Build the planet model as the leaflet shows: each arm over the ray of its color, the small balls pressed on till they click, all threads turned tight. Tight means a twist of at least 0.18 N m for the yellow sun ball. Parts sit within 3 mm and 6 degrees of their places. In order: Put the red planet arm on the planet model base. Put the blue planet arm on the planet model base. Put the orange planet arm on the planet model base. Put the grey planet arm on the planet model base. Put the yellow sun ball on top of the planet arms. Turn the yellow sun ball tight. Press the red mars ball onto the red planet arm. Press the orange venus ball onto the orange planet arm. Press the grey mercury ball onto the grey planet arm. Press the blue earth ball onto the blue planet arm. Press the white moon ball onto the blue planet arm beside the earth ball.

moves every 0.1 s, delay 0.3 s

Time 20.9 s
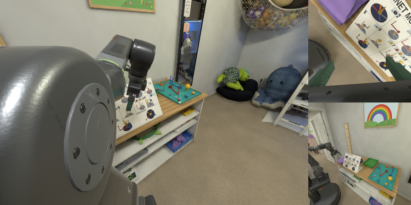C532 R474571373468590529502470595110e481514264 E478531

hold
R500499500
R500495500e500495500
R500490500e500490500
R499486500e500486500
R499483500e500483500
R500479500e500480500
R500475500e500479500
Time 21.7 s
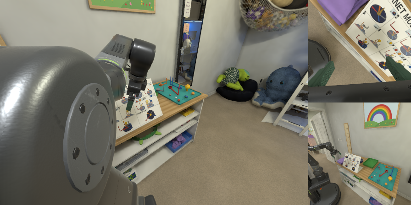C532 R474571373468590529502470595110e481514264 E478531

R500476500e500479500
R500478500e500479500
R500479500e500479500
R499480500e500479500
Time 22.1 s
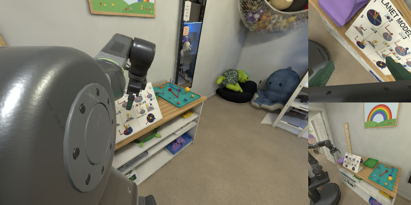C532 R474570373468590530502469595110e481514263 E478531

R499480500e500479500
R500479500e500479500
R500478500e500479500
R500479500e500479500
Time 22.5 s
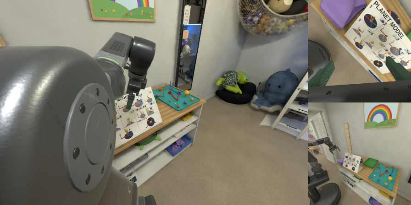C532 R474569373468590529502470595110e481514264 E478531

R500479500e500479500
R500479500e500479500
R499480500e500479500
R499480500e500479500
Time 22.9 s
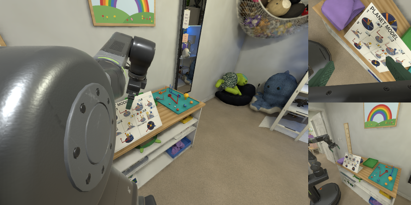C532 R474569373468590529502470595110e481514264 E478531

R500479500e500479500
R500478499e500479500
R500479499e500479500
R500479500e500479500
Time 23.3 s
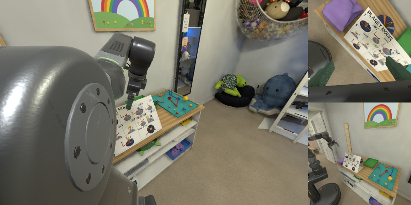C532 R474569373468590529502470595110e481514264 E478531

R500480500e500479500
R499479500e500479500
R499480500e500479500
R500480500e500479500
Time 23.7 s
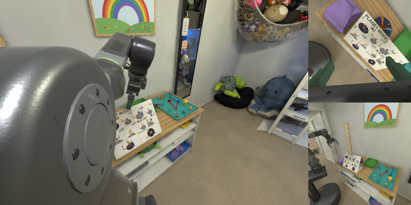C532 R474569373468590529502470595110e481514263 E478531

R500480500e500479500
R500481500e500479500
R500486500e500480500
R500491500e500487500
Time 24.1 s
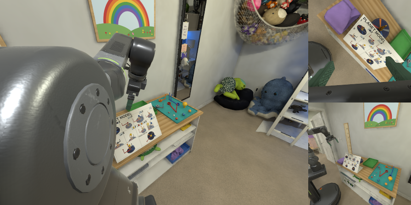C532 R474570373468590529502470595110e481514263 E478531

R499495500e500495500
hold
hold
hold
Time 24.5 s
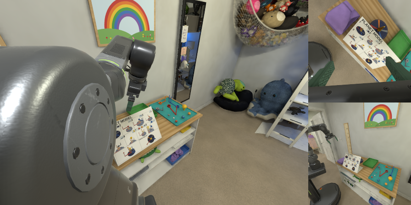C532 R474571373468590529502470595110e481514264 E478531

B501498500
R500499500 B504493500
B508486500
B511479500
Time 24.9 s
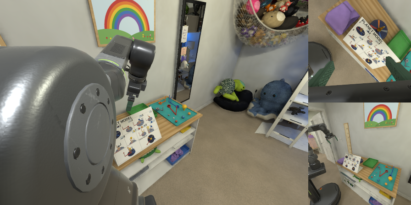C532 R474571373468590529502470595110e482514264 E478531

B515473500
B518467499
B522461499
B525456500
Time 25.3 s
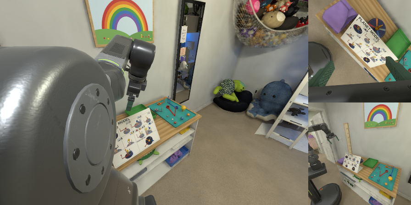C532 R474571373468590530502469595110e481514262 E478531

B527451500
B529447499
B531444499
B532442499
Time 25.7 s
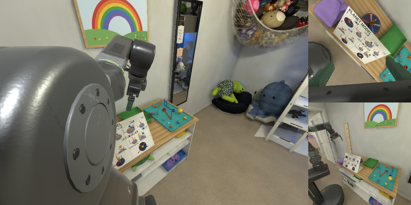C532 R474571373468590530502469595110e480514261 E478531

B533440499
B534438500
B534438500
B534439499
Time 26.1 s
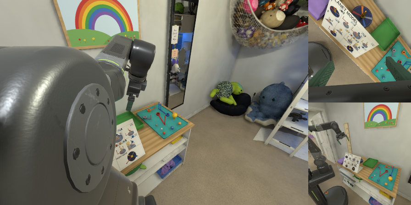C532 R474571373468590529502470595110e482514264 E478531

B533440499
B532442499
B530445499
B528449500
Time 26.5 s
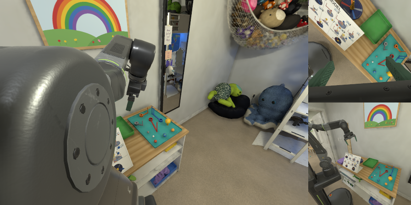C532 R474571373468590529502470595110e479514260 E478531

B526453500
B524457499
B521463499
B517469500
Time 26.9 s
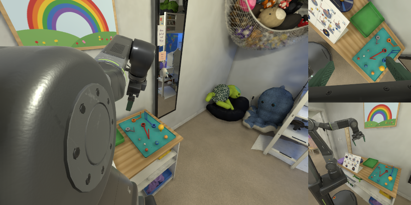C532 R474571373468590529502470595110e479514261 E478531

B513475500
B510481500
B507488500
hold
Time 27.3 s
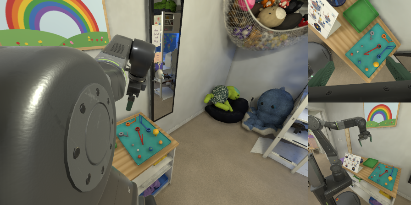C532 R474571373468590529502470595110e480514262 E478531

hold
hold
hold
hold
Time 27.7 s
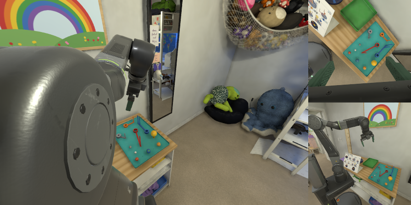C532 R474571373468590529502470595110e481514263 E478531

hold
hold
E501501
E516507
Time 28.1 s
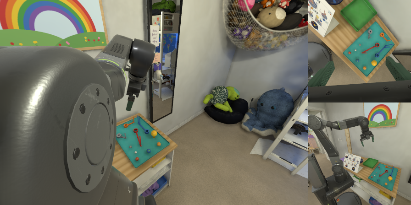C532 R474571373468590529502470595110e481514263 E478531

E544519
E577533
E599543
E603545
E587538
E555524
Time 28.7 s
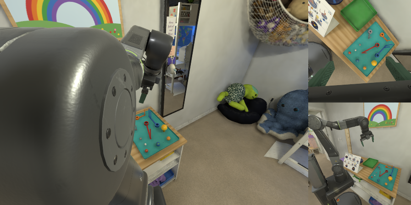C537 R505569376475590535522470593110e489512268 E490537

hold
hold
hold
hold
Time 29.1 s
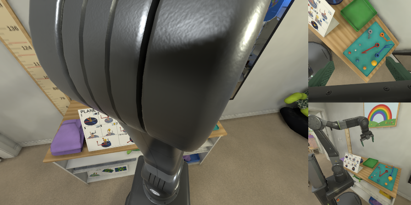C545 R554566369488590542551470580110e503509271 E509545

hold
hold
R505503511500501501460
R510508522500501502460
R514518532499502504460
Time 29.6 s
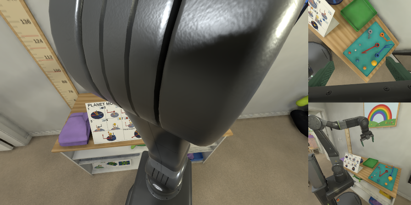C546 R559566367489590542554470579110e505508271 E511546

R516526536498503506500
R516533537499503506500
R515536535499504506466
R514538532499505507500
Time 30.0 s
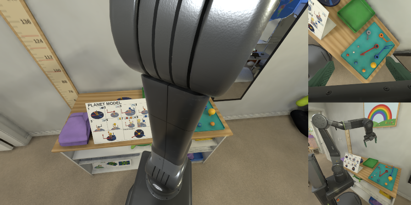C546 R563571377486590541557473578105e510507281 E511546

R514539531500506507500
R514540531501507506500
R513541530501507506500
R513541529501508506500
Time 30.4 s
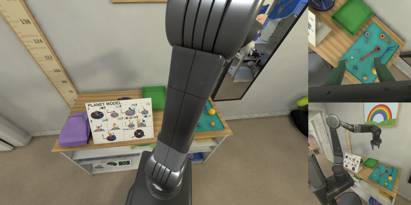C546 R571590394479589541565482573060e524509304 E511546

R513541529502509506500
R512541528503510506500
R512542527503510505500
R513542527503510504500
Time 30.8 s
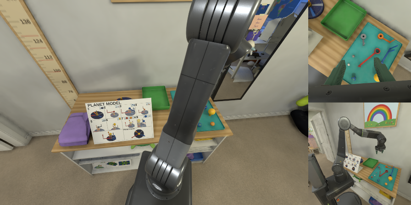C546 R576606406475587544574488566060e532513316 E511546

R513542528503510504500
R512542527502510504500
R512542527502510504500
R512543527503510503500
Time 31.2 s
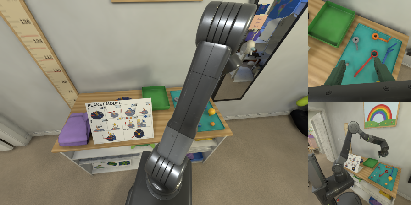C546 R582625419476583550584492554060e542521331 E511546

R512543526502509503500
R511543525502508502500
R511544524502507502500
R511545523501507502500
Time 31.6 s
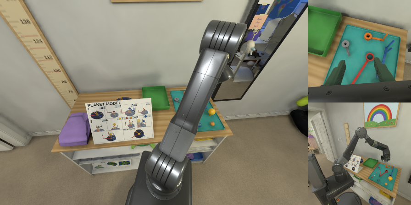C546 R588645431478580556591496541060e551533345 E511546

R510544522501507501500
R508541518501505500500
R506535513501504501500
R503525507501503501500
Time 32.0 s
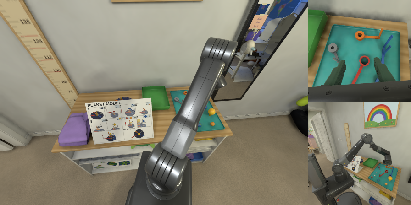C546 R593665442482579559595499531060e559548357 E511546

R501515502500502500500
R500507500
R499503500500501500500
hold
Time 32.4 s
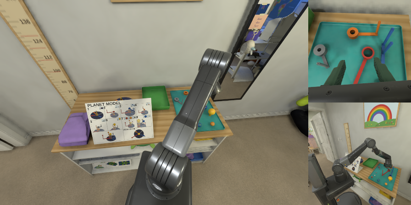C546 R595679447484578560597500526060e563561365 E511546

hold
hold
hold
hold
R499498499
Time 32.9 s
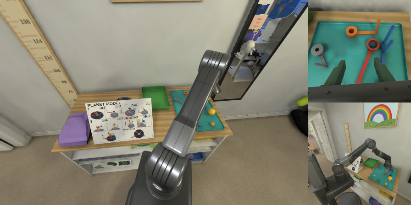C546 R595681447484578560597500525060e563563366 E511546

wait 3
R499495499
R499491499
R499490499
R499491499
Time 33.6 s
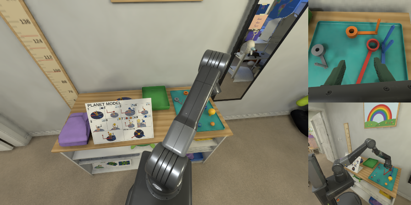C546 R595681447484578560597500525060e563563366 E511546

hold
hold
hold
R499499500
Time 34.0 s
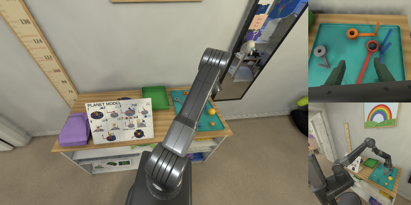C546 R595677447484578561597500525060e562560365 E511546

B500499500
B502492500
R499499499 B507479500
B511465500
B514454500
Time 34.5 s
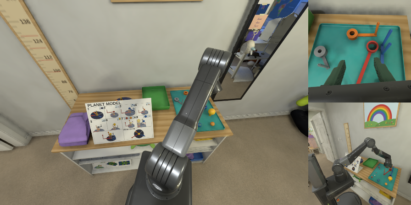C546 R596677447485578560597500525060e563560365 E511546

B516447500
B516447500
B514451500
B512460500
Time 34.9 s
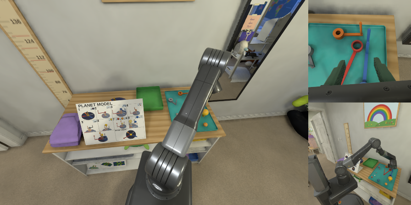C546 R596677447485578560597500525060e560560364 E511546

B509473500
B504488500
hold
hold
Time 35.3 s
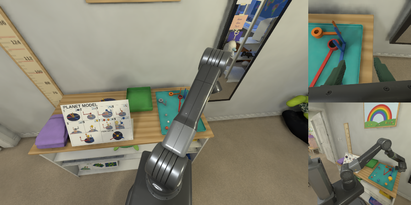C546 R595677447484578560597500525060e559560364 E511546

hold
hold
hold
hold
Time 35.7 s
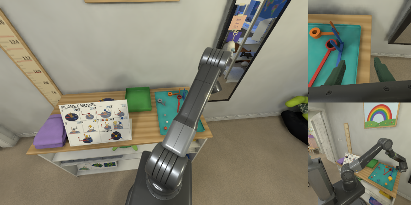C546 R595677447485578560597500525060e562560365 E511546

hold
R495492502503503500496
R489486505505507500500
R480487508507511501500
R474491511508514501500
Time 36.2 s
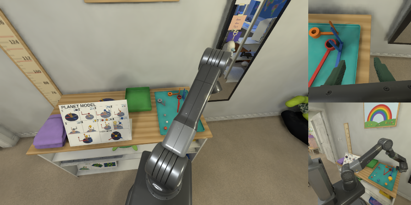C546 R595677447484578560597500525060e562560365 E511546

R474495511507516501500
R477497510506517501500
R479500508505517500500
R481501507503518500500
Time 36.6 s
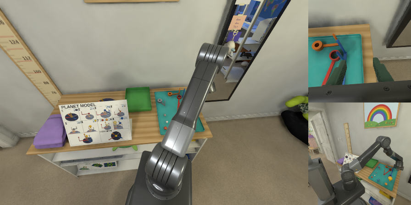C546 R588672451494572569600500509056e557555364 E511546

R481502507502518500500
R481502507501517500500
R483502505500514500500e486502507
R485502504499511500500e491503505
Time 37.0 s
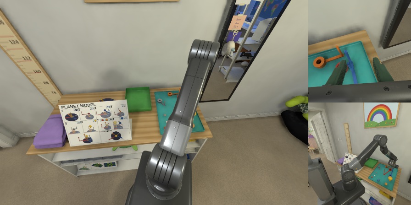C546 R579672455513567573598501482056e548553367 E511546

R487503503498509500500
R486504504499509500500
R480507505498510501500
R475510506497510502500
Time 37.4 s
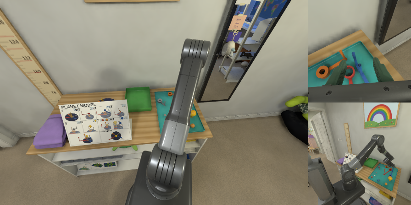C546 R572673457529567569592500461056e542553369 E511546

R481511505498507501500
R489510503499503500500
R495507501
R499502500
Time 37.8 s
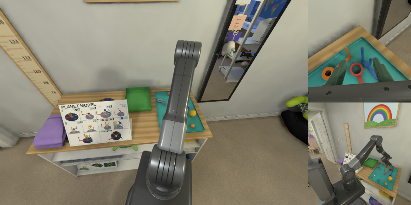C546 R564677460537570561585500448056e535556373 E511546

hold
hold
hold
hold
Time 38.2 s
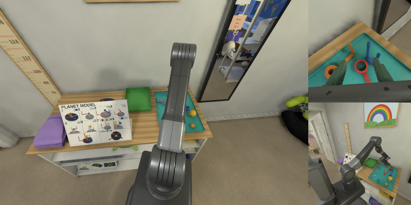C546 R561680461539570560584499446056e532559376 E511546

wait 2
R501497500501501500500
R502498502
R502512503
R503526502
R501526501499499500500
R500515500
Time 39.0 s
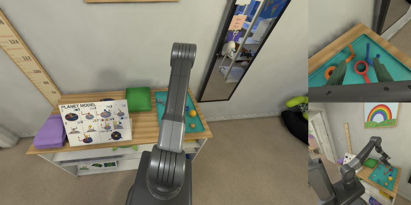C546 R561680462540570560584500445056e533559376 E511546

R500507499
hold
hold
R500499499
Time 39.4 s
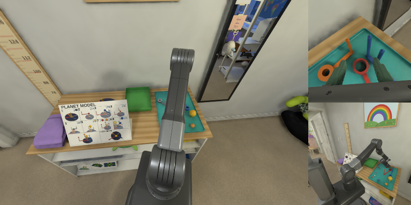C546 R562689463539570559584499446056e533566380 E511546

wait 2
R500492499501500500500
R500486499
R499491499
R500502499
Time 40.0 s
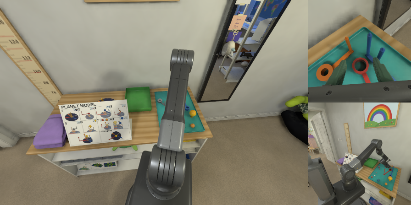C546 R562690463539570560584500446056e533566380 E511546

R500508499
R500508499
R499505499
hold
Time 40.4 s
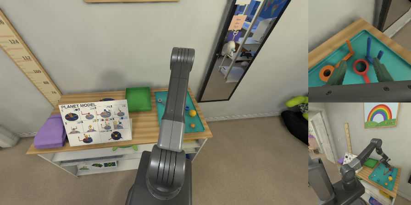C546 R562688463539570560584500446056e533566380 E511546

hold
R500499499
hold
hold
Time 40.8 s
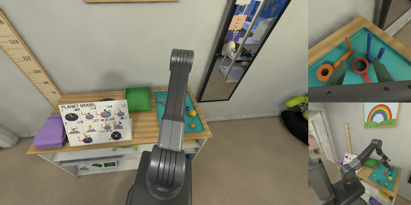C546 R562690463539570560584500446056e533567380 E511546

R500492499
R500486499
R500492499
R500503499
R500507499
R499507499
R499505499
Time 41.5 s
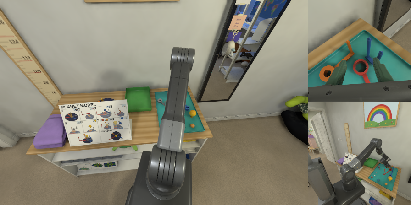C546 R562687463539570560584500446056e533565379 E511546

hold
hold
R500499499
hold
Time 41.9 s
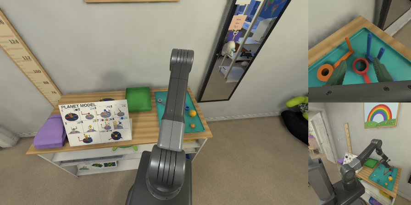C546 R562690463539570560584500446056e533567380 E511546

hold
R500492499
R500486499
R500491499
R500502499
R500508499
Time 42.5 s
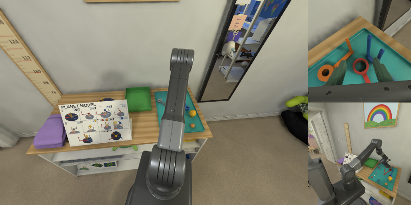C546 R562688463539570560584500446056e533566380 E511546

R499508499
R499505499
hold
hold
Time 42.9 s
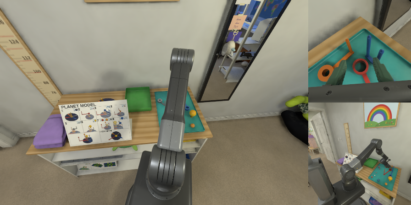C546 R562690463539570560584500446056e533566380 E511546

hold
R500499499500500500494
hold
hold
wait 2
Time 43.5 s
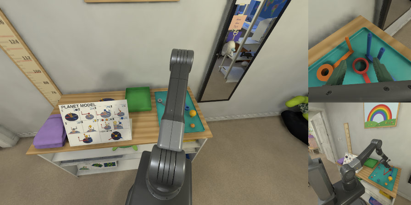C546 R562690463539570560584500446056e533567380 E511546

hold
R501503500498502501500
R502509503495504503500
R503516504495504504500
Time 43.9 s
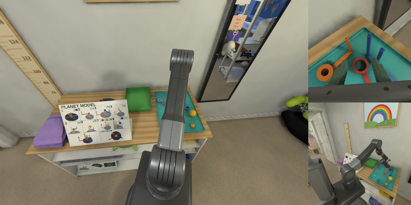C546 R562690463539570560584500446050e533567380 E511546

R503521504495503504500
R502521503496502503500
R502516501
R501509500
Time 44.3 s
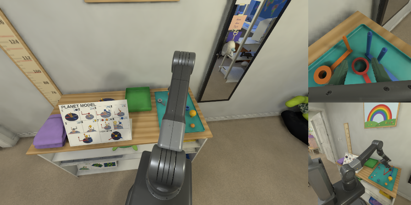C546 R563695464539575553581500441050e537573382 E511546

hold
hold
hold
R499499499500500500460
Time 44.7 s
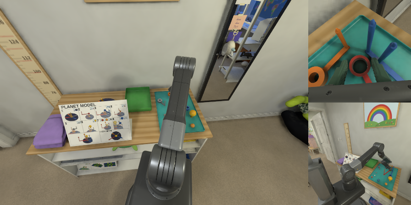C546 R564702465538577551580500440050e538577383 E511546

R499499499500500500460
R500499499500500500460
hold
R500499499501500500460
R499499499501500500490
R499496499500500500490
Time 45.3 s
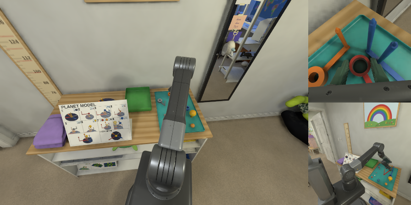C546 R564702465538577551580500440043e538577383 E511546

R500489500500500500490
R499478501
R496466501
R494458503
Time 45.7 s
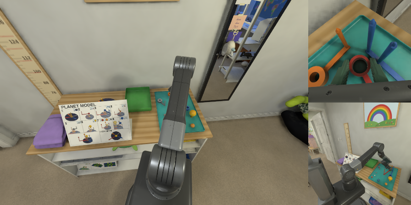C546 R564700465538577551580500440043e538575383 E511546

R493454504
R493453504
R493453504
R494460503
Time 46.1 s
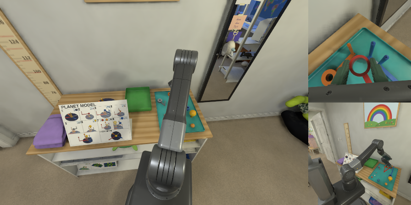C546 R561683467538577551580500440043e536564378 E511546

R495471503
R497483502
R499493500
hold
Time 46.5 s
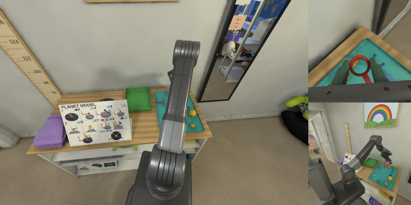C546 R559667468538577551580500440043e534555373 E511546

R500499499
hold
B499503500
B496512500
B493525500
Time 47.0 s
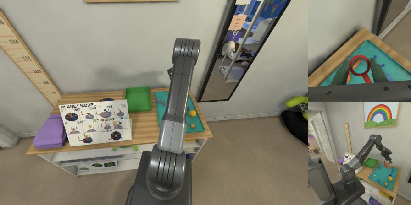C546 R559664469538577551580500440043e534553371 E511546

B489538500
B486547500
B484554500
B483558500
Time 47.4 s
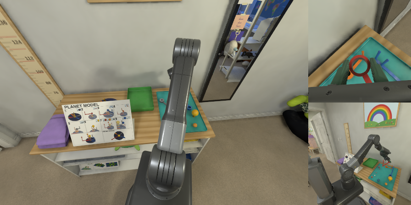C546 R558664469538577551580500441043e533553371 E511546

B483558500
B484555500
B486549500
B488541500
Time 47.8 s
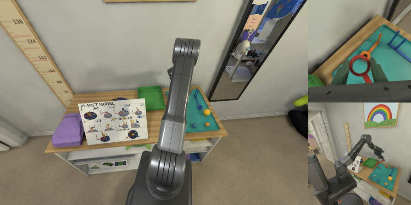C546 R559664469538577551580500440043e534553371 E511546

R501499499 B491530500
B495518500
hold
hold
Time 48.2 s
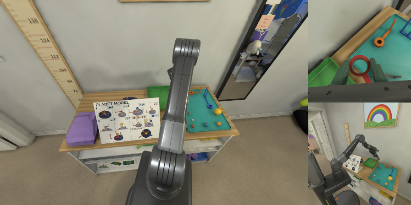C546 R559664469538577551580500440043e536553372 E511546

hold
hold
hold
hold
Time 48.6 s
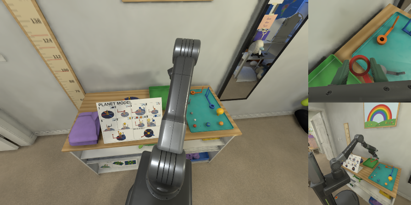C546 R559664469538577551580500440043e534553371 E511546

hold
R495489498500502501500
R487479496501504501500
R472477491500504502500
R458482488498505503500
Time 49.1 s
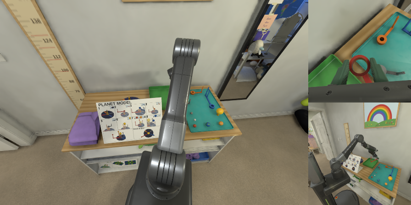C546 R559664469538577551580500440043e534553371 E511546

R450488487496506503500
R448494486495507503500
R449499485495509504500
R449501485496511503500
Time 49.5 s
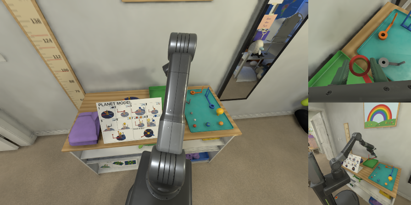C546 R547656466539579548576502435043e526546368 E511546

R449502485496512502500
R449503484496514501500
R450505484496515500500
R450506485497516499500
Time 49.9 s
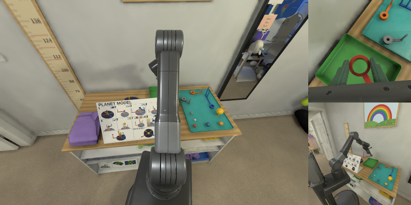C546 R525655460541583538567501426043e514544367 E511546

R450506485498516498500
R451505484499516497500
R451505485500515497500
R451506485500513497500
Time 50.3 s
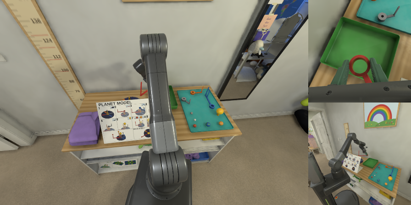C546 R502657453548585523548497412043e499549370 E511546

R451507485501511496500
R451507486502510496500
R451508487503508496500
R452509487503507497500
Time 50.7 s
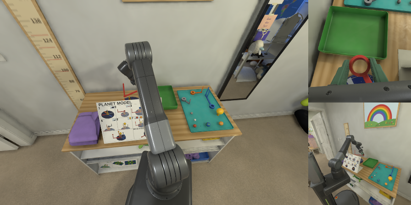C546 R480660447556582511527495404043e484557372 E511546

R457510488503505498500
R465510490503503498500
R476508493502502499500
R487507496
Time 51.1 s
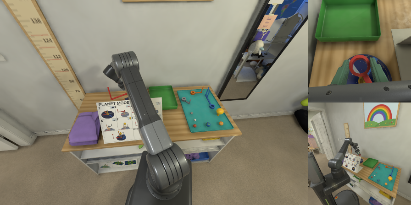C546 R458664441562578507514497401043e470568372 E511546

R494505497
R498502498
hold
R501499499
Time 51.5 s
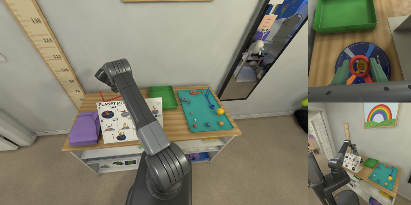C546 R447668438563577507510500401043e462576372 E511546

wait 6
R510504499
R518511498
R517520498500501500500
R509527498
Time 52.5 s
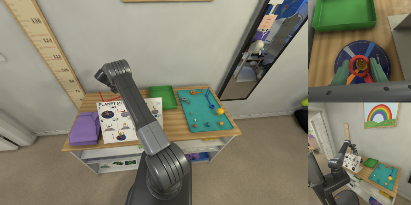C546 R446669438563577507511500401043e462576372 E511546

R504532499
R501532499
R501528499
R500522499501500501500
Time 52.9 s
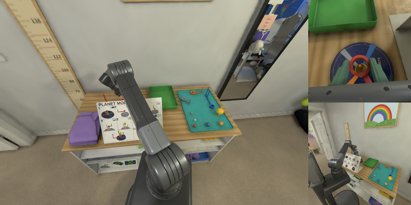C546 R452677438564577506510500400043e464579374 E511546

R501516499
R501512499
R501511499
R501508499
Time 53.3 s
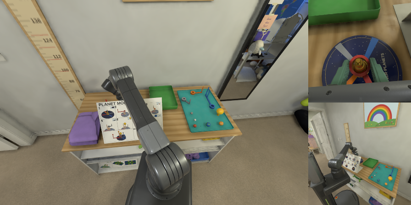C546 R452690438563577506510500400043e463587376 E511546

R501504499
R501501499
hold
hold
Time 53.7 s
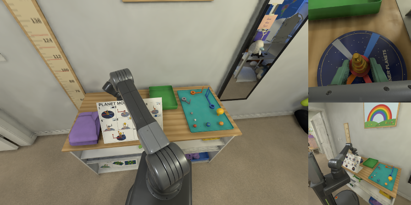C546 R452695438563577506510500400043e462591377 E511546

R501501499500500500517
hold
hold
hold
hold
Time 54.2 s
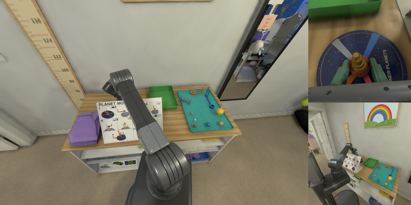C546 R452695438563577506510500400043e462592378 E511546

hold
R502491499
R503480499
R513472500
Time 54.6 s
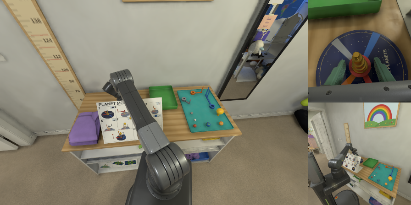C546 R452696438563577506510500400060e462592377 E511546

R529470502
R544475503499502500500
R551482502498504499500
R553488502498505498500
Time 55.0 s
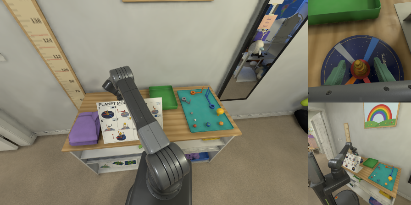C546 R455689438563577506510500400060e464585377 E511546

R553492502498506499500
R554495502497506499500
R555497501497506499500
R555497501498506499500
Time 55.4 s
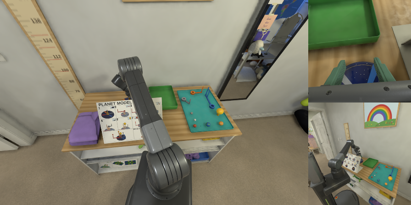C546 R475681440564576502505498400060e476574378 E511546

R555497500498506499500
R554497500498506499500
R554497500498505499500
R554497499498505499500
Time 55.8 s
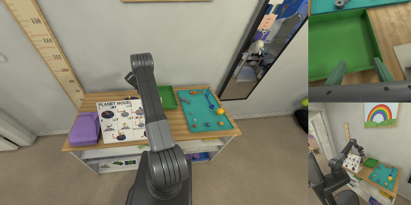C546 R499680441565576493496494400060e490571381 E511546

R554497498498505499500
R555497498498504499500
R555497497499504499500
R554497497499504500500
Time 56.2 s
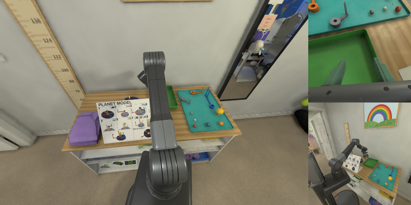C546 R523679441565574484487491401060e504571383 E511546

R554497497499504500500
R554497497500504499500
R554498496500504499500
R553498495500504499500
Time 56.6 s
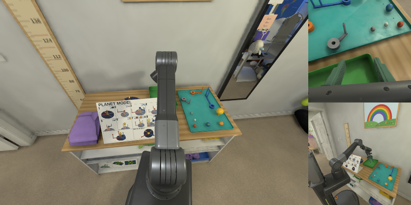C546 R547678440564574478481488403060e518571384 E511546

R553498495501504499500
R554497496502504499500
R554497496502505498500
R554498496502505498500
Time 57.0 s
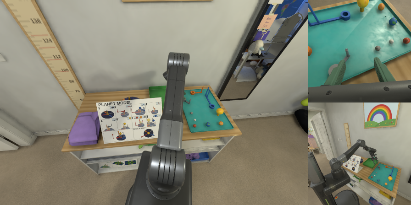C546 R570677439563573474474488404060e532572383 E511546

R553499496502505498500
R553500495503505498500
R553500495504505497500
R550501496504504497500
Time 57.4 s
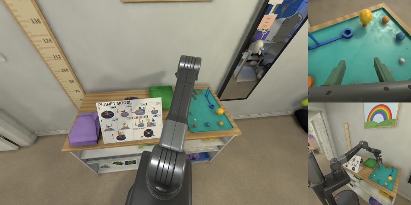C546 R594677437562572471467491406060e545576381 E511546

R544503497503504497500
R534505497503503498500
R521505498502501498500
R510504499
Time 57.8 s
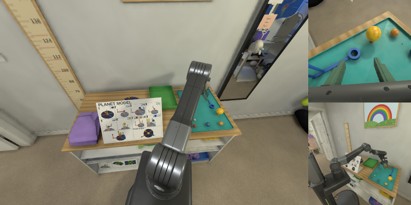C546 R617677436563572470460497409060e557582378 E511546

R504503499500500499500
hold
R500499499
hold
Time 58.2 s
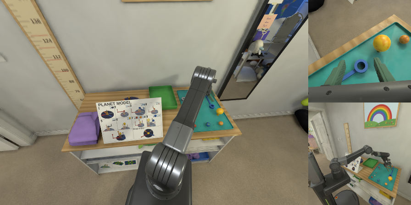C546 R628680435563571470457500410060e563588378 E511546

hold
hold
hold
R497499500
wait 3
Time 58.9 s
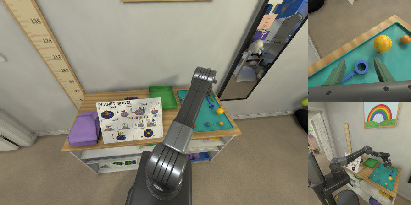C546 R629680435564571470457500410060e563588378 E511546

R502511497
R505524495
R508537494
R508542494
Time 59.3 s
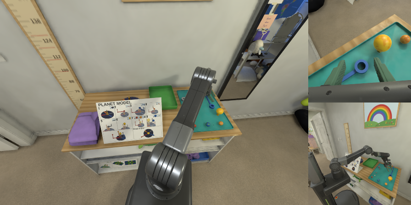C546 R628681435564571470457500410060e563588378 E511546

R505535496
R502522498
R500509498
R499502499
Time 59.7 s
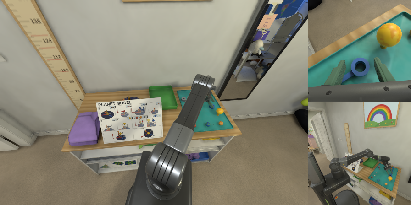C546 R632697433563571469457499410060e566600379 E511546

hold
R499499499500500500460
R499499499500500500460
R499499499501500500460
hold
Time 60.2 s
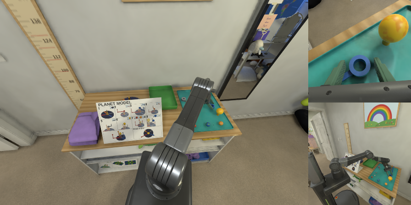C546 R632701433564571469457500410060e566605379 E511546

hold
R499499499500500500490
R499498499500500500490
R499494500500500500490
R499488500
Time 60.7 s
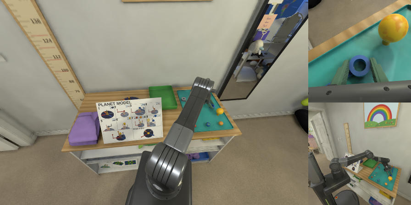C546 R632701433563571470457500410043e567604379 E511546

R499481499
R499476499
R499478499
R499483499
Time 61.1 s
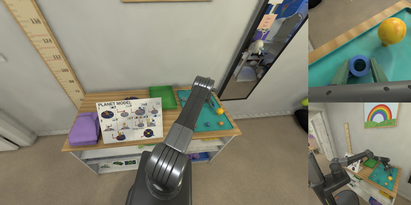C546 R632698433563571470457500410043e566603379 E511546

hold
R499496500
hold
hold
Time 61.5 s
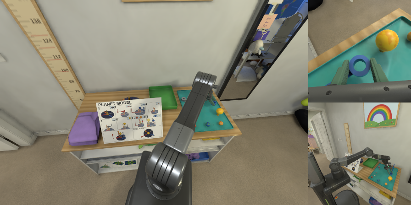C546 R632690433563571470457500410043e566595378 E511546

R495488500499496499500
R488477503499490498500
R475471507498483498500
R463473510496478498500
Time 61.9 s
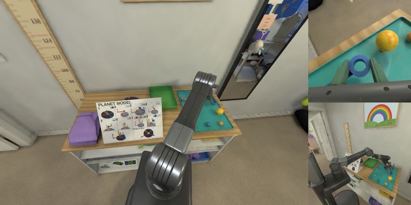C546 R632690433564571470458500409043e566595378 E511546

R456477512496475498500
R453483512496474498500
R454488512497474499500
R455491513497474500500
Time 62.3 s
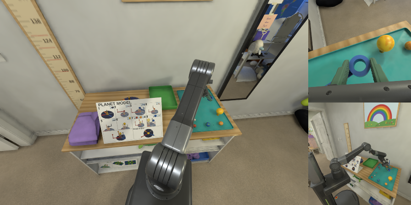C546 R620679436572568486485497401043e558578377 E511546

R456493512497473500500
R457494512498473500500
R458495511499473500500
R459496511499473500500
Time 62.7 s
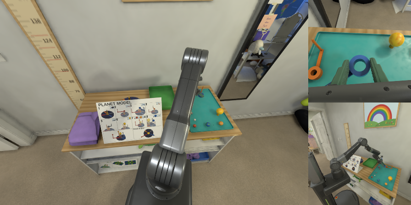C546 R600674442573567513525491404043e546564375 E511546

R460497511499473501500
R460497510500473501500
R460498509500473502500
R460497509500473502500
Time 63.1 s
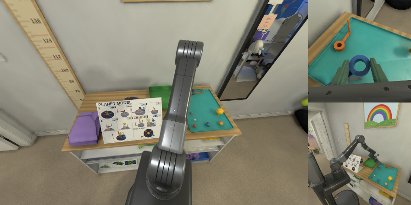C546 R582672448562567540562489422043e537555372 E511546

R461497508500473502500
R461497507501473502500
R461497506501473502500
R460498505501473502500
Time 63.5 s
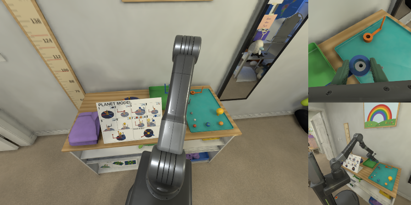C546 R564671452540569561588490454043e533550369 E511546

R461498504501473502500
R461498503501473503500
R461497502501473503500
R461497501501473502500
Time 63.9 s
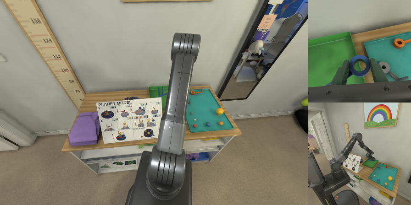C546 R547670455510569572600493493043e531547368 E511546

R461497501501473502500
R461497500501473501500
R461497499501473501500
R461497498501473501500
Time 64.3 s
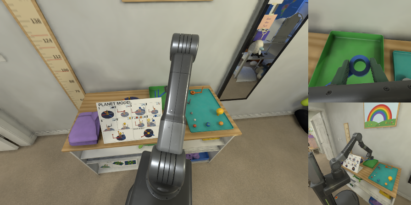C546 R529670456478568570594496534043e530548368 E511546

R462497496501473501500
R461497495501473501500
R461497494500473501500
R460497492500473500500
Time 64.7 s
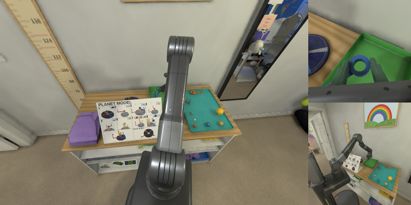C546 R512669456450566556573496569043e528551371 E511546

R460497490500473500500
R460497489501473500500
R460497488500473499500
R459497486500473499500
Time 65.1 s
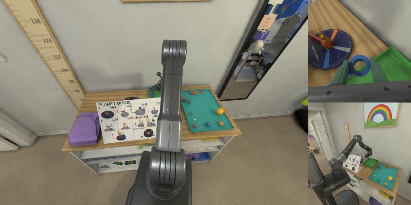C546 R495668453432566531539496592043e522555375 E511546

R457498484500473499500
R457498483499474498500
R456499483499474497500
R456500483500474497500
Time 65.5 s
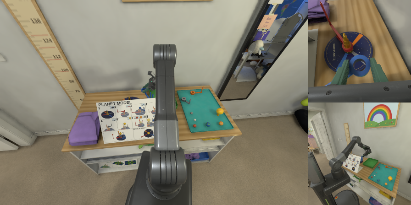C546 R474667446426567497493496600043e510562380 E511546

R460502484500476498500
R466504486499480498500
R477506490499486498500
R487506494499491499500
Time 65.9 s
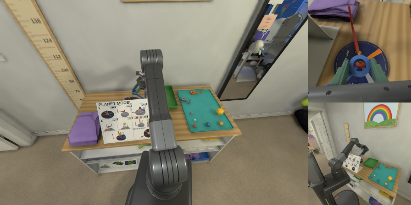C546 R458667440434570472459498591043e499567381 E511546

R495504497
R498503498500498500500
hold
hold
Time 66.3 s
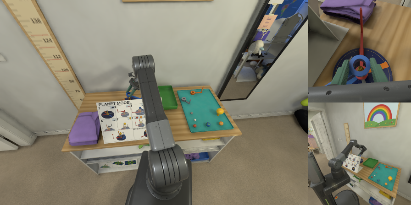C546 R449670437443571459442500582043e490575383 E511546

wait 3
R502499498
hold
R502498499
hold
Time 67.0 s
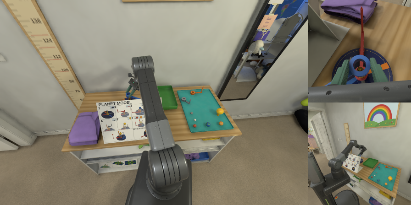C546 R448671437443571459441500581043e489576383 E511546

hold
R501509499
R501519499
R501526499
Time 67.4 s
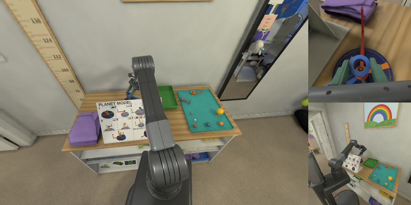C546 R449671437443571459441500581043e489576383 E511546

R501528499501499500500
R501524499
R500517499
R501512498
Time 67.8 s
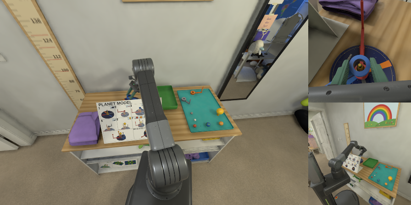C546 R449678437443571458441500581043e489581385 E511546

R501510499
R501509499
R501509499
hold
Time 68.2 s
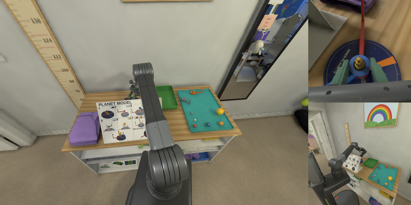C546 R449687437443571458440500580043e488587387 E511546

hold
R501500499500500500517
hold
hold
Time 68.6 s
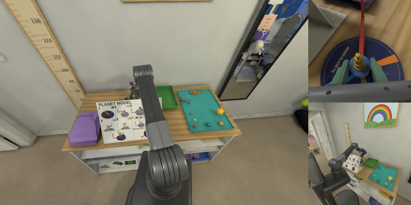C546 R449690437443571458441500580043e488590387 E511546

hold
R502498499
R507489502
R515481505500501500500
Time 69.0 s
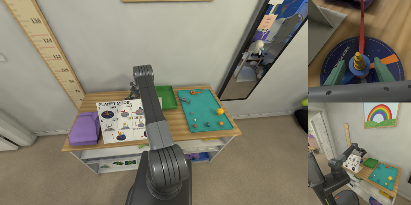C546 R449691437443571458441500580060e488590387 E511546

R527478509501504501500
R536480511501508503500
R538484512501513504500
R535489512502517505500
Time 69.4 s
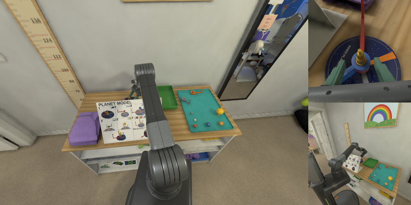C546 R456685439442571460443499582060e493586387 E511546

R533491512502519505500
R533492511502520505500
R532493511502520505500
R531495512502520504500
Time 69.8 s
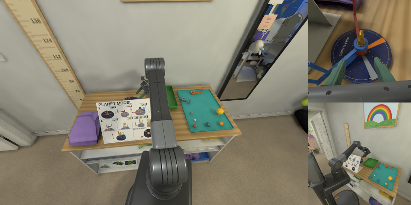C546 R469680444431568475461494592060e503580387 E511546

R530496511502520504500
R530496511502520503500
R529496510502520503500
R528497510501520503500
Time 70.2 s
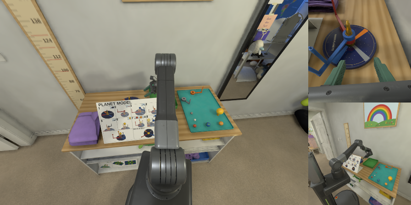C546 R483678450422563499491490599060e515573385 E511546

R528498510501520502500
R528498509501520502500
R528498509501520502500
R527498509501520501500
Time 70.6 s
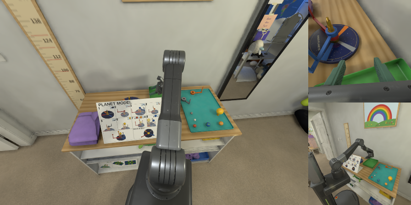C546 R495676455423559524522488597060e525569382 E511546

R527499509501520500500
R527499509500521500500
R528499508500521501500
R528499508500520500500
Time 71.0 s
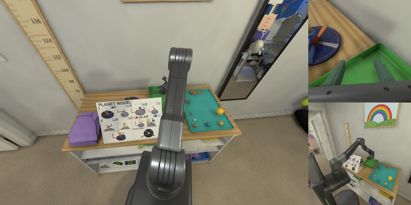C546 R507676459433557547550488586060e531565380 E511546

R528499508500520500500
R527499507500520500500
R529499507499520499500
R530500507499521499500
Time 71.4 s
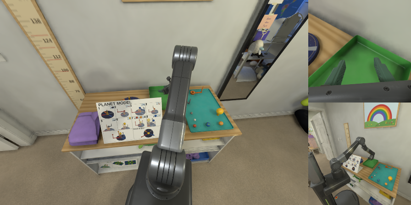C546 R520676463451557566574488566060e535562377 E511546

R529500507499521500500
R530501506498520500500
R530500506498520500500
R531500506498520500500
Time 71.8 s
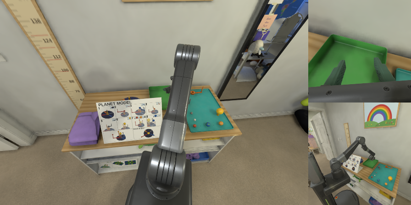C546 R534676467476558578593489536060e537560375 E511546

R532501505498521500500
R533501505498521500500
R534501506498520500500
R535501506499520500500e507508504
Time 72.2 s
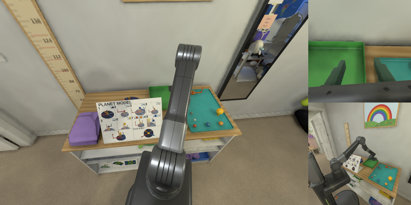C546 R548677470501561579599490507060e538560375 E511546

R536502506499520501500e511511503
R538503506498520502500
R539504506499520503500
R542504507499520503500
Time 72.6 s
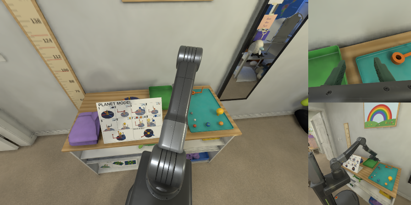C546 R562678473521563575598491480060e540562376 E511546

R543507507499520503500
R544510507500520504500
R540513506501518504500
R533516505501515504500
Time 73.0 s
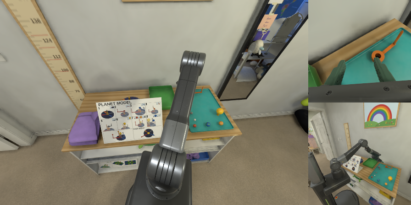C546 R580680476540566564587494452060e545568377 E511546

R521515503500510503500
R510511501499506502500
R503506500
R501503499500501500500
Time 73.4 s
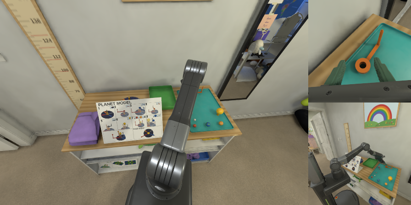C546 R596687478550569552573500431060e551580380 E511546

hold
hold
hold
hold
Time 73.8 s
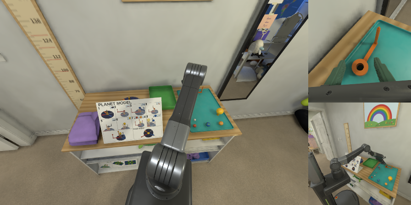C546 R598690479551570550570500428060e553585381 E511546

R499499500
R498499500
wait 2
R499499499
hold
R499500499
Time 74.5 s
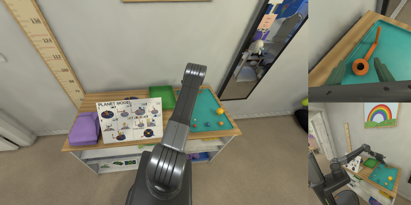C546 R597690479551570550570500429060e552585382 E511546

R501506501
R503512502
R503518503
R502521502
R501518501
R501511500
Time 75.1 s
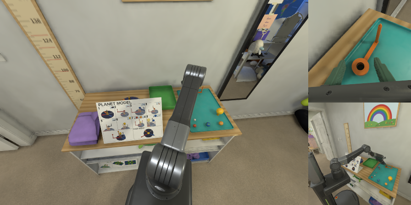C546 R598693479551570550570500428060e553588382 E511546

R500504499
hold
hold
R499499500500500500460
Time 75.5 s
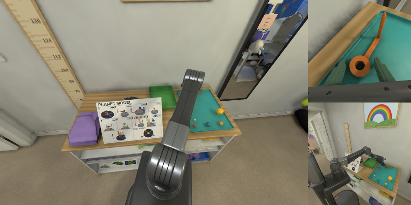C546 R599701480551570550570500429060e554595384 E511546

R499499500500500500460
R499499499500500500460
hold
R500499499500500500460
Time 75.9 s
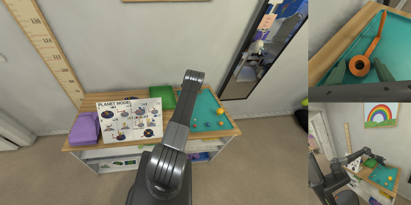C546 R599701480551570550570500428060e554595384 E511546

R500499499500500500490
R499498499501500500490
R499494499501500500490
R499488500
R500481500
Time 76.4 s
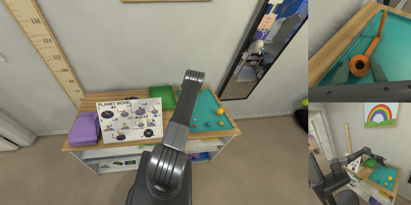C546 R599701480551570550570500428043e554595384 E511546

R500476499
R499478499
R499484499
R499491499
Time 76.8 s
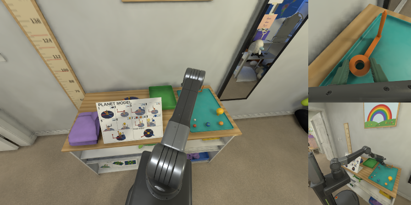C546 R599695480551570550570501429043e553590382 E511546

hold
R500499499
hold
hold
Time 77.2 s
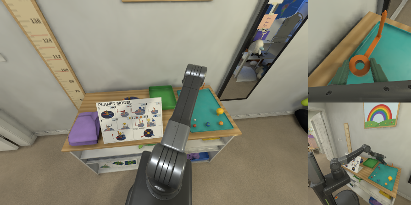C546 R599690480551570550570501429043e553586382 E511546

hold
R494488498500498498500
R487478497501495497500
R473473494501491497500
R461476491499487497500
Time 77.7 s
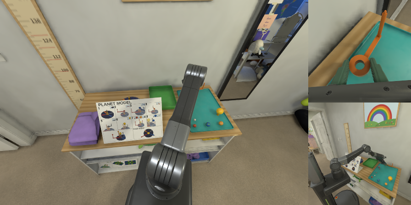C546 R599690480551570550570500429043e553586382 E511546

R453479489499485496500
R450483488500483496500
R451487488500483497500
R453490489500483498500
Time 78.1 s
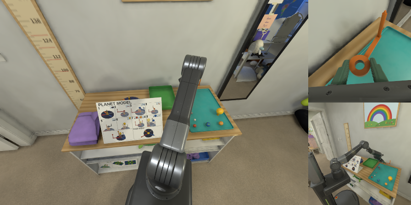C546 R586679477546567558580497441043e548573379 E511546

R455492489500482498500
R456493489501482498500
R458494489502482499500
R460495490501482500500
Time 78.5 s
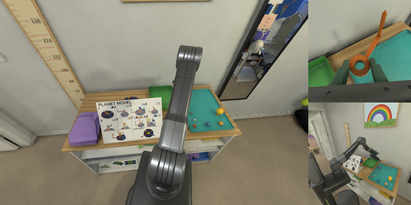C546 R565674473532565569593493464043e539561376 E511546

R462497490501482500500
R462497490501482500500
R462497489501482501500
R464497489500482501500
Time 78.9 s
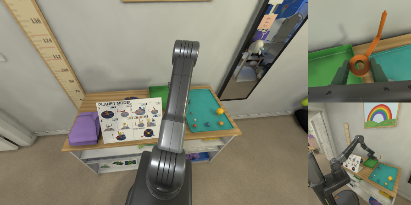C546 R547671469513563576599491490043e534555373 E511546

R464497490500482501500
R464497490500482501500
R465497489500482501500
R466497489500482501500
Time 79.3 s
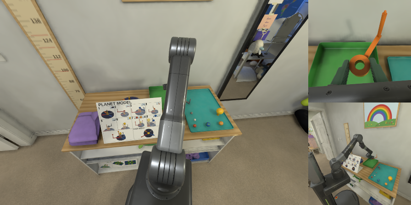C546 R530670465491563577598492518043e530552372 E511546

R466497489500482501500
R466498489500482501500
R465498489499482501500
R465497489498482501500
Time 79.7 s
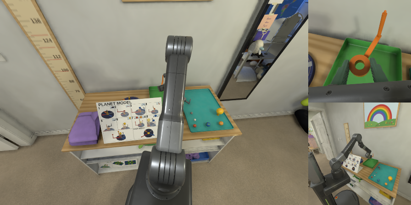C546 R515669461470563572590493544043e526550371 E511546

R465497488499482500500
R464498487499482500500
R464498487498482500500
R464498487498482500500
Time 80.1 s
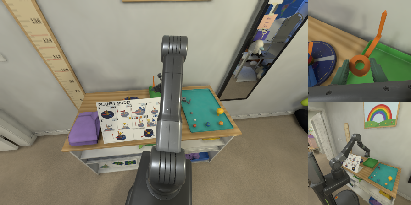C546 R498668455449563558572495569043e520550372 E511546

R463498486498482500500
R462498486498482499500
R460499485498483498500
R460499485499483499500
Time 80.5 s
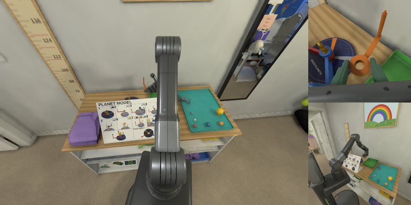C546 R484668450437565542554497584043e515551373 E511546

R459499484499482499500
R460500485498483498500
R463502486498485498500
R469503488499487498500
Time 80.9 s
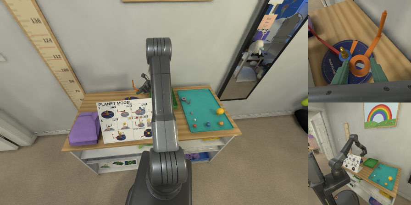C546 R466668444429567523529498596043e506553373 E511546

R478503491500492499500
R487503494500497500500
R494502497
R497501498
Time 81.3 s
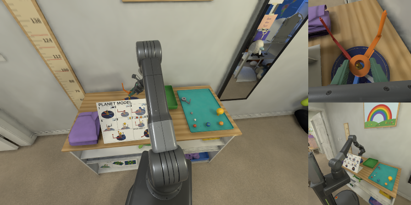C546 R451669439429570505508500600043e497556374 E511546

R499500499
hold
hold
hold
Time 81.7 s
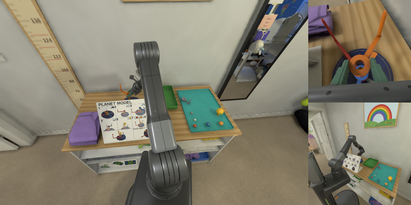C546 R448671438429570505507500600043e494557374 E511546

hold
hold
R502499499
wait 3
R502509498
R502519498500499500500
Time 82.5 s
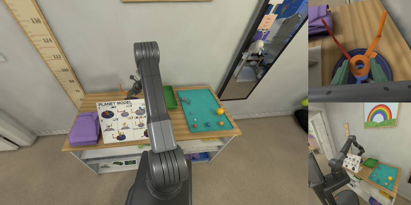C546 R448671438429570505507500600043e494557374 E511546

R501523499
R501520499
R501516499
R501512499
R501510499
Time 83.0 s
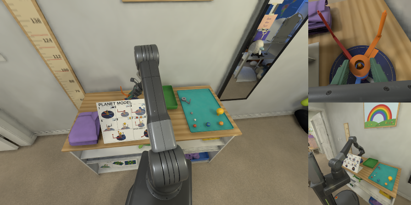C546 R449679438429570504506501600043e494563378 E511546

R501508499
R501505499
hold
hold
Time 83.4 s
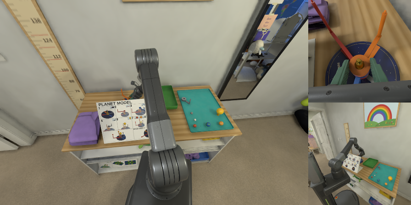C546 R449684438428570504506501600043e494566380 E511546

R501500499500500500517
hold
hold
hold
R501499499
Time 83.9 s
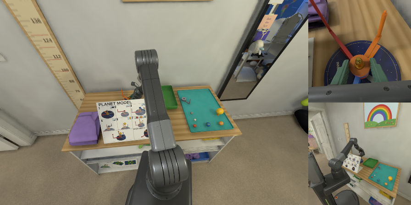C546 R448685438428570504506500600043e493567380 E511546

hold
R504493499
R509483500
R518476503501503500500
R528475507502509502500
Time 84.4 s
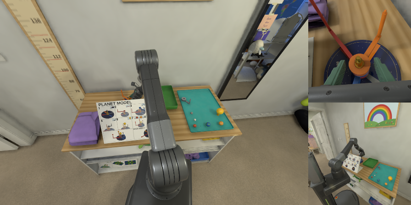C546 R449686438429570504506500600060e493567380 E511546

R534478510502514503496
R537484512502517503500
R537490513502518502500
R536494513502518502500
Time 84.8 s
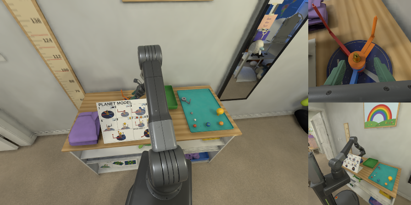C546 R456677440428569509512499599060e499560378 E511546

R535496513502518502500
R534497513502518502500
R533499512501518501500
R532500511501518501500
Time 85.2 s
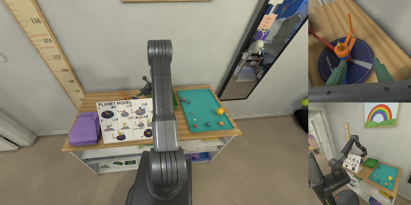C546 R472672445431566530538497592056e509555375 E511546

R531500510501518501500
R531500509501518500500
R531500509501518500500
R531500508500518500500
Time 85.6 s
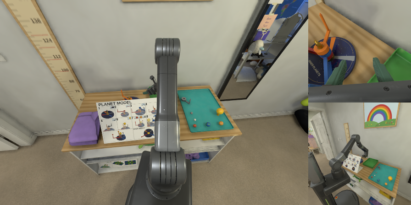C546 R486672451441563549562497579056e516553374 E511546

R531500507500518500500
R530500507500518500500
R531500506499518499500
R531500505499518499500
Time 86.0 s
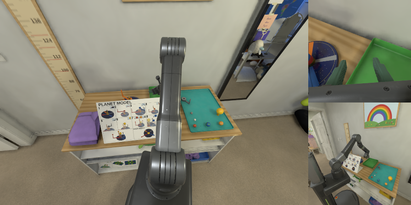C546 R502673456458563565583497556056e522552373 E511546

R531501503499519500500
R532501502498519500500
R532501502498518500500
R533501502498518500500
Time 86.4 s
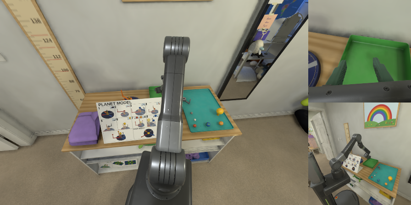C546 R514673459475564573594497535056e524551372 E511546

R534501500497518500500
R534500499497518500500
R535500498497518500500
R537501496497518501500e515503499
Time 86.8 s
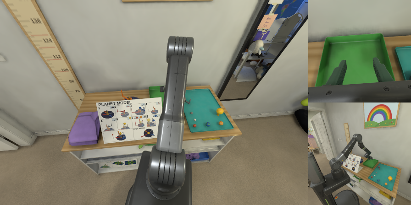C546 R528674460496566575600498507056e528551371 E511546

R539502495497517501500
R541503495496517502500
R541506495496517502500
R543510494496517503500
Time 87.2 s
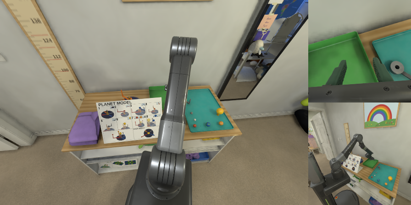C546 R544674459516570570598498480056e532551371 E511546

R538516495496516503500
R531522495496514503500
R521522496497510502500
R511517497498505501500
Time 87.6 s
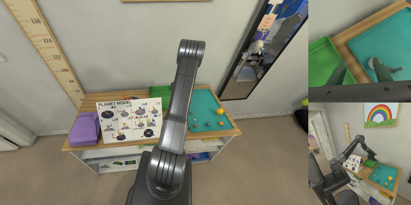C546 R562678457530575559589500455056e540555371 E511546

R503510498
R500505499
hold
R500500499
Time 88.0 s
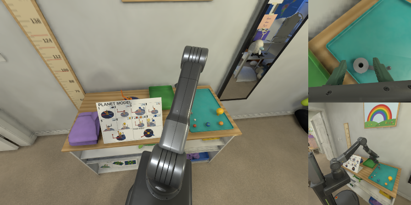C546 R572687456536579551582500442056e545562374 E511546

hold
hold
hold
hold
hold
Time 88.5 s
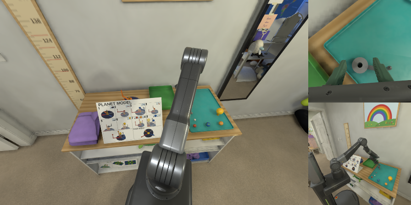C546 R572689456536579550581500442056e545563375 E511546

R498499500
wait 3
R501506501
R502514502
R503520503
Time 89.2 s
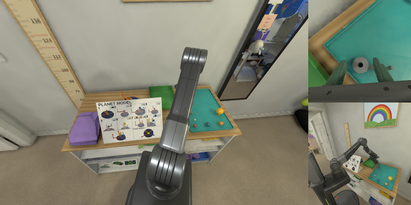C546 R572689456536579550581500442056e545563375 E511546

R502522503
R501518501
R500511500
R500504499
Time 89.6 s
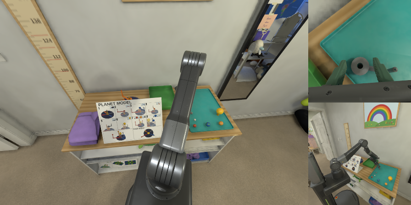C546 R573696457536579550581500442056e546568377 E511546

hold
hold
R499499499500500500460
R499499499500500500460
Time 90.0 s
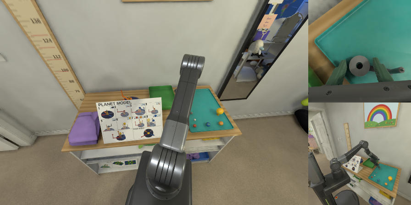C546 R573700457536579550581500442056e546573379 E511546

R499499500500500500460
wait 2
R500499499500500500490
R500499499500500500490
R500495499501501500490
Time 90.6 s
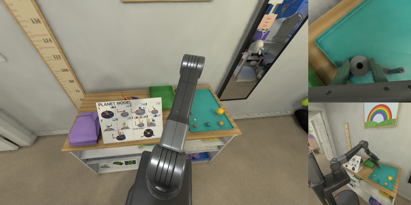C546 R573700457536579550581500442042e546573379 E511546

R500489499
R499481499
R499477499
R500478499
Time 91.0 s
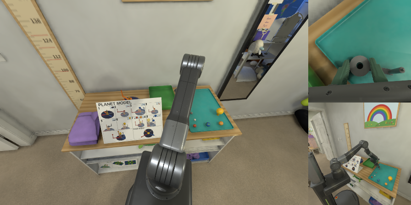C546 R573699457536578551581501441042e546572379 E511546

R500484499
R500491499
hold
hold
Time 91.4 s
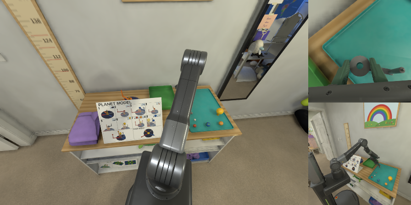C546 R573690458536578551581501441042e546566376 E511546

hold
R497488500501498499500
R492476501503495497500
R480467501504492497500
R468465502505489497500
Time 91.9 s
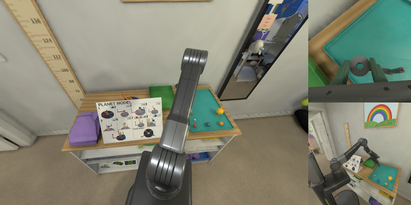C546 R573687457536578551582500442042e545563375 E511546

R458470503505487497500
R452479504504485497500
R450485504504483497500
R450489502504482498500
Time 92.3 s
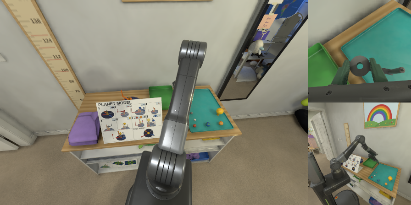C546 R563675459532573561589500454042e540555371 E511546

R451492501503482499500
R453493500503483499500
R455494497503483500500
R456494496502482500500e480494498
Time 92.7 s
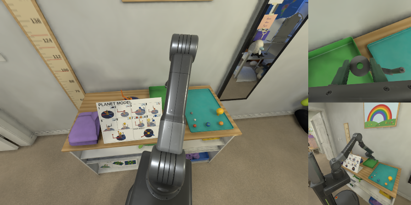C546 R541669460517568571597499478042e530548369 E511546

R458494495501482500500
R458494494500482500500
R460494492500483500500
R460494491500483500500
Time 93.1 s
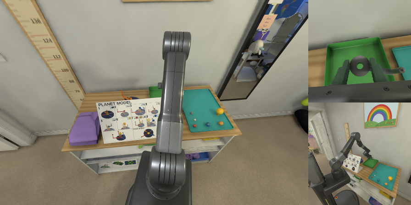C546 R521666460498566575600498505042e523546368 E511546

R459494490499482500500
R459494489498482500500
R459494488498482499500
R459494487498482499500
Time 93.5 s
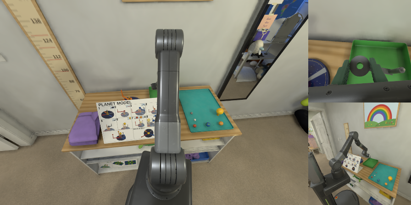C546 R501664456476566571594498534042e514543366 E511546

R458494486498483499500
R457494485497483498500
R455495484497483497500
R454497483497483497500
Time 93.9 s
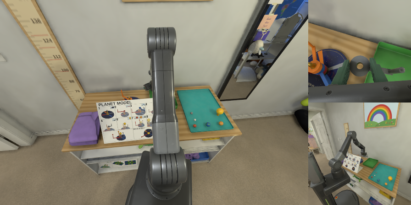C546 R483661451459569560582498558042e506541364 E511546

R453501482497483497500
R453505482496483497500
R460512484496486497500
R471517487496489497500
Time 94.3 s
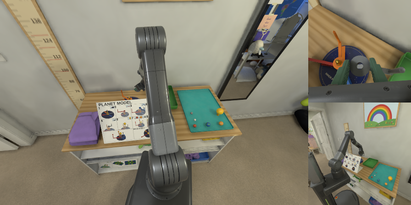C546 R465660445450573546566498575042e499540362 E511546

R483516492498494498500
R493512496499498499500
R499506498
R501503499
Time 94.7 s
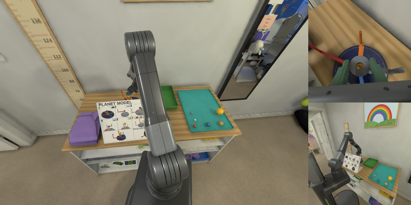C546 R450667439446578531550500586042e489544364 E511546

hold
hold
hold
hold
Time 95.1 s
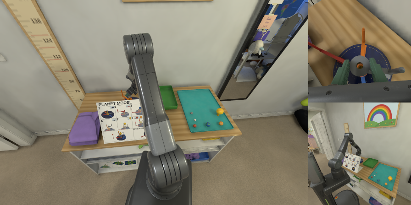C546 R448670439446579531550500587042e487547365 E511546

hold
R502498499
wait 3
R500507498500499500500
R500514498
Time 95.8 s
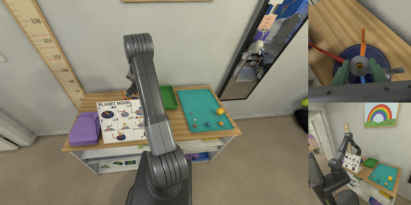C546 R449669439446579531550500587042e488547365 E511546

R500514499
R501511499
R501509499
R501509499
R501508498
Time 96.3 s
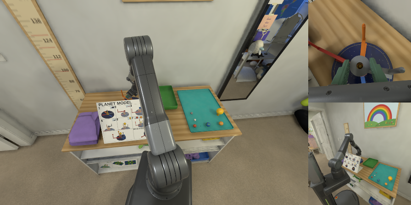C546 R448674438446579530549500587042e487550368 E511546

R501507498
R501504499
hold
hold
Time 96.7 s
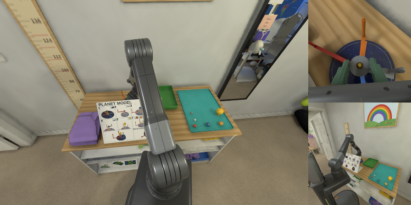C546 R449679438446579530549500587042e487553370 E511546

R501501499500499500518
hold
hold
R500500499
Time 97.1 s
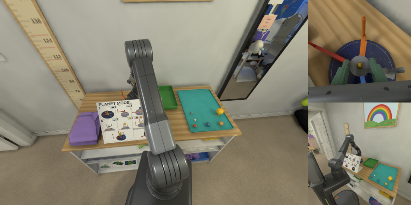C546 R449679439446579530549500587042e487553370 E511546

hold
hold
R504493498501500499500
R509482498502499499500
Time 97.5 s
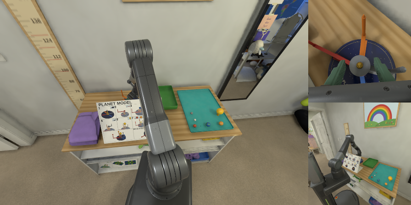C546 R449680438446579530548500588060e487554370 E511546

R520473498504496498510
R534471500507493495500
R545474503509491493500
R551480504509490493500
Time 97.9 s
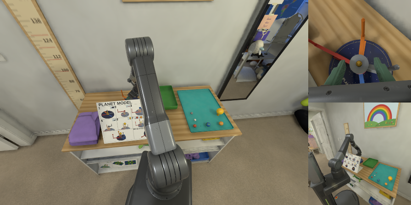C546 R451675438446579531547498588060e488551369 E511546

R554487506509489492500
R555492507509488490500
R554494506509487489500
R553496504509486489500
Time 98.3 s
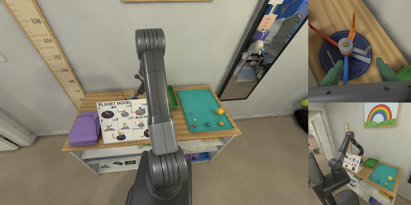C546 R471665440450580534533482593070e498543364 E511546

R551497502508486489500
R549498500508485489500
R545498498507484489500
R543498497506484489500
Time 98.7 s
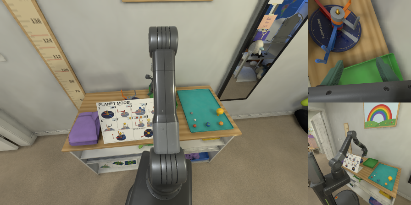C546 R495663443456582535509465593070e510541364 E511546

R540497496506484489500
R539498495506483490500
R537498494506483490500
R536498494505483490500
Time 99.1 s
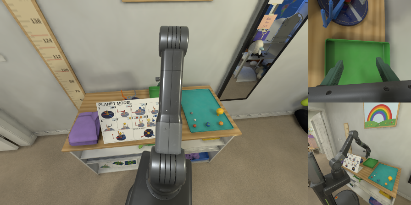C546 R514662442461586534480457588070e519540363 E511546

R535498494504483490500
R535498493504483490500
R534498493504482490500
R533498493504482490500
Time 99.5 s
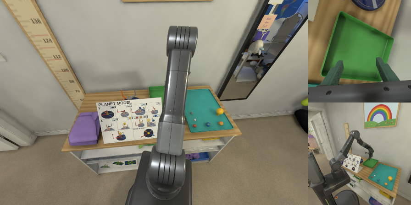C546 R531662440466589531452455575070e526540363 E511546

R533499492503482490500
R534498491503482491500
R534498491502482491500
R534498491502482491500
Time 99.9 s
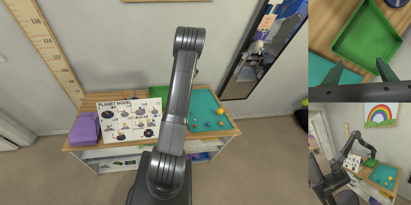C546 R548661437472592527424461553070e533541361 E511546

R533498491502482491500
R535498490502482491500
R536498489501481491500
R536498489501481491500
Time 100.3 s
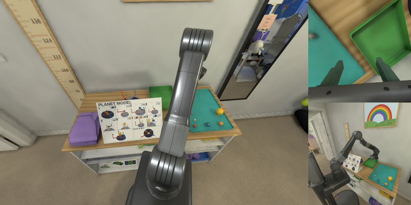C546 R561661433476594524410469531070e538542361 E511546

R538498489500481492500
R540498488500481492500
R542499487500482492500
R544499486499482491500
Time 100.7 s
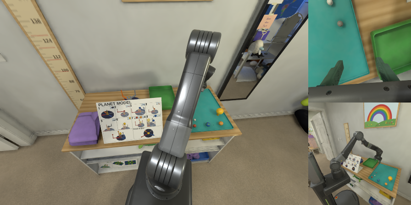C546 R577660429482596519402481503070e544543360 E511546

R547500486498481491500
R550503485498481492500
R552505484498483493500
R552507484498484493500
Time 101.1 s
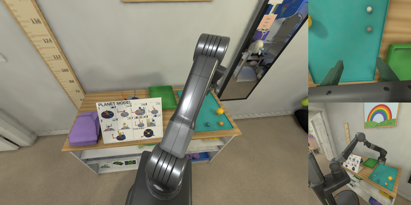C546 R596660424489598514404493474070e552546359 E511546

R551512485497485494500
R548519485497487495500
R541525487497488496500
R530528490496488497500
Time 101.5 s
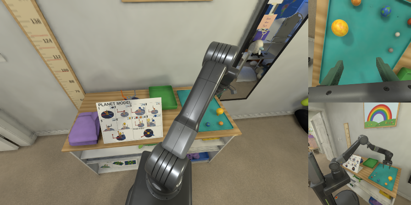C546 R619663417496600509413501450070e563552358 E511546

R517526493496490498500
R507520497497493499500
R502512498498496499500
R500506499
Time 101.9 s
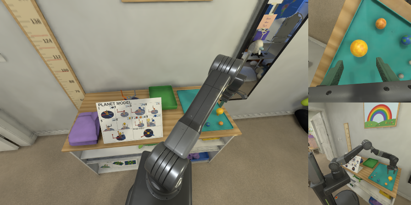C546 R636674412499600503425501434070e573566360 E511546

hold
R499500499500500500500
hold
hold
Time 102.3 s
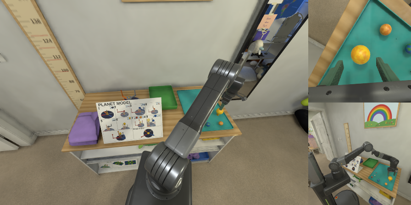C546 R637679412500600500428500430070e575571362 E511546

hold
hold
hold
R497499500
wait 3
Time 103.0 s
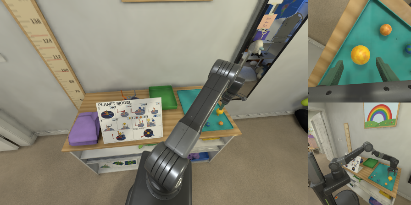C546 R637680412500600500428500430070e575571362 E511546

R499508499
R499518498
R498527498
R498530499
R499525499
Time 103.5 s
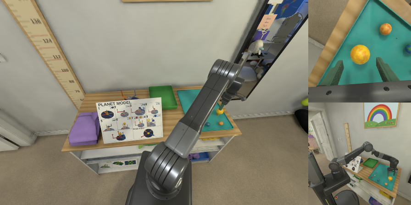C546 R637681412500600500428500430070e575572363 E511546

R499515499
R499506499
hold
hold
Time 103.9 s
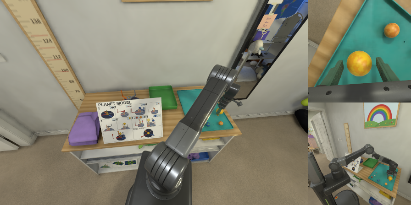C546 R636694411500600500428500430070e577581365 E511546

R499499500500500500460
R499499500500500500460
R499499499500500500460
hold
hold
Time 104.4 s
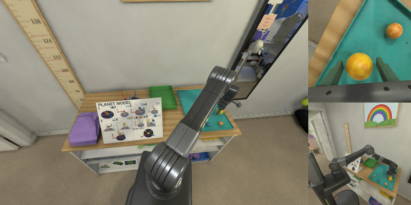C546 R636695411500600500428500430070e578581365 E511546

R499499499500500500460
R499498499500500500490
R499494500500500500490
R499488500500500499490
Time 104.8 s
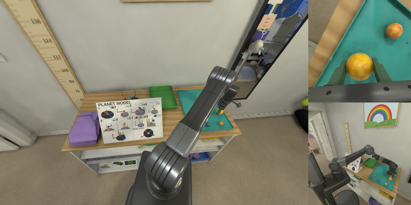C546 R636695411500600500428500430051e578581365 E511546

R499481499
R499476499
R499478499
R499483500
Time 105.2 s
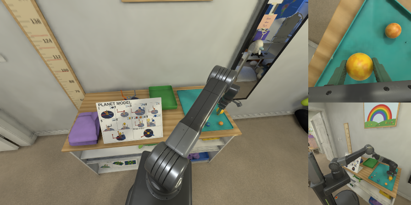C546 R636693411500600500428500430051e577579365 E511546

R499491500
hold
hold
hold
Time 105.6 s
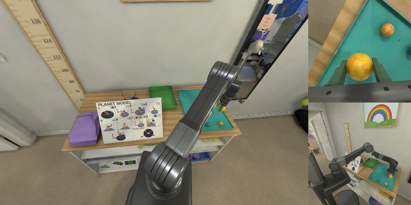C546 R636685411500600500428500430051e576574363 E511546

R493488500501497500500
R484478501500495500500
R469474502499492501500
R456476504498488502500
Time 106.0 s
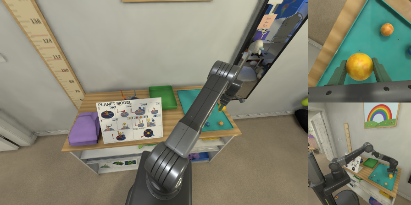C546 R636684411500600500429500430051e576574363 E511546

R450479505498487502500
R448482505497486502500
R447485505497485502500
R446487505497484502500
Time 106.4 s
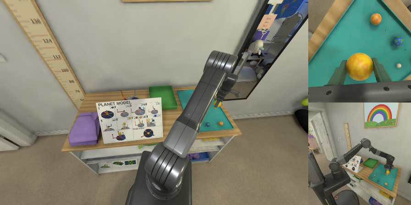C546 R621673413499600498440498420051e568562362 E511546

R446489505497483503500
R446490505498482503500
R447491505498482502500
R449491505499482501500
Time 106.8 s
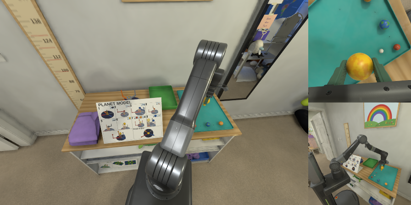C546 R598667416497600493460493409051e554552363 E511546

R451492505499482502500
R452493505499482502500
R453494505499482502500
R454494505499481502500
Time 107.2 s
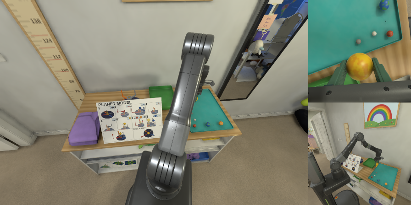C546 R576664418497599490487490401051e541546364 E511546

R455495504500481501500
R455495504500482501500
R456494504500482502500
R456495505500482502500
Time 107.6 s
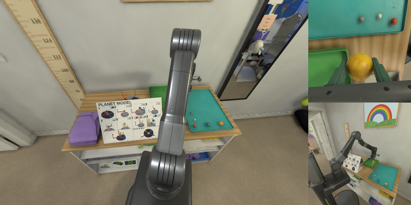C546 R556661421498599488516488402051e529542364 E511546

R456495505501482501500
R455495505501481501500
R455495505501481502500
R455496505501482502500
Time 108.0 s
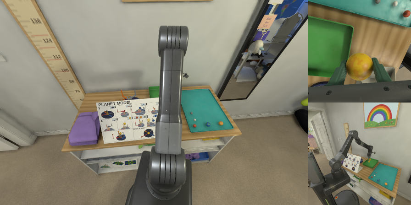C546 R536660423500599487543489410051e518540363 E511546

R454496505502482501500
R453496506502482501500
R451496506502482502500
R450497506502482502500
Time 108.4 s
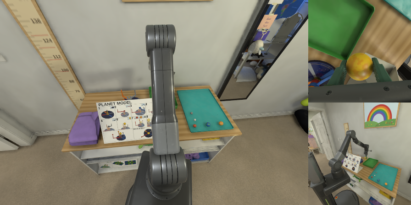C546 R513658426502599490569491428051e504539362 E511546

R448498506503482502500
R447498507503482502500
R447499507503483502500
R447500506503484502500
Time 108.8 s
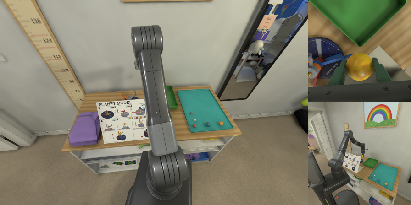C546 R494657429502600493585494447051e496540361 E511546

R447502506503485502500
R449504506503486502500
R455508505503488502500
R462510504502490501500
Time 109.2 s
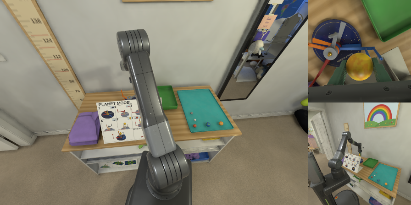C546 R470657432501600497596498470051e484542360 E511546

R476511502501493501500
R489510501500496500500
R496506500
R498503499
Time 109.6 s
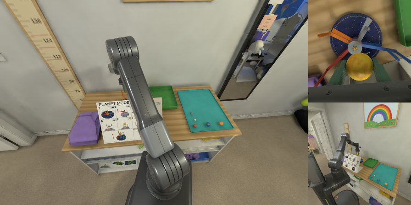C546 R452661435500600500599500487051e474548361 E511546

hold
hold
hold
hold
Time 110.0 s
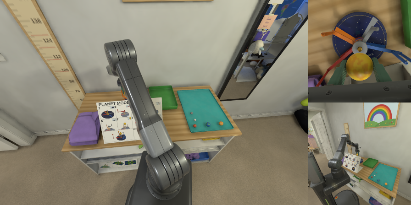C546 R449664435500600500599500490051e471551362 E511546

hold
R503499499
R503499499500499500500
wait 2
R501502505
R502504510
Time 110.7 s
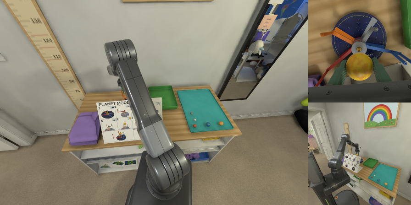C546 R450664435500600500600500490051e471551362 E511546

R502506507
R501507501
R500507499
R500507499
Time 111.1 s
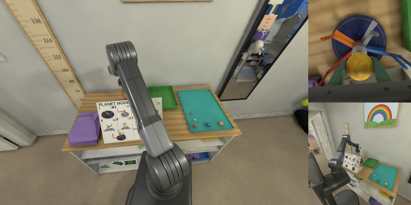C546 R450666438500600500600500490051e471554364 E511546

hold
R501501499500504501500
R501501499500523500500
R501501499500544500500
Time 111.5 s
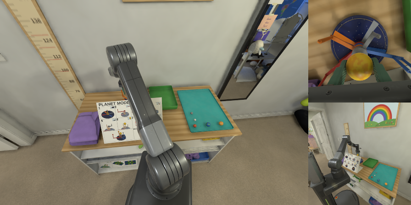C546 R450669438500600500600500490051e471556365 E511546

R501501499500553500500
R501501499500555500500
R501501499500555500500
R501501499500555500500
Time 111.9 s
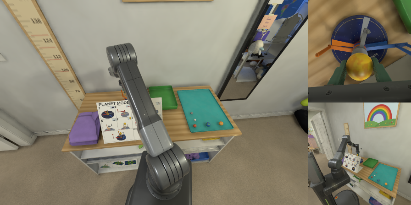C546 R450669438500600500580500440051e471556365 E511546

R501502499501555500500
R500502499501555500500
R500502499500555500500
R500502499500555500500
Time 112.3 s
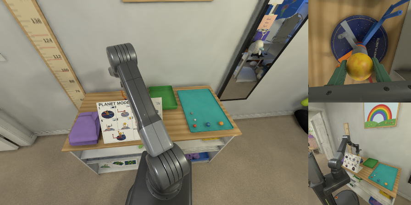C546 R450669438500600500520500402051e471556365 E511546

R501502500500556500500
R501502500500556500500
R501502500501555500500
R501502500500555500500
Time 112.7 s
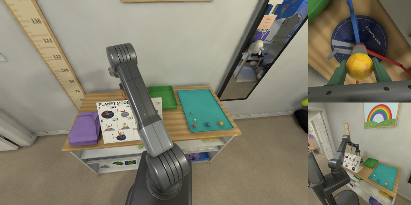C546 R450669438500600500441500419051e471556366 E511546

R501502500500555500500
R501502500500555500500
R501502500500555500500
R501502500500555499500
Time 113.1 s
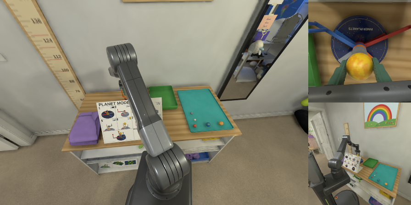C546 R450669438500600499401500489051e471556366 E511546

R501502500500555499500
R501502500500555499500
R501502500500555500500
R502502499500553500500
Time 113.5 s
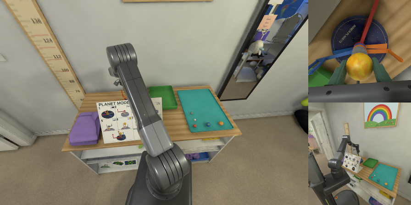C546 R450669438500600500425500566051e471556366 E511546

R502502499500543500500
R502502499500531500517
R501502499500517500500
hold
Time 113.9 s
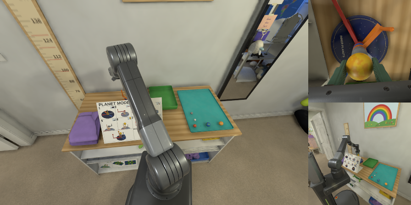C546 R450669438500600500494500600051e471556365 E511546

hold
hold
hold
R501498499
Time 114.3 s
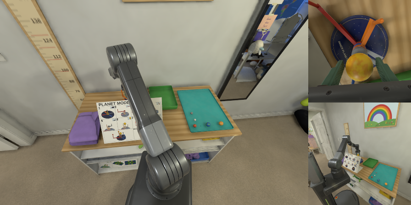C546 R450670438500600500515500599068e471556365 E511546

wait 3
R501499499500478500500
R501499499500454500500
R501499499500446500500
R500499499500446500500
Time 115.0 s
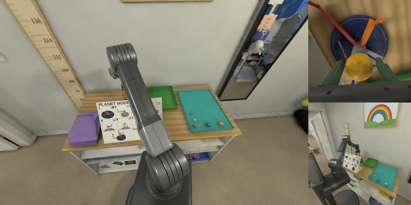C546 R450669438500600500510500599068e471556365 E511546

R500499499500446500500
R501499498500446500500
R501499498500446500500
R501499499500445500500
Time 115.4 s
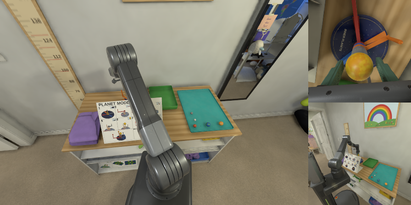C546 R450669438500600500443500582068e471556365 E511546

R500499500500445500500
R501499499500446500500
R501499499500446500500
R501498499500446500500
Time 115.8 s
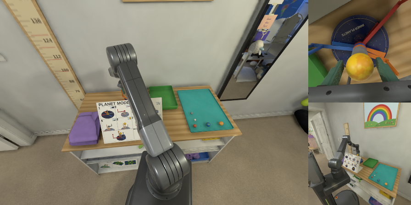C546 R450669438500600500401500513068e471556365 E511546

R501499499500446500500
R500499499500445500500
R500499499500445500500
R501499499500446500500
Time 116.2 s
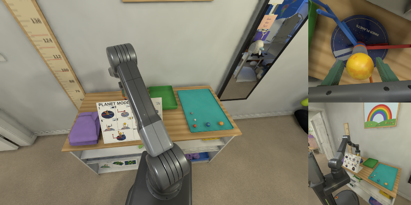C546 R450669438500600500430500429068e471556365 E511546

R501499499500446501500
R501499499500446501500
R501498499501446500500
R501498498501445500500
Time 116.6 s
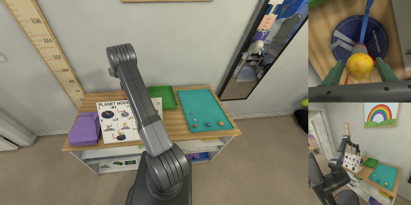C546 R450669438501600500495500400068e471556365 E511546

R500499498500445500500
R500499499500448500500
R501499500500458500500
R501499499500470500500
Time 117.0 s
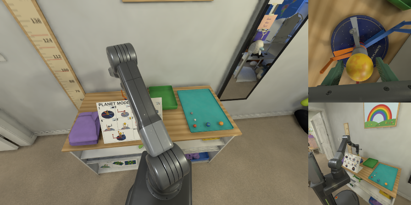C546 R450669438500600500571500429068e471556365 E511546

R501499499500484500500
hold
hold
R501499499500500501460
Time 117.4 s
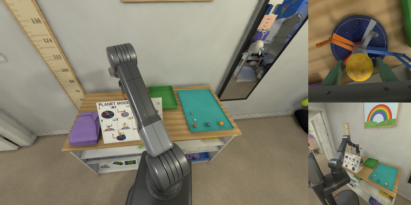C546 R450669438500600500599500486068e471556365 E511546

R501499499500500500460
R501499499500500500460
hold
R500499499501501500460
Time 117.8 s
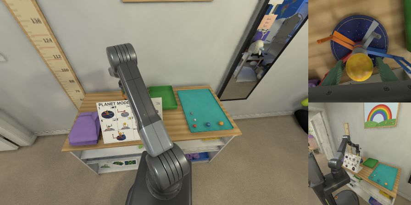C546 R450669438500600500600500490068e471556365 E511546

R501499498501501500490
R501499498500500500490
R501499498500500500490
hold
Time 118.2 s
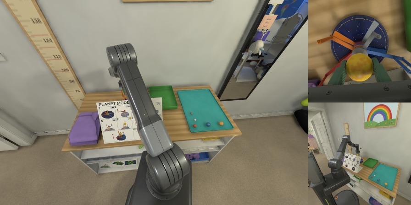C546 R450669438500600500599500490051e471556365 E511546

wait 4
R501499499500523500500
R501499499500546500500
R501499499500553500500
R501499499500554500500
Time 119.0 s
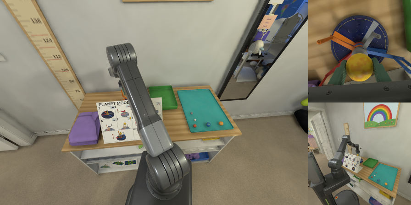C546 R450669438500600500599500485051e471556365 E511546

R500499499500555501500
R500499499500554500500
R500499499500554500500
R500499499500555500500
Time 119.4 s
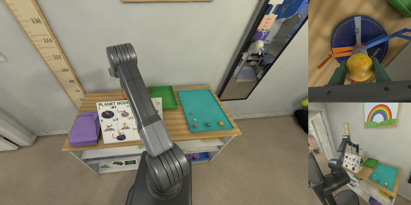C546 R450669438500600500566500424051e471556365 E511546

R500499499500555500500
R500499499500554500500
R500499500500554500500
R500499500501555500500
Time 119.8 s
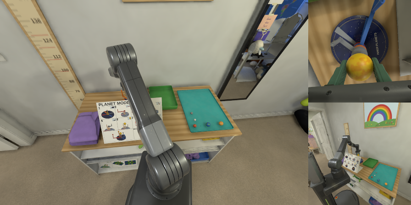C546 R450669438500600500488500401051e471556365 E511546

R500499500501555500500
R501499500501554500500
R501499500501554500500
R501499500500554500500
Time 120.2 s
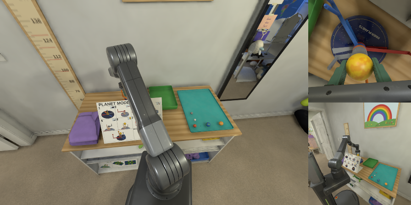C546 R450669438500600500413500450051e471556365 E511546

R501499500500555500500
R501499500500555500500
R501499500500554499500
R501499500500554499500
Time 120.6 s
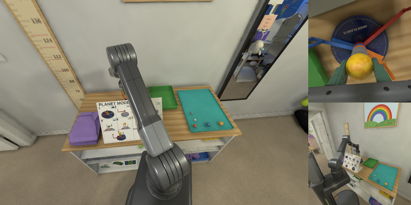C546 R450669438500600500402500520051e471556365 E511546

R501499500500555500500
R502499500500553500500
R502499499500542500500
R502499499500530500517
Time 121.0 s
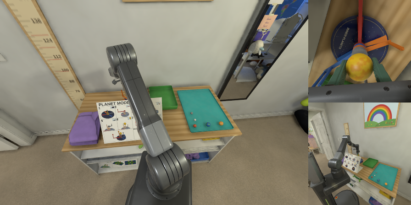C546 R450669438500600500449500586051e471556365 E511546

R502499499500516500500
hold
hold
hold
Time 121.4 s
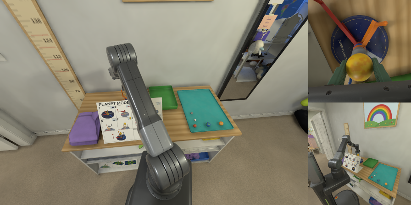C546 R450669438500600500511500599051e471556365 E511546

R501499499500500500500
R500499499
hold
hold
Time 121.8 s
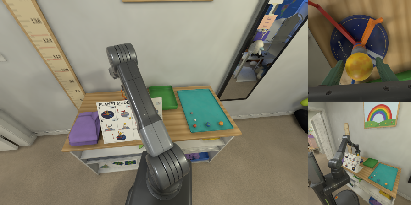C546 R450669438500600500515500599068e471556365 E511546

hold
R501499499500477500500
R501499499500454500500
R501499499500446500500
R501499499500446500500
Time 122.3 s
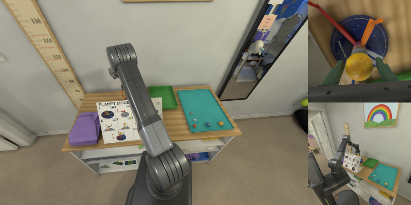C546 R450669438500600500515500599068e471556365 E511546

R500499499500446500500
R500499499500445500500
R501499499500445500500
R501499499500446500500
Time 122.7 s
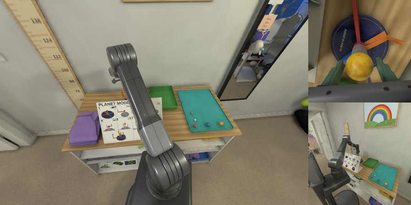C546 R450669438500600500435500576068e471556365 E511546

R501499498500446500500
R501499498500446500500
R501499499500446500500
R500499500500445500500
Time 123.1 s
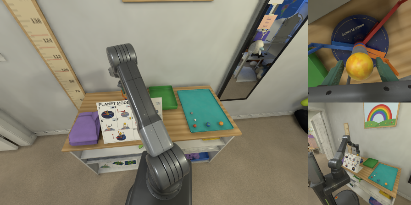C546 R450669438500600500401500514068e471556365 E511546

R500499499500445500500
R501499499500446500500
R501499499500446501500
R501499499500446501500
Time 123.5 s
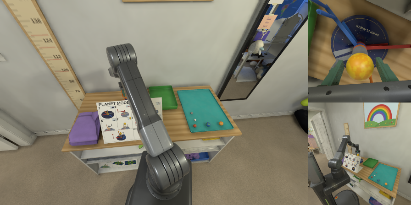C546 R450670438500600500430500428068e471556365 E511546

R501499499500446500500
R501498499501446500500
R500499499501445500500
R500499499500445500500
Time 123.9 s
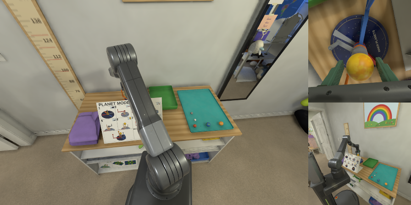C546 R450670438500600500495500400068e471556365 E511546

R501499499500446500500
R501499499500448500500
R501499498500458500500
R500499499500470500500
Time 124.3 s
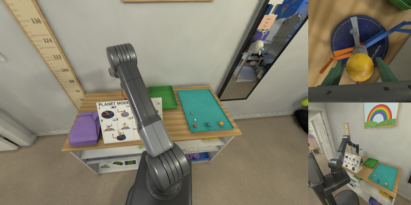C546 R450670438500600500571500429068e471556365 E511546

R501499499500484501500
R501499499
hold
R500498499501500500460
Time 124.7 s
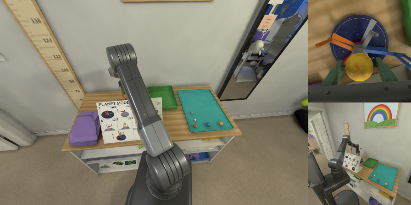C546 R450670438500600500599500486068e471556365 E511546

R500499499501500500460
R501499499500500500460
R501499499500500500460
R501499499500500500490
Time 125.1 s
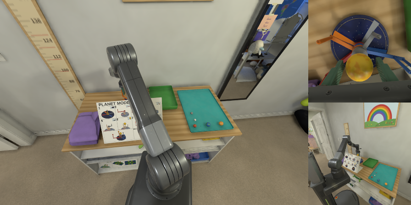C546 R450669438500600500600500490068e471556365 E511546

R501499499500500500490
R501499499500500500490
hold
hold
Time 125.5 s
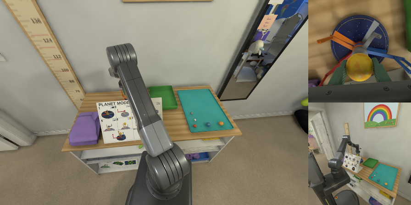C546 R450670438500600500600500490050e471556365 E511546

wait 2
R501499499500523500500
R501499499500546500500
R501499499500554500500
R501499499500554500500
R501499499500554500500
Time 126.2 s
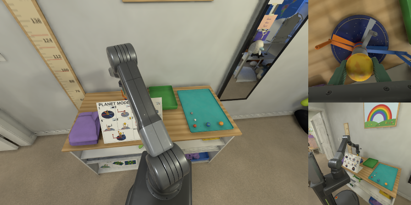C546 R450670438500600500590500457050e471556365 E511546

R501499499500555500500
R501499499500555500500
R501499499500554500500
R501499499500554500500
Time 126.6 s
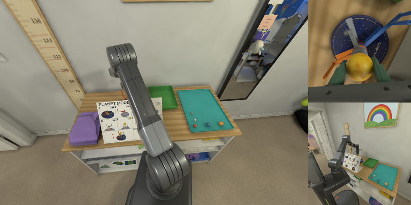C546 R450670438500600500540500408050e471556365 E511546

R501499499500555500500
R501499499500555500500
R501499499500554500500
R501499499500554500500
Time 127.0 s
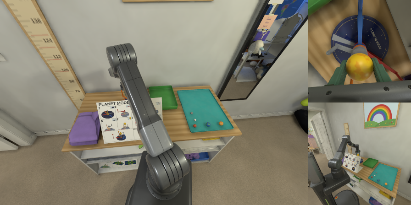C546 R450670438500600500459500409050e471556365 E511546

R501499500500555500500
R501499500500555500500
R501499500500554500500
R501499500500554500500
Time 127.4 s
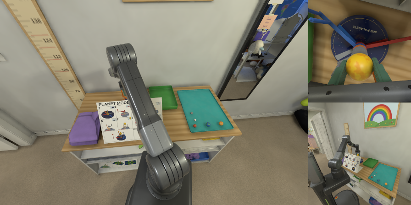C546 R450670438500600500402500479050e471556365 E511546

R501499500500555500500
R501499500500555500500
R501499499500554500500
R501499499500554500500
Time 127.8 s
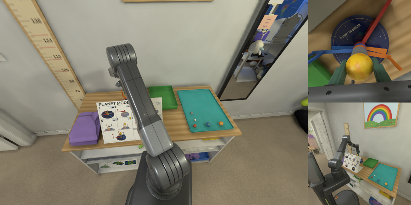C546 R450670438500600500413501549050e471556366 E511546

R501499499500553500500
R501499499500543500500
R501499499500530500518
R501499499500516500500
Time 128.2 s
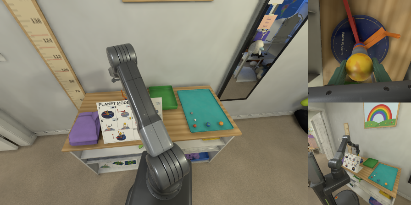C546 R450670438500600500487500599050e471556365 E511546

hold
hold
R501499499
hold
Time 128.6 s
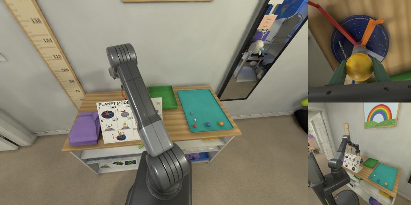C546 R450670438500600500515500599055e471556366 E511546

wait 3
R501499499501477500500
R501499499501454500500
R500499499500446500500
R500499499500446500500
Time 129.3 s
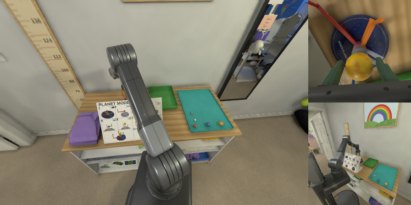C546 R450670438500600500511500599068e471556366 E511546

R501499499500446500500
R501498499500446500500
R501498499500446500500
R501499499500445500500
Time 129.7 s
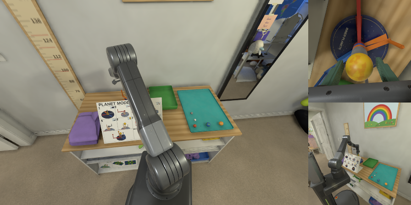C546 R450670438500600500435500576068e471556365 E511546

R501499499500445500500
R500499499500446500500
R500499499500446500500
R501499499500446500500
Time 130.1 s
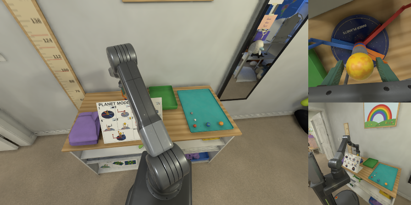C546 R450670438500600500400500503068e471556365 E511546

R501499499500446500500
R501499499500445500500
R500499498500445500500
R501499498500446500500
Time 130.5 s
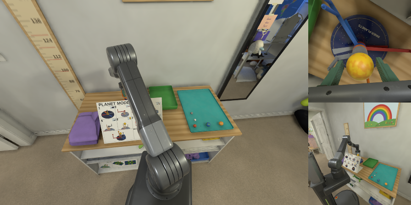C546 R450670438500600500430500429068e471556365 E511546

R501499499501446500500
R501499500501446500500
R500499499500446500500
R500499499500445500500
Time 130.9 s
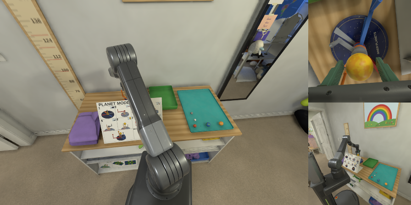C546 R450670438500600500506500400068e471556365 E511546

R501499499500445500500
R501499499500448500500
R501499499500458500500
R501499499500470500500
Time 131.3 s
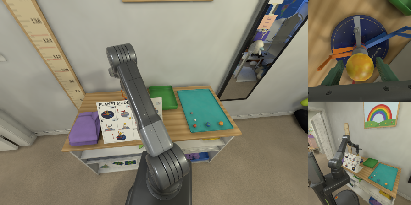C546 R450670438500600500584500445068e471556365 E511546

R501499499500484501500
hold
hold
R500499498500500500492
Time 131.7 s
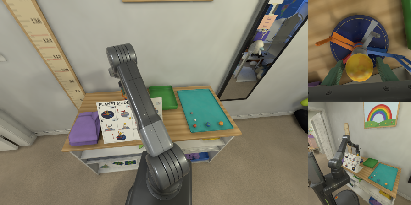C546 R450670438500600500599500489068e471556365 E511546

hold
hold
hold
hold
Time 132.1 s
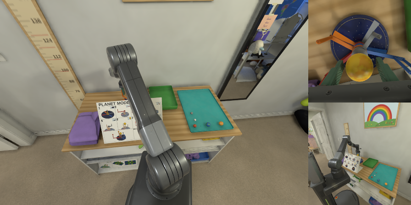C546 R450670438500600500600500490068e471556365 E511546

R501498499500500500492
hold
R501499499500500500492
hold
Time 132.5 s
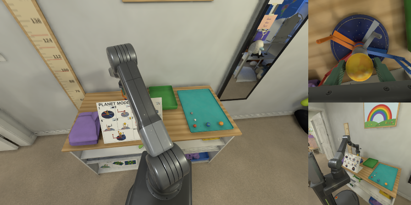C546 R450670438500600500600500490053e471556365 E511546

hold
hold
R501499499501500500492
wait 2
R501499499500523500500
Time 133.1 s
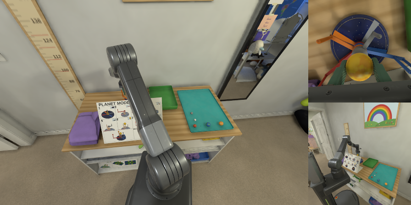C546 R450670438500600500600500490051e471556366 E511546

R501499499500546500500
R501499499500554500500
R501499499500555500500
R501499499500555500500
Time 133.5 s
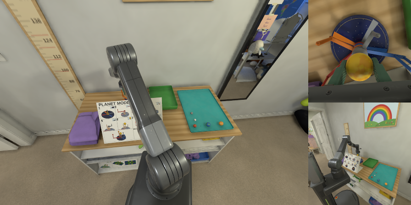C546 R450670438500600500597500477051e471556365 E511546

R501500499500554500500
R501500499500554500500
R501500499500555500500
R501500499500555500500
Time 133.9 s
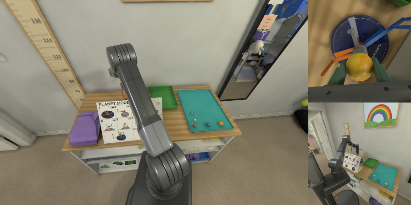C546 R450670438500600500539500408051e471556365 E511546

R501500499500554500500
R501500499500554500500
R501500499500554500500
R501500499500555500500
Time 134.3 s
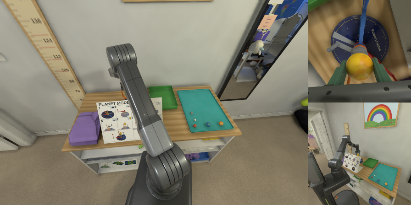C546 R450670438500600500458500409051e471556365 E511546

R501500499500555500500
R501500499500554500500
R501500499500554500500
R501500499500555500500
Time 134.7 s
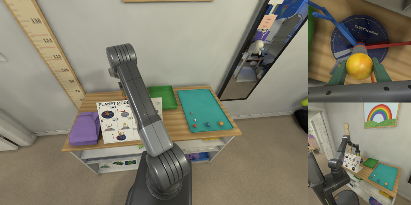C546 R450670438500600500409500460051e471556366 E511546

R501500499500555500500
R501500499500554500500
R501500499500554500500
R501500499500551500500
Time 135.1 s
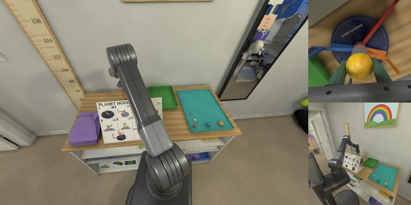C546 R450670438500600500408500540051e471557366 E511546

R501500499500547500500
R501500499500541500500
R501501499500535500500
R501500499500530500500
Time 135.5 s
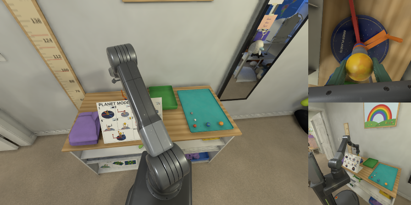C546 R450670438500600500474500596051e471557366 E511546

R501500499500525500500
R500500499501516500500
hold
hold
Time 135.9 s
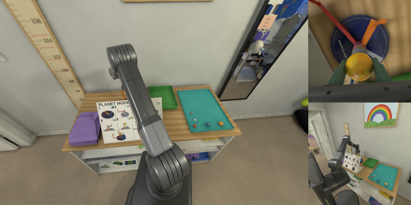C546 R450670438500600499517501599052e471557366 E511546

R501500499500502500518
hold
hold
hold
hold
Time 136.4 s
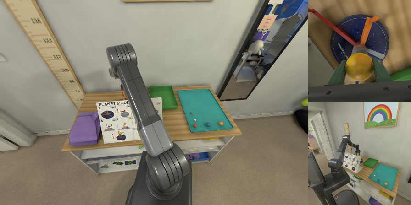C546 R450670438500600500529500596052e471557366 E511546

hold
R501496499
R504487499
R511477498
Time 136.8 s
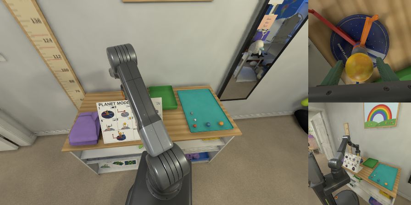C546 R450671438500600500530500595070e471557366 E511546

R526475496500501504500
R541480495499503507472
R550488495498505508500
R552497494497505509500
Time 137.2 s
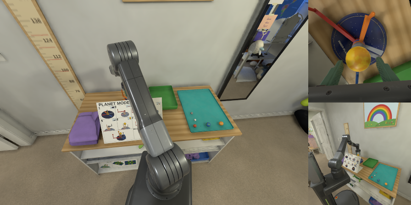C546 R454664437499600500530500595070e473553364 E511546

R552503493498505510500
R551506493499505510500
R551507492500506511500
R551508491502506512500
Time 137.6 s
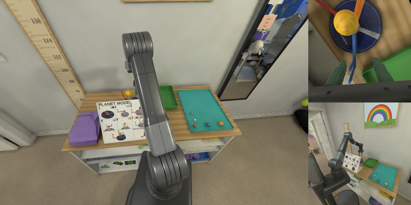C546 R475661435486599497536508593045e487545364 E511546

R550508489503507512500
R549507487504508512500
R548507484506509512500
R548507482508509511500
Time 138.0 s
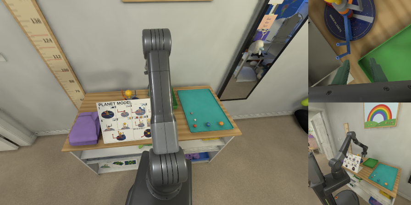C546 R497664432469595501543513589042e504543365 E511546

R547506479509510510500
R546506477509512509500
R546507476509513507500
R545507474509514505500
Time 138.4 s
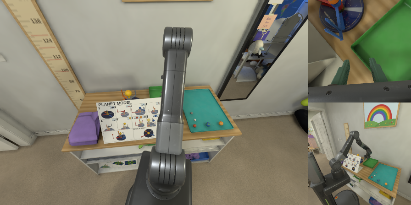C546 R521668424452586518554512583042e527541363 E511546

R544506471508515503500
R544506469507516501500
R543506468506516500500
R542507467505516500500
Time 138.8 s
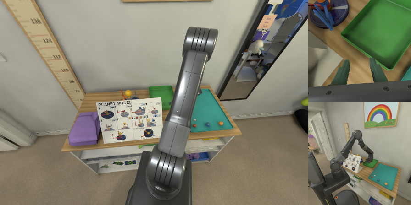C546 R540671413452578540570507571042e545540357 E511546

R542509467504516499500
R542511466503517498500
R541514466501516498500
R539518468500515499500
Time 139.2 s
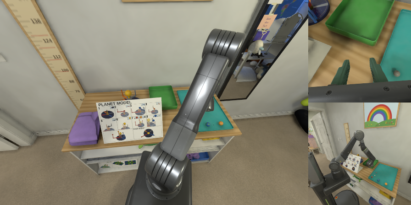C546 R557674400462574555584502555042e557540350 E511546

R533522473500513499500
R525524478499511499500
R514520487499507500500
R506514494499503500500
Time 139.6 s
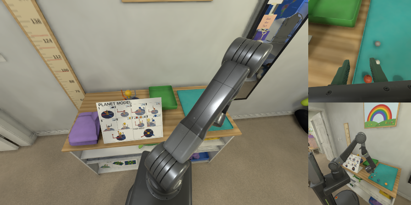C546 R575681387478574564594500533042e572544341 E511546

R502509498
R500504499
R499501499
hold
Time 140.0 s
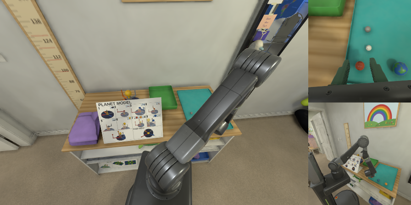C546 R581690382483575564597500525042e582551339 E511546

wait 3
R498499500
R497499500
hold
hold
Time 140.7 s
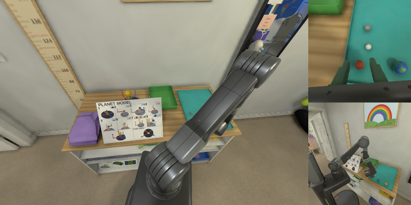C546 R581690382483575564597500525042e583552339 E511546

hold
R498506502
R497514504
R497520505
R498522504
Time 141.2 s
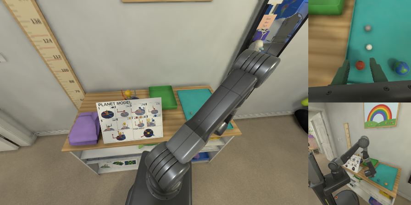C546 R581691382483575564597500525042e582552340 E511546

R498518502
R498512500
hold
hold
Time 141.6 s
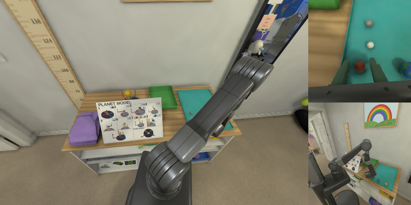C546 R580700384483575564597500525042e586560344 E511546

hold
R499500499500500500460
R499500499500500500460
R500499500500500500460
R500499500500500500472
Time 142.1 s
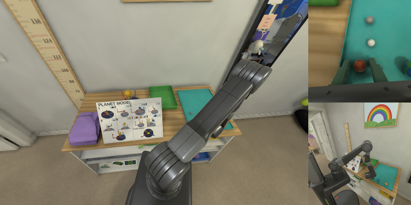C546 R580702384483575564597500525042e587563345 E511546

hold
hold
R499496499
R499492499
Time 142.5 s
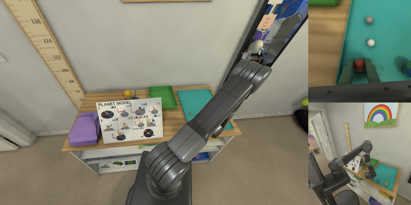C546 R580702384483575564597500525024e587563345 E511546

R499485499
R499479500
R499477500
R498481499
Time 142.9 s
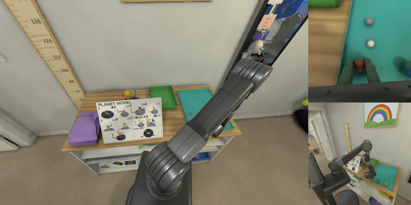C546 R580700384483575564597500525024e587562344 E511546

R499488499
R499495500
R499498500
hold
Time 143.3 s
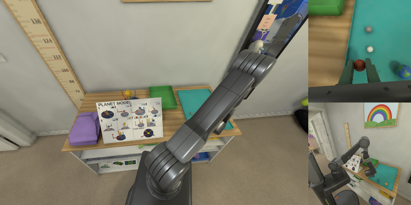C546 R580691384483575564597500525024e582554342 E511546

hold
R496488503501499499500
R492477508502498498500
R483471518503494497500
R475471528504491496500
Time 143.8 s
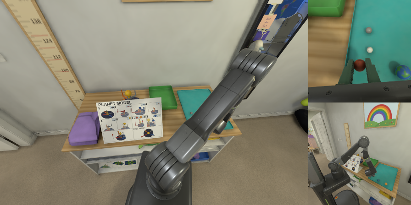C546 R580691384483575564597500525024e581552341 E511546

R469475534504489497500
R466480537504488498500
R465484539503488498500
R464486539503489498500
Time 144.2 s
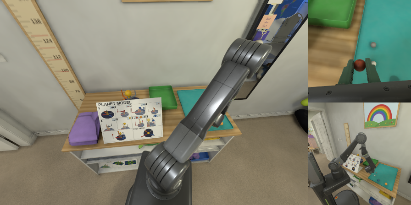C546 R573680392481573566594495533024e571543343 E511546

R464489539504489499500
R465490538504489499500
R464491538503490499500
R463492538503490499500
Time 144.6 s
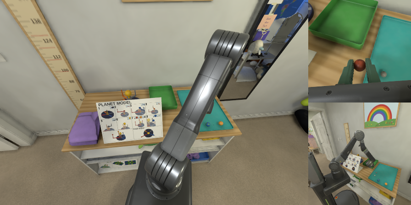C546 R556672411471570565586490550024e555540352 E511546

R462492536503490499500
R460492534503491500500
R457491531502491500500
R455490527501491500500
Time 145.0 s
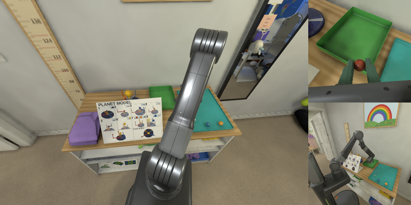C546 R543669426462568563578486561024e546541357 E511546

R452490521501491500500
R450490516501491500500
R449489511500491501500
R448488506499491501500
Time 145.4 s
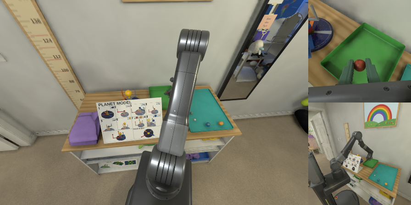C546 R524665440454567558568484572024e535543363 E511546

R448488499498492501500
R448489493498492500500
R448489487498492500500
R449489483497492500500
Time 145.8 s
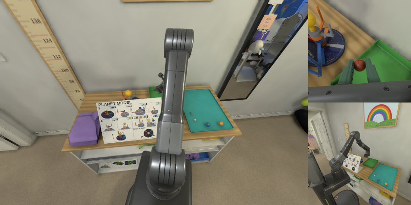C546 R502661446446567551558485580024e522542365 E511546

R451489479496491500500
R453489476496491500500
R453491474497492500500
R453492474497492500500
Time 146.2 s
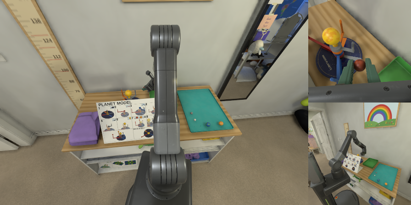C546 R479656441440569542548488587024e510539362 E511546

R452494474497491500500
R452496475498490499500
R452499476498491499500
R452503478498491499500
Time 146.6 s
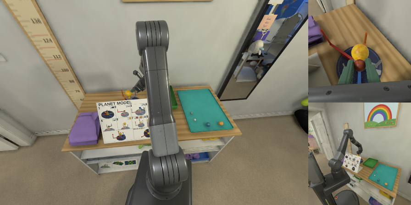C546 R458653431436571530536493593024e499535357 E511546

R452509480498491499500
R454514482498491499500
R461517486498493500500
R470519491498495500500
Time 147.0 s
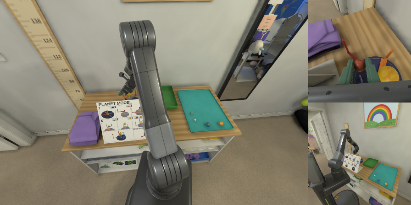C546 R436653421434573519522496597024e488535353 E511546

R481516495498497499500
R489511498499498499500
R495506499
R498503499
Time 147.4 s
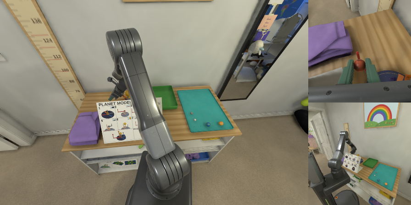C546 R419660415433574509512499599024e477542356 E511546

hold
hold
hold
hold
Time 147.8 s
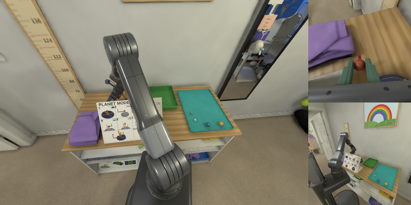C546 R415664415434575507510500600024e474545357 E511546

R501499499
R502499499
R503499499499500500500
hold
R501499499500500500500
hold
R499499498
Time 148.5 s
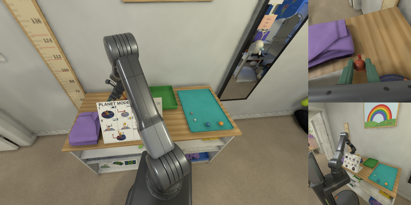C546 R416664415434575506510501599024e474545357 E511546

R493500499502500499500
R486501500504500497500
R482502500503500497500
R483503499
R490504499
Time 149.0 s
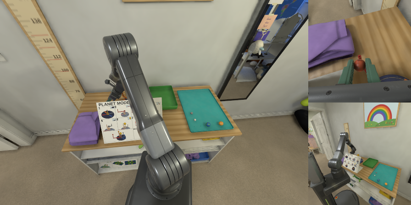C546 R413665415435576508510498599024e471545356 E511546

R497504499
R501503499
R501503499
R502503499
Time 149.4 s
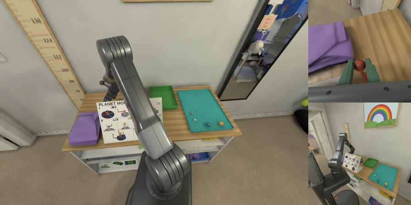C546 R408667415437577509510497599024e468547356 E511546

R502503500
hold
R501500499
hold
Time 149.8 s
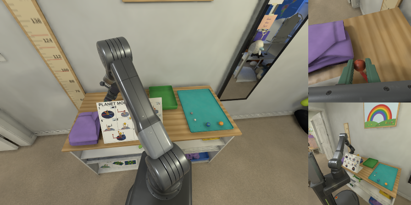C546 R408668415437577509510496599024e468548357 E511546

hold
R500503498501500499500
R499507498502500497500
R498510498502500496500
R498511497502500496500
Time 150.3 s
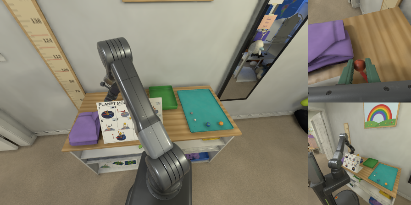C546 R408669415437577509510496599024e467549357 E511546

R498513497502500496500
R498513497502500496500
R499513498501500496500
R500513498500500496500
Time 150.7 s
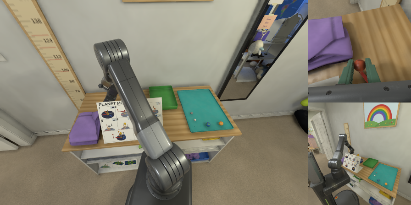C546 R406672415440579512510492599024e465550357 E511546

R500512498500500497500
hold
R501511498
hold
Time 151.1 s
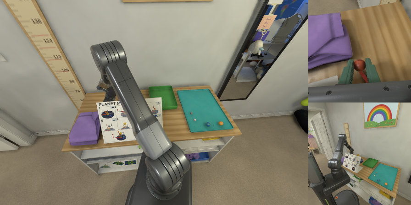C546 R405674415444581514509489599024e462550356 E511546

hold
hold
R504503499498500501500
R506497500497500503500
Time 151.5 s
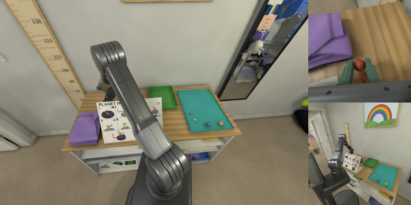C546 R405674415444581514509489599024e462551356 E511546

R507491501496500504500
R508486501496500505500
R507486501497500504500
R505489501498500502500
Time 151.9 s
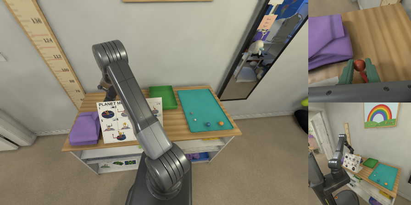C546 R406673415441580512509492599024e464550356 E511546

R502493500
hold
hold
hold
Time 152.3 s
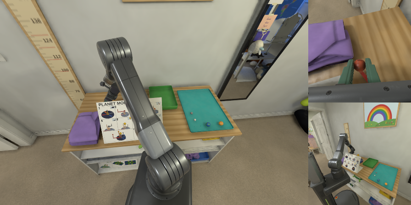C546 R408668415437577509510497599024e468548357 E511546

R500500499
R500502500500500501518
hold
hold
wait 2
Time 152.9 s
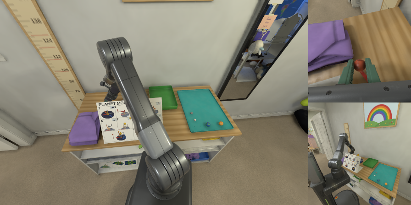C546 R408669416437577509510497599024e468549357 E511546

hold
R501498499
R504488499
R509476500501501500500
R520466503502503501500
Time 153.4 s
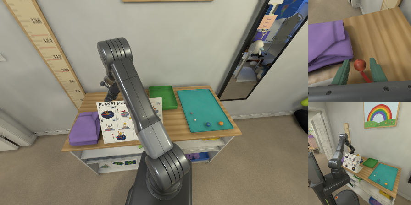C546 R408669416436577509510497599042e468549357 E511546

R530462506503505502507
R539467509503507502500
R545475512502508502500
R549483514501509501500
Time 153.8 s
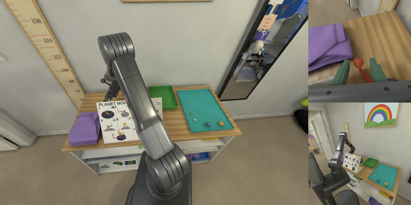C546 R412660416436576511512495599042e472542354 E511546

R551489514500510501500
R552494514500510501500
R553497515500510501500
R553501515500511500500
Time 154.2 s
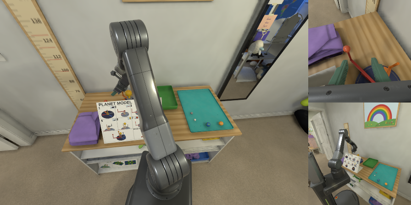C546 R431648422436574521524492597049e485533350 E511546

R553503515500511500500
R553504514500511500500
R553505514500511501500
R553506512500511501500
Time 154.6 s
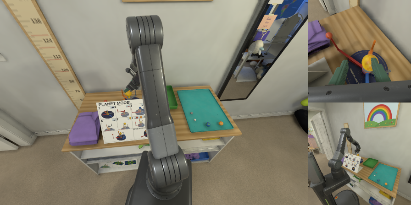C546 R454647429439573531539493592049e496531351 E511546

R554506509500511500500
R554506506500511500500
R555506503500511501500
R555506501500511501500
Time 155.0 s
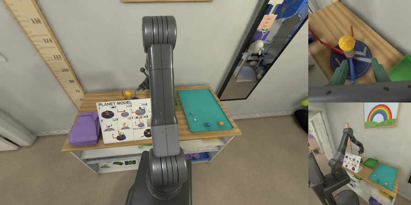C546 R477650435444573541554494584049e507532354 E511546

R554505499500511500500
R554505496500511500500
R554506494500511501500
R554506491500512501500
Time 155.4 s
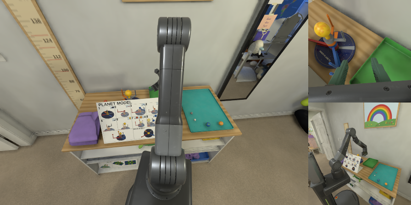C546 R501653437451572549567495574049e518533355 E511546

R554506489500512500500
R553505486500511500500
R552506485500512501500
R552506483500512500500
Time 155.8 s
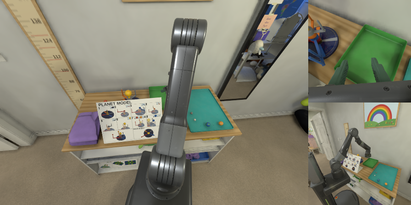C546 R525655435459571557579496561049e530533354 E511546

R551505481500512500500
R550505479500512500500
R550505478500512500500
R549505477500512500500
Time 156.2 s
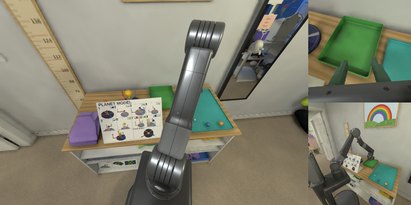C546 R548658429470571563589497546049e542534351 E511546

R548505475500512500500
R548506474500512500500
R548506474500511500500
R548507474500511500500
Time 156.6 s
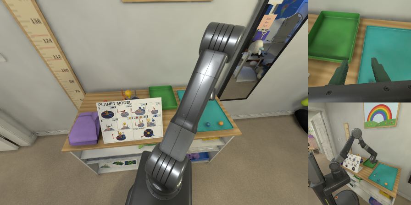C546 R573661418483571568596498527049e556535345 E511546

R547509474501511500500
R547510475501511499500
R547512475500511499500
R545515475500511500500
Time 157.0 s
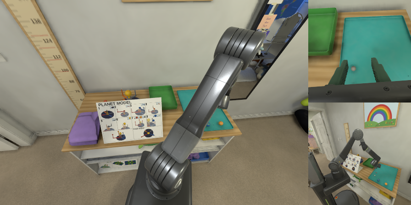C546 R592664408493571570599498512049e564537340 E511546

R544518475500510500500
R542523476500509499500
R538527478500508500500
R529530483499507501500
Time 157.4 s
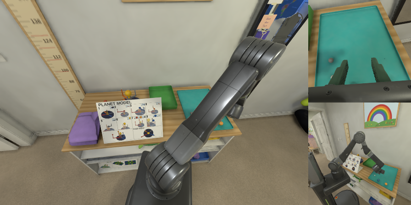C546 R616671396506570571600498494049e579544333 E511546

R519528488499505501500
R509517494
hold
hold
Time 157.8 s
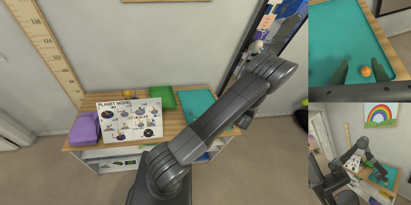C546 R630682389512571570599499484049e588553331 E511546

hold
hold
hold
R498499500
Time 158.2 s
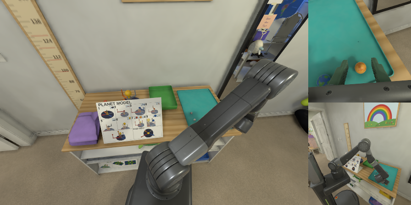C546 R632686387513571569598499482049e592557331 E511546

R497499500
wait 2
R499499499
hold
R500503499
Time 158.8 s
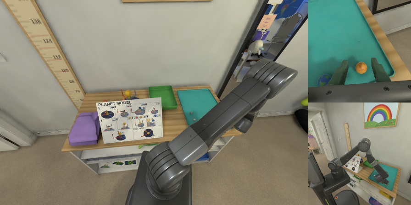C546 R632686387513571569598499482049e591556331 E511546

R500509498499500501500
R501510498
R500506499
R499503499
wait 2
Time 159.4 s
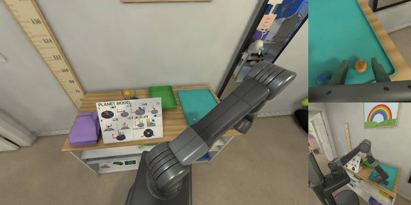C546 R632690387513572568598500482049e593559332 E511546

hold
R500505502
R500513505
R500519506
R500521505
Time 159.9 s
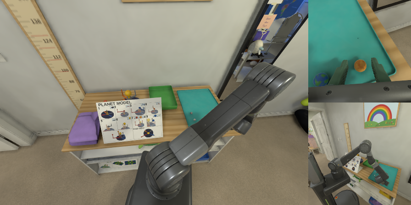C546 R632690387513572568598500482049e593560332 E511546

R499517502
R499511500
R499505499
hold
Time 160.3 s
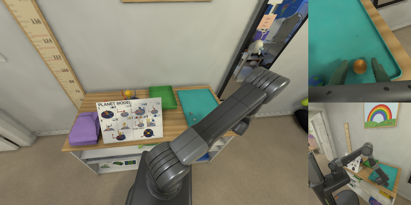C546 R633699389512572568598500482049e597568335 E511546

hold
R499499500500501500460
R499499500500501500460
R499499499500500500460
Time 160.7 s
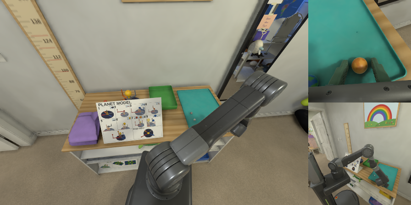C546 R633702389513572568598500482049e597570335 E511546

hold
R500499499500500500469
R499499500
R499498500
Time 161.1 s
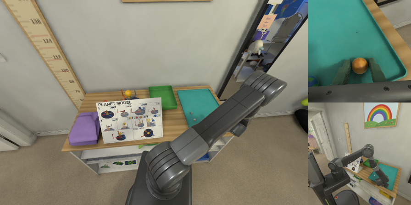C546 R633702389513572568598500481031e597570335 E511546

R499494500
R499488499
R499481499
R499477499
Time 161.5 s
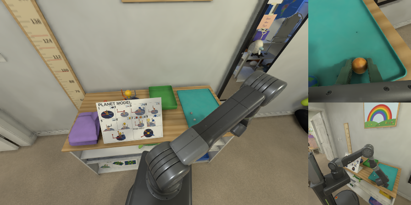C546 R633702389513572568598500481030e597570336 E511546

R499479500
R499484500
R499491499
hold
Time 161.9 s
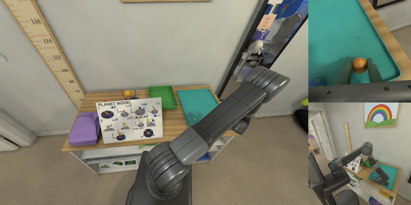C546 R633695389513572568598500481030e594564334 E511546

hold
hold
R498487501501501499500
R495474503501501498500
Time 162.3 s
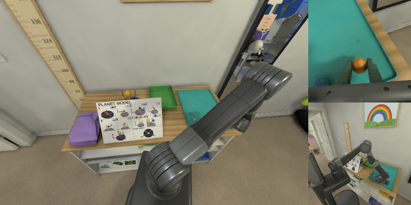C546 R633690389513572568598500481030e593560334 E511546

R487464507501501497500
R478460513501501497500
R469462519501500497500
R463468522501499498500
R459475524500498499500
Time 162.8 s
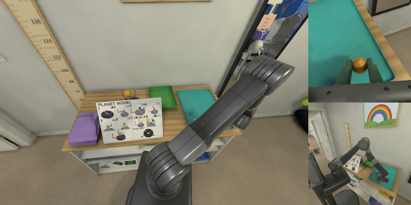C546 R630681391516571569598498480030e587552333 E511546

R457479526500497499500
R456483527500497499500
R455486527500497500500
R454488527500497500500
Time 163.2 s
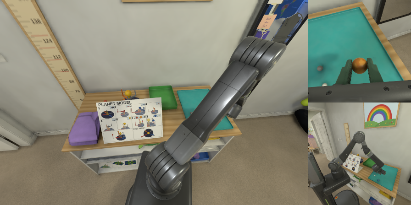C546 R615667401517570569598495481030e573540336 E511546

R454490527500498499500
R454491527500498499500
R454493527
R454494527501499500500
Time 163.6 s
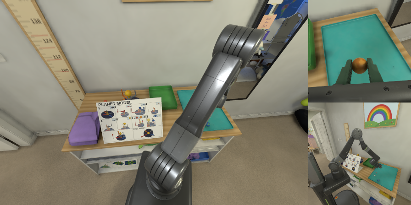C546 R596661413515570570599494485030e559534341 E511546

R454494527
R454494526501500499500
R453495526
R452495524
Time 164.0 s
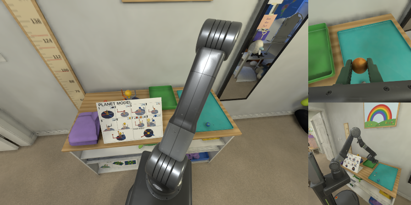C546 R576658425514570570599493487030e547532346 E511546

R451495522501501500500
R451494521
R451495519501501500500
R450495517501501501500
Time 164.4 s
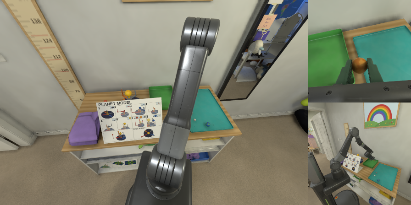C546 R556656437515569571599492486030e534532352 E511546

R449494515501501501500
R449494513501502501500
R448495511501502501500
R447495507501501502500
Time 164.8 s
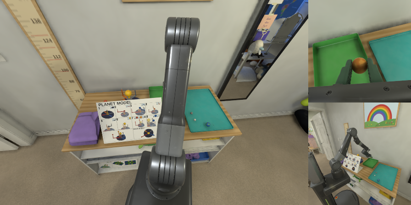C546 R534654446517568571598492484030e522533355 E511546

R447494504
R448494501500500501500
R447495498500501502500
R447495495500500502500
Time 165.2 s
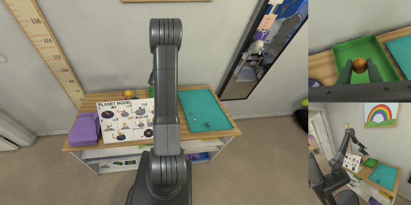C546 R511652451517568572598494481030e509534356 E511546

R448495491
R449494488499499501500
R449495485499499502500
R449496484499498502500
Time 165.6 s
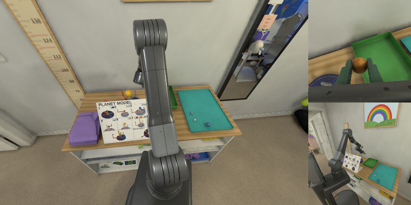C546 R488650450517568571598496481030e497534355 E511546

R449498485499498502500
R448500487499498502500
R448503489500497501500
R450510493500498501500
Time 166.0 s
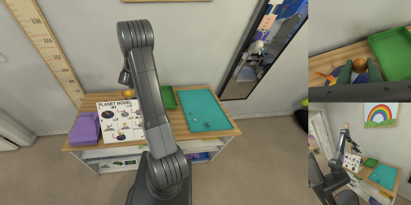C546 R462648444514569571598498483030e484534351 E511546

R454517497499499502500
R466522505499500501500
R480524510499502501500
R491521510499502501500
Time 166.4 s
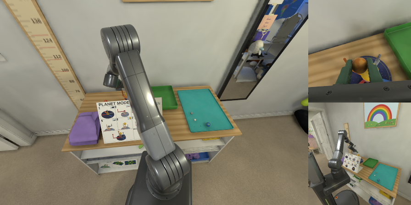C546 R442651441511570571599499485030e475538351 E511546

R498514507499502500500
R501506504
R501503502
hold
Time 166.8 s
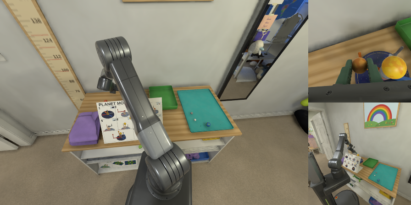C546 R431661444512572569599500483030e467548356 E511546

hold
hold
hold
hold
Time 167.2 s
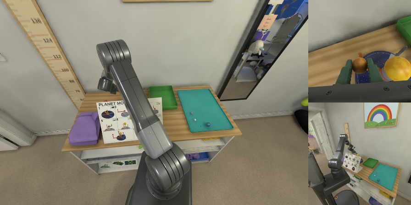C546 R431663446513572568598500482030e466551358 E511546

R502499498500501500500
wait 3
R503499509
R505500519
R505502522
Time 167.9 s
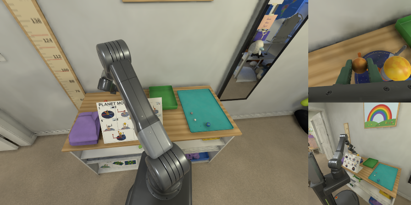C546 R431663445513572568598500481030e466551358 E511546

R503502519
R502503511
R501503503
R501502499
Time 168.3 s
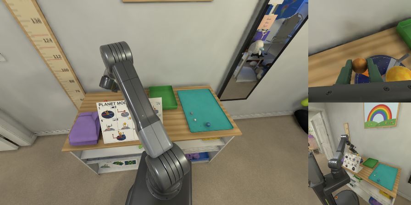C546 R433664452513572568598500481030e468554362 E511546

R501503498
R502504498
R502503498
hold
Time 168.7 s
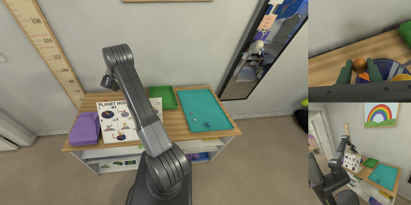C546 R433666455513572568598500481030e468556364 E511546

hold
hold
R500502499500500498500
R499505500498500497500
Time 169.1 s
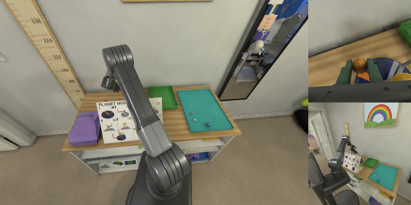C546 R433667455513572568598500481030e467557364 E511546

R499507501497500497500
R501507501497500497500
R500509500497500497500
R500511500497500497500
R500511500497500497500
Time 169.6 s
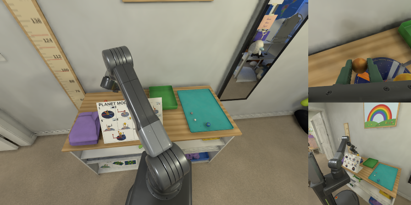C546 R433669456516573567598496481030e466559365 E511546

R501511500497500498500
R501511500
hold
hold
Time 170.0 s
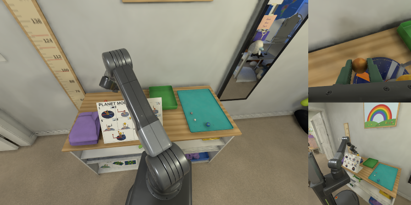C546 R432670457519574564598491482030e465562367 E511546

R502506498500500502500
R503502497502500504500
R504497496503500505500
R505493496504500506500
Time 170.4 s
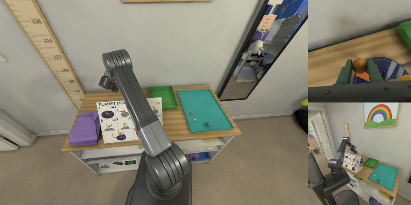C546 R432670457520574564598490482030e465562367 E511546

R504491496503500505500
R503490497
R502492498
R501495499500501500500
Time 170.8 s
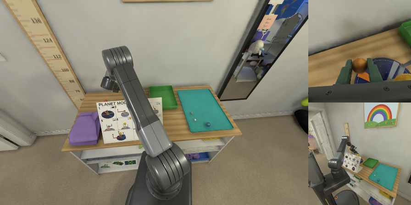C546 R433668455514572568598498482030e467559365 E511546

hold
hold
R499500499
R499503500501499499519
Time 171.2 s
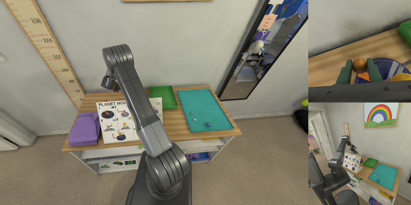C546 R433667455513572568598500481030e468556364 E511546

R499504500
hold
hold
R501499499500500501500
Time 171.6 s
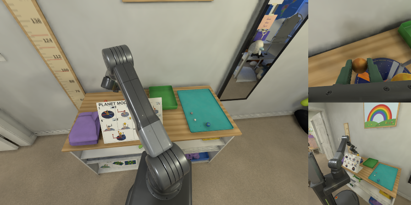C546 R433668455514572568598499481030e467557364 E511546

hold
R501497498
R502488497501500500500
R504476495501499500500
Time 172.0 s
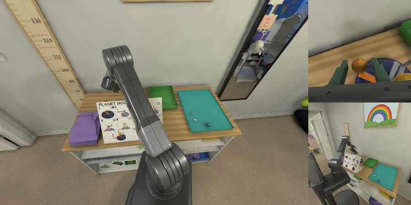C546 R433668455513572568598499482049e467558364 E511546

R512465494502497500500
R522459495504496500488
R535465497504497500500
R544476499502499499500
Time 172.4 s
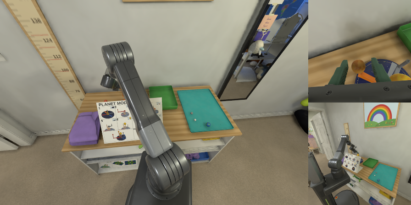C546 R434661454512571569599500483049e468554362 E511546

R550486502501499498500
R552493504501499497500
R552499504501499497500
R552503504500499497500
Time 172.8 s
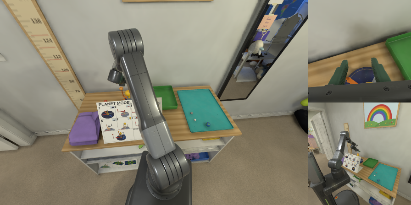C546 R450648454510568573599499487042e479541356 E511546

R552506504500498497500
R552507504500497497500
R552507503500497497500
R552508500500496498500
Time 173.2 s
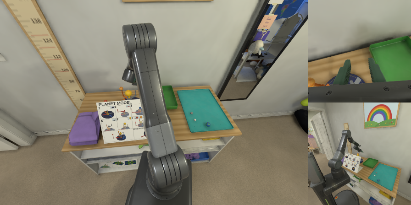C546 R473649456512567573599495489037e490537357 E511546

R551508497500495498500
R551508495500495498500
R550508493500495498500
R550508490500495498500
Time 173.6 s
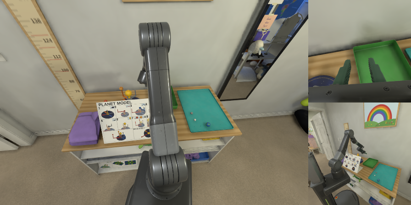C546 R495653457510567574599491495037e502537359 E511546

R550508486500495498500
R549508484500495499500
R547508481499495499500
R546508478499496499500
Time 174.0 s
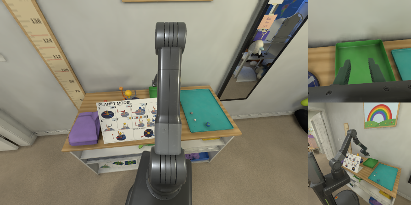C546 R520657453505567574599488504037e519537360 E511546

R545507475499496500500
R544507473499497501500
R542507471499498501500
R542508470499498501500
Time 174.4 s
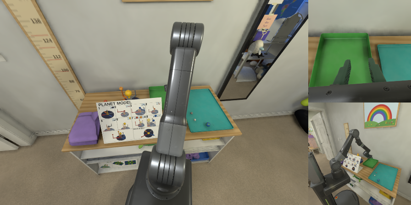C546 R538660445501567574599487510037e529537358 E511546

R541510469498499501500
R540513469498500501500
R538517470498501502500
R537521471498501503500
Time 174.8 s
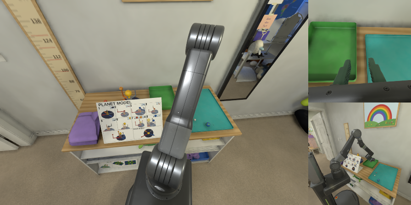C546 R557664433497569573598489514037e542537354 E511546

R534527474497501503500
R529532477497501503500
R520535484498500503500
R512533489498498503500
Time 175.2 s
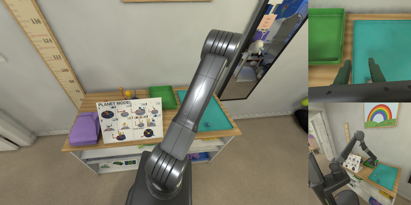C546 R576674419495571570599494514037e560543351 E511546

R505525494498498502500
R501515497499499501500
R499508499500499501500
R499504499
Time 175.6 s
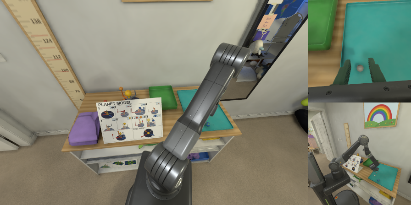C546 R582687414490573568599499515037e569552353 E511546

hold
hold
hold
R499499500
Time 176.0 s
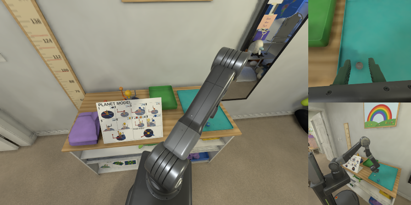C546 R582691413489573568599500516037e571556355 E511546

R499500500
R498506502
R496513505
R496519506
R497521505
R498518502
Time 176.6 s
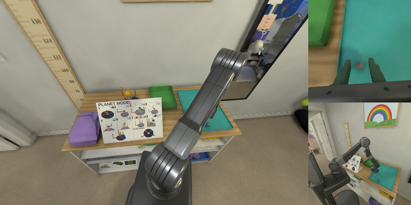C546 R582693414489573567599500516037e572557356 E511546

R499512500
hold
R499501499
hold
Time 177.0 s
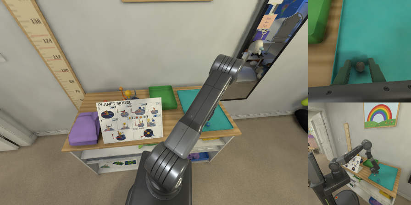C546 R581701416489573567599500516037e574565360 E511546

R499499499500500500463
hold
hold
hold
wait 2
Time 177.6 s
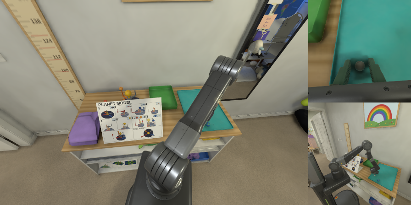C546 R581702416489573567599500516037e575567360 E511546

R499497500
R499492500
R499485499
R499478499
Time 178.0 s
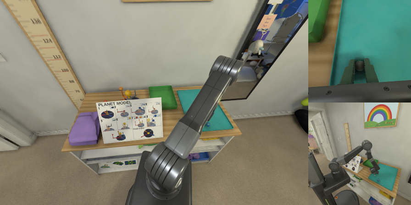C546 R581702416489573567599500516019e575567360 E511546

R499477499
R499482499
R499488500
hold
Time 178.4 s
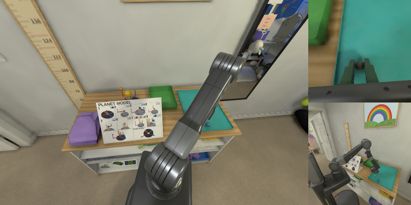C546 R581696416489573568599500516019e572561358 E511546

hold
hold
hold
R499499499
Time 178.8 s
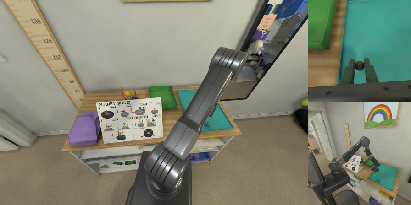C546 R581691416489573567599500516019e570557357 E511546

R498499500
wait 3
R496489500
R492477503501499499500
R481470508502497498500
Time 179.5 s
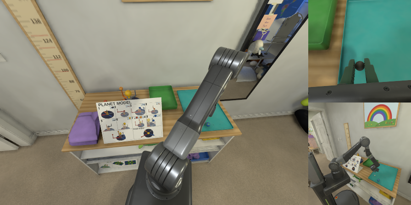C546 R580691416489573567599500516019e570557357 E511546

R470469514502494498500
R462473518501493499500
R457479520501492500500
R455484521501491500500
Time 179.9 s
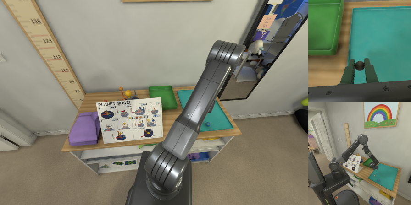C546 R575681419488572568598498519019e565550355 E511546

R454487522500491500500
R454489522499492501500
R453491521499492501500
R453492520500492500500
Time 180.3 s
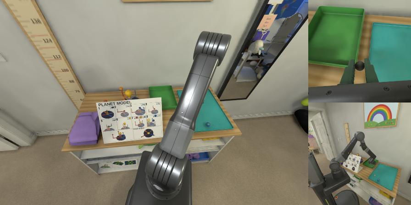C546 R554672430479571567594497533019e548543358 E511546

R452492518500493500500
R452492516500493501500
R451491515499493501500
R451491513499493500500
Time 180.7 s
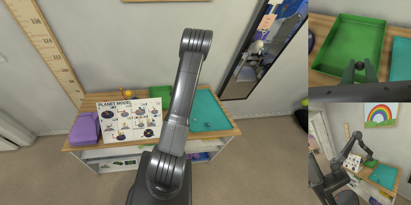C546 R536669438471572563590498543019e538542361 E511546

R450491510500493500500
R450492507500494500500
R450492504500494500500
R449491500500493500500
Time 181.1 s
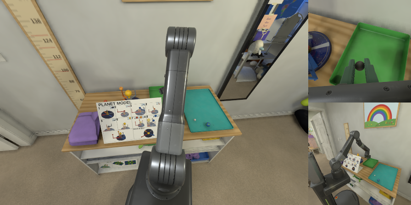C546 R514666444465573559585499552019e525541363 E511546

R449491498499492500500
R450492496500492500500
R451493496500493501500
R456496497500494501500
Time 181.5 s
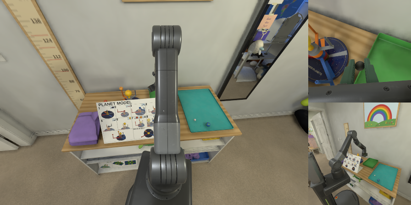C546 R492662446459573555580500561019e512540363 E511546

R463500499500495500500
R475503500500497500500
R486504501
R494503501
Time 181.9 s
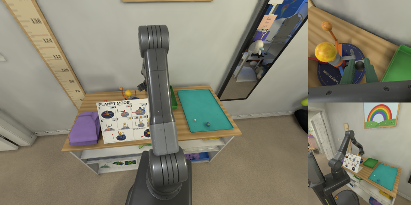C546 R472661445453573550573500568019e501539362 E511546

R497501500
hold
hold
hold
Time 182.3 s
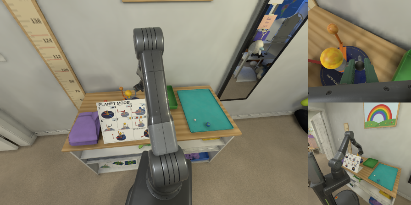C546 R466662446453573549572500570019e497541363 E511546

hold
R501499499
R502499499
hold
R502499499
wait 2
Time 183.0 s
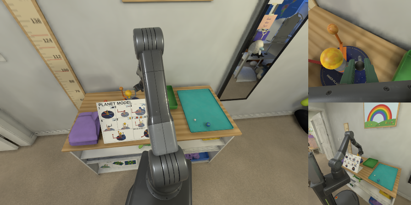C546 R466662446453573549572500570019e497541363 E511546

R495500504498499501500
R489501509497499501500
R488502511
R491502510
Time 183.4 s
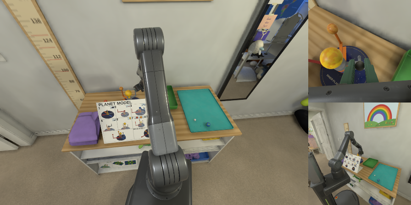C546 R465662447452573548571501570019e497542364 E511546

R496503506
R499503501
R500503499
R500503498
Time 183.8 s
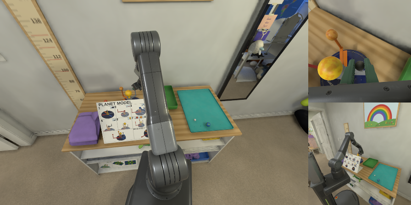C546 R461664451452574546571503570019e494545365 E511546

R500503498
R500503498
hold
hold
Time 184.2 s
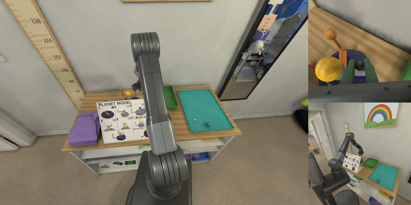C546 R461666451452574546571503570019e494547367 E511546

hold
R501501499499500501500
R501503499498500502500
R500504499498500502500
R500506499498500502500
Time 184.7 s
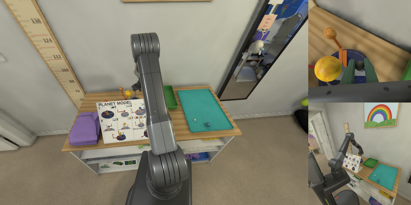C546 R461667451451574546571503570019e494547367 E511546

R500507499498500502500
R500509499498500502500
R499509499498500501500
R499509498497500501500
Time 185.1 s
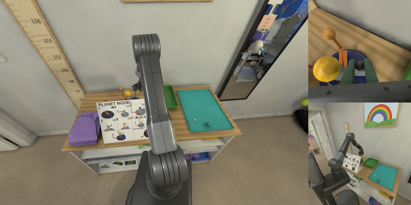C546 R461667452449573545571506570019e494548369 E511546

R499509498
R499509498
hold
hold
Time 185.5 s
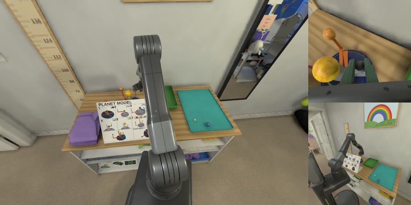C546 R461668452447573544571510569019e495549370 E511546

R499505497500500498500
R499503497501500497500
R499500497501499496500
R499497497502499497500
R499495497502500498500
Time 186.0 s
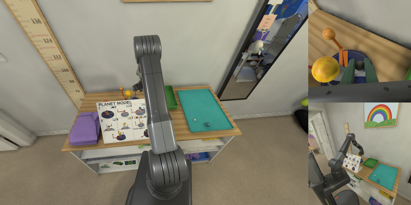C546 R461668452448573545572508569019e495549369 E511546

R500494497501500498500
R500494498
R501495499
hold
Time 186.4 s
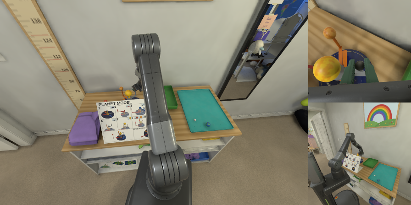C546 R461667451451574546572504570019e494547367 E511546

hold
R502499499
R502501499500501501518
R501502499
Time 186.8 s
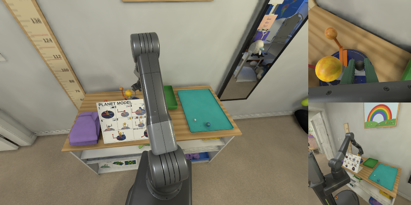C546 R461666451452574546571503570019e494547367 E511546

R501501499500500500500
hold
hold
hold
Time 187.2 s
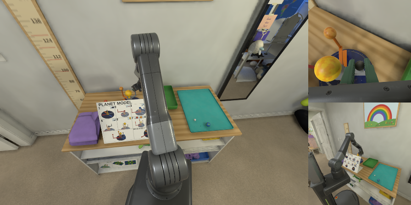C546 R461667451452574546572503569021e494547367 E511546

R502498498
R510493497
R521488495
R536490495500502500500
R547495496500505499514
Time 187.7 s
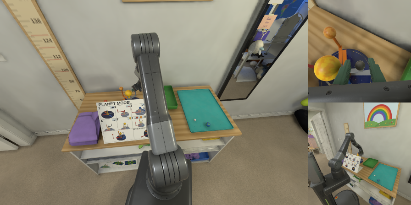C546 R462666450452574546572503570037e494547367 E511546

R553500497500506499500
R553503497499506500500
R553505495499506499500
R553505492500506499500
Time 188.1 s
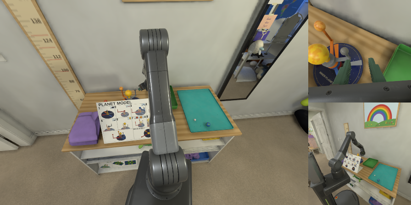C546 R481663449455575549576502565037e505542365 E511546

R552505488499506499500
R551506485499506499500
R550505482499505499500
R549505479499505500500
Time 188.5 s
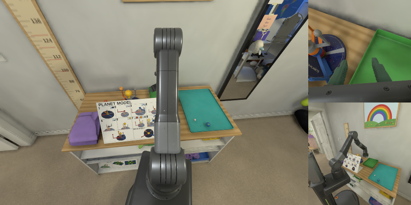C546 R504666446460576552581503558051e517542365 E511546

R548505477499505500500
R547506475500505499500
R546505474500506499500
R546505473500506499500
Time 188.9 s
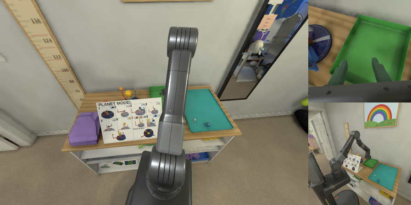C546 R523668439464576554585503552051e527541363 E511546

R545505471500506499500
R544505471500506500500
R543504470501506500500
R543505470501506499500
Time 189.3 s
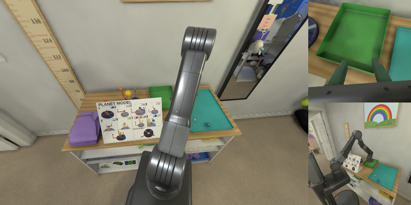C546 R544671427470577557589502545051e539540359 E511546

R543505470501507499500
R543505469501508499500
R543506469501508499500
R543507469501508499500
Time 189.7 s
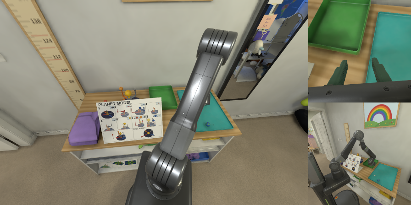C546 R563673414476576560593501536051e553540353 E511546

R542509470500509500500
R542510470500509499500
R541512470501508499500
R540515471501508499500
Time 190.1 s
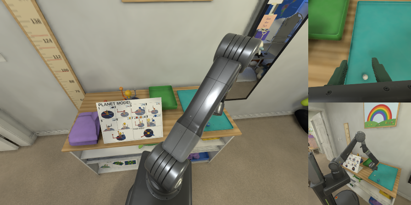C546 R585677399485575564597500522051e569543343 E511546

R534518475500507500500
R525520480500506500500
R515518488500504500500
R506513494
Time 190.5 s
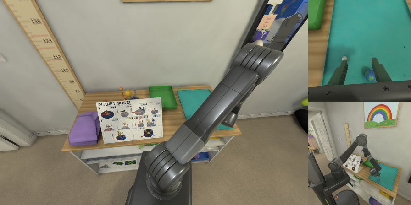C546 R600682389493575566599499512051e579547337 E511546

R501507498499500500500
R500503499
hold
hold
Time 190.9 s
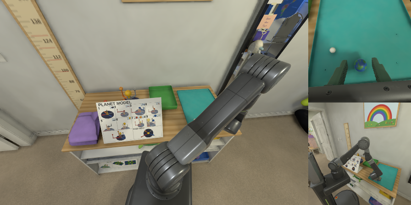C546 R606690384495575566600500507051e587554335 E511546

hold
hold
hold
R497500500
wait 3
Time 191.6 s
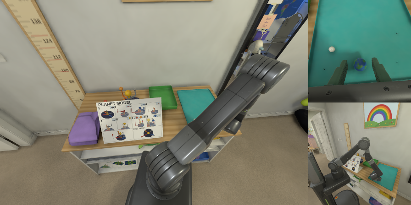C546 R606690384495575566600500508051e587554335 E511546

R499505502
R499513505
R499519506
R499522505
R499518503
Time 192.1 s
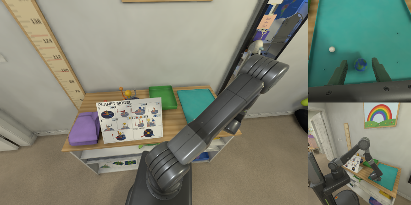C546 R606691385495575566600500508051e588555336 E511546

R499512500
R499505499
hold
hold
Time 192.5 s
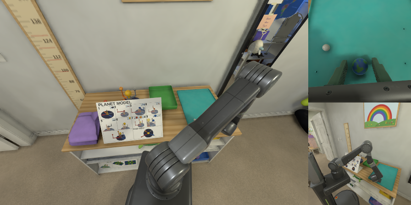C546 R606700387495575566600500508051e591563339 E511546

R499499499500500500460
R499499499500500500460
R499499500500500500460
hold
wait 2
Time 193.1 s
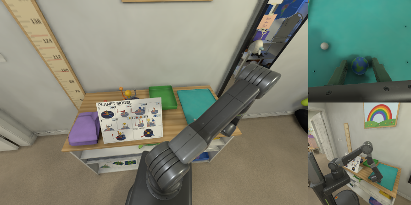C546 R606702387495575566600500508051e592565340 E511546

hold
R500499499500500500461
hold
R499499499
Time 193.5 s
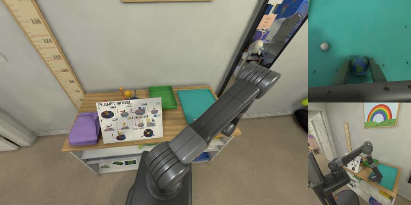C546 R606702387495575566600500508034e592565340 E511546

R499497499
R499492499
R499485499
R499478500
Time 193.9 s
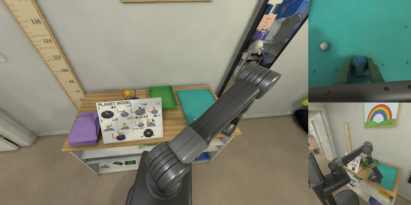C546 R606702387495575566600500508033e592565340 E511546

R498477500
R498481499
R499488499
R499494500
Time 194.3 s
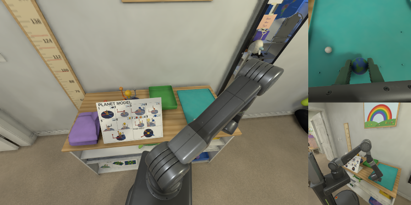C546 R606695387495575566600500508033e589560338 E511546

R499498500
hold
hold
R496487502501499499500
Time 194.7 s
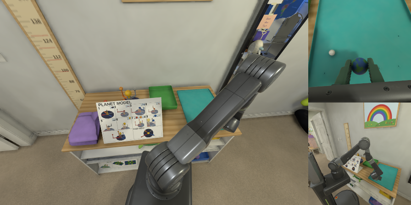C546 R606691387495575565600500508033e586555337 E511546

R489476505502496498500
R476471511502492499500
R464471519502489500500
R457475523502487500500
R453480524501485500500
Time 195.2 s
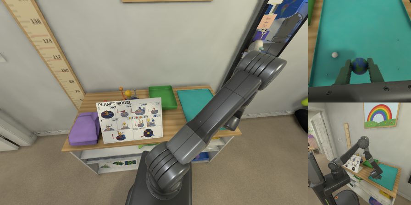C546 R604686388494575566599499510033e583551337 E511546

R451484524501484500500
R450487524501483501500
R450489524501482501500
R450491524501482501500
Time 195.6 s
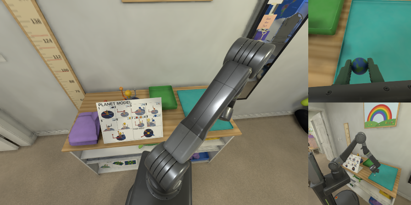C546 R587675398482573566596498529033e571543341 E511546

R451492523500482501500
R451492523500481500500
R451493522501481500500
R451493521501482500500
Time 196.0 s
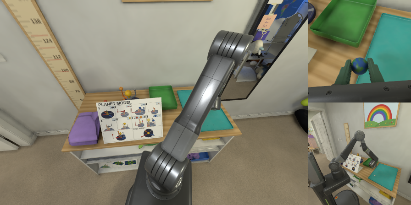C546 R562670410462572558583499556033e557540351 E511546

R451493520500482500500
R450493519500482499500
R449493517501482499500
R448492516501482499500
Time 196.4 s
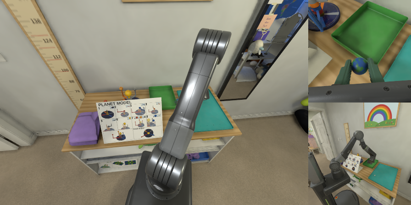C546 R541667420447572545564498577033e545541358 E511546

R447492512500483499500
R447492507500484499500
R447492499500485499500
R448493490499486499500
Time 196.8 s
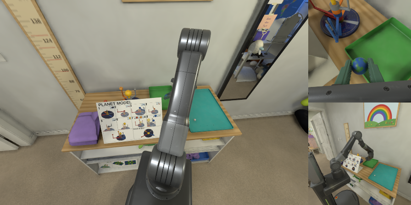C546 R521665427439573531543497590033e535542362 E511546

R454497486498487499500
R462501486497489500500
R474505491498493500500
R484506496
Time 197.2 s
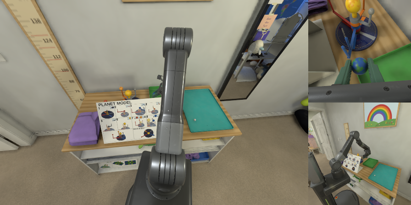C546 R496662426435575514518498598033e518541364 E511546

R492503498
R497501498
hold
hold
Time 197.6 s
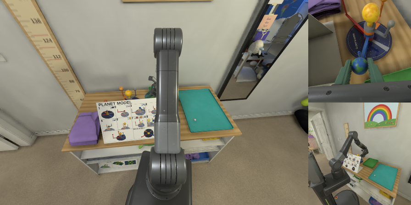C546 R486664423434575506510500600033e514542365 E511546

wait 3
R501500499
R502500499
hold
hold
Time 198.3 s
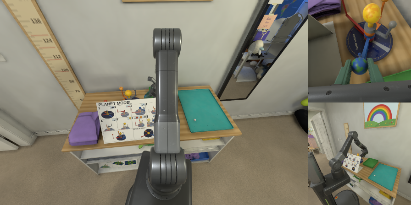C546 R485664423434575507510500599033e513543366 E511546

hold
R489500500501500501500
R479500501502500502500
R477501501
R482502500
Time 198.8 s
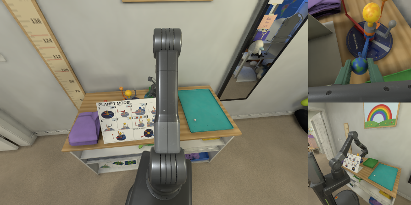C546 R485664423434575507510500599033e514543366 E511546

R490504500
R497504500
R500503500
R500503499
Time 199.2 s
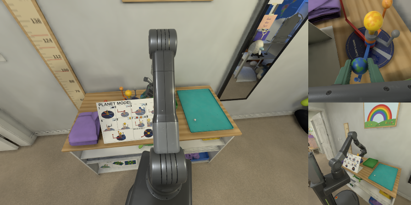C546 R476666424433574508510499599033e509544367 E511546

R500503499
R499503500
hold
R500500499
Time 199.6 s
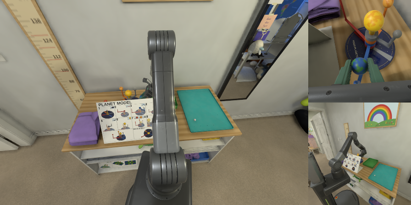C546 R476667424433574508510499599033e508545368 E511546

hold
hold
R501502499501500501500
R501504499502500503500
R501506498502500504500
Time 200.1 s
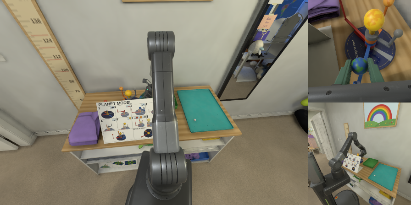C546 R475668424433574508510498599033e508546368 E511546

R500508499502500503500
R499509499501500503500
R499510499501500503500
R498510499501500502500
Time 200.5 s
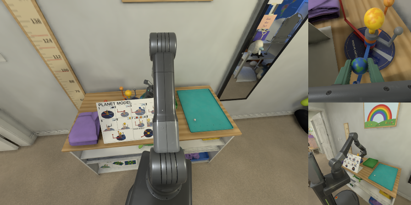C546 R476670424430571510510496599033e510547370 E511546

R497510499501500501500
R497510499
R496510499500500500500
hold
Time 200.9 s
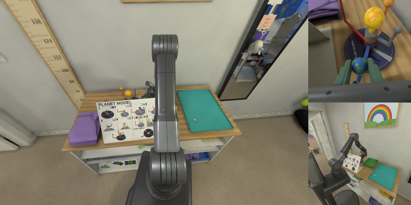C546 R477671424427568511510495599033e512549372 E511546

hold
R495505500498500497500
R495501501498500495500
R494496501497500494500
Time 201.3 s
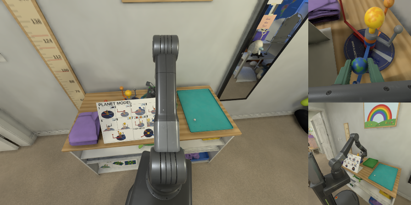C546 R477671424426566512510494599033e512550372 E511546

R495493500497500495500
R496492500498500496500
R497492499499500498500
R499493499
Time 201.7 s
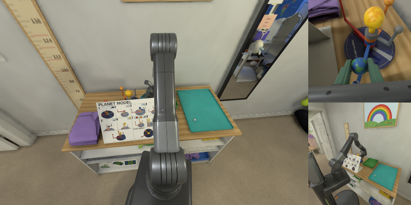C546 R476669424431572509510497599033e510547369 E511546

hold
hold
hold
R501501499
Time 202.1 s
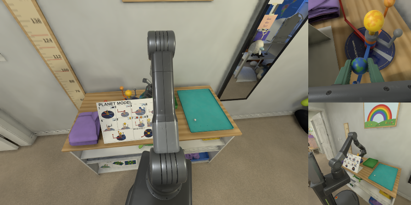C546 R475668424433574508510498599033e508545368 E511546

R502504499500500500518
R502504499
hold
hold
hold
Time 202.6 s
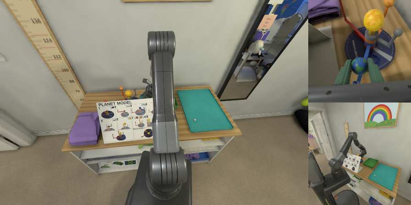C546 R475668424433574508510498599033e509546368 E511546

hold
R501498499
R508492500
R518486502501501500500
R532487506502506501500
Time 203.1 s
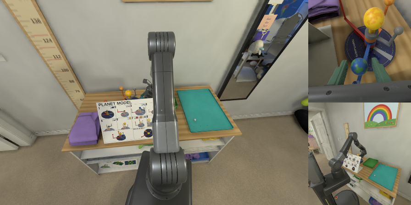C546 R476669424433574508510498599051e509546368 E511546

R544491509503511502483
R550496511503513503500
R551499509503513503500
R551501504502514502500
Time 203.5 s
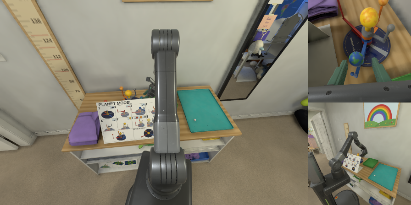C546 R484665426433573512514497599051e514543367 E511546

R550502499502515502500
R550502493502515502500
R550502488502515502500
R549501485502516502500
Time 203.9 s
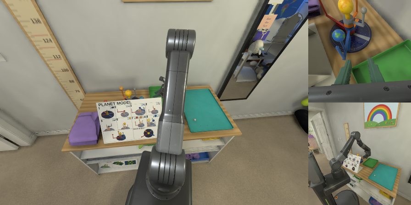C546 R506664429434570528534494594034e527543365 E511546

R548501482502517502500
R547501480502517502500
R546501479501517502500
R545502477501517501500
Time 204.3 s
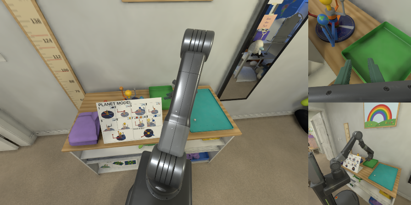C546 R530665424442566547558493581034e544542358 E511546

R545503476501518501500
R545505475501517501500
R545507475500517500500
R544512475499516501500
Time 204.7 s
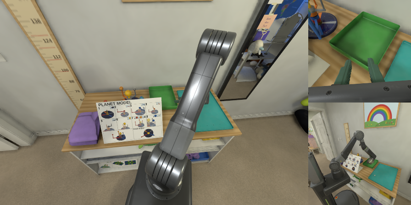C546 R548666416453564561575493566034e554541353 E511546

R542517476499515501500
R539524478498514501500
R533529480498512502500
R523532486498509502500
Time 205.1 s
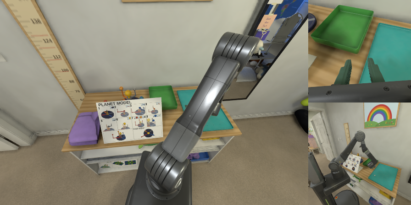C546 R568670406469563571590495544034e566542345 E511546

R513532491497506502500
R505524495498503501500
R502515498
R500507499
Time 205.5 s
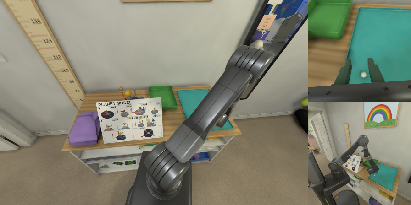C546 R583682398480564574596498528034e579551343 E511546

R499503499
hold
R499500500
hold
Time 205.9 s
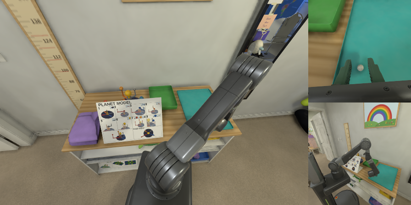C546 R585690396481565573597500525034e584558344 E511546

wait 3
R498499499
R497499499
hold
hold
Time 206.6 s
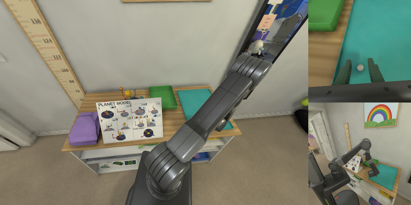C546 R585691397481565573597500525034e584558344 E511546

hold
R499505502
R498512505
R498519506
R499522504
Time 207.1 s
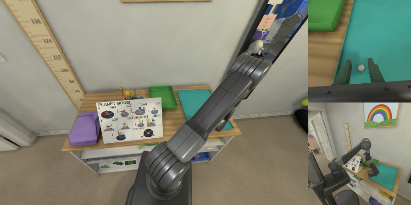C546 R584691397481565573597500525034e584558344 E511546

R499518502
R499511500
R499504499
R499501499
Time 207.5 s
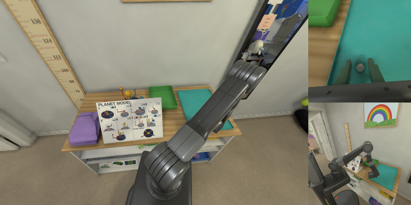C546 R584700399481565573597500525034e587567348 E511546

hold
R499499500500500500466
hold
R499499499
hold
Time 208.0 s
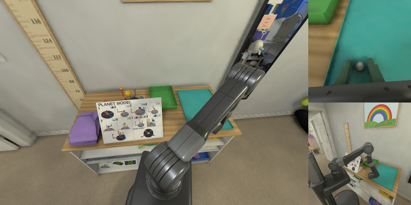C546 R584702399481565573597500525034e588569349 E511546

hold
hold
R499497500
R499492500
R499485499
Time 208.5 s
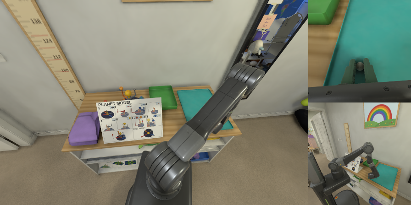C546 R584702399481565573597500525017e588569349 E511546

R499478499
R499477499
R499481500
R499488500
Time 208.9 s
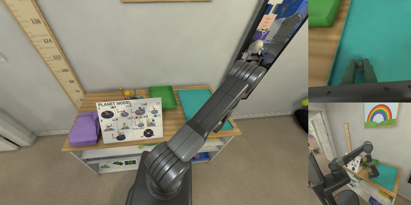C546 R584697399481565573597500525017e586566348 E511546

hold
hold
hold
R496486501501499499500
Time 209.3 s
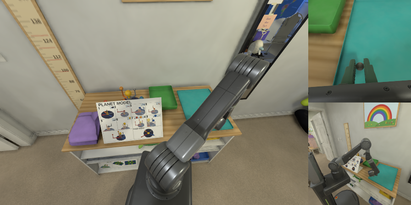C546 R584690399481566573597500525017e583559346 E511546

R491474504502496499500
R478468510503492499500
R466468517503488499500
R458471522503485499500
R453477523503482499500
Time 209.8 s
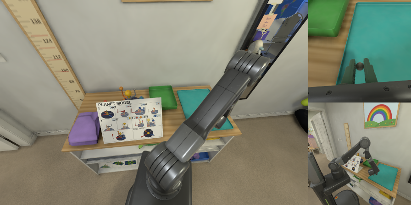C546 R582685400480565574596499528017e580554345 E511546

R453483523502481500500
R453486522502481501500
R454489521502482500500
R456490520501482500500
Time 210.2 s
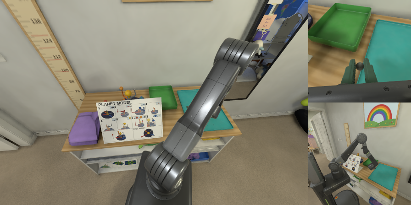C546 R565673409465562570588496548017e567546349 E511546

R456491518500481500500
R456491517501481499500
R455491517501482499500
R453491515500482499500
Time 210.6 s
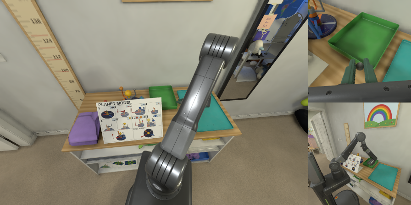C546 R545668419446561559571495570017e555545356 E511546

R451491512500481498500
R449490507500481498500
R448490496498483498500
R450490486497485499500
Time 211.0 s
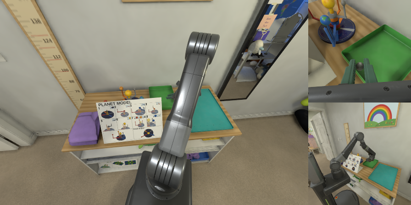C546 R526664426433561541548494587017e543545362 E511546

R456494480496487499500
R464500479495489499500
R474503485496493500500
R485505492498496500500
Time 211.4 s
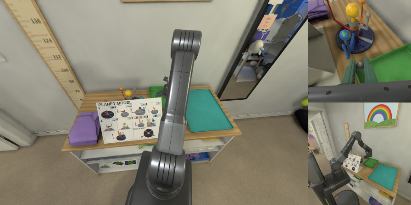C546 R503660425426564521524495597017e529543365 E511546

R493504497
R497502499
R499501499
hold
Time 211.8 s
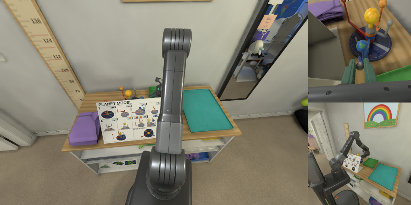C546 R491662419425566508512500599017e521543366 E511546

hold
hold
hold
hold
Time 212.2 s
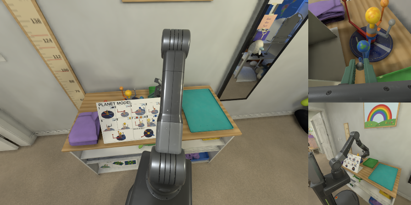C546 R491663419425566509512500599017e521543366 E511546

R501499499
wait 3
R493500500502500502500
R485500501503500504500
R484502500502500503500
R487503500
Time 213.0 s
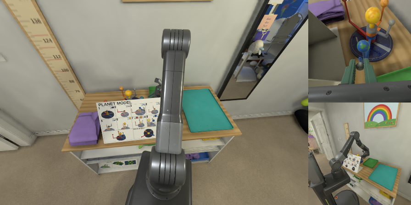C546 R491662419425565509512500599017e521543366 E511546

R493503500
R498504499
R500504499
R500503499
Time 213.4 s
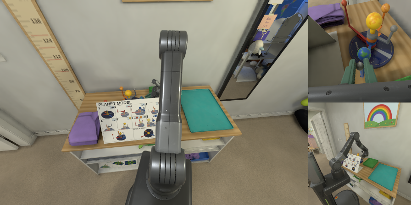C546 R484664420423563510512498599017e519545368 E511546

R499503500
R499503500
hold
R500500499
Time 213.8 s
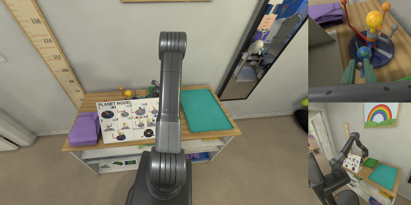C546 R484666420423563510512498599017e519546368 E511546

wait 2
R500502499501500501500
R501505499501500502500
R501506499501500503500
R501508498502500503500
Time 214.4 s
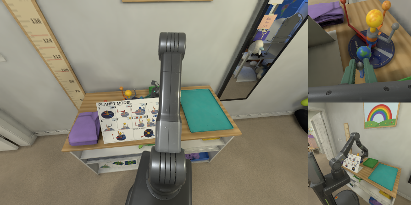C546 R484667420423563510512498599017e519547369 E511546

R500509498502500503500
R499510499501500503500
R499510499
R498510499500500500500
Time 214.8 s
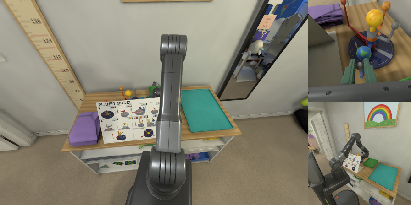C546 R484668420420559512512496599017e521549371 E511546

R498509499500500500500
hold
R498506499500500499500
hold
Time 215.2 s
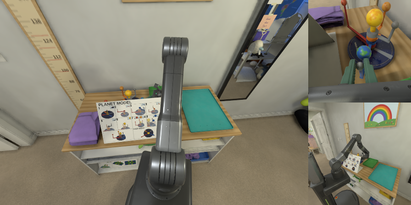C546 R485670420418555513512495599017e523552373 E511546

hold
R497501500499500497500
R496498500498500495500
R496494500498500495500
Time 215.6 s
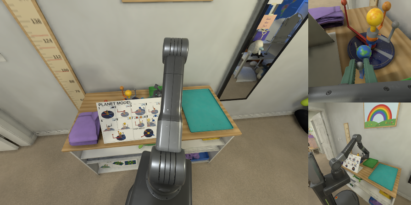C546 R485671420417555513512495599017e523553374 E511546

R496492500498500495500
R497492500498500496500
R499492499
R500494499
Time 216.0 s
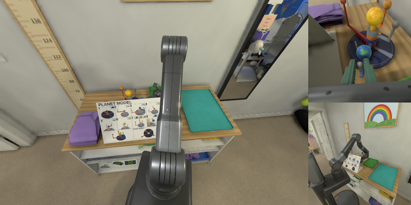C546 R485669420420559512512496599017e521550372 E511546

hold
R502497499500500500500
hold
R502498498
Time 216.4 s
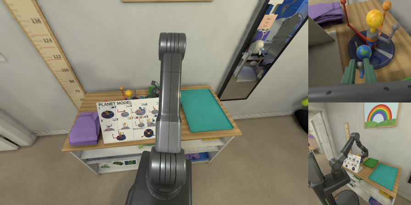C546 R484667420422562511512498599017e519547369 E511546

hold
hold
hold
R502500499
R502502499500500500513
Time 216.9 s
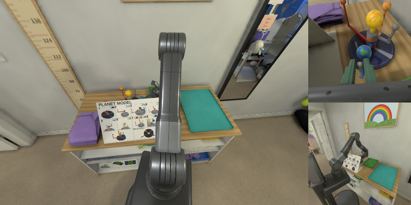C546 R483667420422562511512498599017e519547369 E511546

R501502499
hold
hold
R501498499
R506490500
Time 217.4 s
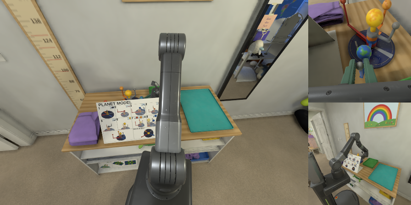C546 R484668420422562511512498599018e519548370 E511546

R513481501501501500500
R526475502502505499500
R539476501502509498540
R547483500500512498500
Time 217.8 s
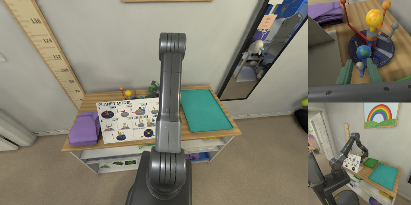C546 R485666420422562511512498599030e519547369 E511546

R550493499499513498500
R551500498498513498500
R552504496497513499500
R552505495497514499500
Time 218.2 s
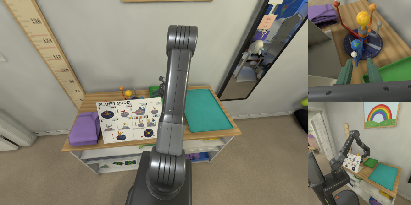C546 R503656421427564523526496596039e530538360 E511546

R552504494497514498500
R551503493497513498500
R550503493498513498500
R545502493499511498500
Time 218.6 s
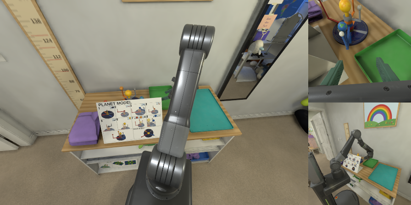C546 R523658420433566533543499590070e539538357 E511546

R537500493499509499500
R526500495500507499500
R516500496500504499500
R507500497
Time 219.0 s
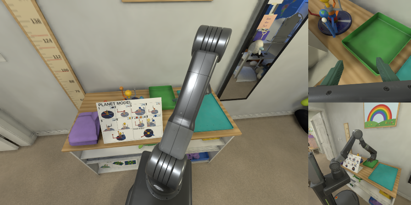C546 R545659417441569543559500580070e549538353 E511546

R502499499500501500500
R500499500
hold
hold
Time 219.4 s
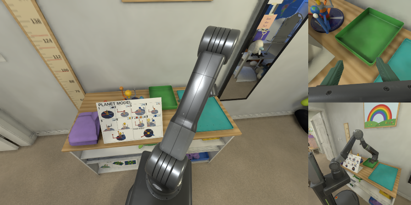C546 R553659416445569547565500576070e552538351 E511546

hold
hold
R498499499
hold
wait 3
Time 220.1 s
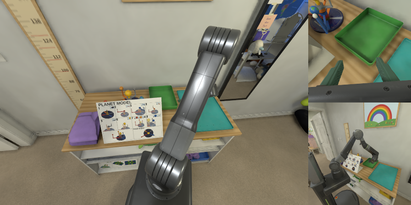C546 R553659416445569547565500576070e552538351 E511546

hold
hold
hold
hold
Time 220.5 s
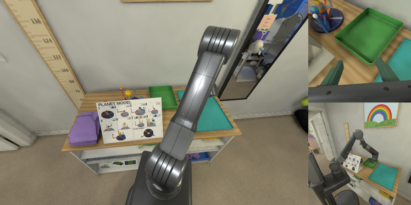C546 R553659416445569547565500576070e552538351 E511546

hold
hold
hold
hold
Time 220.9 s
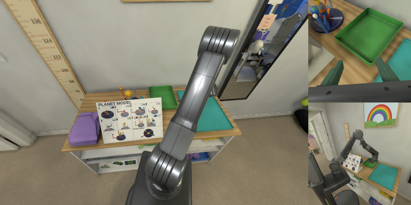C546 R553659416445569547565500576070e552538351 E511546

done
